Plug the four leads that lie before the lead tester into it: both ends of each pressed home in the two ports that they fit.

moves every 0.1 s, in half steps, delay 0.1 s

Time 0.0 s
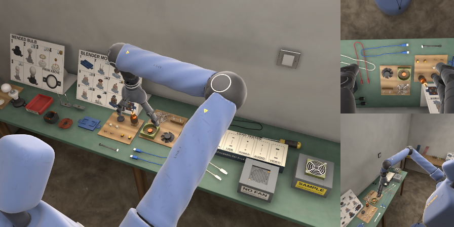C547 R449750480500600499411500545152t500408677i515590678m485590678e529650407

R497498499
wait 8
R498498501t500501500i500499500m500499500
R510506505500494500500t500509500i500491500m500491500e498488494
R523514511500486500500t500512500i500488500m500488500e497472486
R540520518500478500500t500511499i500489499m500489499e495460479
R553526524501472502500t500508499i500490499m500490499e495460479
R564532532501466502500t500507500i500489500m500489500e505480483
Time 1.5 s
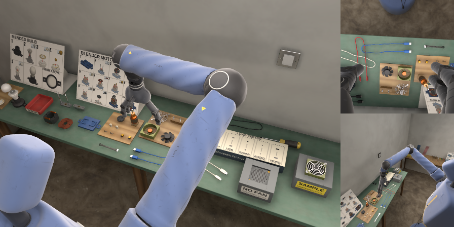C547 R455753482500600499407500536136t500420677i515578678m485578678e528645405

R572538536501462502500t500506500i500488500m500488500e514506493
R579544538501460502500t500506500i500488500m500488500e521522499
R581544537503458501500t500507500i500488500m500488500
R579542538503458501500t500508500i500488500m500488500
R579542538503458501500t500508500i500488500m500488500
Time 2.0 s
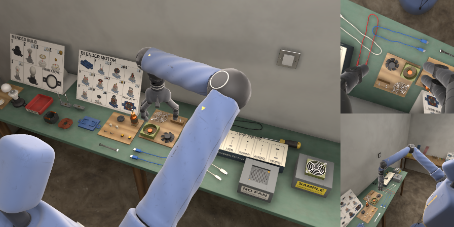C547 R474764492498600498400498502109t500430677i515561678m485561678e531645402

R579542538503458501500t500509500i500488498m500488498
R582544539502458499500t500509500i500488493m500488493e502522512
R582544539502458499500t500510500i500488488m500488488e496520514
R582544539504456501500t500510500i500487485m500487485e508540516
R582544539504456501500t500510499i500489489m500489489e519560517
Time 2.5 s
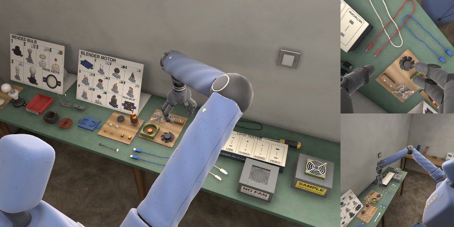C547 R496776502496600498407496464075t500443677i515541671m485541671e533650405

R584544538503458501500t500512491i500490494m500490494e522572520
R584544538503458501500t500512486i500491498m500491498e515574524
R582544539504458501500t500511484i500494499m500494499e509574526
R579544538504458499500t500510490i500496500m500496500e499570528
R579542538504458499500t500508495i500498500m500498500e494570530
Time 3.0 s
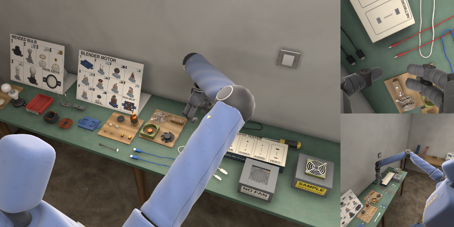C547 R519788513494600498428494431041t500462664i515526660m485526660e537666409

R577542538503458501500t500507499e484570533
R577542537503460501500t500506500e475572538
R565540534504464499500t500502500e470572540
R555538529504470499500t500503500e465570540
R539536526504476499500e464564536
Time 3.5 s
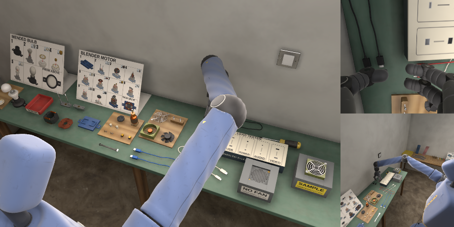C547 R540800523493600497458495409029t500472659i515524660m485524660e533682417

R529534522502482499500e462570537
R515530518502490499500
R507530513501494497500
R502528512501494497500
R501524510
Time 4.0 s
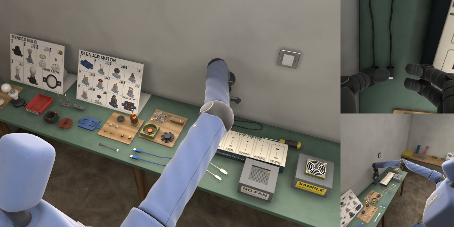C547 R547810529493600497472495404028t500474659i515524660m485524660e526696424

R499514504502498499500
R498504501
hold
hold
hold
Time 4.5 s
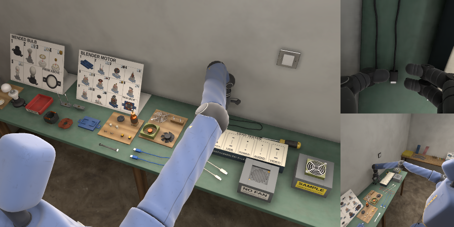C547 R548813531493600498474496403027t500474659i515524660m485524660e523699426

hold
R496496495
R493496492
hold
R496496495
hold
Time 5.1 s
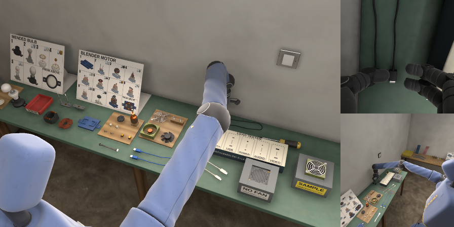C547 R547813530493600498474496403027t500474659i515524660m485524660e524699425

hold
R499518503
R500536506
R498544507
R497536503499498498500
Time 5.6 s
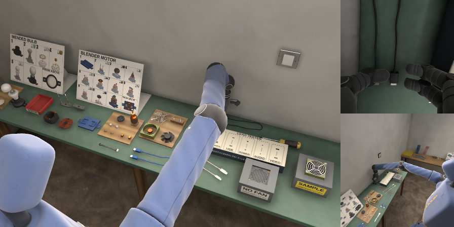C547 R548817531493600498474496403027t500474659i515524660m485524660e521703427

R487524500
R483512500500500500500
R481504500
R478506499
R482506498
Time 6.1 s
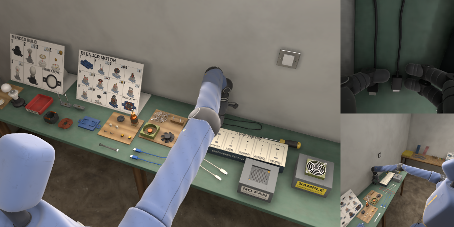C547 R546823533493600498475496403027t500475658i515524660m485524660e517709430

hold
hold
hold
Rt500503501i500495500m500495500
R494502494
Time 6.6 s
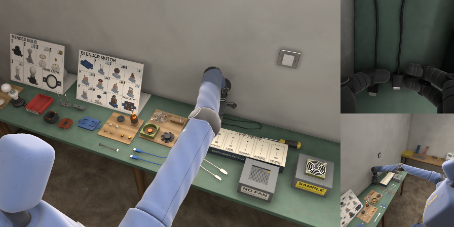C547 R544823534493600498474497403026t500475658i515524660m485524660e517708430

Rt500503501i500495500m500495500
R493502492t500503501i500495500m500495500
Rt500503500i500495500m500495500
Rt500499500i500495500m500498500
Ri500495500m500500499
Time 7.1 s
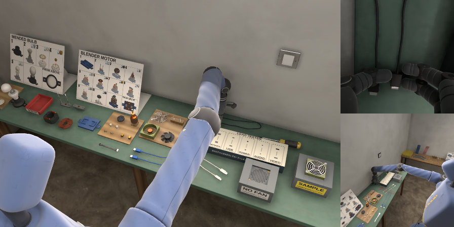C547 R544823534493600498475497403016t500479659i515517660m485518661e517708430

Ri500495500
Ri500495500
Ri500495500
Rt500503500i500499499m500499500
Rt500506499i500497498m500496499
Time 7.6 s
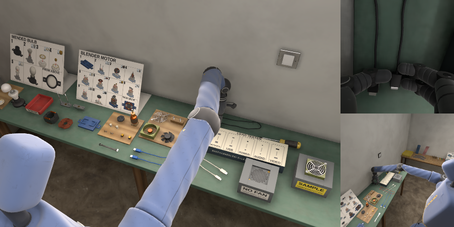C547 R544823534493600498475496403014t500478658i515510661m485518660e517708430

Rt500509496i500495496m500493497
Rt500509496i500493496m500492497
Rt500509496
hold
R495492493
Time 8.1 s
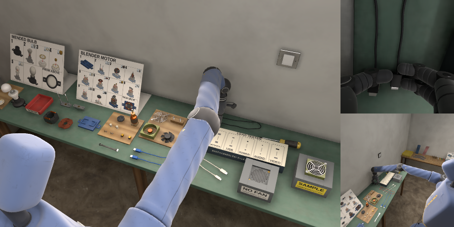C547 R544823534493600498475496403011t500480658i515509660m485517660e517709430

R495484493
R496466495t500508497i500494497
R496454495t500507498i500495498m500494498
R497446492
R497450492t500507497
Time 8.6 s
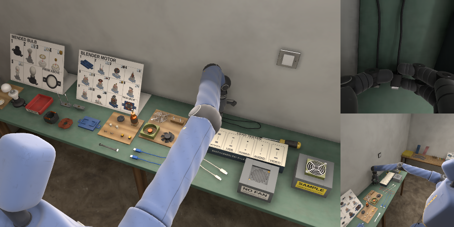C547 R544818534493600498475496403010t500481659i515510660m485517660e518704429

R498468494i500494497m500493497
R496488495
hold
hold
R497480480502496499500
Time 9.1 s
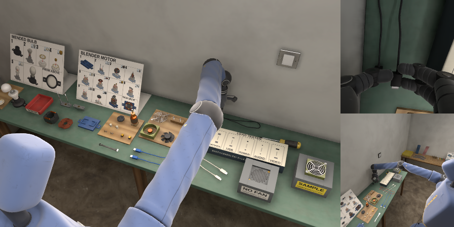C547 R544811533493600497475496403010t500481659i515510661m485517661e518699429

R496460463504492499500
R498438448508488497500
R495430438508486497500
R497424427511480496500t500508496i500493496m500492496
R499426418513474495500t500509495i500492496m500491496
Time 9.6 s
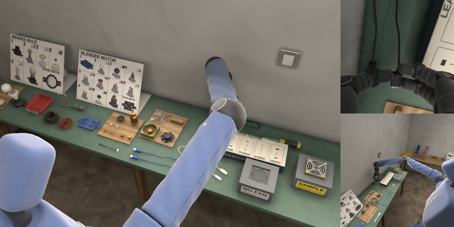C547 R544801524496600501483501402010t500481659i515510661m485517661e537684415

R508432408516466492500
R513442400518458490500
R520450393518454485500
R522454388521450482500t500510495
R522454388521450480500e570456356
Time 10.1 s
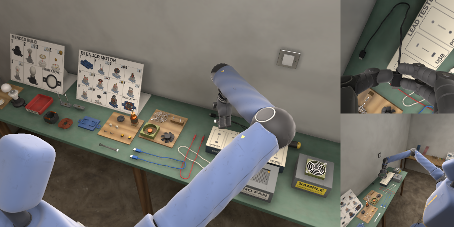C547 R547785500503599517516516403010t500481659i515510661m485517661e562664383

R523456386520450478500e562464353
R524456388519450474500e556476353
R526458387518450472500e552486348
R524458388517452471500
R524458388516454467500
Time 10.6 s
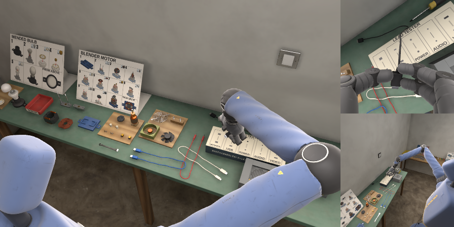C547 R555774471512592538561524425010t500481659i515510661m485517661e578654343

R520460395514460467500
R519466409511466471500e537560360
R514472427508472476500e533574378
R514480442505476479500e527576401
R509480454504482482500e521570416
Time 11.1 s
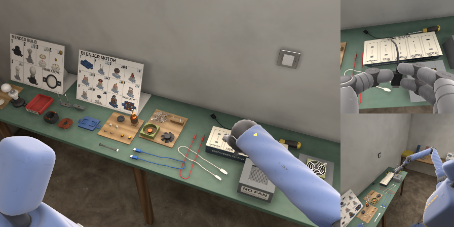C547 R561765446519582555588511454010t500481659i515510661m485517661e588664304

R508482457505486483500e516572424
R506484464504488486500e511562435
R503490478
R500496494t500508496i500493496m500492496
Rt500507497m500493497
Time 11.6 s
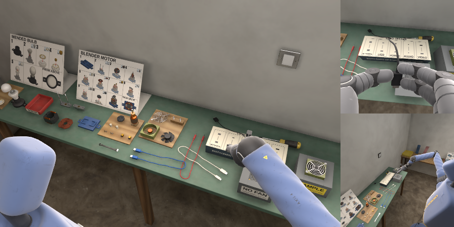C547 R563761436521577560594501466010t500481659i515510661m485517661e591678288

hold
Ri500494496
R497496497502500499500
R497494499
hold
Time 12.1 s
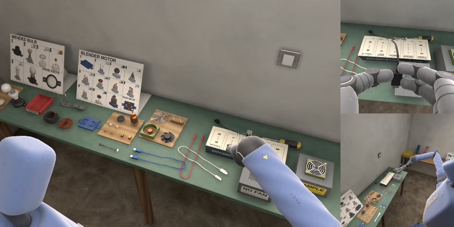C547 R563761436521577560594501466010t500481659i515510661m485517661e591678288

R498496501
hold
hold
R515506514503500497500e507532495
R536518530509500495500e510550492
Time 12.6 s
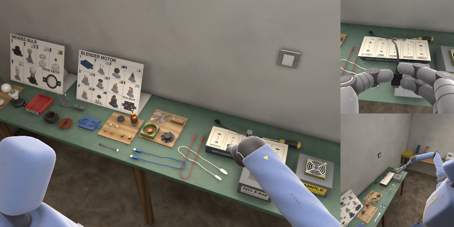C547 R563761437521577560594501466010t500481659i515510661m485517661e591678288

R560536544514500493500t500508496i500493496m500492497e509552488
R573542557520500491500m500491496
R582548564521500488500t500509495i500492495
R588550569523500488500t500510495i500491495m500490495
R590550568525500487500e506546506
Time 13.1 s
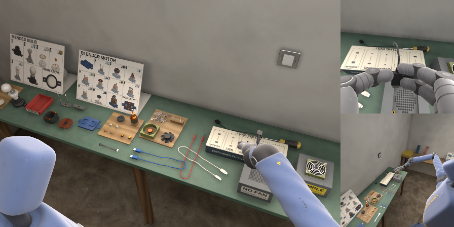C547 R580770450526568569594499466010t500481659i515510661m485517661e593689289

R592550567525500487500e506540517
R590550568525500487500e506540530
R588552569525500487500e506544542
R574554561523500488500e505540549
R558556551519500489500
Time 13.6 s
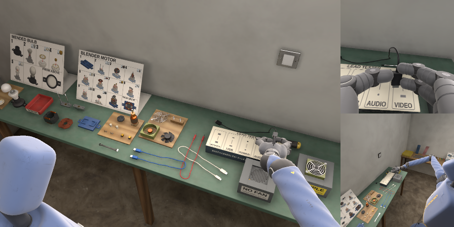C547 R604784469532550580594496465009t500481659i515509661m485517661e595698297

R534550535512500492500
R514538521507500495500
R501518508
R496504501504500499500t500509495i500492495m500491496
Rt500508496i500493496m500492496
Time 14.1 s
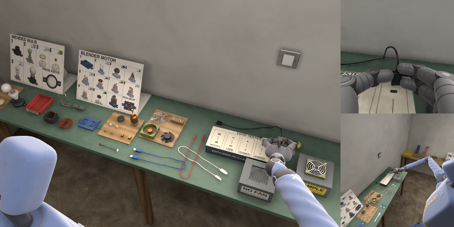C547 R613796477534542584593494465009t500481659i515509661m485517661e596705307

hold
R498496501
hold
R498496501
R498496501
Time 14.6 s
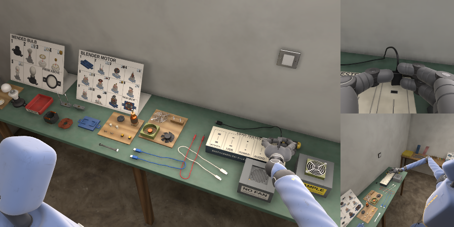C547 R613796478535541585593494465009t500481659i515510662m485517661e596705307

hold
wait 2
R496502499497508499500
R493508498494514500500
R491510499494518500500
R494510496494518500500
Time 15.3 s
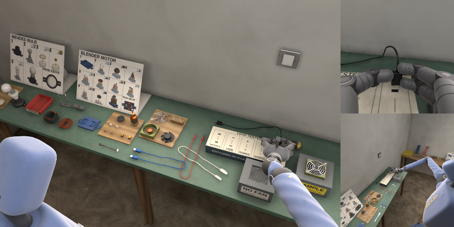C547 R613798478540543581591493459009t500481659i515510662m485517661e595705310

R495510498496512499500t500509495i500492495
R498506501t500508496i500493496
R501506502
R500504500
R496500495498500501500
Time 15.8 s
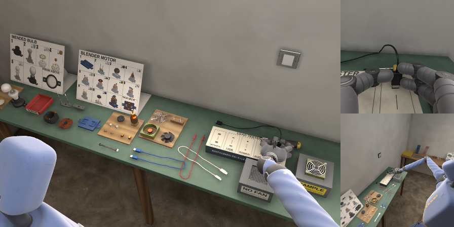C547 R613801477545544577588492453010t500481659i515510662m485517661e595705314

R495498491496500501500
R493498487494500502500t500509495i500492495
R493500487t500510495m500490495
R493500487496500501500i500491495
R493502487494500502500
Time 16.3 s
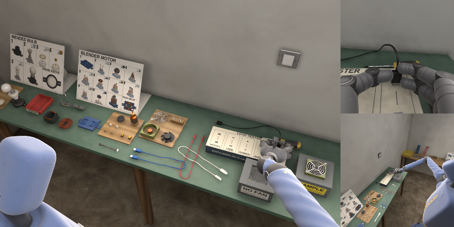C547 R612801476545547576588492453010t500481660i515510661m485517662e595705313

R493504486494500502500t500511494
R493506487494500502500
hold
R499506496
hold
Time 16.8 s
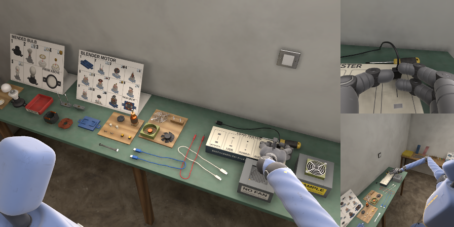C547 R611801474544550575588492453004t500482659i515510662m485507657e595704311

Rt500511494i500489494m500499500
hold
hold
R499504498496500499500t500512493i500487493m500498499e499492515
R497506499492500501500t500517490i500483490m500495497e498488520
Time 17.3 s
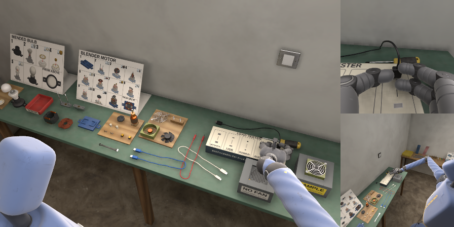C547 R611801473544550574588492453003t500483659i515511662m485506657e595704311

R498510501492500503500m500494497e500498517
R499514498i500482490
R501514496t500517490i500481490
hold
R501512496497500499500
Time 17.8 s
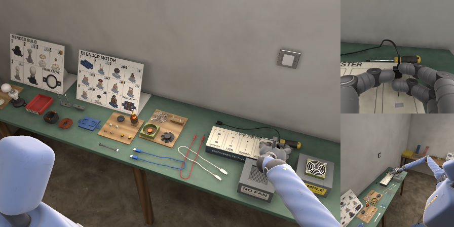C547 R610802474544553573588491454000t500484660i515511662m485500654e595702313

Rt500518489i500480490m500499501
hold
hold
R499502498i500483491
R497496499t500511492i500488493m500505502
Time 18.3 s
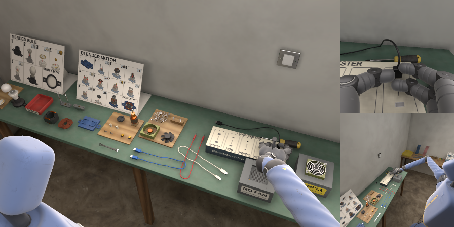C547 R610802474544553572588491454000t500484660i515512663m485500655e595702314

R498494501t500498496i500503496m500512503
Rt500489500i500511498m500518504
Rt500486501i500512498m500522504
Rt500488502i500513500
Rt500495500i500507500m500510501
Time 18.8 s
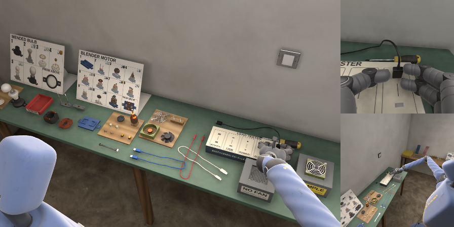C547 R610802474544554572588490454024t500474660i515521660m485520660e595702314

hold
Rt500501499
Rt500510499i500496500m500496500
Rt500508500i500495500m500495500
Rt500505500i500495500m500495500
Rt500502500i500495500m500495500
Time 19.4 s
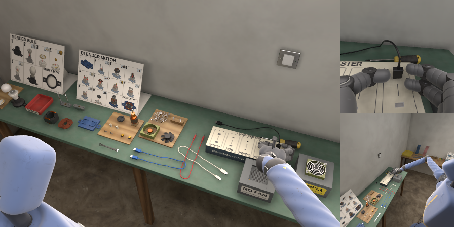C547 R610802474544554572588490454023t500478659i515524660m485523660e595702314

Ri500495500m500495500
Rt500502500i500495500m500495500
Rt500503500i500495500m500495500
Rt500504500i500495500m500495500
Rt500504500i500495500m500495500
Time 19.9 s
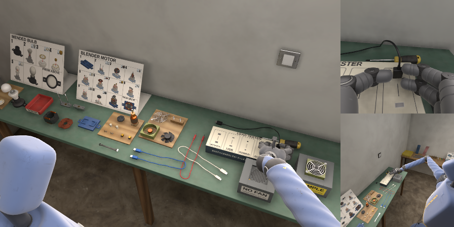C547 R610802474544554572588490454013t500481659i515516660m485516660e595702314

Rt500504500i500495500m500495500
Rt500504500i500495500m500495500
Rt500499500i500499500m500495500
Rt500503498i500497498m500499499
Rt500508494i500493495m500496496
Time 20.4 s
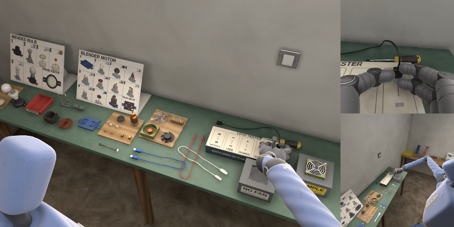C547 R610802474544554572588490454004t500484660i515512661m485509660e595702313

Rt500514491i500489493m500492494
Rt500515490i500487492m500491494
Rt500516490i500485492m500493497
Ri500484492m500496499
Rt500516490i500483491
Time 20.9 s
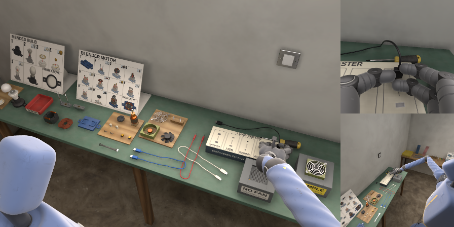C547 R610802474544554572588490454000t500485659i515513661m485501654e595702314

Ri500482491m500497499
R499498498t500516490
R499502498
R499506498
R499508498
R499512498
R501516497
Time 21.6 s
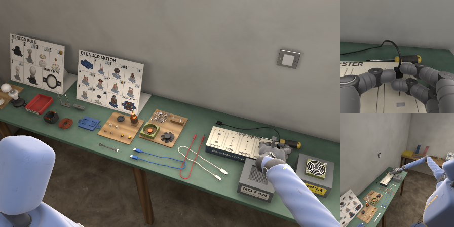C547 R610802474544553572588491454000t500486659i515514662m485500655e595702314

R501516497i500481489m500497499
hold
Rt500516489i500482490
hold
hold
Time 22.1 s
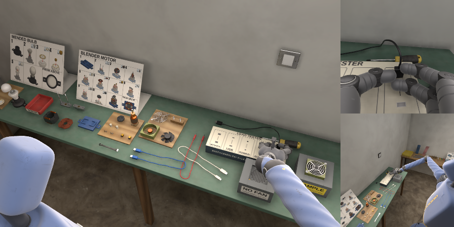C547 R610803474544553573588491454000t500487659i515514662m485499655e595703314

R499506498t500508495i500490496m500498499
R497496499t500500501i500499500m500499500
R496494499t500498500i500501500m500502500
Rt500497500i500503500m500503500
Rt500496499i500505500m500505500
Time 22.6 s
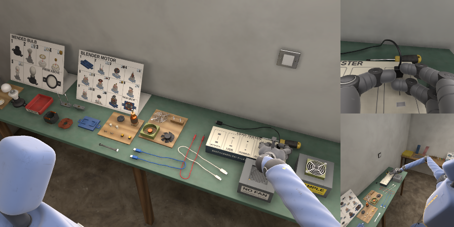C547 R610803474544554572588490454000t500486660i515514662m485500656e595703314

Rt500493500i500508500m500514502
Rt500486500i500513498m500522503
Rt500490500i500509499m500519504
Ri500505499m500513503
Rm500507502
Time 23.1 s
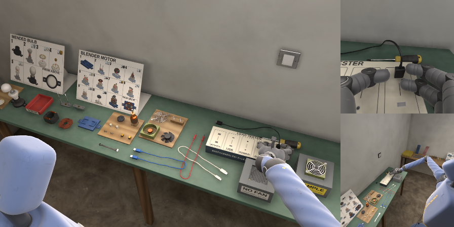C547 R609802474544554572588490454027t500473659i515526661m485520658e595702314

hold
hold
R492486488501502502500
R482468472499502504500
R465454472498506513500
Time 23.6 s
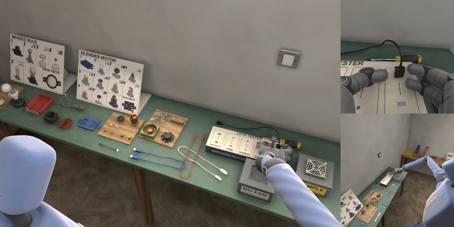C547 R609802473544554572588491453032t500472659i515527661m485526660e595702313

R446452485497514527500
R433466515493522541500
R427488551488530551500
R423504576485536554500
R419510584483542555500
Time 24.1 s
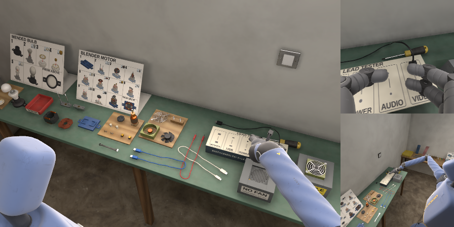C547 R596794474537567564580512441032t500472659i515527661m485526660e594697318

R419508584481546553500
R419506584478548552500
R419508584477550548500e438498666
R421508581477550542500e428502663
R422508580475550538500
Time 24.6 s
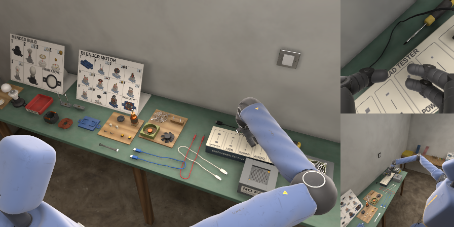C547 R576798494521590539538530413032t500472659i515527661m485526660e584694358

R427510575474550535500
R432508571474548528500
R438506564476542523500
R444508558477538519500
R452510551478534516500e381522620
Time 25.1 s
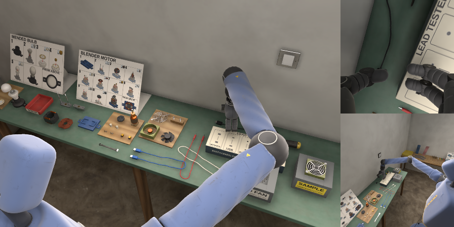C547 R557801513503599513490513401032t500472659i515527661m485526660e562698395

R458516544481528511500e378520611
R471520538486524507500e380524598
R483526529489518504500e386530585
R495530523494510502500e398536566
R502534518496506499500e402542560
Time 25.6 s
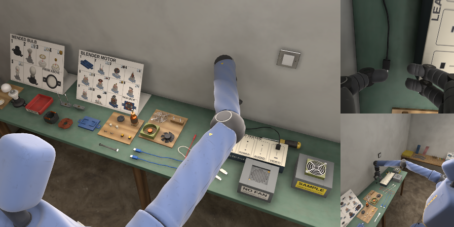C547 R548807525493600497465495406032t500472659i515527661m485526660e534702420

R505528513497504499500e406544552
R498520507499502498500
hold
hold
hold
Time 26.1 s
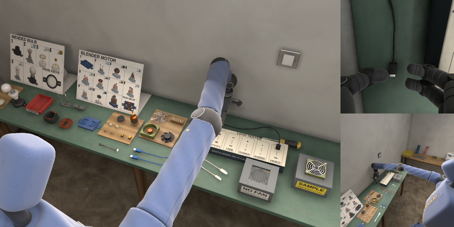C547 R549813529492600496462493408032t500472659i515527661m485526660e518709429

R499518496t500502500i500499500e469532515
R503536501t500504499i500498499m500498499e456544520
R501544502t500502500i500497500m500498500e463544515
R501536502t500502499i500498499e481530507
R501528496t500503499i500497499m500497499
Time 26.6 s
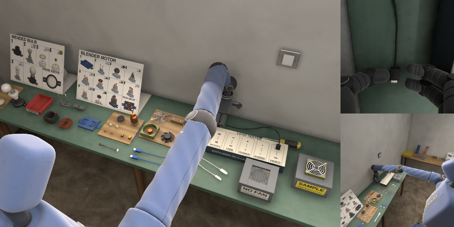C547 R550819530492600495462493408028t500475658i515525660m485525660e514714431

R497518492t500505497i500496498m500496498
R495512493t500499501i500501501m500500501
Rm500501501
Ri500505502m500503502
R496502495504502499500t500496502i500505501
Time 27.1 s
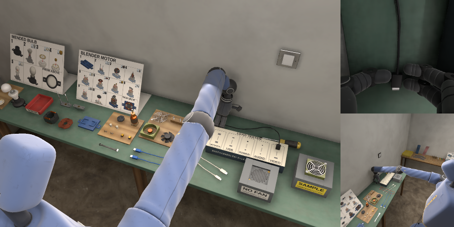C547 R551824530492600494462492408022t500477657i515521660m485523660e512716432

R496502495i500505501
Rt500503502i500497501m500496500
Rt500504501i500495500m500495499
Rm500494499
Rt500503501i500494500m500495500
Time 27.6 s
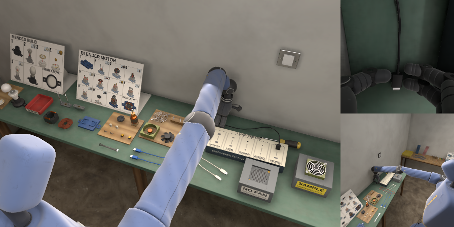C547 R551823530493600495462493408020t500478658i515520661m485521660e513716431

Rt500498501i500495500m500500499
Ri500495500m500501500
Ri500494500
Ri500495500
Ri500495500
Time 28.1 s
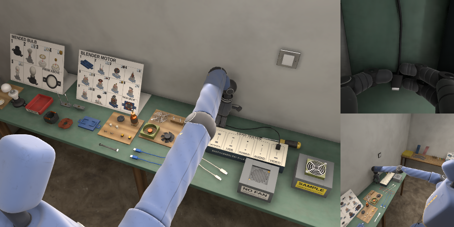C547 R551824530493600496461493408015t500479658i515512660m485520660e514716431

Rt500501501i500499500m500499500
Rt500504499i500498498m500497499
Rt500507497i500495497m500494497
R495500491t500509496i500493496m500492497
R495492491
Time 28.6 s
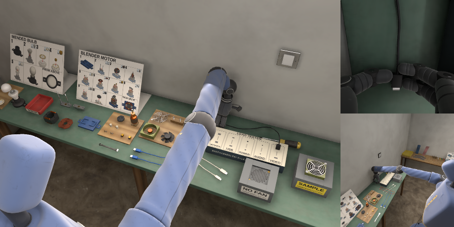C547 R551824531493600496461493408012t500480657i515510660m485520660e514716431

R495482491
R495466491i500493497
R495452491t500508497
R495444493e502468499
R495450493e502464499
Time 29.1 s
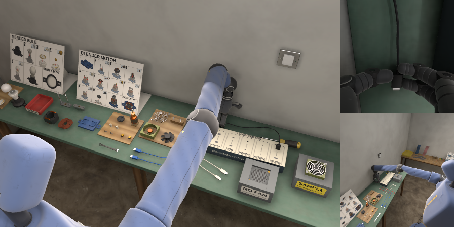C547 R551818531493600496461493408011t500481658i515510660m485519660e516711430

R497468492e496482501
R495488491e489508504
Re487518507
R498498494
R498496494
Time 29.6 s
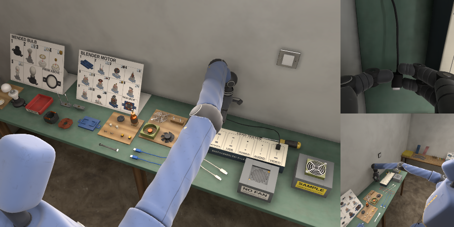C547 R550812530493600496461493408011t500481658i515510660m485519660e518704429

hold
R497496492500498500500
R504486486506492498500
R507472478511486496500
R515456471517480494500
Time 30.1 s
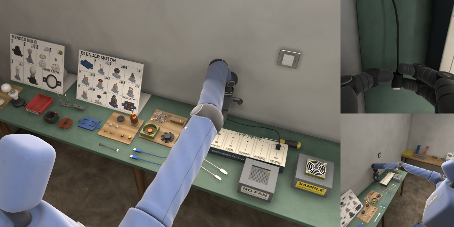C547 R551811530493600497464494407011t500481658i515510660m485519660e522701427

R515450469520476491500
R520446467523472488500
R526450459525466487500
R534456452526464484500
R546468437527460480500e591450385
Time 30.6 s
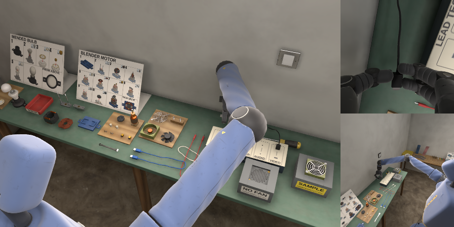C547 R557800522502599514487514402011t500481658i515510660m485519660e551683403

R554480426527458475500e588456376
R562488417530456470500e588472365
R565492413530454466500e583488358
R568492410529454462500e576498356
R568490410526458461500e568508357
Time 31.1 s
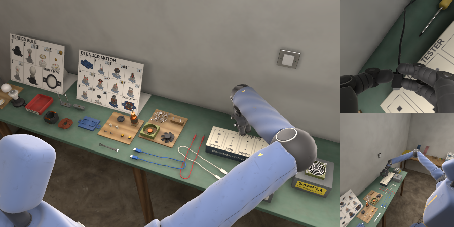C547 R573795504515590542531536412011t500481658i515510660m485519660e574671368

R567490413525460457500e560516358
R567494413524462453500e552526359
R567494413523464452500e546538361
R566494415522468450500t500509496i500492496m500492496e539544363
R564490418522472450500e531552372
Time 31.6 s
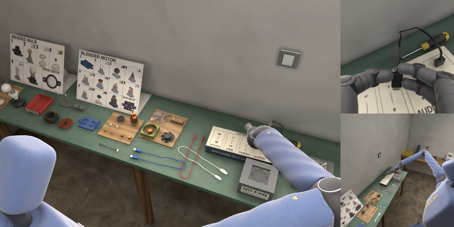C547 R591793481527569567573531439011t500481658i515510660m485519660e588674331

R560488424521474450500e526562374
R553496441516478454500e521576397
R542514464514484461500e515582435
R527528486510490473500e510574473
R513532502507496485500e507564495
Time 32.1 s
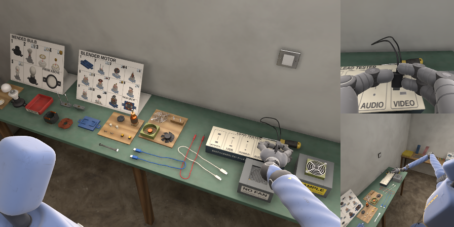C547 R606792465535545582591504459010t500482658i515509660m485519660e594689303

R503520508504498492500e504544505
R501508502
R497498499
R497498499502500499500
hold
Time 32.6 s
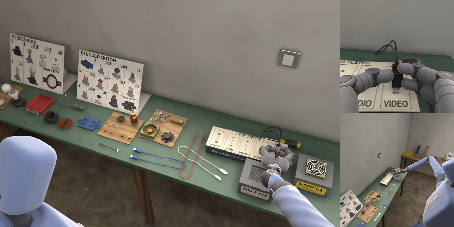C547 R608797465536540584592498461010t500482658i515509660m485519660e595697302

hold
hold
hold
hold
hold
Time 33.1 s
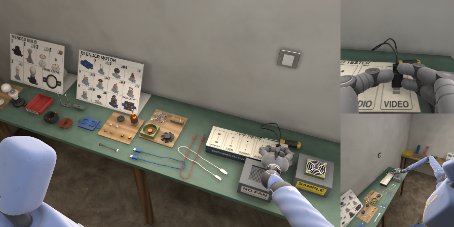C547 R608797466536540584592498461010t500482658i515509660m485519660e595698302

hold
hold
hold
hold
hold
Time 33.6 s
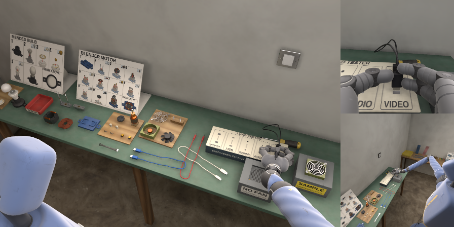C547 R608797466536540584592498461010t500482658i515509660m485519660e595698302

hold
hold
hold
hold
hold
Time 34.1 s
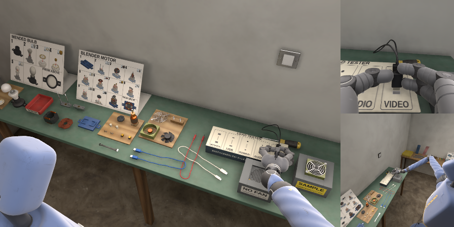C547 R608797466536540584592498461010t500482658i515509660m485519660e595698302

hold
hold
R499504496501500502500e501514497
R499510496e502520495
R499512498e502522499
R499508503e502522499
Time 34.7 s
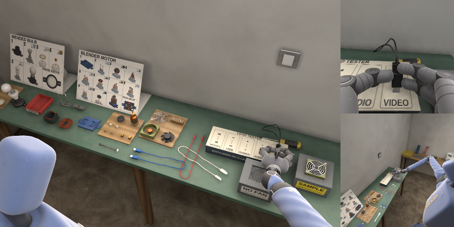C547 R608799465536540584592499461010t500482658i515509660m485519660e595700301

R499506503e501524497
R500504500500500500500e501518497
R496500495498500501500e501514491
R494496489496500501500e500514483
R493498487496500501500e501516478
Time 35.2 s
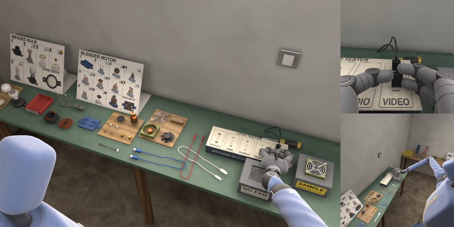C547 R608801466536541584592499461010t500481658i515509660m485519660e596704300

R495498487496500501500e500512483
R493500487494500502500e500508487
R493502487494500502500e500512487
R491504486494500502500
R493504486
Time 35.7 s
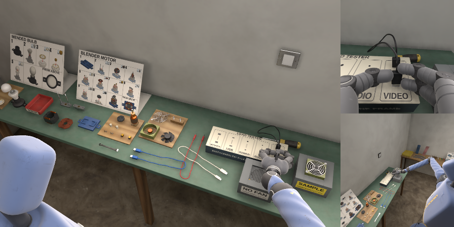C547 R608801463535544583592499461010t500481659i515510660m485518660e595707296

R495504491
R499504496498500501500t500509495i500491496m500497500
hold
hold
hold
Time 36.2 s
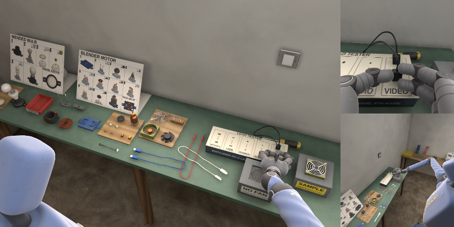C547 R607801462535546582592499461006t500482659i515510661m485511657e595707294

Rt500510495i500489495m500499500
hold
hold
hold
hold
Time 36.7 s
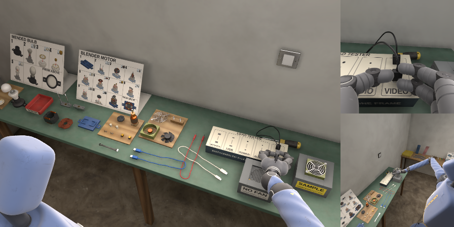C547 R607801462535546582592500461005t500482659i515510661m485510657e595707294

hold
hold
hold
hold
R499506498494500500500t500515492i500486493m500496498
R500508500490500501500t500517490i500484491m500494497
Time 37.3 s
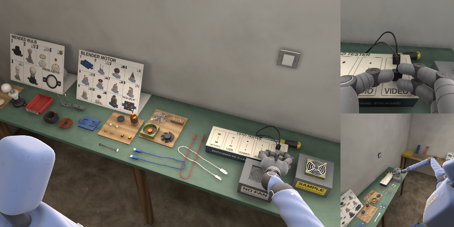C547 R607801462535546582592500461005t500482659i515510661m485509657e595707294

R500512500492500503500t500517490i500483491m500494497
R499514498t500517489i500482490
R501518496t500517489i500481490
R501520496
R502520493
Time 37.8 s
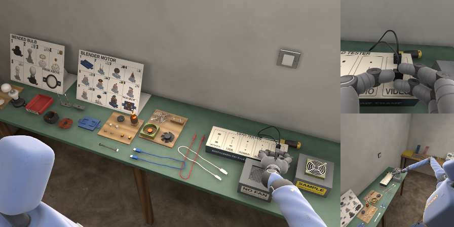C547 R606802463534549580592500461001t500484659i515511662m485503654e595706296

R502518493
hold
hold
R501518491t500515492i500482491m500501501
Rt500513493i500484492m500502502
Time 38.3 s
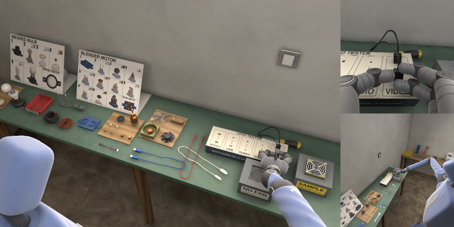C547 R606802463534549580592500461001t500484659i515511662m485503654e595706296

R500518489t500511494i500485493m500503503
R498518488t500511495i500486493m500503502
Rt500510495
R499512490t500510495i500487494m500502501
hold
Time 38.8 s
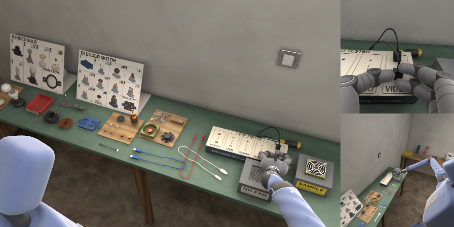C547 R606803462534549580592500461003t500484659i515511663m485506657e595707295

Rt500509495
hold
Rt500509495
hold
R498510494496500499500i500488495m500501501
R499504498t500504497i500495496m500505501
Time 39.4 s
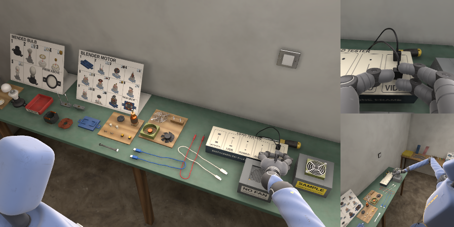C547 R606803461534549580592499461004t500483660i515511662m485507657e595707295

R498496501t500496499i500506497m500513502
R496494501t500490499i500511498m500517502
Rt500489500i500512499m500515502
Rt500492500i500512500
R497494499i500507500
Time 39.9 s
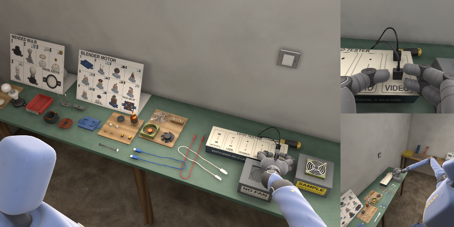C547 R606803461534550579592499461027t500474659i515521660m485524660e595706295

Rm500501500
hold
hold
hold
hold
R490480482501502504500
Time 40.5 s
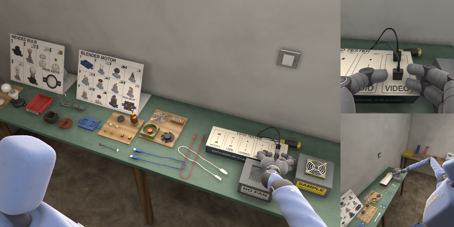C547 R606803462534550579592499461032t500472659i515526660m485527660e595706295

R480462467501506510500
R466442459501512521500
R453434468501518532500
R441436495500526542500e501488504
R435444525498534549500e503496544
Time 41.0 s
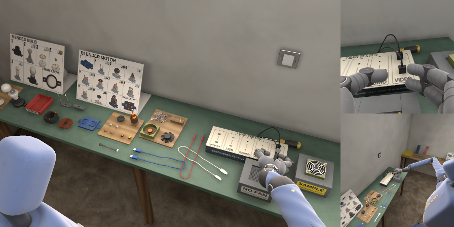C547 R599791454533555577586515452032t500472659i515526660m485527660e594704286

R428462542497538552500e506500578
R425476546497540552500
R421484547499542551500
R420490545498544547500
R419494546496546548500
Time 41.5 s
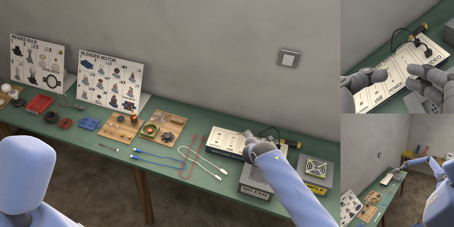C547 R580785464529570566550548428032t500472659i515526660m485527660e595702304

R417496548495548546500e486476622
R416496551494550544500e480476628
R412494552494554544500e473478628
R410494551494556542500e467482628
R412496550493558541500e462488626
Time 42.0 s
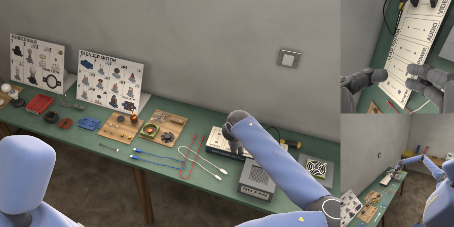C547 R559785476524582552491555417032t500472659i515526660m485527660e592696334

R412494550492558539500e457492623
R412496552492560537500e449476620
R412496550491560535500e439456617
R412494550490562531500e432444613
R414496550489562529500e426448609
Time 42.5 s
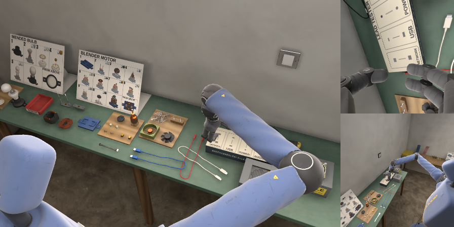C547 R537785489517592535434537435032t500472659i515526660m485527660e579689366

R417502548488564527500e418444605
R427518541487564524500e417448595
R439540537486564522500e427486587
R449560531486564520500e435514580
R459572523487560517500e446534570
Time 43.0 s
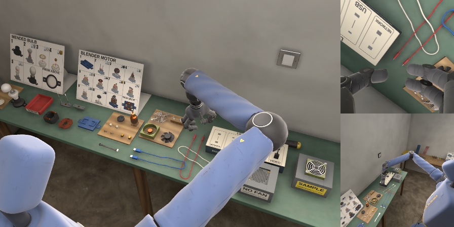C547 R518791500510598515402513482032t500472659i515526660m485527660e559676392

R467564520489554512500
R473554514490542508500e465548546
R480540509491532505500e467526537
R485530505495522504500e475514526
R491526503497516503500e483516519
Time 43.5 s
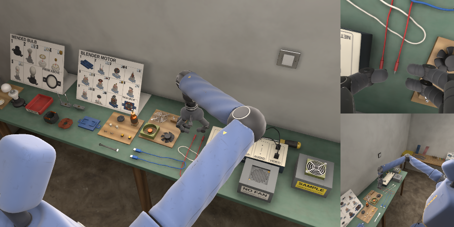C547 R511806504505600502403504522032t500472659i515526660m485527660e548684406

R494528500498512501500e488522515
R496528501498512501500e490526514
R496532501498512501500
R497526499498508501500
R497512499498504501500
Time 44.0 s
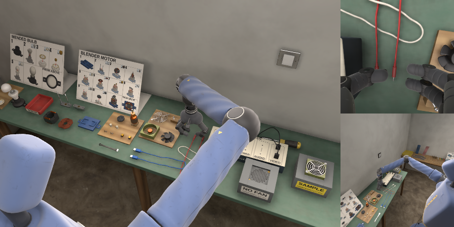C547 R510815505503600499406504533032t500472659i515526660m485527660e545689410

hold
hold
hold
R497498499
hold
R497500499
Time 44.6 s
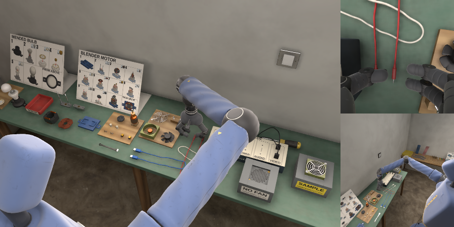C547 R510816505503600499406503534032t500472659i515526660m485527660e545690410

hold
hold
hold
R500510500499502496500t500506500i500495500m500495500
R503524503498504494500
R503530503t500506500i500495500m500495500
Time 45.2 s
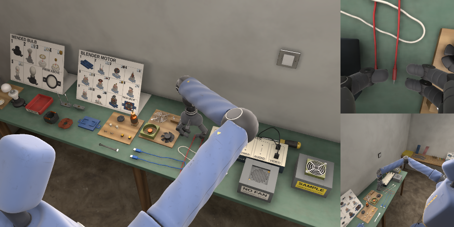C547 R511818505505600498406505535028t500474659i515524660m485524660e544691411

R504528501501502496500t500501499i500499499m500499499
R501520497t500504497i500496498m500496498
R499512498t500498500i500499500m500499500
R497504499t500502499i500496499m500496499
Rt500499502i500500501m500500501
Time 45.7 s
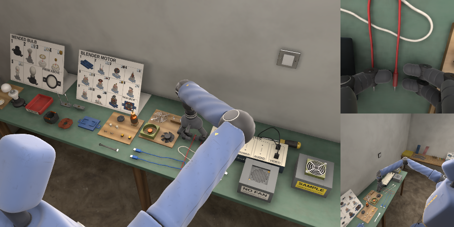C547 R512824505507600498407507536019t500478657i515520659m485520659e542695413

Rt500502500i500499500m500498500
Rt500500501i500501501m500501501
hold
Rm500502501
Rt500501500i500501501m500501501
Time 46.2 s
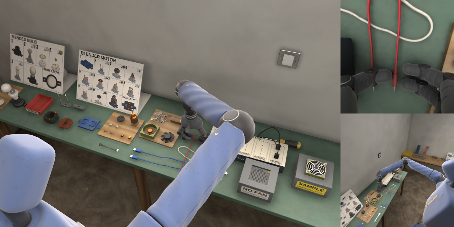C547 R512824505507600498407507536018t500479658i515519659m485519660e542695413

Rt500505501i500496501m500496501
hold
Rt500504500i500496500m500495500
R499500498t500504500i500495500m500495500
Rt500499500i500495500m500495500
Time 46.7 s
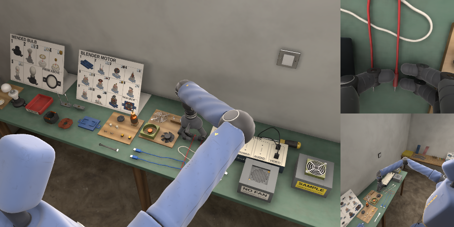C547 R511824505507600498407507536009t500484659i515515660m485515660e542695413

Rt500498500m500495500
Ri500495500m500495500
Ri500495500m500501500
Rt500503499i500499500m500500499
Rt500505498i500499499m500498499
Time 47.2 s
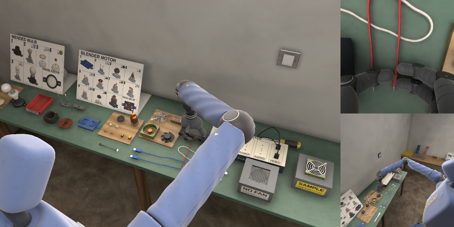C547 R512824505507600498407507536004t500482659i515508660m485510660e542695413

Ri500500499
hold
hold
Rt500503499
hold
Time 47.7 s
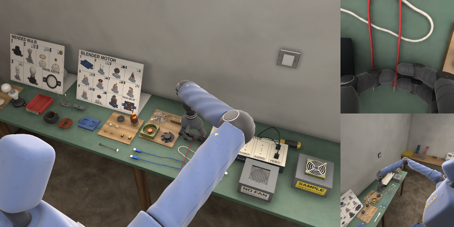C547 R512824505507600498407507536002t500485658i515509659m485510660e542695413

hold
R497494499
R497486499
R497472499
R497456499t500503499i500498500m500497499
R498448501t500504498i500497499e496474499
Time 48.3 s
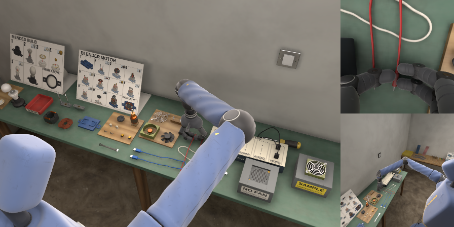C547 R512822505507600498407507536002t500485658i515509659m485510660e543694412

R498446501m500496498e494470500
R497460499t500505497i500496498m500495498
R497478499
Rt500506497i500496498m500494498
Ri500495498m500494497
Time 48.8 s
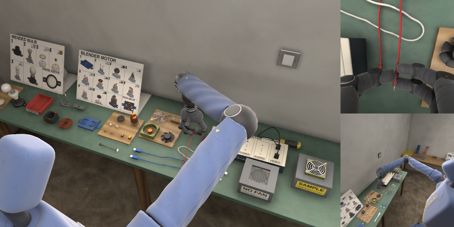C547 R512811505507600498407507536001t500485659i515509660m485509660e543687411

Rt500507496
R500488494500494500500t500508495i500494497m500493496
R502470487501486497500
R507448478502476495500
R508428469502468495500t500509495m500492496
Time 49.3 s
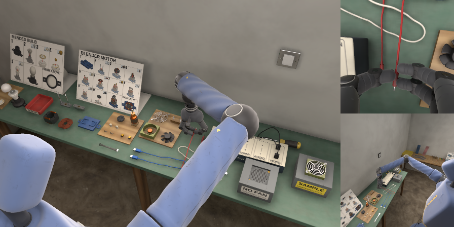C547 R512809504507600499405507532001t500485659i515508660m485509660e544685410

R514412461502458493500e523430458
R516398456503452490500e522418450
R517390452502446489500e520412444
R513390447500442487500e517414441
R505394443499440485500
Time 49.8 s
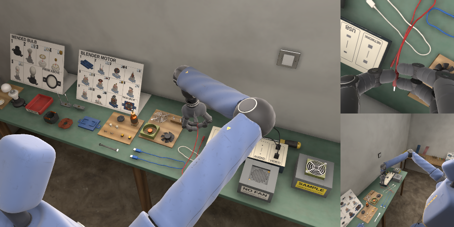C547 R517787494514599506401514493001t500486659i515508660m485509661e551665397

R496402436496438482500
R489414432495436480500
R482422430495436479500e502430444
R479426429495436479500e497432444
R477426428492436477500e495434444
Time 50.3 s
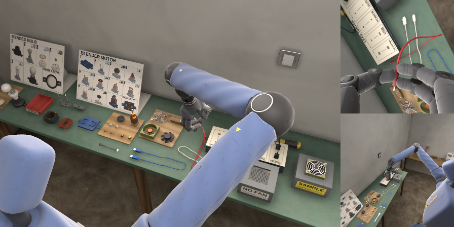C547 R516763478524596516424528442001t500486659i515508660m485509661e554644380

R477428428489438476500e493438445
R475428428489440474500e491440446
R475430428489440474500e489444445
R475430428488440472500e488444441
R477428428487440470500e483444440
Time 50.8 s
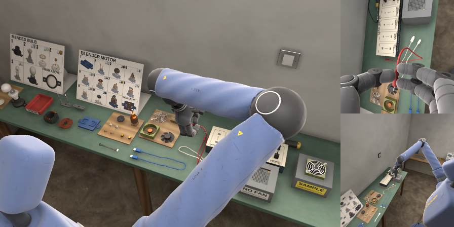C547 R511744459533591525475534409001t500486659i515508660m485509661e551626364

R477428430485442469500e481446441
R476430432485444469500e479448442
R477434434485448469500
R479440440486454471500e469444441
R482450449485462476500e455438439
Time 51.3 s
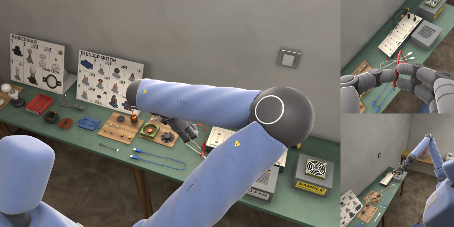C547 R506726441541584535533522408001t500486659i515508660m485509661e546611347

R484458461488470479500e463452449
R487466469490476484500e482476462
R490472472491480486500e493486468
R493474473491482486500e494486470
R491480480494486489500
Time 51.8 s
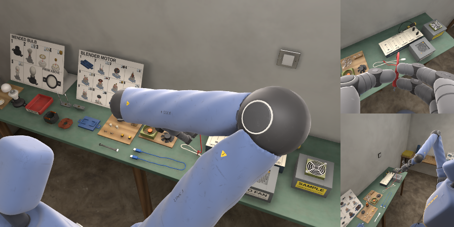C547 R503716430546580539560505420001t500486659i515508660m485509660e537600335

R492488490
hold
hold
hold
hold
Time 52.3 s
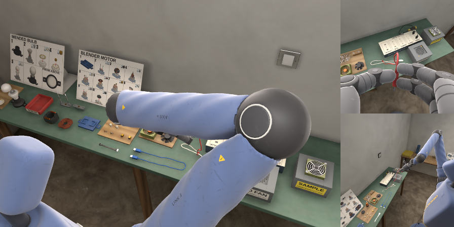C547 R503714428547579540565500424001t500486659i515508660m485509660e536598332

hold
hold
hold
hold
hold
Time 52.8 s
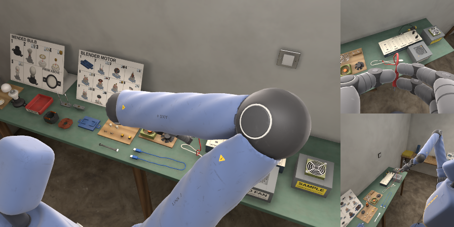C547 R503714428547579540565500424001t500486659i515508660m485509660e536598332

hold
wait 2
R488488489498506505500
R482480479494510508500
R477474472493512511500
R477474470494514513500
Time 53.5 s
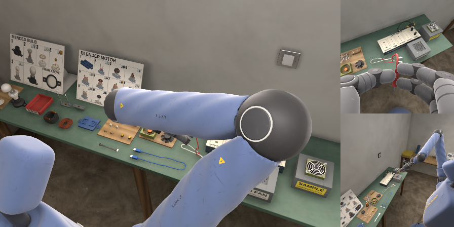C547 R501712425546582536561501421000t500486659i515508660m485509660e536597330

R475474473492516513500
R475474473491516512500e495492480
R475476473491514512500e493492481
R475474473491514512500e495492479
R478474474491514512500e484484472
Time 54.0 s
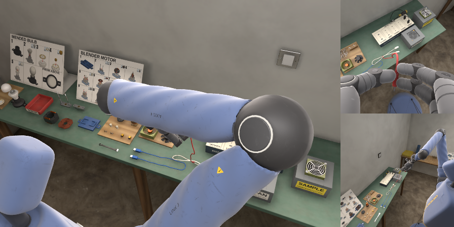C547 R495706418540588525550502413000t500486659i515508660m485509660e534595325

R481478475493514509500e472476468
R486486484495508504500e479484478
Re495496491
R497498499498502501500
hold
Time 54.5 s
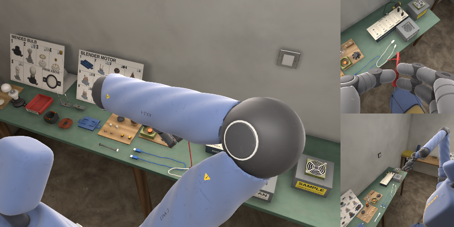C547 R492702413537591518543500410000t500486659i515508660m485509660e528591319

hold
hold
hold
hold
hold
hold
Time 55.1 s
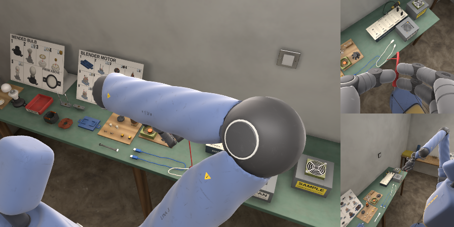C547 R492702413537591517542500409000t500486659i515508660m485509660e528590319

R498482507502498499500
R496464514501496497500
R496450518502494495500
R495448523504494494500e480486486
R495446529504494494500
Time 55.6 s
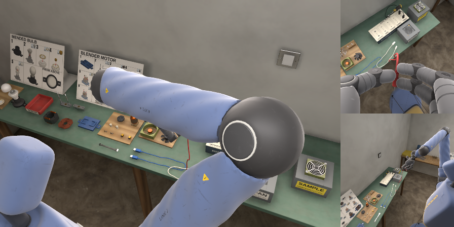C547 R492697416538591519544500410000t500486659i515508660m485509660e527589318

R497450533504494494500
R498460541504494494500
R501472551504494492500
R501484557504494492500e480494533
R499492558504494492500e483496536
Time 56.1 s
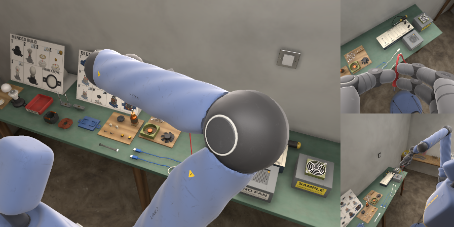C547 R493686426541588524549501413000t500486659i515508660m485509660e521586320

R499496558504494494500e487500536
R499498558504494494500
R501498557506494494500
R499498558506494494500
R499496558504494494500
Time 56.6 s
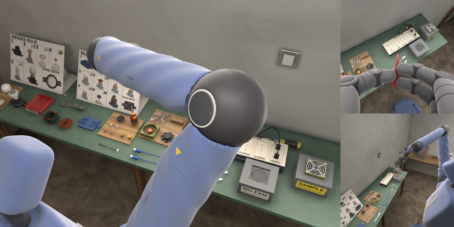C547 R494685442544585528554500416000t500486659i515508660m485509660e516585330

R499496558504494494500
R499498551504496494500e485502535
R499498540504496494500
R497498522
hold
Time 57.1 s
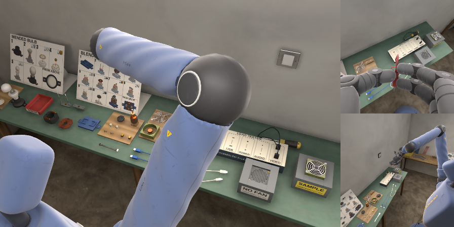C547 R495685457547582532557500418000t500486659i515508660m485509660e512586340

hold
hold
hold
hold
R494496500
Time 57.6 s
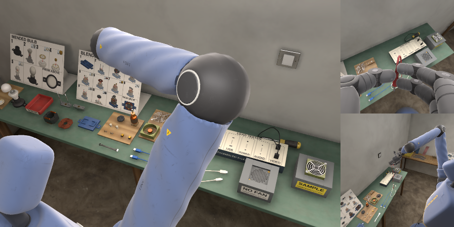C547 R495685458547582533558500418000t500486659i515508660m485509660e512586341

hold
hold
hold
hold
hold
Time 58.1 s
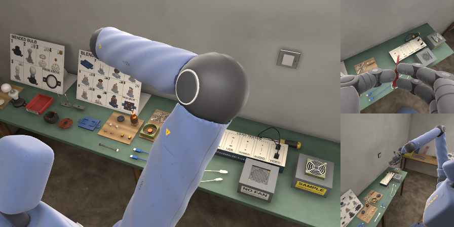C547 R494685458547582533558500418000t500486659i515508660m485509660e511586341

hold
hold
hold
hold
hold
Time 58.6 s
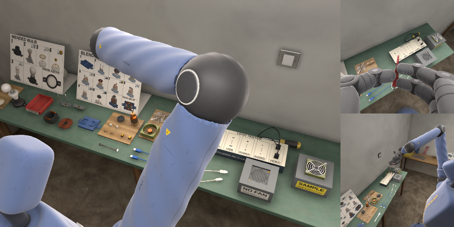C547 R494685458547582533558500418000t500486659i515508660m485509660e511586341

hold
hold
hold
hold
hold
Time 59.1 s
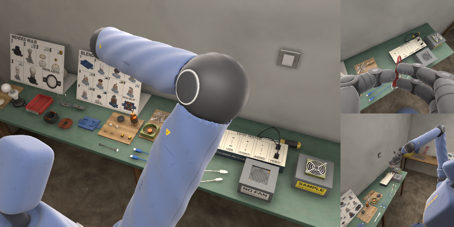C547 R494685458547582533558500418000t500486659i515508660m485509660e511586341

hold
hold
hold
hold
hold
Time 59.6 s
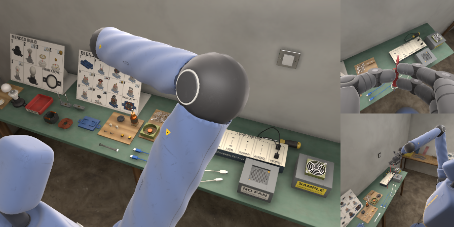C547 R494685458547582533558500418000t500486659i515508660m485509660e511586341

hold
hold
hold
hold
hold
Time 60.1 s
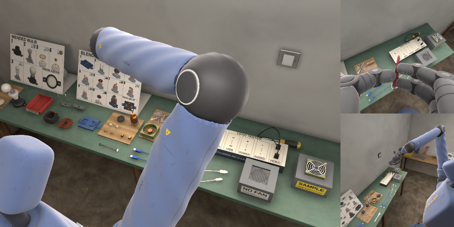C547 R494685458547582533558500418000t500486659i515508660m485509660e511586341

hold
hold
hold
hold
hold
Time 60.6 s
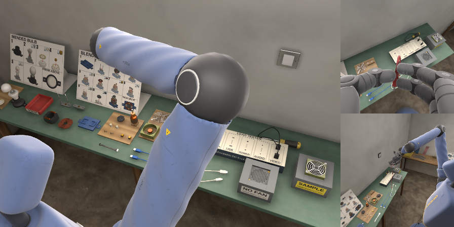C547 R494685458547582533558500418000t500486659i515508660m485509660e511586341

hold
hold
hold
hold
hold
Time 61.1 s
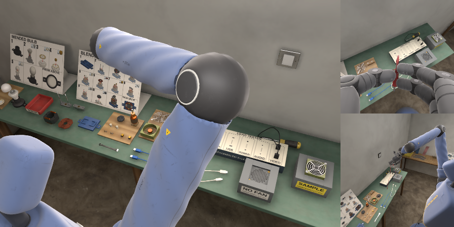C547 R494685458547582533558500418000t500486659i515508660m485509660e511586341

hold
hold
hold
hold
hold
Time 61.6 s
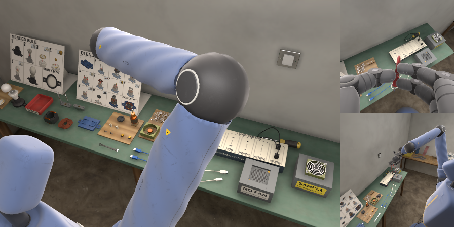C547 R494685458547582533558500418000t500486659i515508660m485509660e511586341

hold
hold
hold
hold
hold
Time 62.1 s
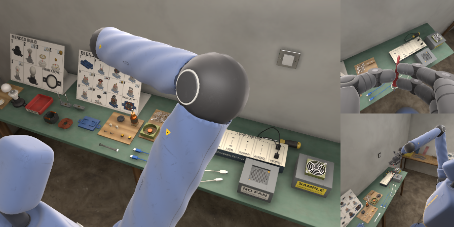C547 R494685458547582533558500418000t500486659i515508660m485509660e511586341

hold
hold
hold
hold
hold
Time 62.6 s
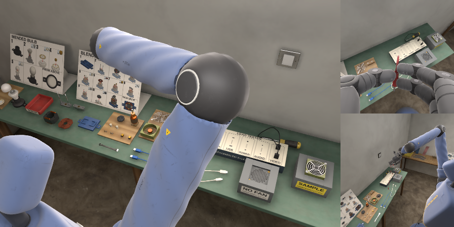C547 R494685458547582533558500418000t500486659i515508660m485509660e511586341

hold
hold
hold
hold
hold
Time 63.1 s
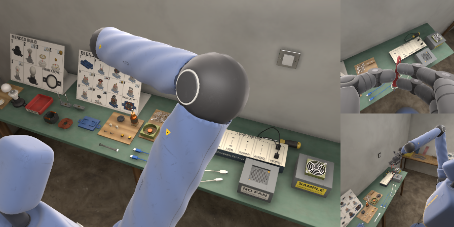C547 R494685458547582533558500418000t500486659i515508660m485509660e511586341

hold
hold
hold
hold
hold
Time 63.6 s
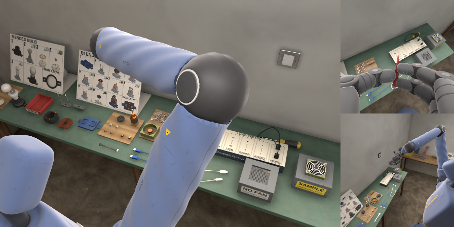C547 R494685458547582533558500418000t500486659i515508660m485509660e511586341

hold
hold
R486516509
R475534519
R475544526501500497500
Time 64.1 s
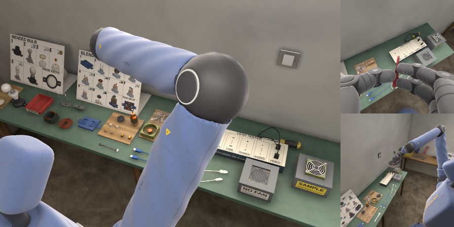C547 R494686458547582533558500418000t500486659i515508660m485509660e511586342

R483544523503500497500
R501544515503498497500e504514528
R520542508504498494500
R544542499506498492500
R564546494507498491500
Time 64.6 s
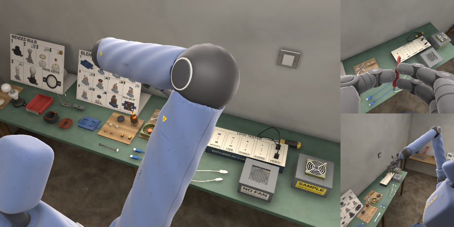C547 R493698464549580535558500418000t500486659i515508660m485509660e510589351

R584554492509496490500
R598560489509496488500e562532495
R602562487510496486500e560534496
R600562490510496486500e562538501
R598568495510496486500e563546512
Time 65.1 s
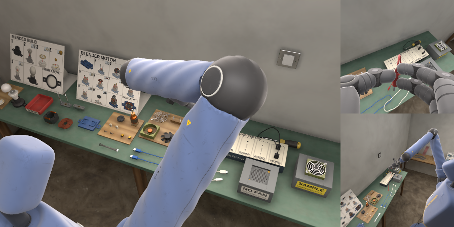C547 R516713462555572542560500420000t500486659i515508660m485509660e524596351

R596574502509498484500e561554523
R593582512509498484500e557562535
R588584520512496485500e553564541
R585584523512496485500
R585584523509498484500
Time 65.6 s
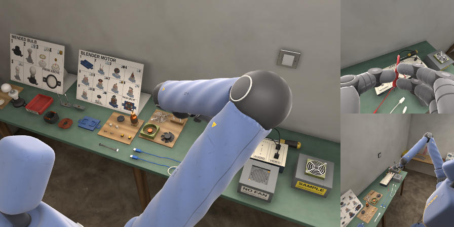C547 R542734464562562549563499422000t500486659i515508660m485509660e538610357

R585586523509498484500
R586588522512496485500
R586586522512496485500e574604523
R586586522509496484500e583618513
R587586524509498484500e584624504
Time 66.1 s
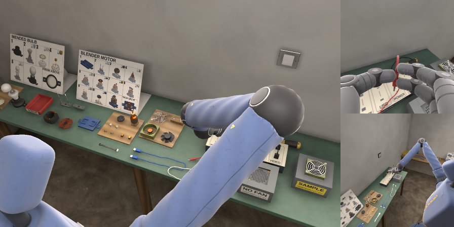C547 R565756471568549555564497423000t500486659i515508660m485509660e552630367

R586586522512498485500e582624492
R585588523512496485500e581628478
R579586525510496486500e583636460
R568586525509496488500e573632459
R552582522507498491500e549608472
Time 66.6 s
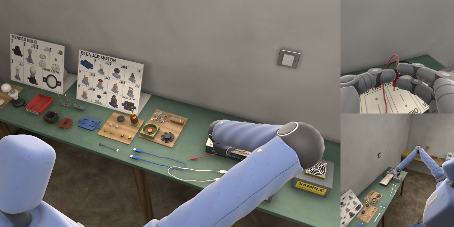C547 R588780478572536559565495424000t500486659i515508660m485509660e573663365

R530564519506496494500e526574491
R514542514504496494500e511542500
R503518508e501514504
Re496498508
R496496501
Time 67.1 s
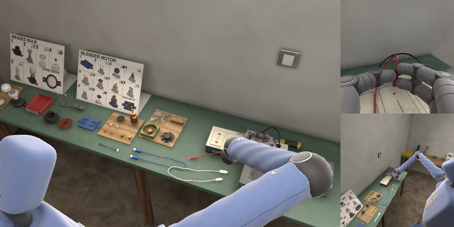C547 R597795482573530561565494424000t500486659i515508660m485509660e581682360

hold
hold
hold
hold
R498496501
hold
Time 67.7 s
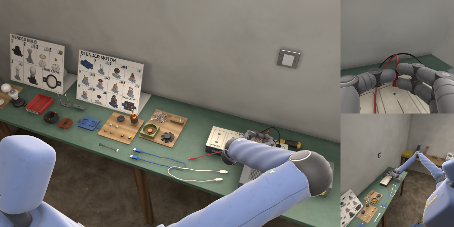C547 R597795483573530562566494425000t500486659i515508660m485509660e581681360

hold
R497496499
hold
R497498499
R499504496503502501500e504514499
R501510496e510526492
R502514495e509526495
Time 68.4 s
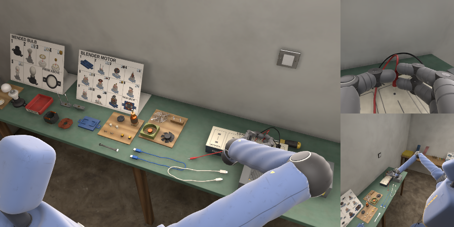C547 R597796482573530561565495424000t500486659i515508660m485509660e581682360

R500510500502500499500e506522498
R498506501e504518501
R500504500e504514499
R501504502e503514497
R497502499499500503500e509520488
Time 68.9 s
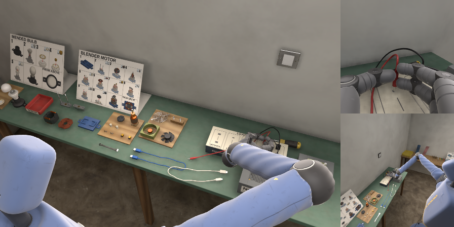C547 R598799483573529561565496424000t500486659i515508660m485509660e583688357

R494500496496500506500e514526474
R491498493493500509500e518532466
R488498491491498510500t500510495i500493497m500492496e520534465
R488500491491498510500e515528471
R488504491491500510500
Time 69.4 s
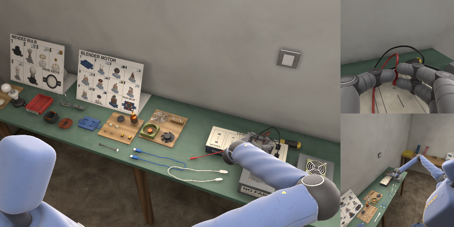C547 R597800482571537560565496424001t500485660i515508660m485509661e587695350

R488506491491500510500
R488506491491500512500t500512493m500491495
R492506490493500509500
R495504493495500504500
Rt500511493i500491496
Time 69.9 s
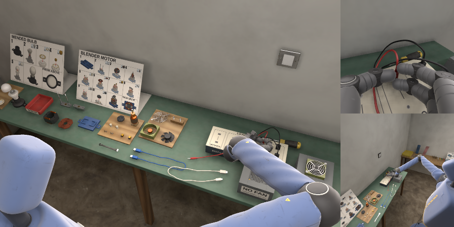C547 R595801480568546557566497425000t500486660i515509661m485501657e589698346

hold
hold
hold
R497504497489500510500t500515490i500487493m500495498
R497504497481500519500t500518488i500485492m500493497
R498508494484500516500
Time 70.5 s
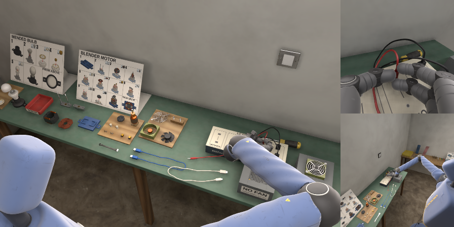C547 R595801480566550556566497425000t500486660i515509661m485500657e589698346

R498512494t500518488
R498518494m500494496
R499518496i500484491
R499518496
R499522496
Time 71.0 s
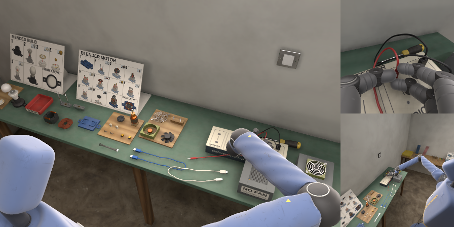C547 R594803480563557553566497425000t500487660i515509661m485498657e589698346

hold
hold
hold
hold
R499506496t500516489i500486492m500497497
R497496499t500506494i500496496m500507500
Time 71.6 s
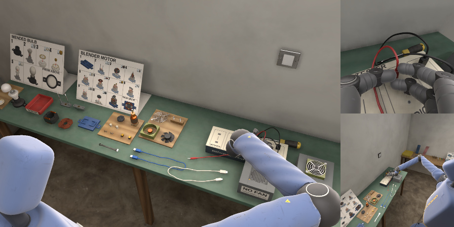C547 R594804480563557553566497425000t500487660i515510661m485498657e589699346

Rt500494499i500507499m500515502
Rt500491499i500511500m500521504
R495494498t500490500i500512501m500517503
Rt500494500i500508501
Rt500498500i500503500
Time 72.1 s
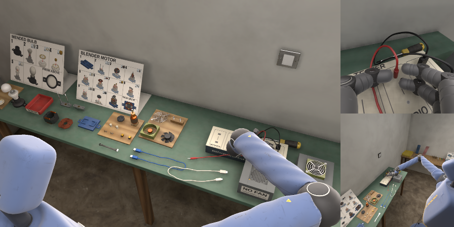C547 R595804480562558552566496425016t500479659i515519660m485517660e589699346

hold
R495494498i500499500
R483478487501500502500
R466460476499502504500
R441446470498506511500
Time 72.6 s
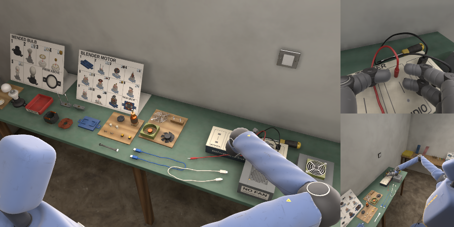C547 R593802479562558552566497425022t500477659i515521660m485521660e589698346

R415446471494510519500e488468521
R394462482492514531500e479468550
R380482496488518538500e472474569
R375492502485522541500e460456584
R372494503483524542500e448428588
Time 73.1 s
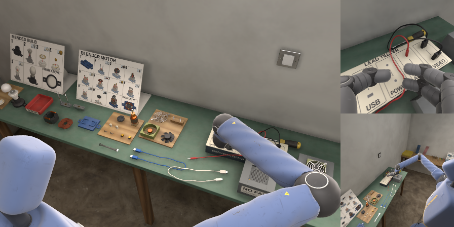C547 R571793473553572545559507420021t500477659i515521660m485521660e586691352

R373494500482526540500e445426583
R373492500480526541500e443430578
R373494500479526542500e448454569
R375498502478528540500e452468563
R384524501477530538500e455492565
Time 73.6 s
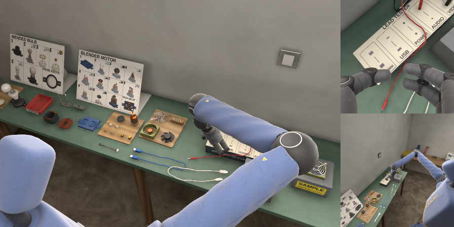C547 R538792473531592524536512408021t500477659i515521660m485521660e572673373

R395548503475530538500e465524563
R420576501476526534500e481562553
R448588502480522528500e491578541
R472584499486514520500
R487564498493508511500
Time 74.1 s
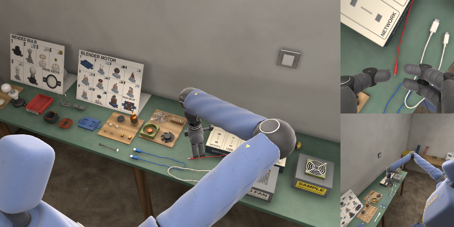C547 R514807473505600500511500401021t500477659i515521660m485521660e564680388

R493534498
hold
R497496499500500500500
hold
R498502501
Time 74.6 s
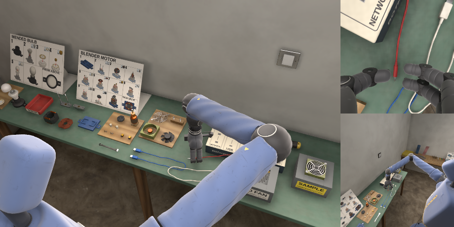C547 R512816473500600497507497400021t500477659i515521660m485521660e564687390

R501514502
R501526502
R500530500
R500528500500502500500
R500520500
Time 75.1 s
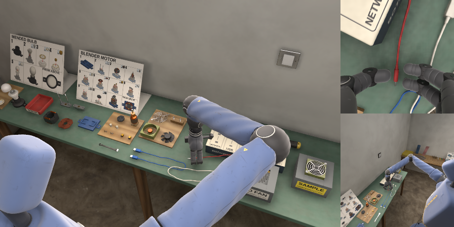C547 R513821473500600496507496400021t500477659i515521660m485521660e564690391

R497512499
hold
R497502497
hold
hold
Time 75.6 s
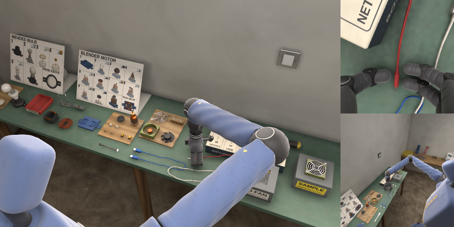C547 R513824474500600497506497400021t500478658i515521660m485521660e564693391

Rt500504500i500495500m500495500
hold
Ri500495499
Rt500503501i500495500m500495500
Rt500503501i500495500m500495500
Rt500503501i500495500m500495500
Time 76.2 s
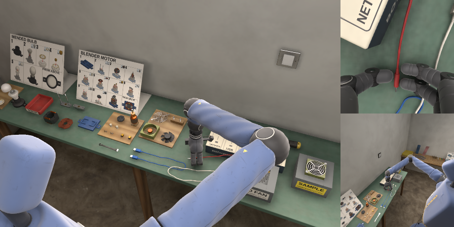C547 R513824474500600497506497400012t500481658i515515660m485516660e564693391

Rt500504500i500495500m500495500
Rt500504500i500495500m500495500
Rt500499500i500495500m500500501
Rt500501499i500498499m500498499
Rt500503498i500497498m500497498
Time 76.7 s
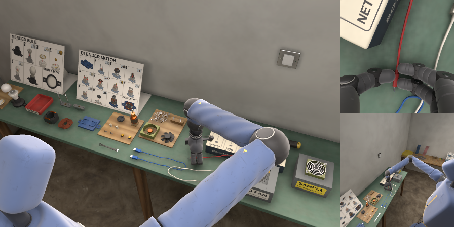C547 R513824474500600497506497400003t500485659i515509661m485510661e564693391

hold
R497496499
R497488499
R497474499
R497458499
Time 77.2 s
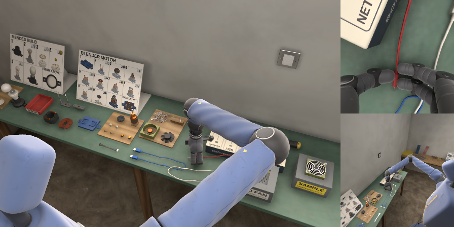C547 R513824473500600496506496400003t500484658i515509660m485510660e564692391

R497448499e500470494
R497446499e498468494
R497458499
R497478499
hold
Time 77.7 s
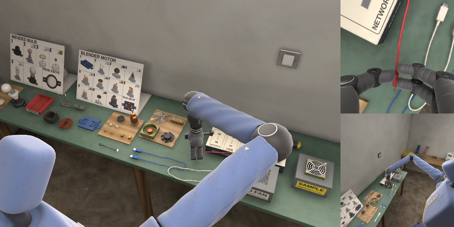C547 R513812473500600497506497400002t500485658i515509660m485510660e564685389

hold
hold
R507476502504494499500
R518454504509490495500
R532428506516486492500
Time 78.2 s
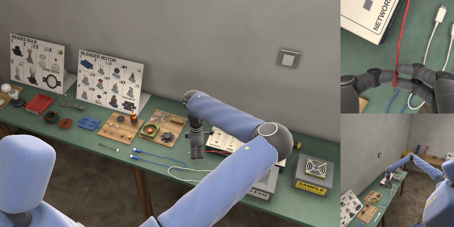C547 R514811473500600497508497400002t500485658i515509660m485510660e564684388

R538412506519480489500
R549398506521476488500e525440438
R552392509523476486500
R557390512524476483500
R560396513523476481500
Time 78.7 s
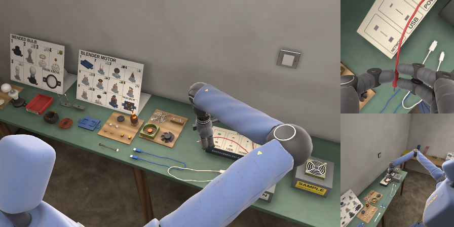C547 R526788476509598515526513404002t500485658i515509660m485510660e570670374

R572408517522476479500e522464431
R585418523522476479500e524474430
R594430526520476478500
R599440529520478478500
R602446530521478476500t500503499
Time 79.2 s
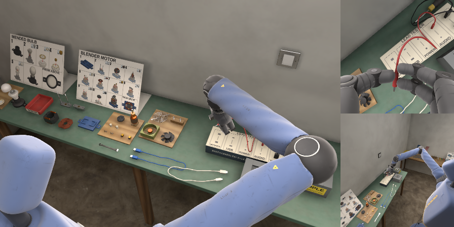C547 R547765482519591537550524417002t500485658i515509660m485510660e576660355

R602444532521480476500m500497499
R602444530521480476500t500504499i500497499e524512443
R601450528520480474500t500505498i500496498m500496498e524514441
R600468513522478467500
R595496494525478462500
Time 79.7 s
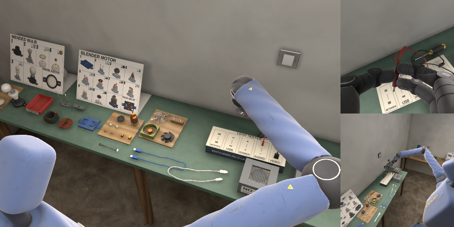C547 R574751491528578556570524432001t500485658i515509660m485510660e582662340

R565542462525480463500t500506497i500495497m500494498
R530582436523482469500e542588398
R507602423519486470500t500507496i500494497m500494497e536590403
R497602425518488472500e529592407
R497606431516488473500t500508495i500493496m500493496e523594420
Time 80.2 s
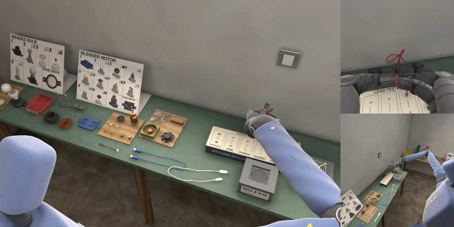C547 R590763482537556574585511449001t500486659i515508660m485509660e591678317

R500606439515488476500e516588437
R504602463512492479500e510574475
R509594488509494484500
R506574506507496489500e505560520
R503550509506496494500e503554514
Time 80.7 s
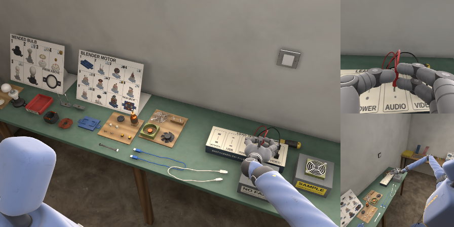C547 R591789470541541582590498457001t500486658i515508660m485509660e595697308

R502524506e501540504
Re501516502
hold
R496496499
hold
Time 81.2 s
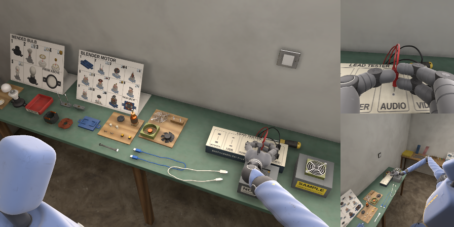C547 R592796472540537584591496458001t500486658i515508660m485509660e595704309

hold
hold
R497502499
R497506499
R497510499499500498500
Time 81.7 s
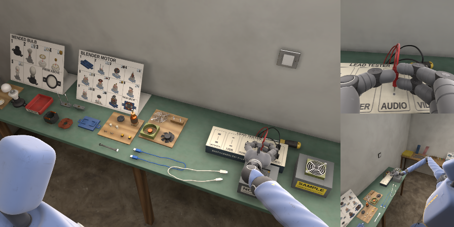C547 R592797472540537584591497458001t500486659i515508660m485509660e595704309

R499510498
R500508500
R499506503
R497504503
R496504501
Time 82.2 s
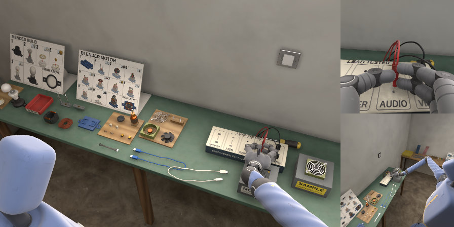C547 R593800472540537584591496458001t500486659i515508660m485509660e595705311

R495500498496500501500
R493496492491500505500
R492494490489500506500
R493496487489500504500
R493498487487500505500
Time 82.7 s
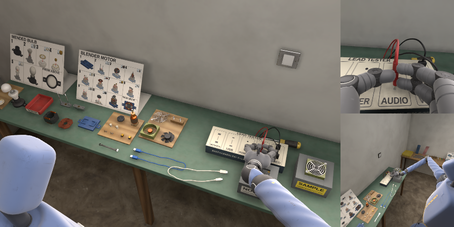C547 R592800471539543581591496458001t500485659i515508660m485510661e595704310

R493500487487500507500t500510495i500493497m500492496
R494502489487500507500
R494504489487500505500
R494504489487500505500
R497506491489500504500
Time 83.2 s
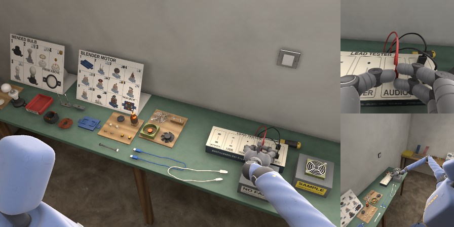C547 R590801469537553577591496459000t500486660i515508660m485503657e595700309

R497502492492500503500t500510494i500491496m500498499e500502500
R498502494e501508502
Re501508502
hold
R499502498496500501500t500512492i500489495m500498499
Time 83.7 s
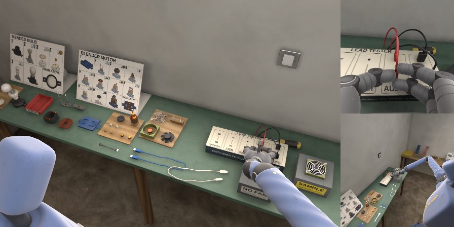C547 R590801468536556575591497459000t500486660i515508660m485501657e595700309

R498502501485500505500t500517489i500486492m500494497
R498504501474500511500i500485492
R498506501478500510500t500517489
R499512498t500517489m500495497
R501516496
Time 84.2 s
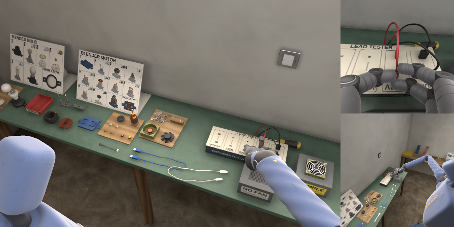C547 R590802468532567567591497460000t500487660i515509661m485499656e595696314

R501518496
R499518496
R499520498
hold
R501518497
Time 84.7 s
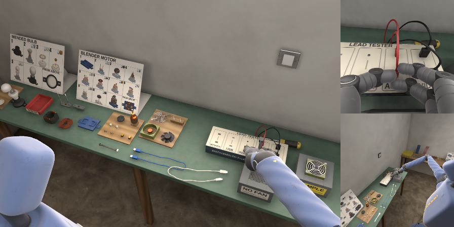C547 R590803468532567567591497459000t500487659i515509661m485499656e595696314

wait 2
R499506498t500515490i500486493m500498498
R498498501t500505495i500496496m500507501
R496498501t500495499i500508499m500512502
Rt500490500i500511500m500518503
R496496499t500489501i500513501m500517503
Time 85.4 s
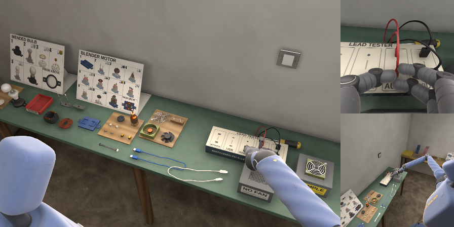C547 R590803468531568566591497459000t500486658i515510659m485504657e595696314

Rt500494500i500507501
hold
hold
R492478488501504504500t500501500i500499500
R484458474501510510500
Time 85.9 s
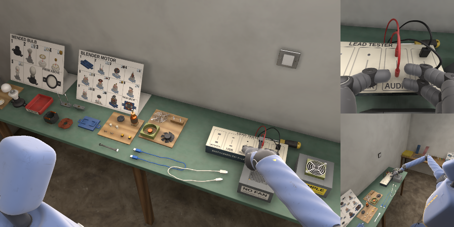C547 R590803468532568566591497459022t500477658i515522660m485521660e595696315

R476438462504518518500e500480464
R470432458505526526500
R467440467506536536500
R468456482507544544500
R467468490506548547500
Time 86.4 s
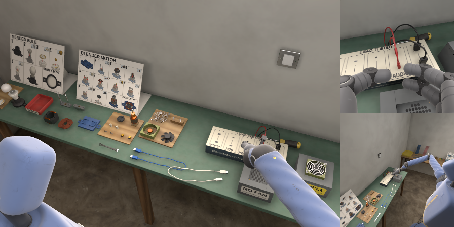C547 R584790459531571563581516443021t500478658i515521660m485521660e594692306

R465476491506550547500e497480520
R462482488506552547500
R457488486505554545500
R457494486505554543500
R457496487504554541500
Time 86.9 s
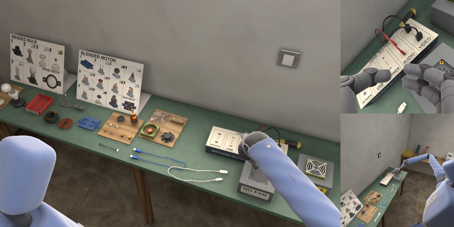C547 R575785456526579555534546418021t500478659i515521660m485521660e594688310

R457498486504556541500
R455496486503556539500e497492527
R455496486503558539500e495490529
R457496487503558537500e495492529
R457498486502558535500e497498527
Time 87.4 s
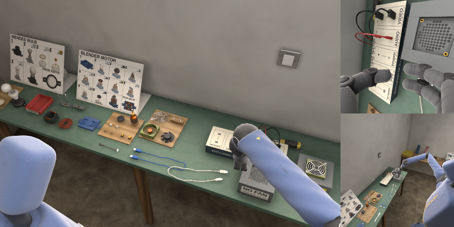C547 R564785452522586547473551419021t500478659i515521660m485521660e593686317

R457496486500558536500e496496525
R457496486499560534500e495494527
R457496486499562532500e495494527
R455496486500562530500e495500529
R457496487498562530500e496498525
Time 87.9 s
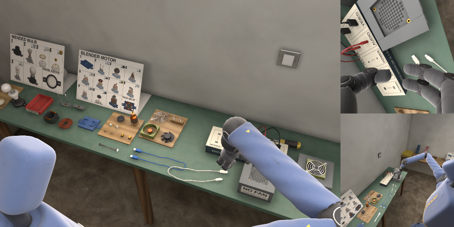C547 R553785448517591537422535449021t500478659i515521660m485521660e592684324

R457498487497562529500e495496527
R459498487497562527500e495500527
R464506487496564525500e497506527
R469516490496564525500e496510525
R476526493495564523500e498518524
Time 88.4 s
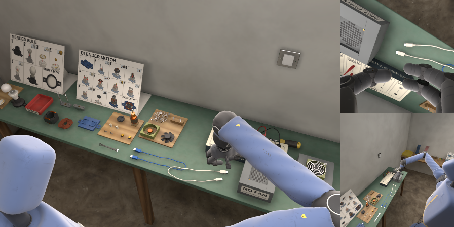C547 R543786444512595528401512502021t500478659i515521660m485521660e590683332

R485534495495564521500e496514525
R487538498495566521500e491494529
R487538498494566519500e491494529
R488536496493566517500e496514525
R487540494491566518500e499528522
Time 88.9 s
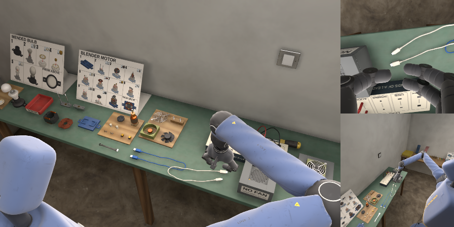C547 R539795443507598517418496558021t500478659i515521660m485521660e588683340

R488540496491566516500
R489540498492566513500
R489544498493560509500
R490552497492552507500e499534522
R493552498494538506500e497530520
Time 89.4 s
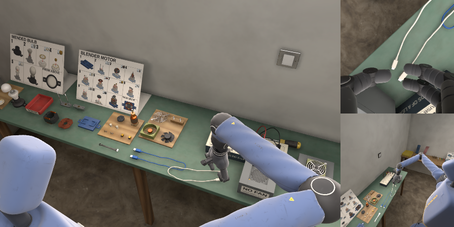C547 R537807442502600507466494594021t500478659i515521660m485521660e588691346

R497544499495526504500
R497526497
R497506499500504500500
hold
hold
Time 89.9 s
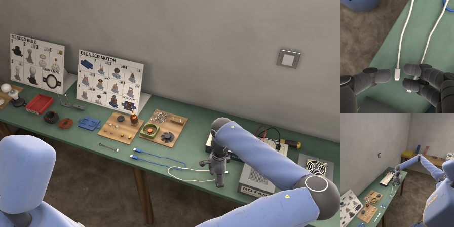C547 R536816442499600503486497599021t500478659i515521660m485521660e587695350

R497518503
R498538505
R499540504
R499524503502500499500
R497510499
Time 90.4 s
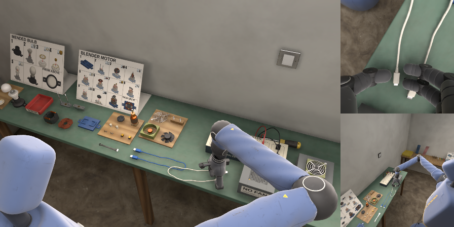C547 R536823443499600503486497599021t500478659i515521660m485521660e587699352

hold
hold
Rt500499501
Rt500503501i500496500m500496500
Rt500504501i500495500m500495500
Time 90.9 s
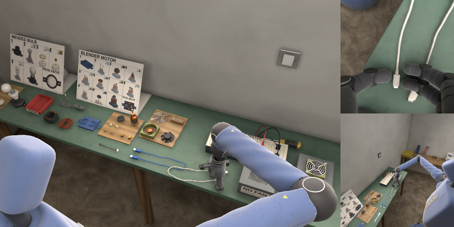C547 R536824443500600504486496599020t500478658i515521660m485521660e587700351

Ri500495500m500495500
Rt500504500i500495500m500495500
Rt500503500i500495500m500495500
Rt500503500i500495500m500495500
Rt500498500i500495500m500501500
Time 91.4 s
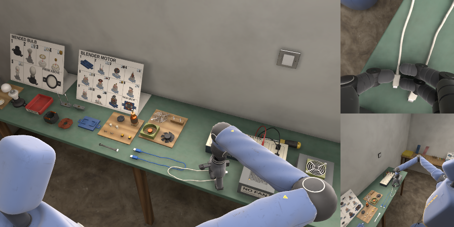C547 R536824443500600504487496599008t500483658i515513660m485514660e587700351

Ri500495500m500501500
Ri500495500
Ri500495500
Rt500502500i500499499m500498499
Rt500504499i500498498m500497498
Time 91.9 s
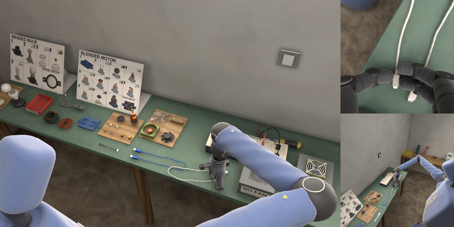C547 R536824443500600504487496599007t500482658i515507661m485515660e587700351

hold
Rm500497499
hold
R498490501
R498480501t500503499
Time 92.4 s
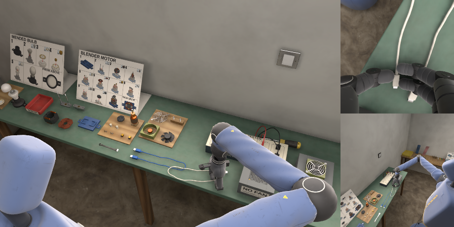C547 R536824443500600504487496599005t500483658i515508660m485514660e587700351

R497464499i500497499
R496454499t500504499m500497499e499476496
R496448499i500496498
R497450499t500505498m500496499
R499466498t500505497i500495497m500495498
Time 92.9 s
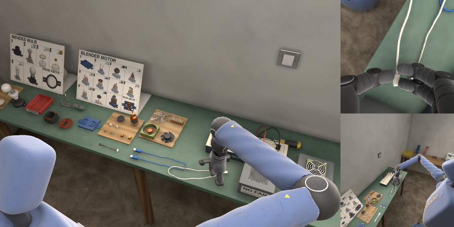C547 R536814443500600504486496599004t500484659i515508661m485513660e587695350

Rt500506497i500494497
hold
R498498501t500507496m500494497
R498494501500498500500t500508496i500493496
R498484501503488497500
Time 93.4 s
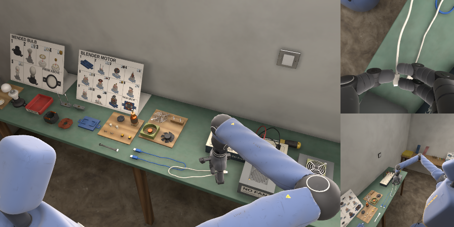C547 R536812443499600504486496599004t500484659i515508661m485513660e587693349

R501472502506476494500
R504456505509462490500t500509495i500492495m500492496
R507444508510452486500e505468477
R510432511512440481500e503460473
R511424513513430476500e502456470
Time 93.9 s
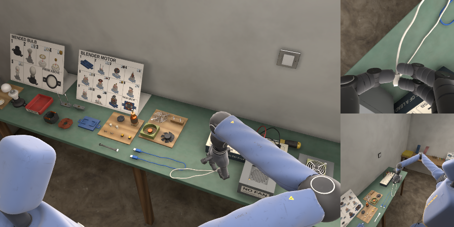C547 R538802444505599512456492590004t500484659i515508661m485513660e587689346

R513418512512428473500e501458468
R514418514511428471500e503464465
R518426515508428468500e504470464
R524434515506428464500e504476464
R529442517506430462500e504482464
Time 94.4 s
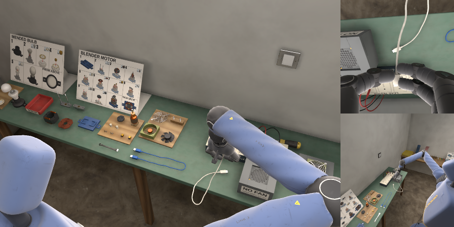C547 R543782449517594529410503543004t500484659i515508661m485513660e588678338

R535450520504432458500e506488464
R537454521502432457500e506490464
R539454520500434453500e506494464
R539454520500436451500e506496464
R538454518497438450500e508500461
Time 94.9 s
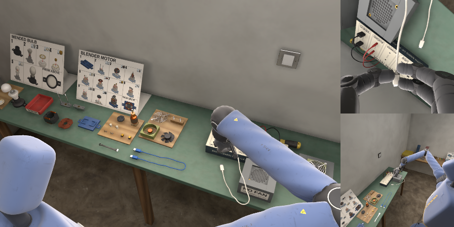C547 R554770455528585545409539483004t500484659i515508661m485512660e588673330

R539454520497440448500e506502464
R537456521495442444500e508506463
R537456521493444443500e508506463
R539456520492446441500e507510466
R534464524491448439500e506510470
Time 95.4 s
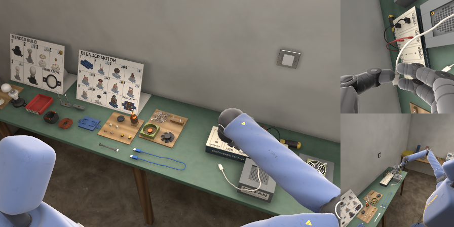C547 R565758461538572558458570442004t500484659i515508661m485512660e589672322

R526478527489452438500e507516483
R511508536488454436500e506522504
R496540548487456434500e504532530
R485564554486460435500e501534551
R478574557486462435500e498536560
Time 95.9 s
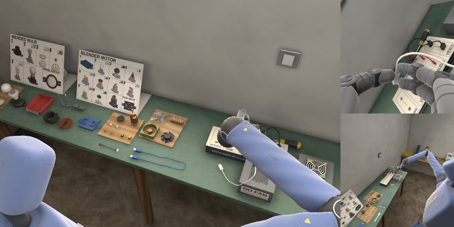C547 R570760471547555569527566430004t500484659i515508661m485512660e590674323

R473576556486466437500e494532566
R474576554486470437500e487524577
R474574552485472440500e478508586
R476574551486476441500e470506595
R478574546486480448500e469518594
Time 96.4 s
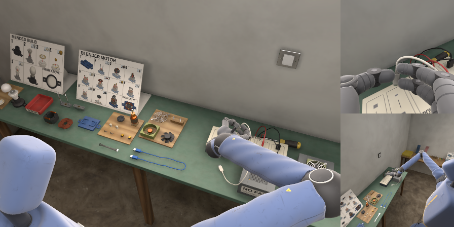C547 R565780486553538576573526437004t500484659i515508661m485512660e586679345

R481574536490484459500e472528584
R485568524493488468500e475530573
R488552515495492480500e476522559
R490532508498496488500e480508545
R491512503e487500528
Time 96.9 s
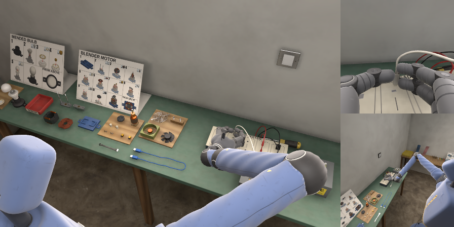C547 R562796494554528579583498444003t500484659i515508661m485512660e580686364

Re495502510
hold
hold
hold
hold
R498504501500496500500e508510493
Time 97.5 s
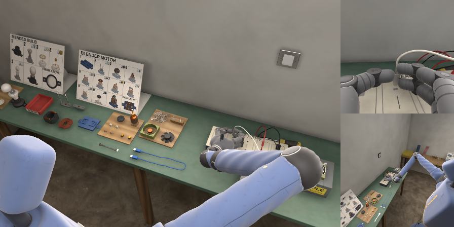C547 R561797494554527579583496444004t500484659i515508661m485512660e578686367

R500508500501492502500e515520482
R501510497501490502500e517526477
R501508497502490499500e515524482
R500508500
R499506503502496499500
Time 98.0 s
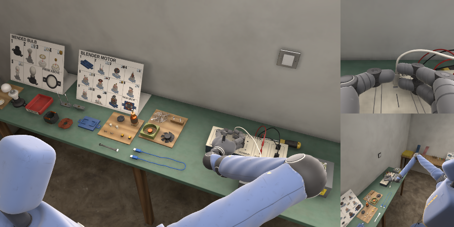C547 R562800494549528582586497449004t500484659i515508661m485512660e581690363

R497504503
R498504501
R499504498
R499504496
R498504494e503514497
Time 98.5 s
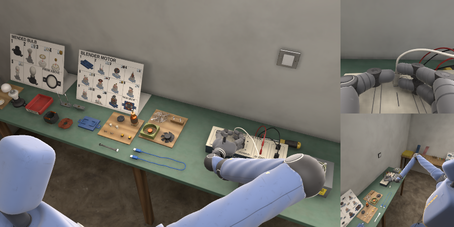C547 R562801495548527583587497451004t500484659i515508661m485512660e580691364

R497506492
hold
hold
hold
R495504498489500504500t500513492i500488494m500489494e524532455
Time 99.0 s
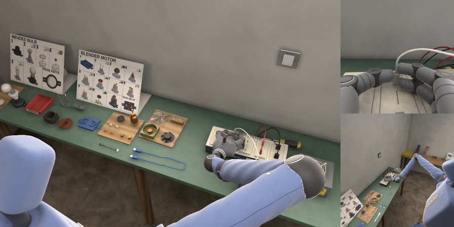C547 R562802494548527584587498451003t500484659i515508660m485512660e581692364

R495504498479500507500t500516490i500486492m500487492e540556422
R498502494474500509500m500486492
R498502494472498510500t500516490
R496502495472498510500e509514478
R495502493470500511500
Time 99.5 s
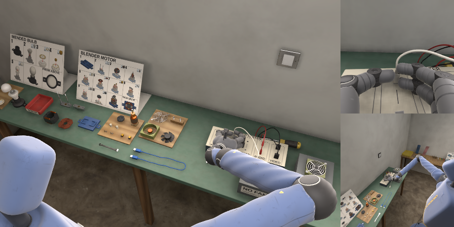C547 R562802494546543578587495452003t500484659i515508660m485512661e587699352

R497502492468500511500
R500504494467502509500
R502504495473502507500
R502508493t500517489i500484492m500498500
R502512493
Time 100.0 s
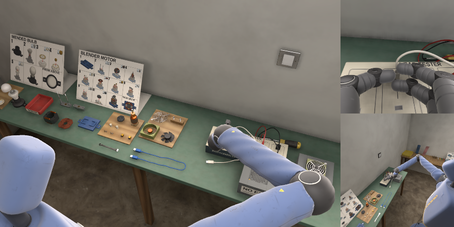C547 R561802494540564565588491454000t500485659i515508660m485500654e585696355

R502516493
R502520493
R502524493
R502526493
hold
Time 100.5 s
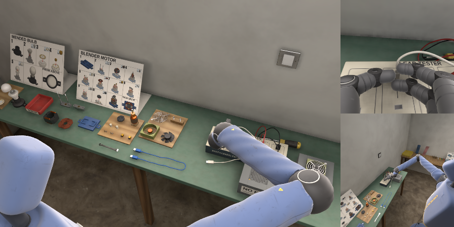C547 R561802494540565564588491454000t500485659i515508660m485500654e585696355

hold
R501512496t500516490i500486493m500499500
R497500499t500507495i500496497m500508503
R498498501t500496499i500509499m500517505
R497498499t500490501i500511499m500515504
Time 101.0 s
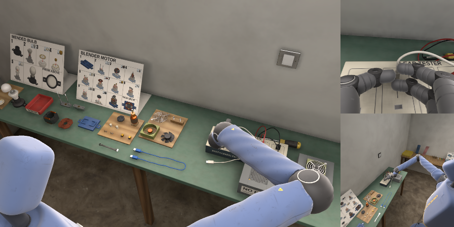C547 R561802494540566564588491454000t500486659i515509660m485501655e585696356

Rt500488502i500514501m500516503
Rt500493500
Rt500498499i500505501
Ri500501500
hold
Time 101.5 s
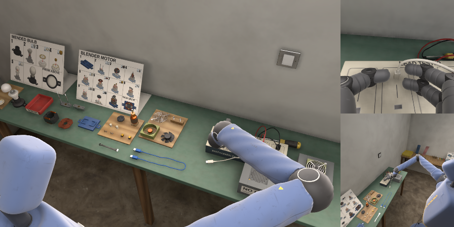C547 R561803494540566563588490454024t500475659i515523660m485521660e585696356

R495496498
R483494481499502503500
R464490464498504505500
R442488450497508510500
R418486448498512518500
R399486468495520527500e479486543
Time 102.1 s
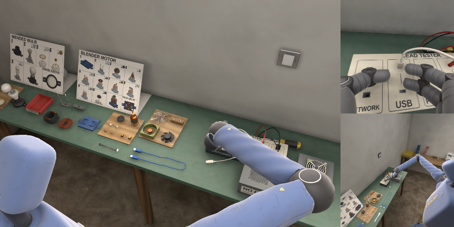C547 R554801487539568561587493451025t500476659i515523660m485522660e585695355

R386488489493528534500e462482579
R379492505490532538500e451484596
R377496505488534538500
R377494505487536536500
R378494503487538534500e442490588
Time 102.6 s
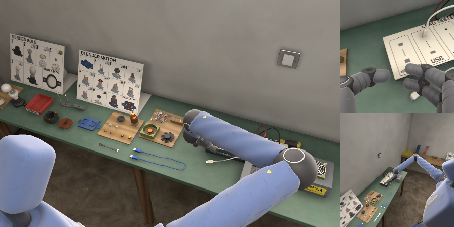C547 R526800483530582549572514432025t500476659i515523660m485522660e576691372

R376496504484538533500e433464587
R377496505484538533500e424444584
R375494506483538531500e421450581
R379494505483540529500e428474572
R377496505480540528500e425472569
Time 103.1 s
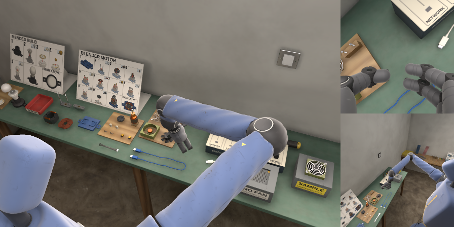C547 R495800484518594531539522411025t500476659i515523660m485522660e558682395

R379498507480542526500e426488566
R377496505479542524500e423484563
R381502504478540523500e424498561
R391508504479538518500e436518554
R404520504480536516500e449542548
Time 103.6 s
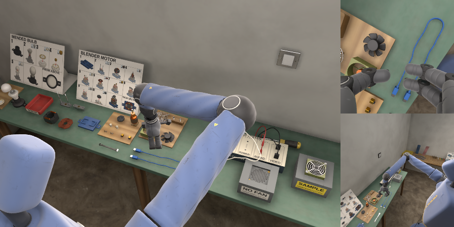C547 R463800485504599509499509400025t500476659i515523660m485522660e538676412

R427526503483528512500
R448526502489520510500
R464524500492514507500
R474524499493512505500
R481526500495510504500
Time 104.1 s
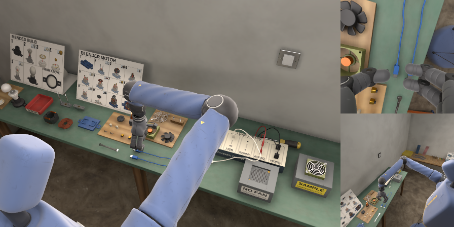C547 R446806485495600496475495403025t500476659i515523660m485522660e529686421

R487530500496508501500
R494534500496506501500
R497534499496504501500
R499520498
R497506499500502500500
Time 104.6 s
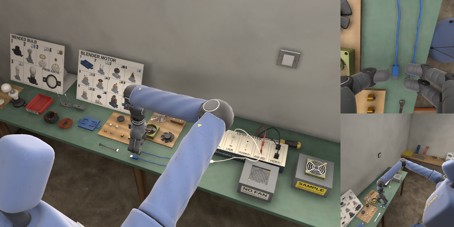C547 R443815485492599492469490406025t500476659i515523660m485522660e527694423

hold
hold
R498518501
R499538503501500502500
R498540501
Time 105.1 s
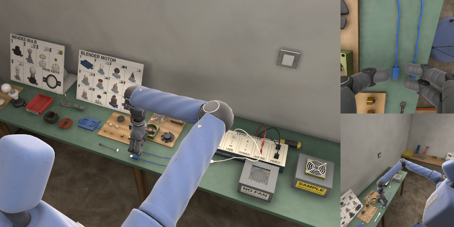C547 R443817485492599492468489406025t500476659i515523660m485522660e526695424

R497526499
R497512497
hold
Rm500501501
hold
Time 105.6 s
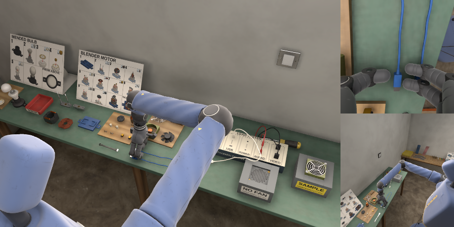C547 R443823486491599492468489406024t500476658i515523660m485521659e527700424

Rt500505500i500496500m500497501
Ri500495500m500496501
Ri500495500
R497500499t500503500i500495500m500496500
Rt500503500i500495500m500496500
Rt500503500i500495500m500496500
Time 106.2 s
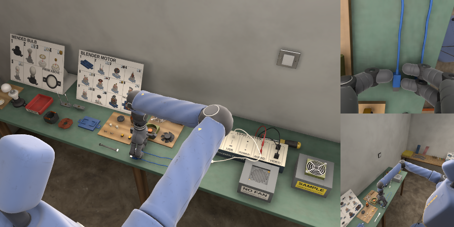C547 R443824486491599492468489406014t500481658i515518660m485517660e527700424

Rt500498500i500495500m500501500
Ri500495500
Ri500495500
Ri500495500
Ri500495500
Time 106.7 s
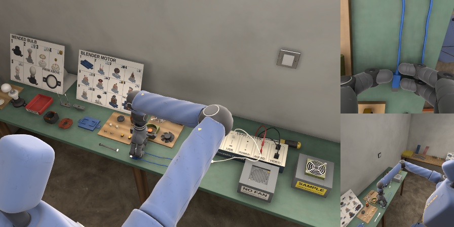C547 R443824486491599492468489406011t500480658i515511660m485517659e527700424

Ri500495500
Rt500503500i500499499m500499500
Rt500506498i500497497m500496499
R497498499t500510497i500495496m500493498
R497492499t500509496i500493496m500493497
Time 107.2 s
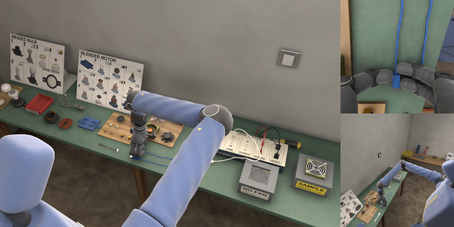C547 R443824486491599492468489406009t500481658i515508660m485517660e527700424

R497482499e494488502
R497466499t500509496i500492496m500493497e499474498
R497452499e502468495
R498446501e502472495
R498448501
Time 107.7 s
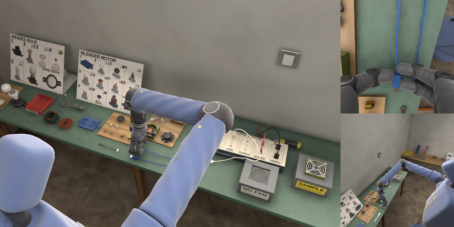C547 R443818485491599492468490406007t500483658i515508660m485516660e527695423

R497468499
hold
hold
hold
hold
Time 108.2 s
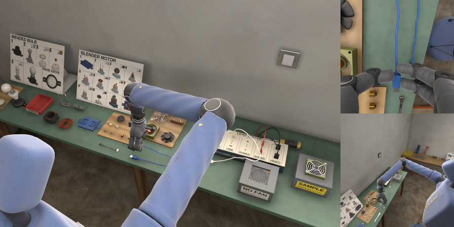C547 R443811485491599492468489406007t500483658i515508661m485516660e527691423

hold
hold
R499498498
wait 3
R504496501503512497500
R515494501506524494500
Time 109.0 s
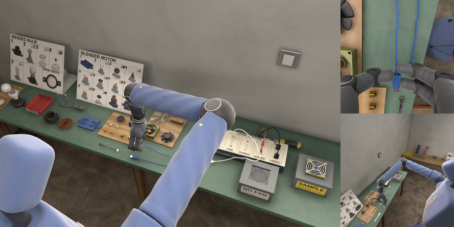C547 R443811485491599492468489406007t500483658i515508661m485516660e528691423

R528490501510538492500e522484484
R535488503513550493500e524468479
R539486503515560495500e530480477
R543486502515564495500e537498474
R546486503518564496500e544506469
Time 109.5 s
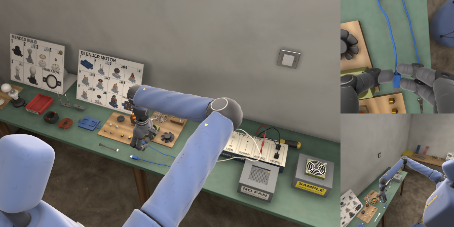C547 R451809486496600504435500424007t500483658i515508661m485516660e533687418

R546488503518564498500e542510470
R546486503520564502500e541512471
R546486503522566503500e539514471
R547486502523566505500e540514469
R545488501524564507500e538514470
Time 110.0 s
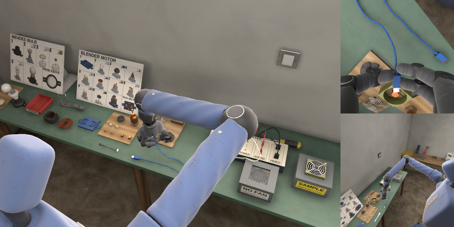C547 R464806488503598521404509474006t500483658i515508661m485516660e544688410

R546486503525562510500e539514467
R546488503526562512500
R546488503526560514500
R546488503527560516500
R546488503528558518500e535518466
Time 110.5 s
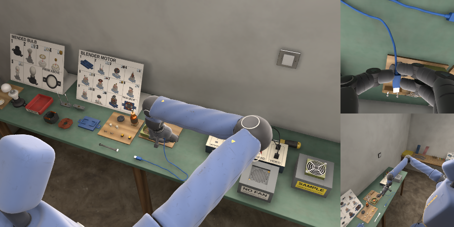C547 R477803489511592538405498532006t500483658i515508661m485516660e554692401

R546488503530558519500
R546486503531558521500
R546488503532556525500
R546488503533554527500
R546488503533552527500e539552454
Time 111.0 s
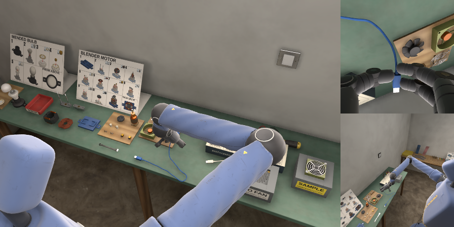C547 R490800491518583553437468571006t500483658i515508661m485516660e563697392

R546488503533550528500
R546488503537550532500
R546488503537548533500
R546488505537546533500
R546490503538544535500e539548437
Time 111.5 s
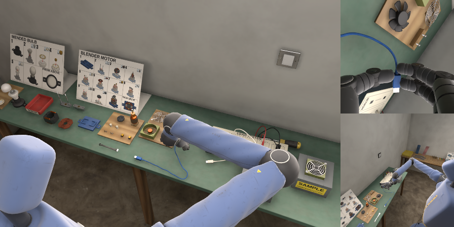C547 R503797493525570567486434574006t500483658i515508660m485516660e573709380

R546488503539542537500e537550430
R546486503541538538500e539552418
R546488503542536540500e539552412
R546488503542534540500e536550409
R544486504543532542500e531536413
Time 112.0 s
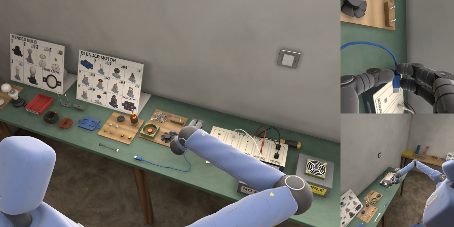C547 R516795494531555578537418544006t500483659i515507660m485516660e582721363

R541490502540528541500e526526423
R539488503540526541500e522514437
R539486503539522539500e516506450
R540488505539520539500e511506464
R542488504542518540500e507514472
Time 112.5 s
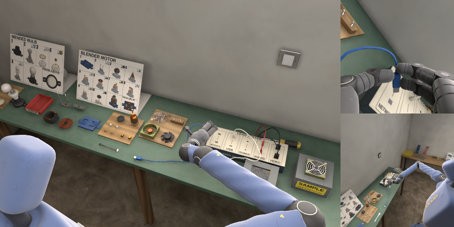C547 R527792496535540585573431502006t500483659i515507660m485516660e587729347

R542488506545518543500e502526482
R546490505546518547500e499538485
R547490507548516547500e495546487
R541498509545512543500e492550494
R528516513538508535500
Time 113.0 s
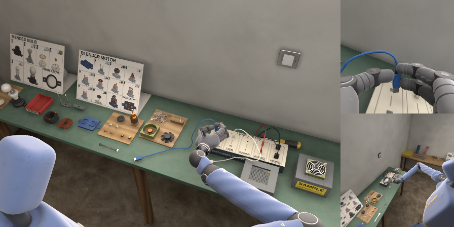C547 R540790497538522590591473468006t500483659i515507660m485516660e588736341

R514528516531506527500
R505530513521504516500
R499520509513502508500
hold
hold
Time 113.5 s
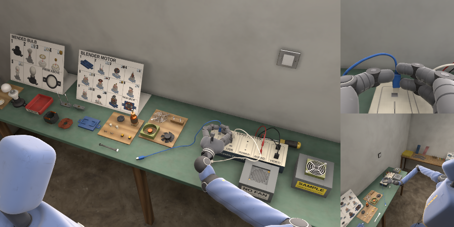C547 R545796500539511592592503461006t500483659i515507660m485516660e585747343

hold
hold
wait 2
R496496501
hold
hold
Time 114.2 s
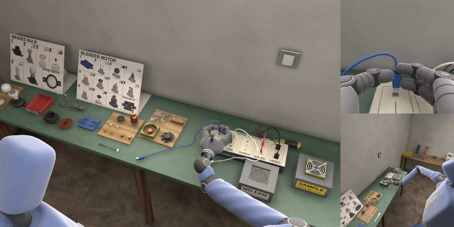C547 R545796501539510592592503461006t500483659i515507660m485516660e584748343

hold
R497504499503502501500
R497512497506504500500e489518517
R496514499
R497508503
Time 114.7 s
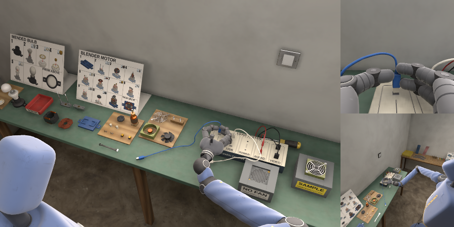C547 R544798501540508591591504460006t500483659i515507660m485516660e583750345

R501506504
R501504502
R497506497
R494506494
R494508494
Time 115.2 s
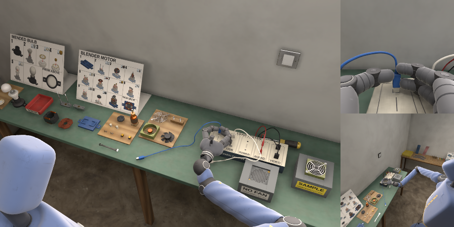C547 R545800501540507591591504459006t500483659i515507660m485516660e582752346

R496508495
R496508495
hold
hold
hold
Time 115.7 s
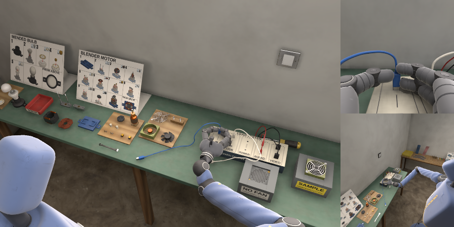C547 R545801501541507591591504459006t500483659i515507660m485515660e582752346

R497502497489500504500t500511494i500491495m500491496
R497502499477500508500t500516491i500487493m500487494
R499500496472500510500t500516490m500487493
R496500495472498510500t500517490m500487493e518484455
R498502494477498508500i500486492
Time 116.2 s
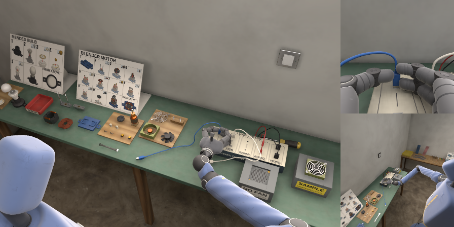C547 R545801501541522589591503458005t500483659i515507660m485514660e585748343

R498502494483498506500t500516490i500487493m500489494e506506470
R495502498485498505500t500517489i500486492m500488493e501520474
R491502499487498505500e491552469
R494504496487498505500e483576464
R498506494e484566467
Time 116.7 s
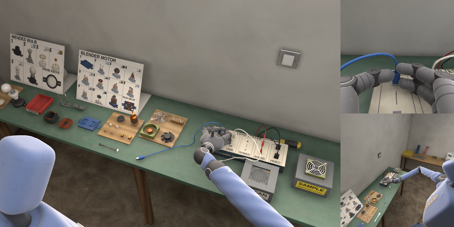C547 R545801500539536585591501458005t500483660i515507660m485514660e585752336

R498512494e488544479
R497516497e491530486
R497518497e492528488
R497520497e490528491
R497518499e490526491
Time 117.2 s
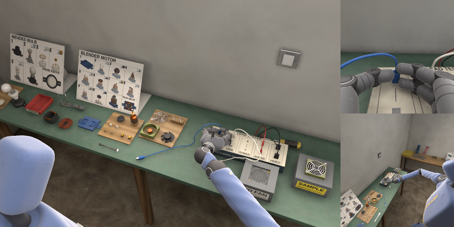C547 R545803500538538584591502458005t500483659i515507660m485513660e582763331

R499518498e493518492
hold
hold
hold
R497506499t500516490i500487493m500490494
R499498498t500508494i500498497m500497497e495514493
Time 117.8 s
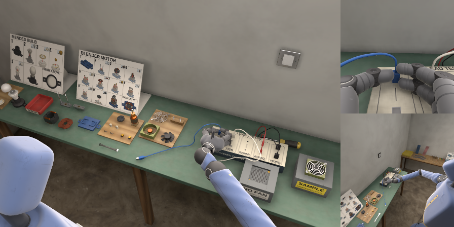C547 R545803500538538584591502458005t500483659i515507660m485513660e581766330

R499496498t500497498i500511499m500506499e495516493
Rt500492500i500515500m500510500
R499494498t500491502i500515502m500512501
Rt500492502m500507501
R496494499t500498499
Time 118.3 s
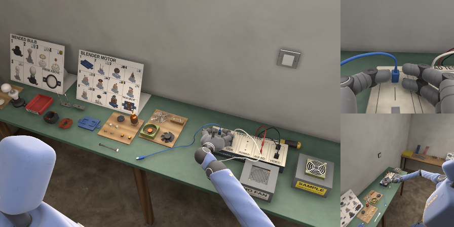C547 R545803500538539584591501458022t500476659i515520660m485521660e580768329

Rt500501499i500501500
R495494498499500498500
R490486482496498495500e497510484
R482472466492494490500e496520470
R471460447485490482500e500514464
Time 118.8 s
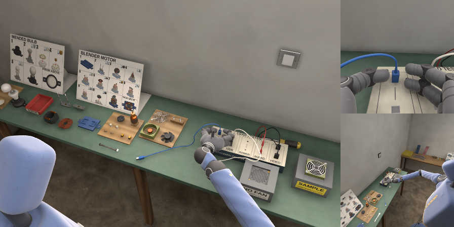C547 R544802498538539584591499459026t500475659i515524660m485524660e580769328

R462454441480486473500
R458460453473480467500
R460472470470476462500
R461480480467474461500e499488539
R460480484466472459500e495486557
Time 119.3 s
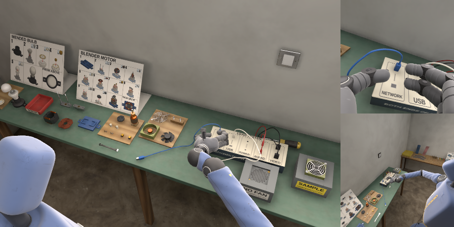C547 R535793486536545581592470476026t500475659i515524660m485524660e581768325

R459482487466472459500e491488571
R461482486464470460500e485484584
R464484489468474465500e486480581
R474488492475480473500e489478565
R478492493479482478500e489480553
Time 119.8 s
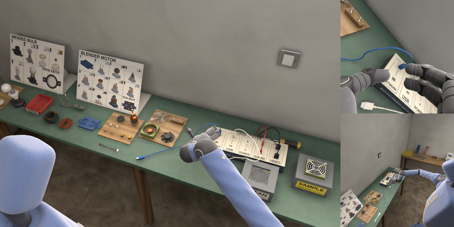C547 R526789482534554577577437511026t500475659i515524660m485524660e579764340

R479490495481484481500
R479490495481484481500
R477490495481484481500e500452547
R475490494482484479500e513420544
R476488493482482479500e518396540
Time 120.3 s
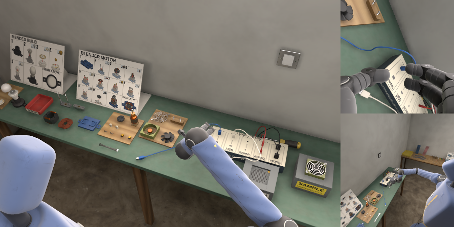C547 R521787480532560573560427533026t500475659i515524660m485524660e578757352

R476488492481480481500e516398533
R478488491481480481500e510410528
R476488492481480481500e506416528
R476488492481480481500e501422527
R474488492483480481500e502424525
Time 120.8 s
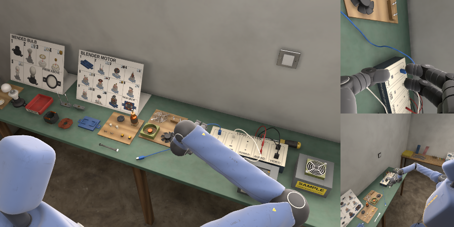C547 R515785478531565570538424553026t500475659i515524660m485524660e581732362

R466486489475468473500e495410529
R456480484466454463500e490394538
R445476481459444457500e476388547
R438474480456436454500e471390544
R433478479454428453500e467408544
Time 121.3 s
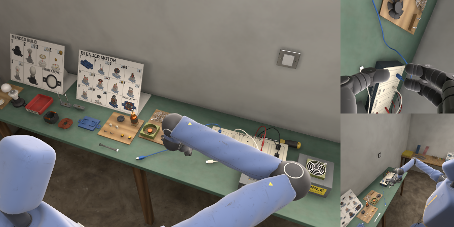C547 R506782474528572563495435576026t500475659i515524660m485524660e577706373

R433490485454422453500e463436545
R434508494454420455500e464466547
R432520501456418458500e462484549
R434524504457418462500e460474548
R436524506463420467500e455460546
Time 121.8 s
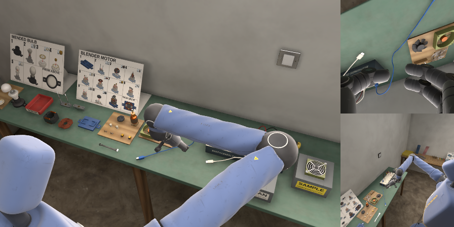C547 R490782471522584549424484562026t500475659i515524660m485524660e567690387

R438522505466422470500e458470543
R437524503465416472500e465490538
R436528506465412474500e465494538
R439528507467412478500e462486537
R438526505470414481500e456488539
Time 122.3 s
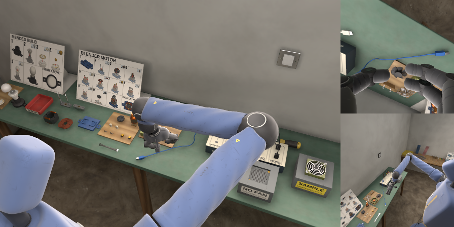C547 R474790472515593534402519491026t500475659i515524660m485524660e554682399

R438524505471412485500e448468538
R440524504472412487500e447464536
R441524506475412490500e454482533
R438528505476410493500e459504534
R440528504477408495500
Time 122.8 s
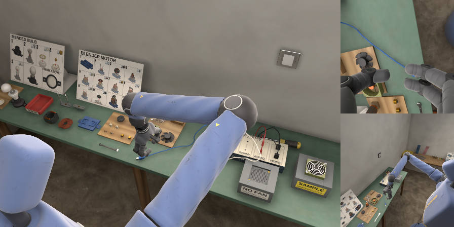C547 R458798473509598518443520420026t500475659i515524660m485524660e540675410

R443528505478410499500
R453538504481420500500
R471550502486436503500
R483554500491450503500e483530519
R496548499494464502500e491524512
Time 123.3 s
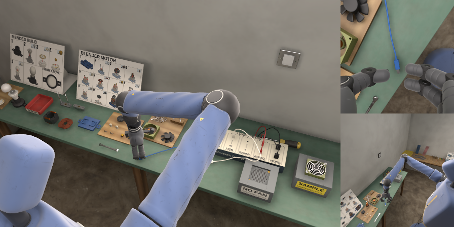C547 R445808474502600503513503401026t500475659i515524660m485524660e529679419

R498530501496480501500
R499514498498492501500
hold
hold
R498508501
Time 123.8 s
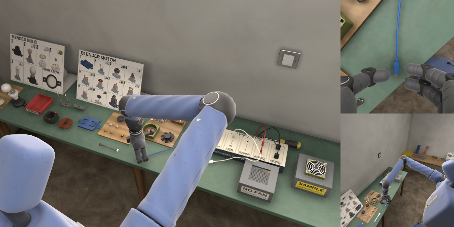C547 R445815474500600499531499405026t500475659i515524660m485524660e527682421

R501518502503502501500
R500524500
R499522498
R499518496
R498512494
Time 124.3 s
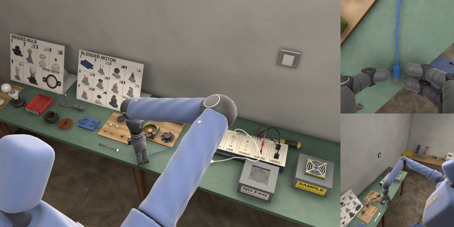C547 R445820475499600500530501405026t500475659i515524660m485524660e528686421

R499506492
R501502491
R502496489
R502492489
R502492487
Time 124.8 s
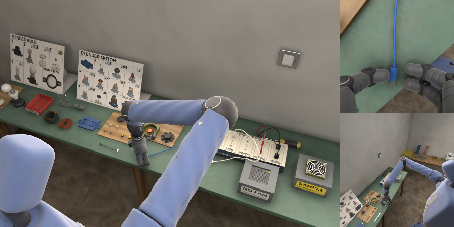C547 R446822473499600501530501405026t500475659i515524660m485524660e529687421

R500494487
R500494489
R501494491
R502488495
R503478501
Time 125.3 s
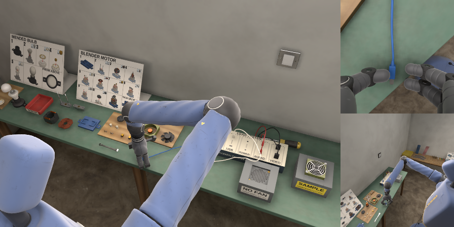C547 R447821470499600501530501405026t500475659i515524660m485524660e531686420

R506472511
R508474516
R505484513
hold
R498498501
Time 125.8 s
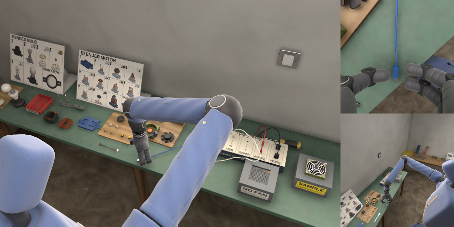C547 R449816472499600501530501405026t500475659i515524660m485524660e532683418

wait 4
R499500498
hold
R497498499
hold
hold
R495500517492500496500
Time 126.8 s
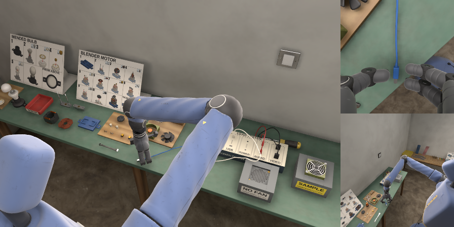C547 R449816472499600501530501405026t500475659i515524660m485524660e532683418

R495504534483500493500e444498535
R490510538480500492500
R489516529483500493500
R494518513490500495500
R498516505
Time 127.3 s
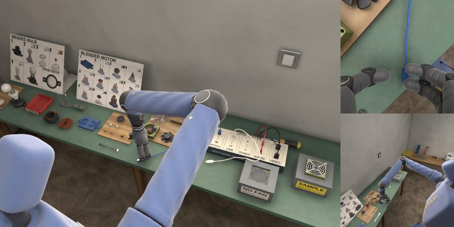C547 R448818479504599488530488405026t500475659i515524660m485524660e520684426

R500512500
R497508499
R495504504
R494502508m500500501
R493502511
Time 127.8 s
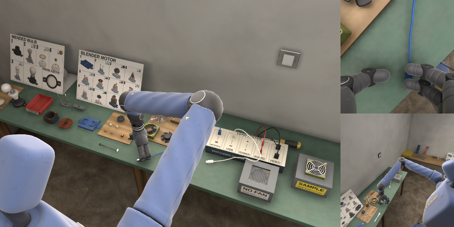C547 R448821480504599487530486406026t500475659i515524660m485524659e517686427

R492502513
R493502515
R493500515
R494490508
R497478499
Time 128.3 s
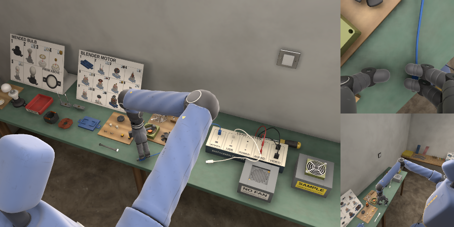C547 R446822484504599487530486406026t500475659i515524660m485524660e514687429

R503472484507498502500
R507472472515498505500
R508478463519500506500
R505488460517502507500
R501496472510500505500
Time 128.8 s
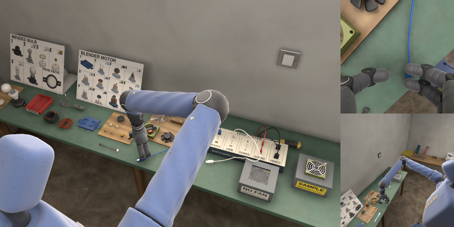C547 R448816480502600495531495405026t500475659i515524660m485524660e524683423

R498498488
R496498499500500500500
R496498499
hold
hold
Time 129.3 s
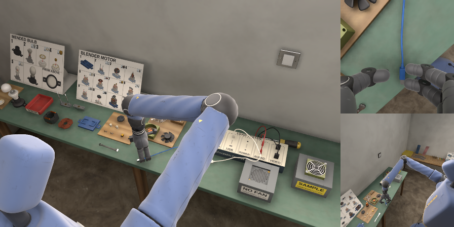C547 R448816476500600500531500405026t500475659i515524660m485524660e529683420

hold
R496490506500498500500t500492500i500508500m500508500
R492482513500496500500t500486504i500517508m500517508
R491480518500496500500t500482514i500524518m500524518
R492484520500496500500t500478517i500521516m500521516
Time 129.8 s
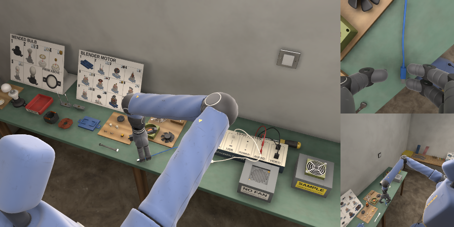C547 R448815477500600500532500405039t500469660i515530662m485530662e528682420

R493488524500496500500t500484512m500513508
R492492524500496500500i500506502m500506502
R490496525499494498500t500496501
R491496522t500500499
R492496513t500500499
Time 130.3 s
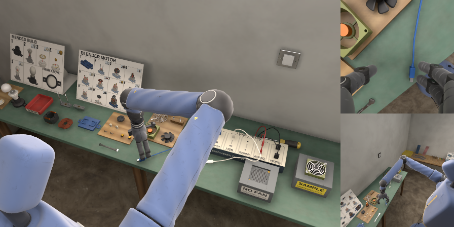C547 R446812484500600499536499407084t500446677i515552678m485553678e524681423

hold
hold
hold
R497506503503498501500
R496514506
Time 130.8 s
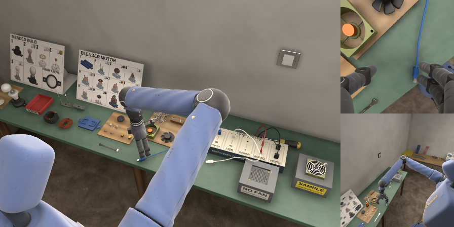C547 R445812485500600499536499407085t500446676i515553678m485553678e522681423

R497516503
R496512501
hold
R497500499
hold
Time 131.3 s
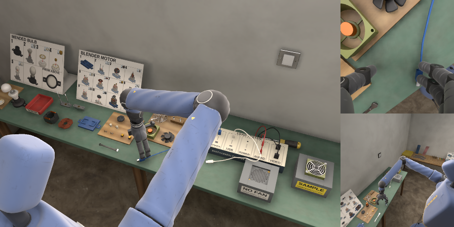C547 R445815486500600500537500407085t500446676i515553678m485553678e522683424

hold
R497500499e496498501
R497502499
R499502496
R500502494
R501502491
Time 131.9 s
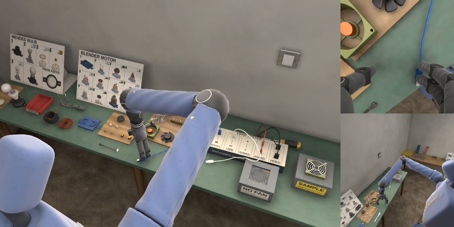C547 R445815486500600500537500407084t500446676i515553678m485552678e522682424

R501502491m500501501
R501504491m500502501
R501504491m500503501
R502504489m500504501
R502506489m500505501
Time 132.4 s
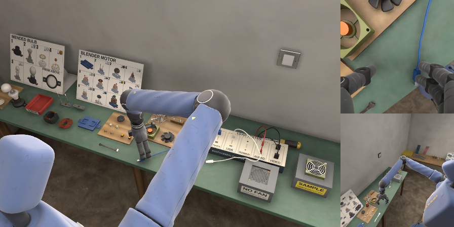C547 R446815484500600500537500407084t500446676i515553678m485552678e523682423

R501504491m500502500
R501502491
R502502489m500499500
R502502489
R501500491m500498500
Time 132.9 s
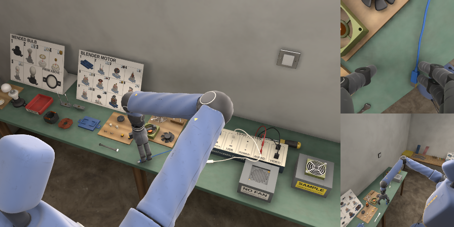C547 R447817482500600500537500407085t500446676i515553678m485555678e525683422

R501500491
R501498491
R501492491
R500482494
R500476494
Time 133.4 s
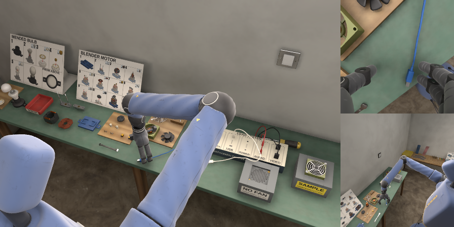C547 R448816480500600501537501407085t500446676i515553678m485553678e527682421

R499476496
R497478499
R496484501
hold
hold
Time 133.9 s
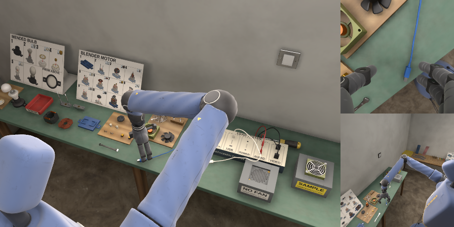C547 R448812479500600501537501407085t500446676i515553678m485553678e528679420

hold
R499498490503502501500t500509496i500491497m500492498
R500498481505504502500t500512491i500488492m500488493
R502500476505504502500t500512489i500487490m500488490
R503500478505504502500t500513486i500487485m500487484
R503500478505504502500t500510490i500489489m500489488
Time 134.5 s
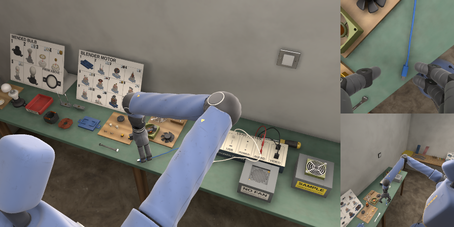C547 R448812476498600503535504407061t500458668i515541671m485542672e531680418

R501500478507504502500t500507494i500490493m500489492
R501500478507504502500t500503498i500491498m500490498
R501502478506506504500t500502500i500488500m500488500
R502506482508506506500t500503500i500488500m500488500
R501512485510506505500t500506501i500494500m500495500
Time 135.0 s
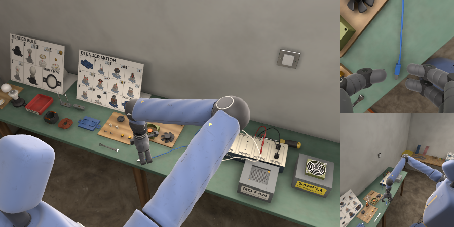C547 R449812471496600509531510405034t500469658i515525660m485525660e538681414

R500516489511508507500t500512500i500495500m500495500
R498520494511508507500t500511500i500497500m500497500
R499520498511508507500t500500499i500498499m500498499e526528484
R497518499511508507500t500502497i500493497m500493497e524524485
Rt500501500i500499500m500499500
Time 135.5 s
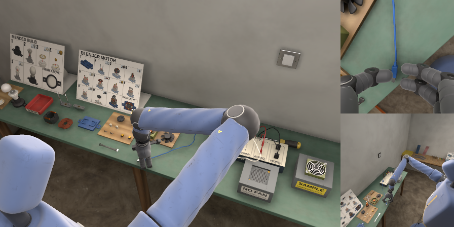C547 R450817469491598519524520405014t500480659i515516660m485516660e545687409

R497502499t500506498i500497499m500497499
Rt500502502i500502502m500502502
Rt500502500i500499500m500499500
R497498499t500501501i500502501m500502501
R499506498503502501500
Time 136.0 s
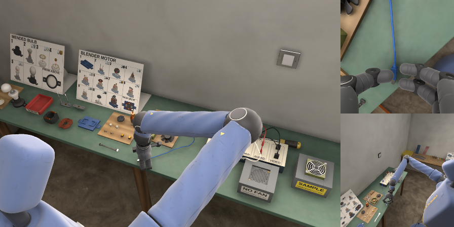C547 R449819469490597522521523405009t500482658i515513659m485514660e546688408

R499514496t500501501
R499514496
R496508499
hold
hold
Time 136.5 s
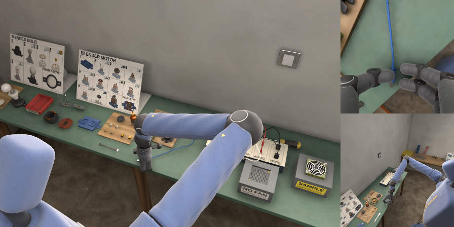C547 R450821469490597523520525405009t500484658i515515660m485515660e547691408

R497502499t500499501
hold
hold
hold
R495498498t500498502
R493496498
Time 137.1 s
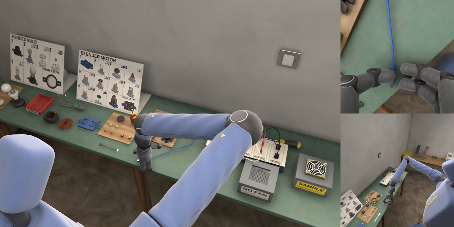C547 R450821469490597523520525405009t500484658i515515660m485515660e547691408

R494496500
R495498504
R497500503
R498504501
R498504501
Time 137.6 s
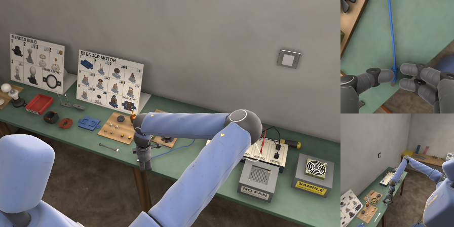C547 R449821470490597523520525405010t500483659i515515660m485515660e547691409

R497504503
R498504505
R498504505
R497508503
R497510503
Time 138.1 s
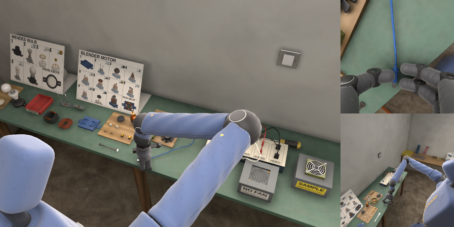C547 R449821471490597523520525405008t500485657i515515660m485515660e546691409

R497512503t500497504
R496512506t500496505
R496512508t500495506
R496512508t500493507
R497512510t500492508
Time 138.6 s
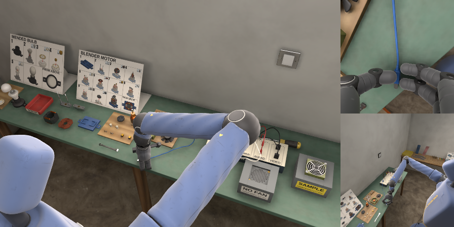C547 R448822472490597523520525405005t500488654i515515660m485515660e546692410

R496510512t500490509
R496510512t500489510
R497510510t500492507
R496502506t500504497i500498499m500497499
Rt500505496i500501501m500499500
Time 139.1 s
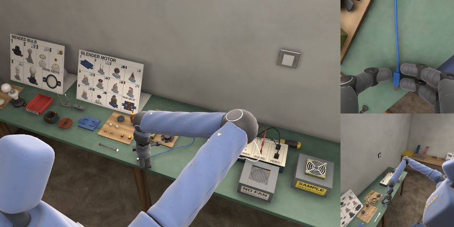C547 R448823475490597522520524405015t500478663i515515659m485516660e544693411

hold
R497500499
Rt500501499i500501502
hold
Rt500501499
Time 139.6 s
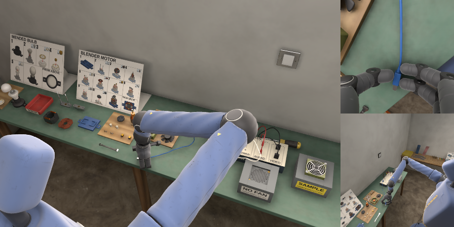C547 R448823475490597522521524405010t500483659i515514660m485515660e544693411

Rt500501499
hold
Ri500501501
R496502501498500501500t500504498i500498499m500497499
R496500501493500498500t500507497i500495498m500495498
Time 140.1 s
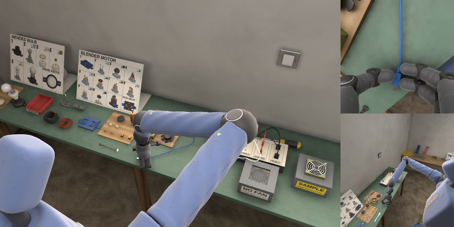C547 R448823475490597522521524405009t500483658i515514660m485515660e544693411

R496500501493500498500t500508496i500493497m500493497
hold
hold
R499498498500500500500t500507497m500493497
hold
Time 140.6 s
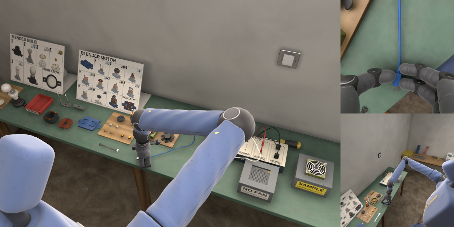C547 R448823475491598518521520404006t500485657i515513659m485514660e542692412

hold
hold
hold
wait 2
R498492501
R497482499
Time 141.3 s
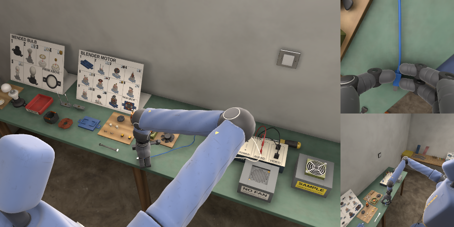C547 R448823475491598518521520404006t500485658i515513659m485514660e542692412

R497462499e504474492
R502442499e506460487
R525432498e525454470
R552434492
R575446490
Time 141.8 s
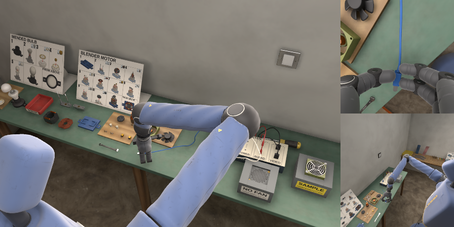C547 R452811474491598519521520404006t500485658i515512659m485515660e544684409

R586460491
R590468491e558482435
R592470491e555482434
R592468491e553484433
R590468490e551488433
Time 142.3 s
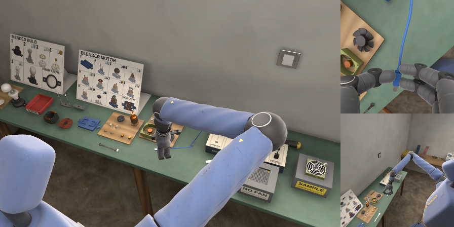C547 R475801472490598518521520404006t500485658i515512659m485515660e559677393

R579474489e539492444
R563478493e532492453
R537486496
R513492500
hold
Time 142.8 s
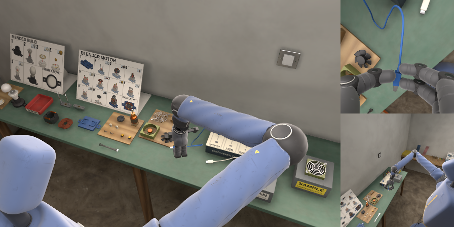C547 R492796470490598518521520404006t500485658i515512659m485515660e568674379

hold
hold
hold
hold
hold
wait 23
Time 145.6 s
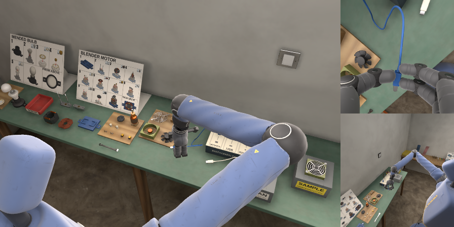C547 R492796470491598518521520404006t500485658i515512659m485515660e568674379

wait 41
R497494499
R497486499e504494499
R497476499e502482499
R497466499e502472499
R497458499e502466499
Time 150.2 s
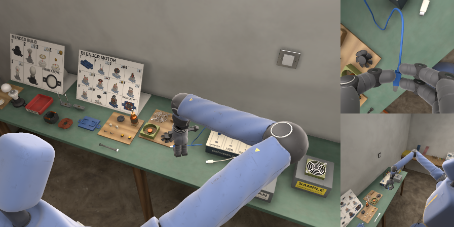C547 R492794470491598518521520404006t500485658i515512659m485515660e568671379

R497446499e503456497
R497440499e503452497
R497442499e501454497
R497450499e502458499
R497454499e502460499
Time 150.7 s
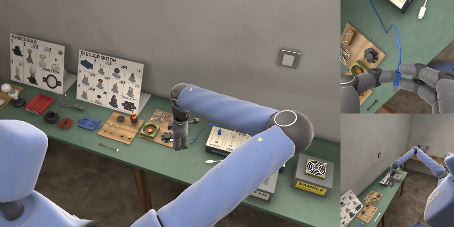C547 R492781470491598518521520404006t500485658i515512659m485515660e568659378

R496454499e502460499
R496456499e502464499
R497458499e502466499
R497460499e502466499
R497458499e502466499
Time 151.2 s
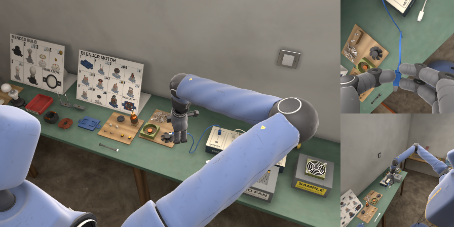C547 R492770470491598518521520404006t500485658i515512659m485515660e568648378

R497460499e502466499
R498456501e502464499
R497458499e502464499
R496456499e502464499
R496458499e502466499
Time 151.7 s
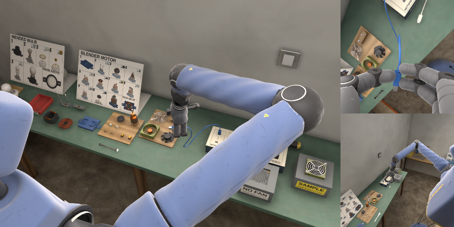C547 R492759470491598518521520404006t500485658i515512659m485515660e568637378

R497458499e504466499
R497456499e504462499
R497454499e502460499
R497454499e502462499
R497458499e502464499
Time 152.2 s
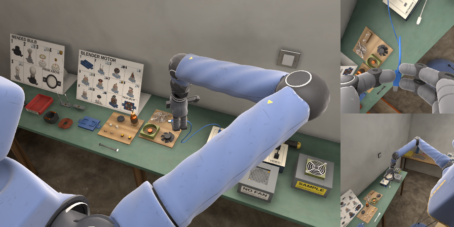C547 R492748470491598518521520404006t500485658i515512659m485515660e568627379

R496464499e503468501
R496476499e503478501
R497488499
hold
hold
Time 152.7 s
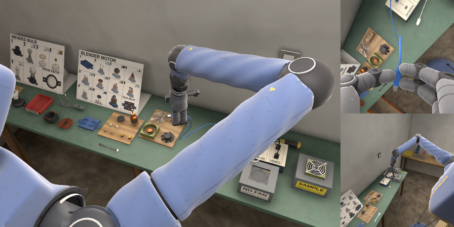C547 R492741470491598518521520404006t500485658i515512659m485515660e568619379

hold
hold
hold
R496496499
B500501499
B499506496
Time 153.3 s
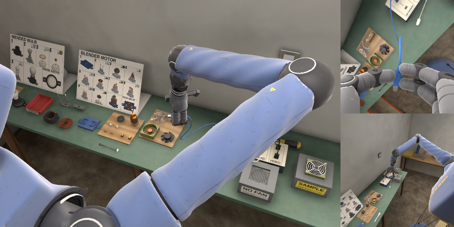C547 R492741470491598518521520404006t500485658i515512659m485515660e568619379

B498515490
B497525483
B496534476
B495543470
B495551465
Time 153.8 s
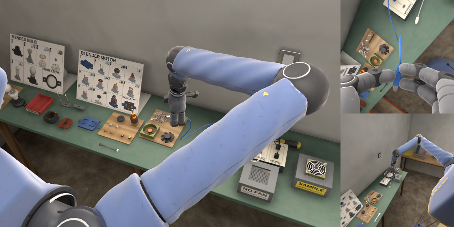C547 R490741469491598518516520403006t500485658i515512659m485515660e561619375

B494557461
B494563457
B494567453
B494570451
B493572451
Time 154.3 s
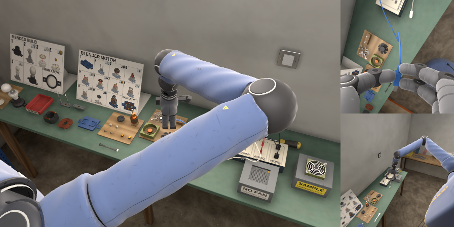C547 R484741465494598520502520402006t500485658i515512659m485515660e541619362

B493571451
B493570452
B493567454
B494562457
B494557460
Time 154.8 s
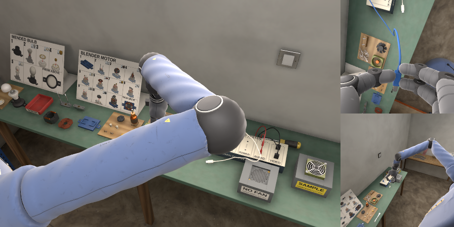C547 R475741463498598520485520403006t500485658i515512659m485515660e513619350

B495551465
B496543471
B496534477
B497525483
B498515489
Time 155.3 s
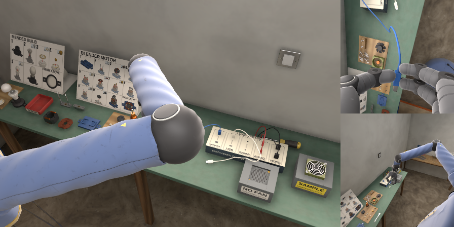C547 R469741462500598520473520406006t500485658i515512659m485515660e494619345

hold
hold
hold
hold
hold
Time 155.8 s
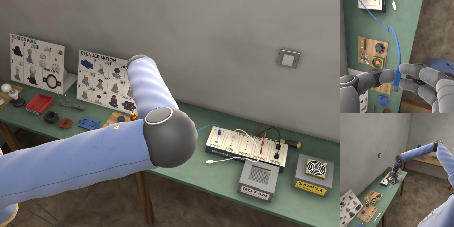C547 R469741461500598521471520406006t500485658i515512659m485515660e490619344

R494496502
hold
hold
hold
hold
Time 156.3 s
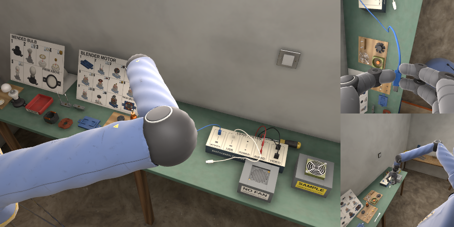C547 R468741461501598520471520406006t500485658i515512659m485515660e490619344

hold
hold
hold
hold
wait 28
R508498523499500496500
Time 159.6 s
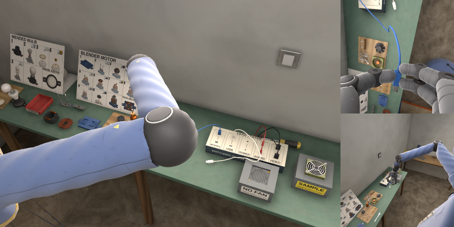C547 R469741461501598520471520406006t500485658i515512659m485515660e490619344

R523500547497500492500
R539500573497500491500
R548502589495502487500e484498593
R554502600497502484500e478496605
R558500605496502482500e472502614
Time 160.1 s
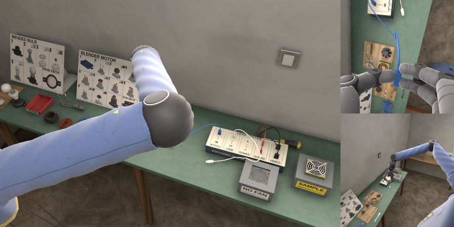C547 R477742474506598518472519406006t500485658i515512659m485515660e488618359

R560500604496500482500e468506613
R558500605496500482500e462510615
R560500604496502482500e458514615
R562502603495502480500e450516617
R565506600495502474500
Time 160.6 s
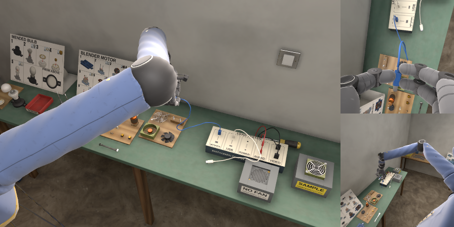C547 R493743502519597513474518405006t500485658i515512659m485515660e479619389

R572512589492502467500
R577524549486502454500
R582534505479504442500e445558596
R578542462477504434500e457568577
R570550435474504433500
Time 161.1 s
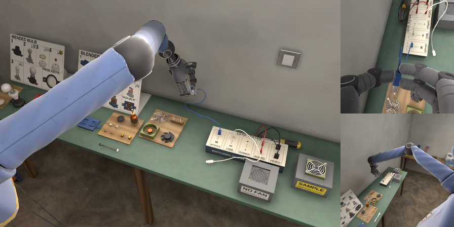C547 R514748518549587502477515404006t500485658i515512659m485515660e464627417

R561556421475506437500
R554566419477506442500
R547576418481506452500
R540582420482504460500e488632521
R533588420484504466500e491642510
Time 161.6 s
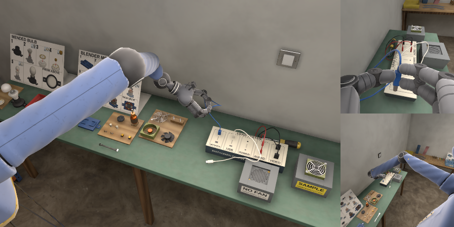C547 R532764499584553485478506403005t500485658i515512659m485515660e456646431

R531592425485504469500
R522584450489504474500e472642510
R514578474491502480500e474642499
R507562491495502487500e476622493
R504542499497500491500e477592495
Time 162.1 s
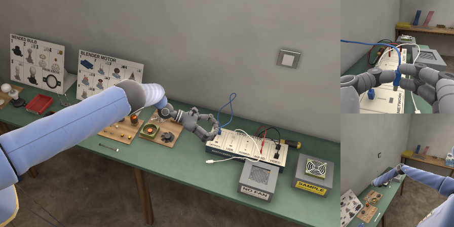C547 R540786485593530477476500403006t500485658i515512659m485515660e453679432

R500520500e486554496
hold
hold
hold
hold
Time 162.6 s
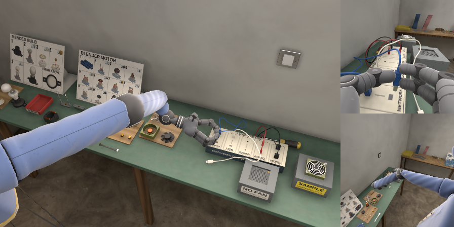C547 R541792485594526476476500403006t500485658i515512659m485515660e450690431

hold
hold
hold
hold
hold
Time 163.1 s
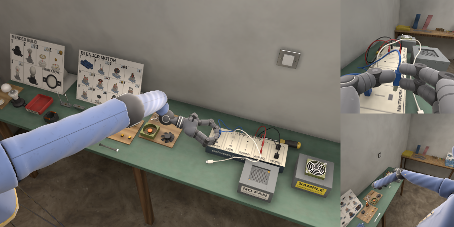C547 R541792485594526477476500403006t500485658i515512659m485515660e451690431

hold
R498508505500502500500e486532503
R499520509500504500500e479552501
R498528511500504500500e473562501
R499524509500504500500e473554501
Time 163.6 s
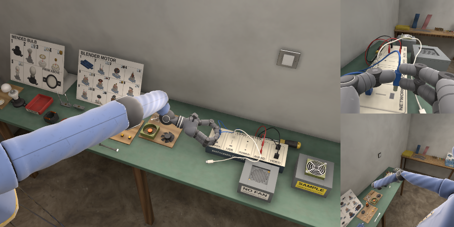C547 R541794486593526475474500403006t500485658i515512659m485515660e449694431

R499522504e478544499
R502518499e489536493
R503510497e495524493
R503506497e498518494
R501506497e498516494
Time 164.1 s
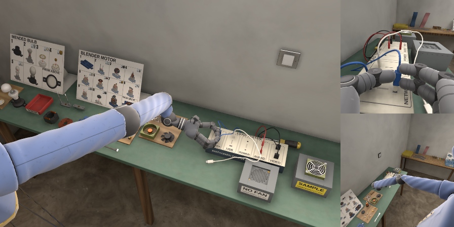C547 R542800487592527473472500404006t500485658i515512659m485515660e446703430

R499506498501500502500e499518492
R496506499503502508500e507506489
R492504501505502513500e515494488
R491502503502500516500e519486489
R487502507500500519500
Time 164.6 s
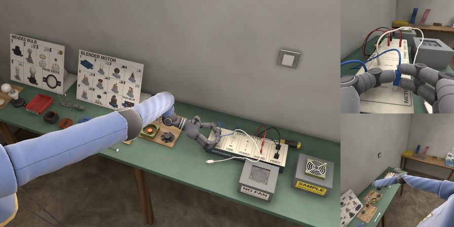C547 R542801487591531473471500404006t500486658i515512660m485514660e449703427

R483504506498500520500t500508496i500494497m500492496
R483504506498498520500
R484504508498498520500
R487506505498500520500
R489504504
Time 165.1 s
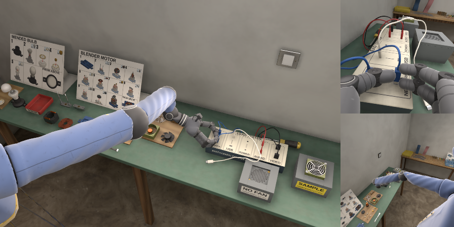C547 R540802488585545473472495404005t500486659i515512659m485514660e454697424

hold
hold
R494504500501500502500
R494504500501500504500t500510494i500492497m500491496
R494504500504500511500t500514491i500488495m500487494
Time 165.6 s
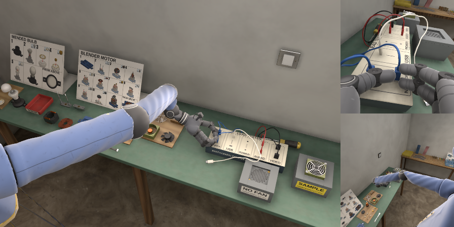C547 R539802488582549472472493404005t500486659i515512659m485514660e455696423

R493506498506500517500t500515490i500488494m500487493
R495510498505500513500m500487492
R494516500t500516490i500488494m500486492
hold
hold
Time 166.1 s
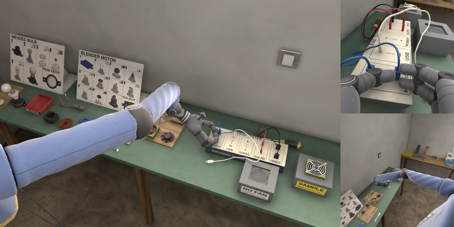C547 R539803488578556474473494404005t500485659i515512658m485513661e459694421

hold
R495502498i500488495m500487492
R495498498t500511493i500492497m500491494
R497496497t500501498i500501500m500500498
Rt500494500i500507501m500506499
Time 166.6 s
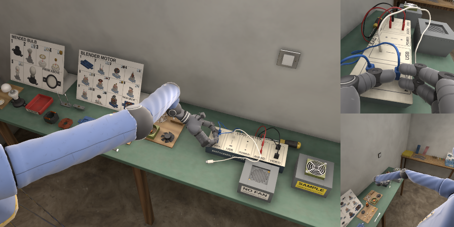C547 R539803488578557474473494404005t500485659i515512659m485513661e459694420

Rt500492500i500509501m500507499
Rt500492501i500509502m500507500
Rt500497500m500503500
Rt500499500i500501501
Ri500499500
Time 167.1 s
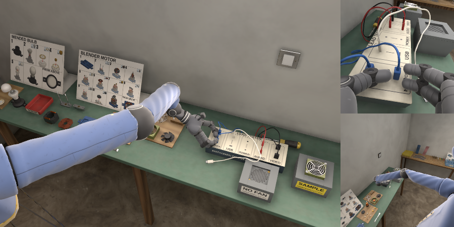C547 R539803488578557474473493404020t500478659i515521660m485520660e460693420

hold
R492492501
R482482502
R465470504499498504500
R451458500496496508500
R445456490494488519500t500501500e534450477
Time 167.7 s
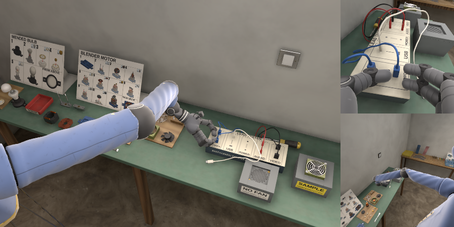C547 R536801489577558475474493404020t500478659i515520660m485520660e461691419

R444468469489478534500e556412455
R448478448484468546500e567388436
R449486435483462553500e570390416
R465494438484458557500e568424393
R490506446488454557500
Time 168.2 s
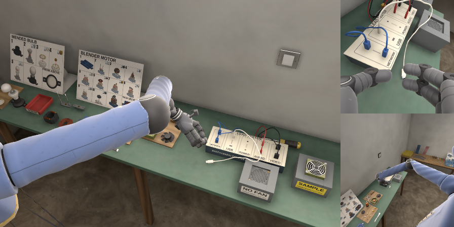C547 R522794480563576484500479402019t500479659i515520660m485520660e476667404

R519512457494452555500e556492376
R536524464498448554500
R545526471502448548500
R547526477505452543500
R539534484508462533500
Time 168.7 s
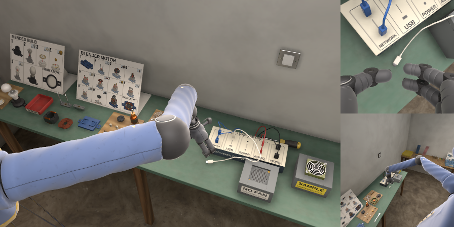C547 R526800469526596498551484415019t500479659i515520660m485520660e488663377

R530540496508474523500
R523542500505484513500
R517538505503490508500
R510526503503494503500
R503510503
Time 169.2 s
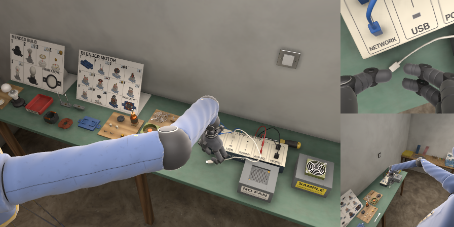C547 R533811468507600505570499429019t500479659i515520660m485520660e488670375

hold
R496496499500500500500
hold
hold
R501506504t500491500i500508500m500508501
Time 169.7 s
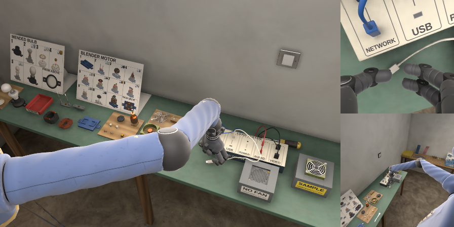C547 R534812468506600506571500430019t500479659i515520660m485520660e488671375

R504514505t500487501i500512500m500512500
R501522504i500511500m500511500
R499524503
R498526501t500498500
R497524499t500499499
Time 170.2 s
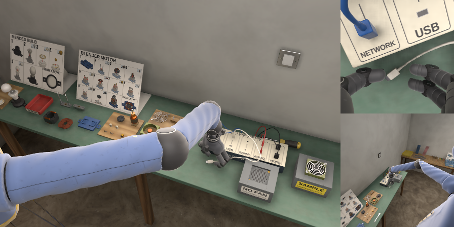C547 R535818469506600506571500430043t500466660i515532660m485532660e487675378

R497522499t500500499
R497516499
R497508497500502500500
R499502492500504500500
R501498485498506501500
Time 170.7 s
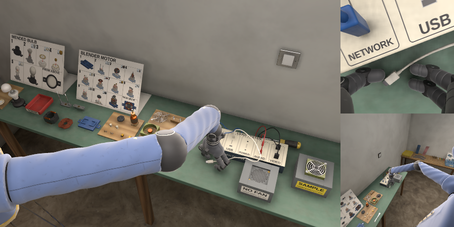C547 R535823468506600506570500429044t500466659i515532660m485532660e486679380

R503498478498506501500
R504496475498506501500
R503496473497508503500
R503496473497508503500
R505498473497508503500
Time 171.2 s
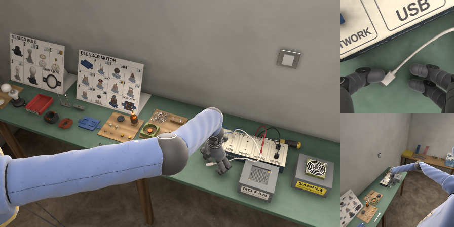C547 R536823462504600504566500425044t500466659i515532660m485532660e487679377

R503498473499508503500
R501496478499508503500
R500496487498504501500
hold
hold
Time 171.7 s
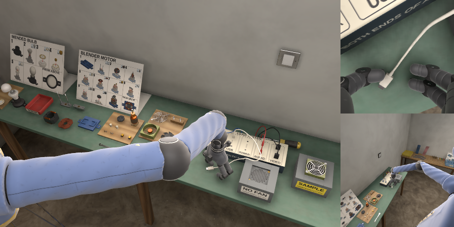C547 R537823457503600502562500421044t500466659i515532660m485532660e488679373

hold
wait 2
R497496499
hold
R496496499
R496496499
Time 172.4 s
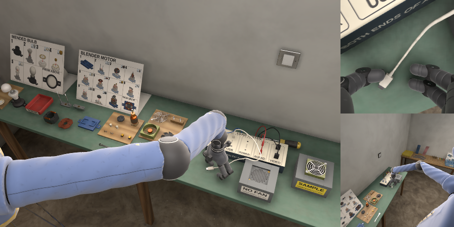C547 R538823457503600502562500421044t500466659i515532660m485532660e488679373

hold
hold
hold
R492498503500516500500t500505500i500496500m500496500
R487500505500530500500t500506500i500495500m500495500
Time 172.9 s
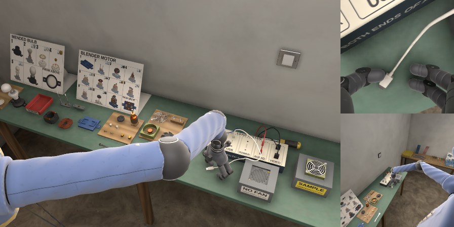C547 R537823457503600502561500421044t500466659i515532660m485532660e488679373

R484500508500538500500i500495500m500495500
R486498507500540500500t500504500i500495500m500495500
R487498507500542500500i500495500m500495500
R491498503500540500500t500502500
R492500501498528501500t500498500i500499500m500499500
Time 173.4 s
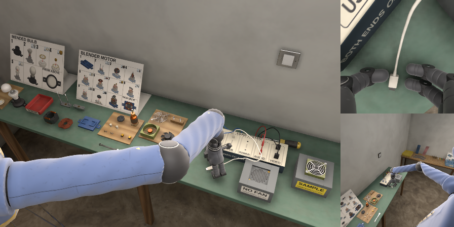C547 R534823459503600501529500404029t500473659i515525660m485525660e487683373

R494500500498518501500t500501499i500498499m500498499
Rt500502500i500499500m500500501
Rt500502499i500498499m500498499
R497496499t500501500i500501500m500500501
hold
Rt500504501i500496501m500496501
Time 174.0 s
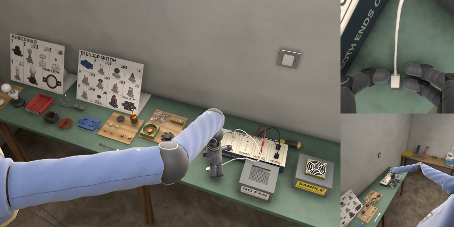C547 R534824459503600500518500402026t500475658i515523660m485523660e487685373

R496496501t500505500m500495500
Rt500505500i500495500m500495500
R494498502t500504500i500495500m500495500
Rt500503500i500495500m500495500
Rt500503500i500495500m500499500
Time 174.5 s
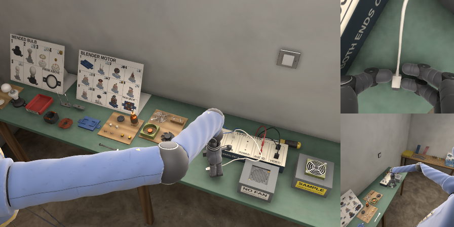C547 R534824459503600500518499402014t500480659i515517660m485517660e487685373

Rt500498500i500495500m500501500
Ri500495500
Ri500495500
Ri500494500
Ri500494500
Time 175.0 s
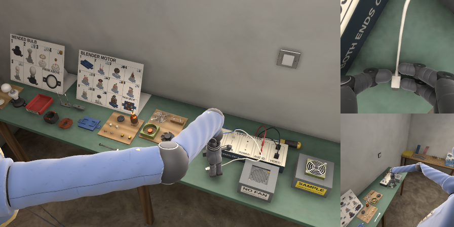C547 R533824459503600500518500402012t500479659i515510661m485517660e487685373

Ri500494499
R498496501t500502500i500499499m500499500
R498488501t500506498i500497498m500497499
R497476499t500509496i500495496m500494497
R497458497t500511495i500492495m500492496
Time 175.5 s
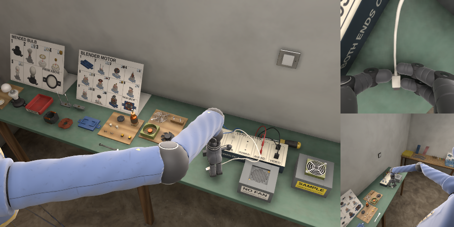C547 R534823459503600500518500402010t500480659i515507661m485517660e487684373

R494444496
R494436496
R495440498
R497462497m500492497
hold
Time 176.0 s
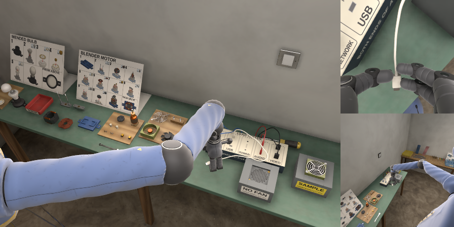C547 R533809458503600500518500402008t500481658i515507660m485517660e490676368

R496498501
hold
hold
hold
hold
R499478504508496497500
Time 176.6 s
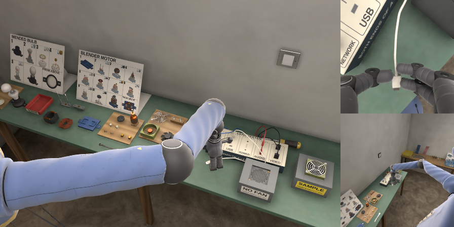C547 R533809458503600500518499402008t500481658i515507660m485516660e490675368

R505456509513490493500
R510432511519484489500
R513414519526480484500
R516396520531476480500
R519388525534472477500
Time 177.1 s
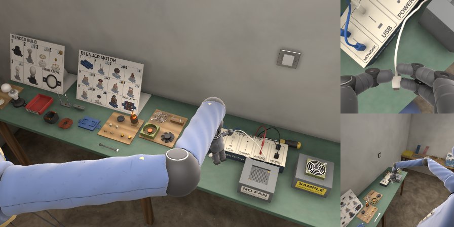C547 R536794462511598516531512406008t500481658i515507660m485516660e493668354

R528390537537468472500
R536402549541466466500
R547430562542466462500
R557452571542466457500
R561468576543468453500e496548472
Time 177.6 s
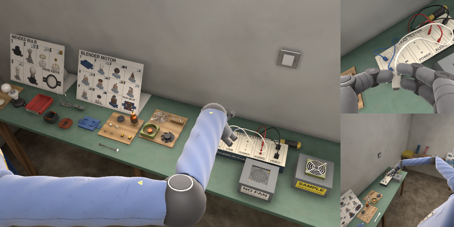C547 R546771475527581552562527427008t500481658i515507660m485516660e495661332

R558482567543472449500e495562485
R541518537541476447500e489588476
R522558501537480449500e484610478
R503594471533486454500e482606491
R494598464528490465500e485576524
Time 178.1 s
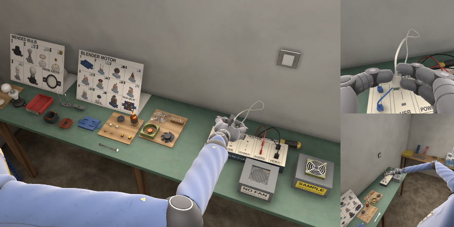C547 R558775486538545580586514451008t500481658i515507660m485516660e494677326

R489596476519494474500e488566549
R492578496513496483500e486564556
R494558508e487560547
R499538509504500494500e486548533
R499518504
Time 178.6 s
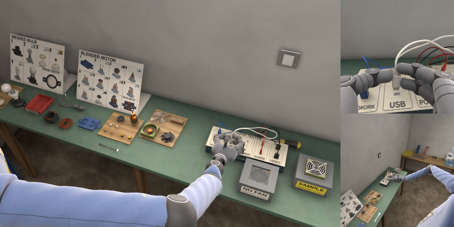C547 R557795483540529587590506456008t500482658i515507660m485516660e491691335

hold
hold
hold
hold
R496496501
R496496501
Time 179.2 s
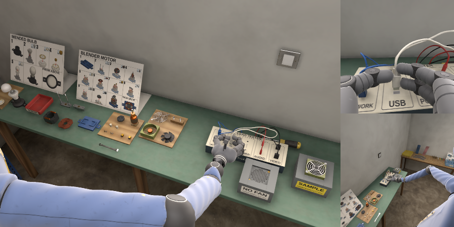C547 R557797483541528587590505456008t500482658i515507660m485516660e490694336

R496496501
hold
R496496501
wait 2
R498500501
R500506500502502499500
R500510500
R498510501
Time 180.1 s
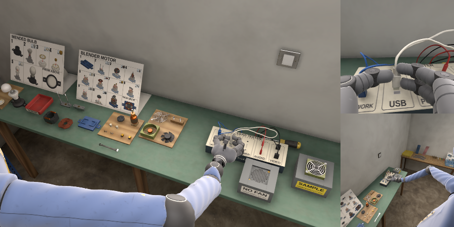C547 R557797484541528587590505456008t500482658i515507660m485516660e490695337

R499506503
R499506503
R499506503
R498506501
R497502497499502498500
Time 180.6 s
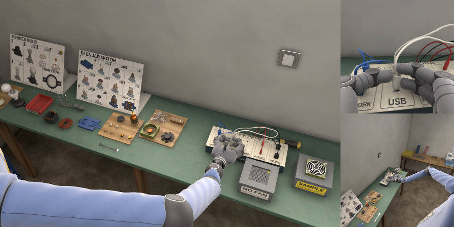C547 R558800484542527587589505455008t500482658i515507660m485516660e489698339

R495502493
R495504491
R495506491
hold
hold
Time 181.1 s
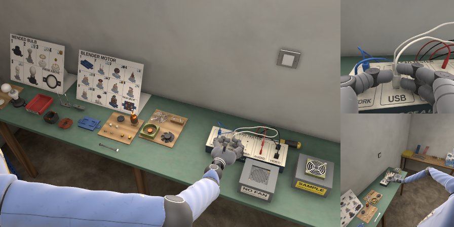C547 R557801483542527586589505455007t500482658i515507660m485516660e489698338

hold
R497502499500502500500
R498498501500506500500
R496498501500510500500
R496500501500510500500
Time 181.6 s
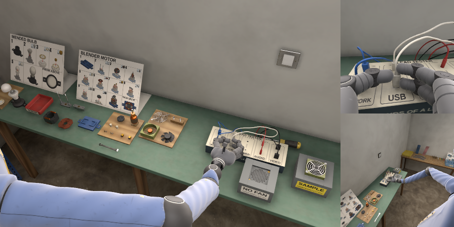C547 R557801483544527586588505453007t500481658i515507660m485515660e489698338

R496502499
R497504499
R498504501
hold
hold
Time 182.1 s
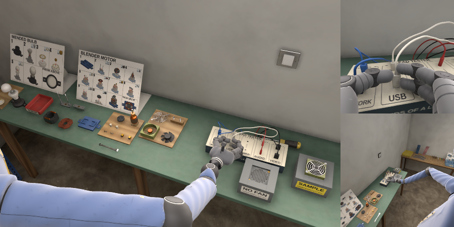C547 R557801483548527584586505449007t500482658i515507660m485515660e489699338

R496500501
R496494501
Re501498508
R498494501
hold
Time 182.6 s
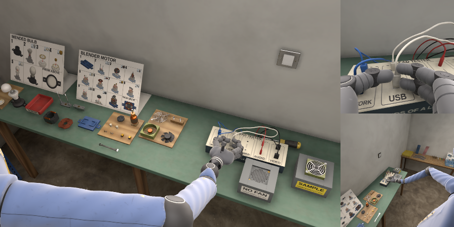C547 R558801483548527583586505449007t500482658i515507660m485515660e489698338

hold
R498498501505500496500
R498498501511500494500
R496500501515500495500
R499500503515500495500e482544521
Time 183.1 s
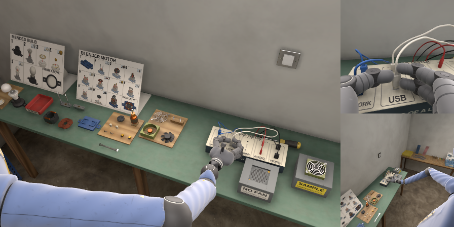C547 R558800483548522585586505449006t500483657i515508661m485515660e488700338

R497500503515500495500
R498500505515500495500t500506498i500493496m500495498
Rt500503499i500495497m500497499
hold
hold
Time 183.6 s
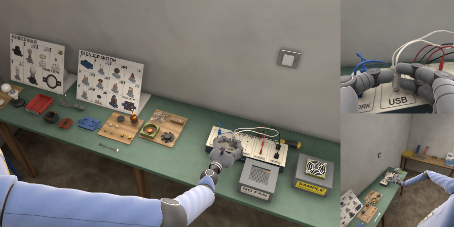C547 R558800483549512586586508450005t500483657i515507661m485515659e485708341

hold
hold
R496490495t500504499i500494497m500496499
R493480487499502503500
R490468478493502509500t500505499m500495498
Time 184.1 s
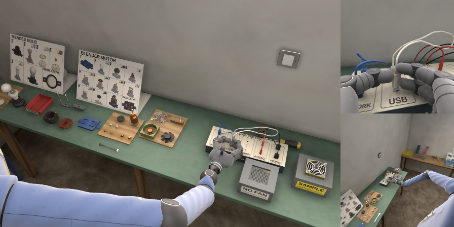C547 R558799482549512586586508450005t500483657i515507661m485515660e485708341

R481462471487502517500t500506498i500493496m500494497
R470466462478504527500e531402443
R457476458469504539500t500507497i500491495m500493497
R452478453463506545500
R450480450457510547500
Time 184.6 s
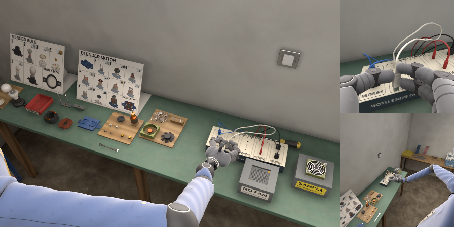C547 R551794473547538580581518444005t500484658i515507662m485515661e492687327

R451484452455512548500t500508496i500490494m500492495
R453492457453516548500
R461516467451518547500e510434564
R469542479448520546500e507460610
R474562488448522544500e501490642
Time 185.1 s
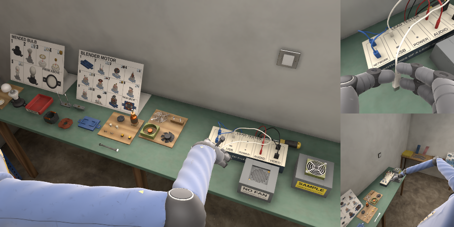C547 R539796461532579552563523426004t500484657i515507662m485515661e495665325

R475568490447524542500e493510660
R476568492448524538500
R478562491450524533500
R481558494462518524500
R487554498475512513500
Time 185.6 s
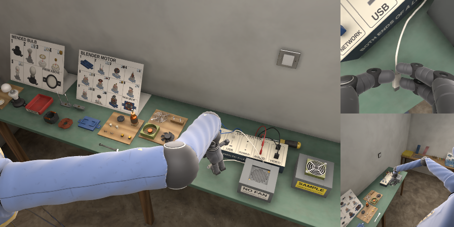C547 R534814457508599510541506409004t500484657i515507662m485515661e493667359

R492546496485506505500
R496530499
R496516499
hold
R498506501500500500500
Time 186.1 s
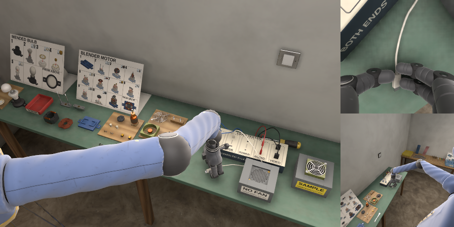C547 R532822457504600501538500407004t500484657i515507661m485515661e488674373

hold
hold
hold
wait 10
R496500501t500508497i500492495m500492496
R495496504t500502499i500500497m500498498
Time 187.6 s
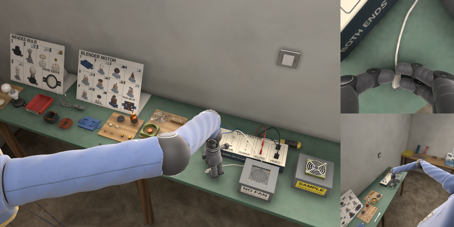C547 R532822457504600501538500407005t500484657i515507661m485515660e488675374

R496496506t500494501i500511499m500506499
Rt500490502i500514499m500509500
R496494501t500489502i500517499m500510500
Rt500494501i500510500m500506501
Rt500498500m500502500
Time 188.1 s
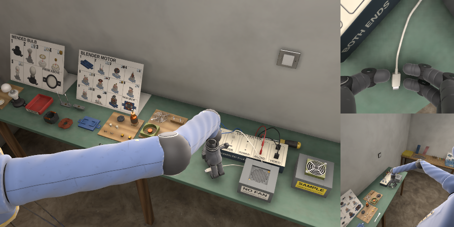C547 R532822458504600501538500407026t500474659i515522660m485524660e488674374

hold
hold
hold
hold
R494500502495496510500
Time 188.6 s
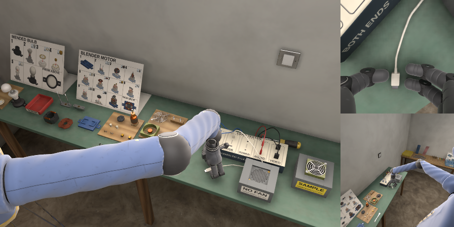C547 R532822458504600501538500407029t500473659i515524660m485525660e488674374

R492504503493494517500
R493506505494496513500
R496504499
R495500498
hold
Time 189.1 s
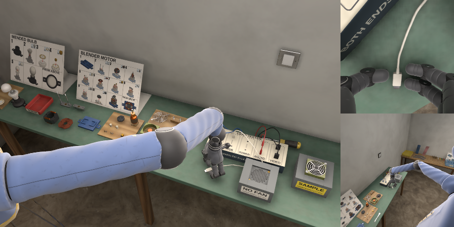C547 R531824458495600498540500408029t500473659i515524660m485525660e486677380

hold
R498498501
Rt500506500i500496500m500495500
Rt500507500i500495500
Rm500495500
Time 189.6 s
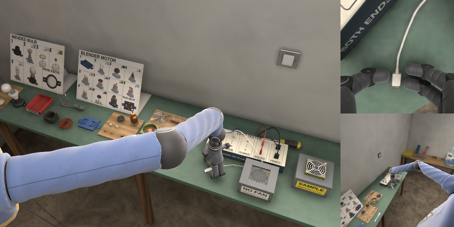C547 R531824458495600498540500408024t500476659i515523660m485523660e486677381

Rt500504500i500495500m500495500
Ri500495500m500495500
Rt500502500m500495500
Rt500498499i500495500m500500499
Ri500495500
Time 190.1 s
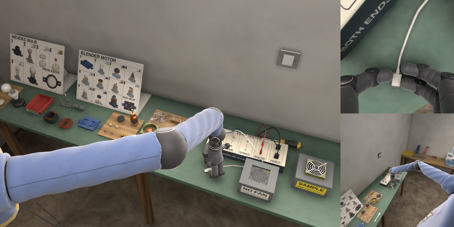C547 R531824458495600498540500408012t500481659i515516660m485516661e486677380

Ri500495500
Ri500495500
Ri500495500
Ri500495500
Ri500495500
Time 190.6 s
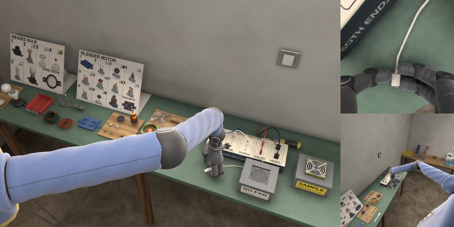C547 R531824458495600498540500408012t500479658i515509660m485518660e486677380

Ri500498500
Rt500505499i500498499m500498500
Rt500508497i500496497m500495498
R496496499t500510496i500494496m500493497
R497488499t500509496m500493497
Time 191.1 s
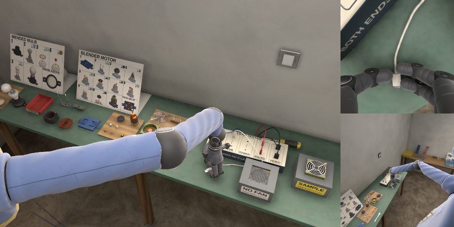C547 R531824458495600498540500408008t500481658i515507660m485517660e486677380

R497478499t500507497i500495497m500495498
R498458501t500506498i500495498m500497499
R496442501m500496499
R496434501t500507497i500494497
R496442499
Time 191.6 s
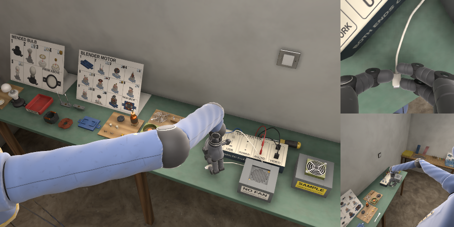C547 R531815458496600498540500409007t500482659i515507661m485516660e487671378

R498462501t500508496i500492496m500494498
R496486501
Rt500509495i500491495m500493497
hold
R498494501502498499500
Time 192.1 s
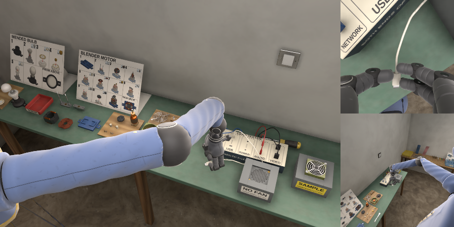C547 R531809458495600498540500408007t500482659i515507661m485515660e489666376

R501478504507496495500
R507456508514494491500
R512430515523490486500
R515414518529488481500
R521396522536484475500
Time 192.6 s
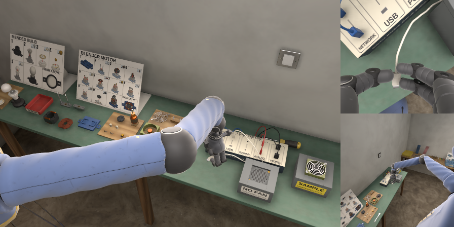C547 R534799460503600509546507411007t500482659i515507661m485515660e492660366

R523388528541482471500
R530390538545480465500
R540404552547480460500
R550430563550480455500e505524424
R555454572550480450500e502548446
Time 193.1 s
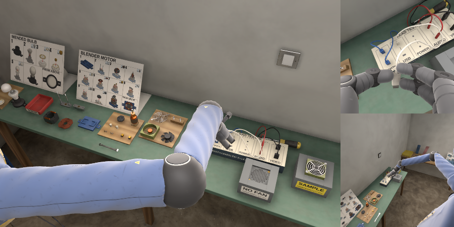C547 R543773472527584546564520426007t500482659i515507661m485515660e495650338

R558472573550482448500
R555482565547486447500
R538510535544490450500
R518546502539492454500
R505576473536494458500
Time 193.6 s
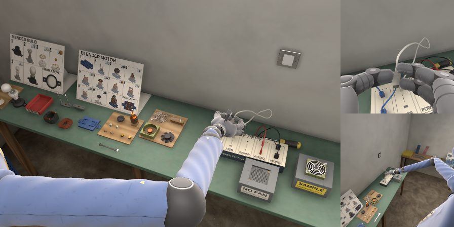C547 R557769487546545576581514443006t500482659i515507661m485515660e495665331

R493596456531496461500e479624531
R487602458525498468500e478604557
R487588481517500477500e476596570
R492572501512500485500e474590558
R497550510507500491500e476572545
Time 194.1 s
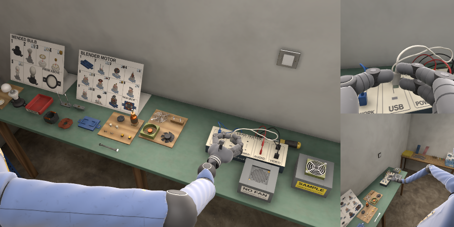C547 R556791480552516584585503447006t500482659i515507661m485515660e491690338

R498530507
R499510503
hold
hold
hold
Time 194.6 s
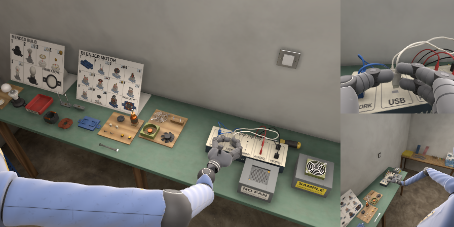C547 R557797481552513584585502447007t500482659i515508661m485515660e488699343

R497502503499500496500
R498508505500500494500e492518524
R497510503
R497508503501500497500
R498506501
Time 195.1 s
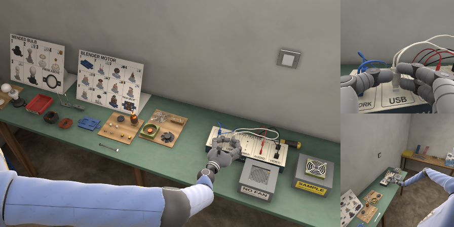C547 R557799482552511585585500447007t500482659i515508662m485515660e487701346

R498504501
R498502501
R496502499502500499500
R496502501504500499500
R496504501
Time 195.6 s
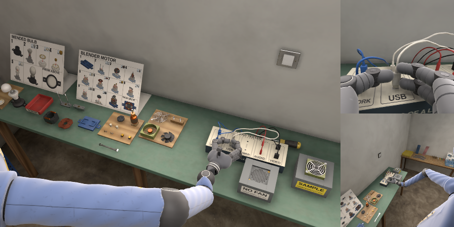C547 R557800482552510585585500447007t500482659i515508662m485515660e486703347

R496504499503500497500
R496504499
R496504499502500499500
hold
hold
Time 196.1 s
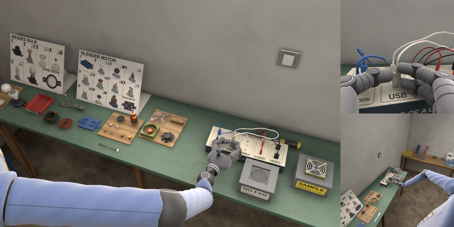C547 R557801482552507585585500447007t500482659i515508662m485515660e485706348

R496506501
hold
R496508501
R496510501
hold
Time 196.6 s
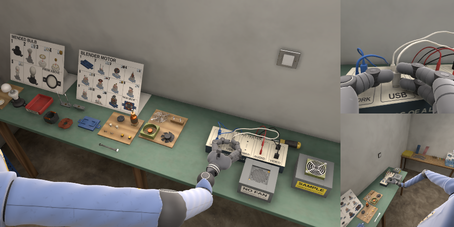C547 R557801482552507585585501447007t500482659i515508662m485515660e485707348

hold
hold
hold
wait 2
R496504501491500503500
R496504501481500507500
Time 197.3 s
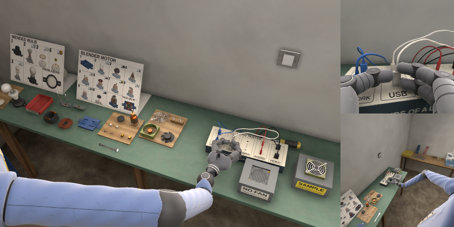C547 R557802482552507585585501447007t500482659i515508662m485515660e485707348

R496504501475500509500
R496504501474500509500
R496506499472500510500
R496508499470500511500
R495508498472500510500
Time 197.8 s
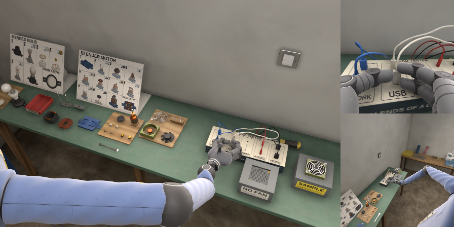C547 R557803482551527581585496447007t500482659i515509662m485515660e490693346

R495510498475498509500
R495512498483500506500
R495512498491500503500
hold
hold
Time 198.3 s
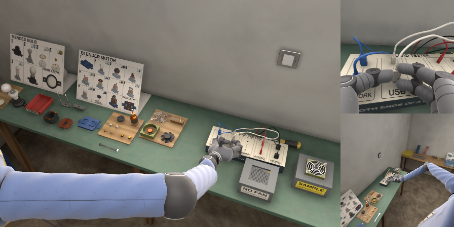C547 R557803482550542576585493448004t500482659i515509661m485509657e492682347

R494512496
R494512494
R493512492t500510495i500488494m500499500
R493512492
R494514494
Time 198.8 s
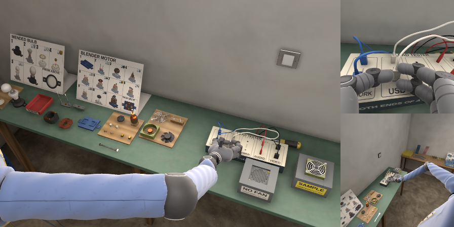C547 R556803481549542576585493448004t500483659i515509662m485508657e492682346

R496516495
hold
R496514495
hold
hold
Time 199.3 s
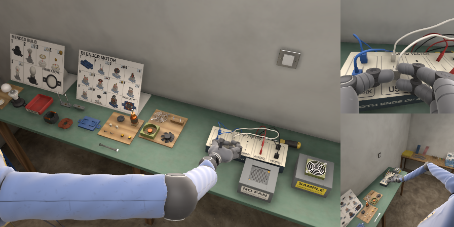C547 R556804481549542576585493448004t500483659i515509662m485508657e492683346

R497504497t500509495i500490495m500501500
R497498497t500503498i500499497m500506502
R497496497t500496500i500508498m500511503
Rt500494501i500511499m500512503
R497494499t500493501i500513500
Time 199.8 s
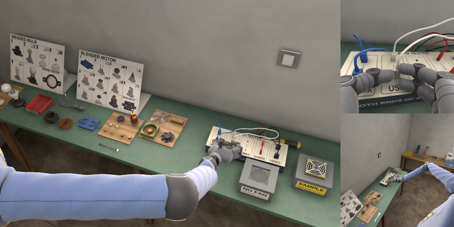C547 R556804481549543576585493449010t500482659i515512660m485515659e492682345

Rt500497500i500511500
Ri500504500
Ri500499500
Ri500498500
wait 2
R497498499
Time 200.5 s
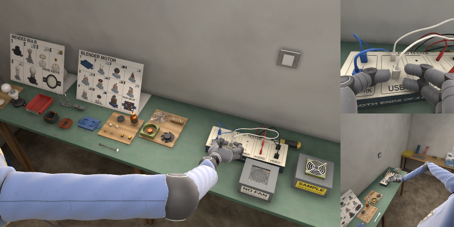C547 R556803480549543576585493449022t500477659i515522660m485521660e493681345

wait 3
R491490493
R485480482e504486486
R477466466e507470472
R470454458e509466452
R467438448e508454440
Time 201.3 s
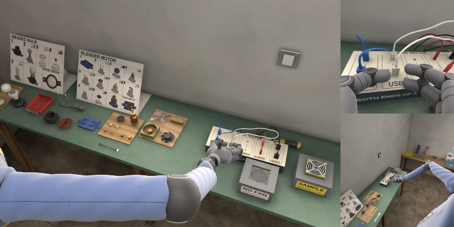C547 R554801476549543575585493448022t500477659i515522660m485521660e494677341

R468434446
R481450464
hold
hold
hold
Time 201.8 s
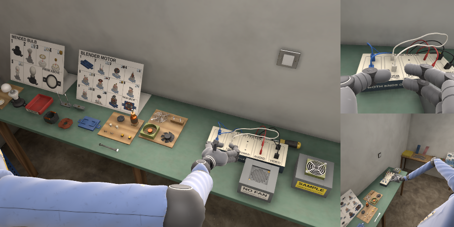C547 R548789466549543575585493449022t500477659i515522660m485521660e495667329

hold
hold
R495492498
hold
hold
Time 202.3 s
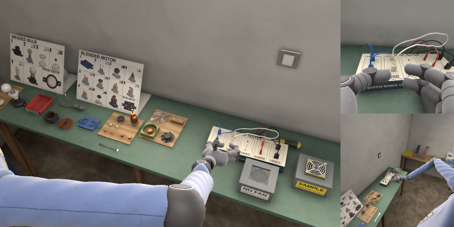C547 R548789466549543576585493449022t500477659i515522660m485521660e495667328

hold
R490466478t500492500i500508500m500509500
R480436456t500485503i500516506m500517506e502452451
R480428450t500483511i500524518m500524518e500440451
R481448464t500476516i500522515m500522515
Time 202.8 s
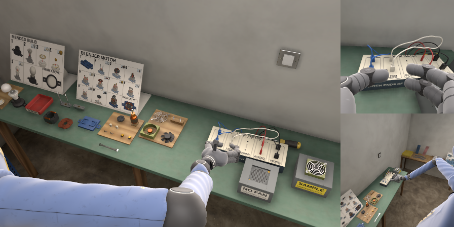C547 R547783462549543575585492448036t500470660i515529661m485528662e495661322

R490470482t500480513i500514509m500515508e501478485
Rt500487507i500510503m500510503e501498497
hold
hold
Rt500499499
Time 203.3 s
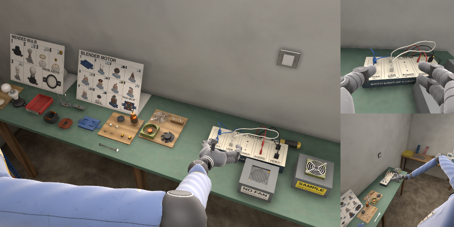C547 R545776457549543575585493449087t500444677i515554678m485554678e495655318

hold
Rt500499500
hold
hold
hold
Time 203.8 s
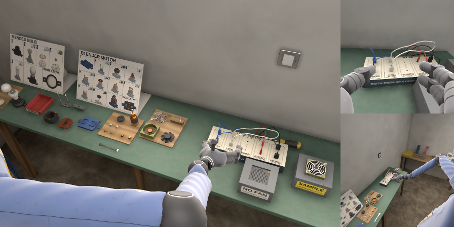C547 R545776457549543576585493449089t500443676i515555678m485555678e495655318

hold
hold
hold
hold
hold
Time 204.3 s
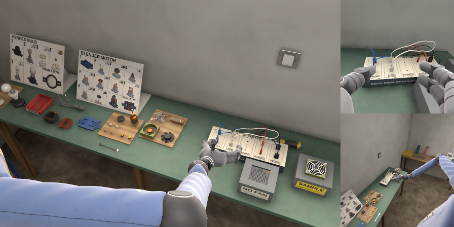C547 R545776457549543576585493449090t500443676i515555678m485555678e495655318

done
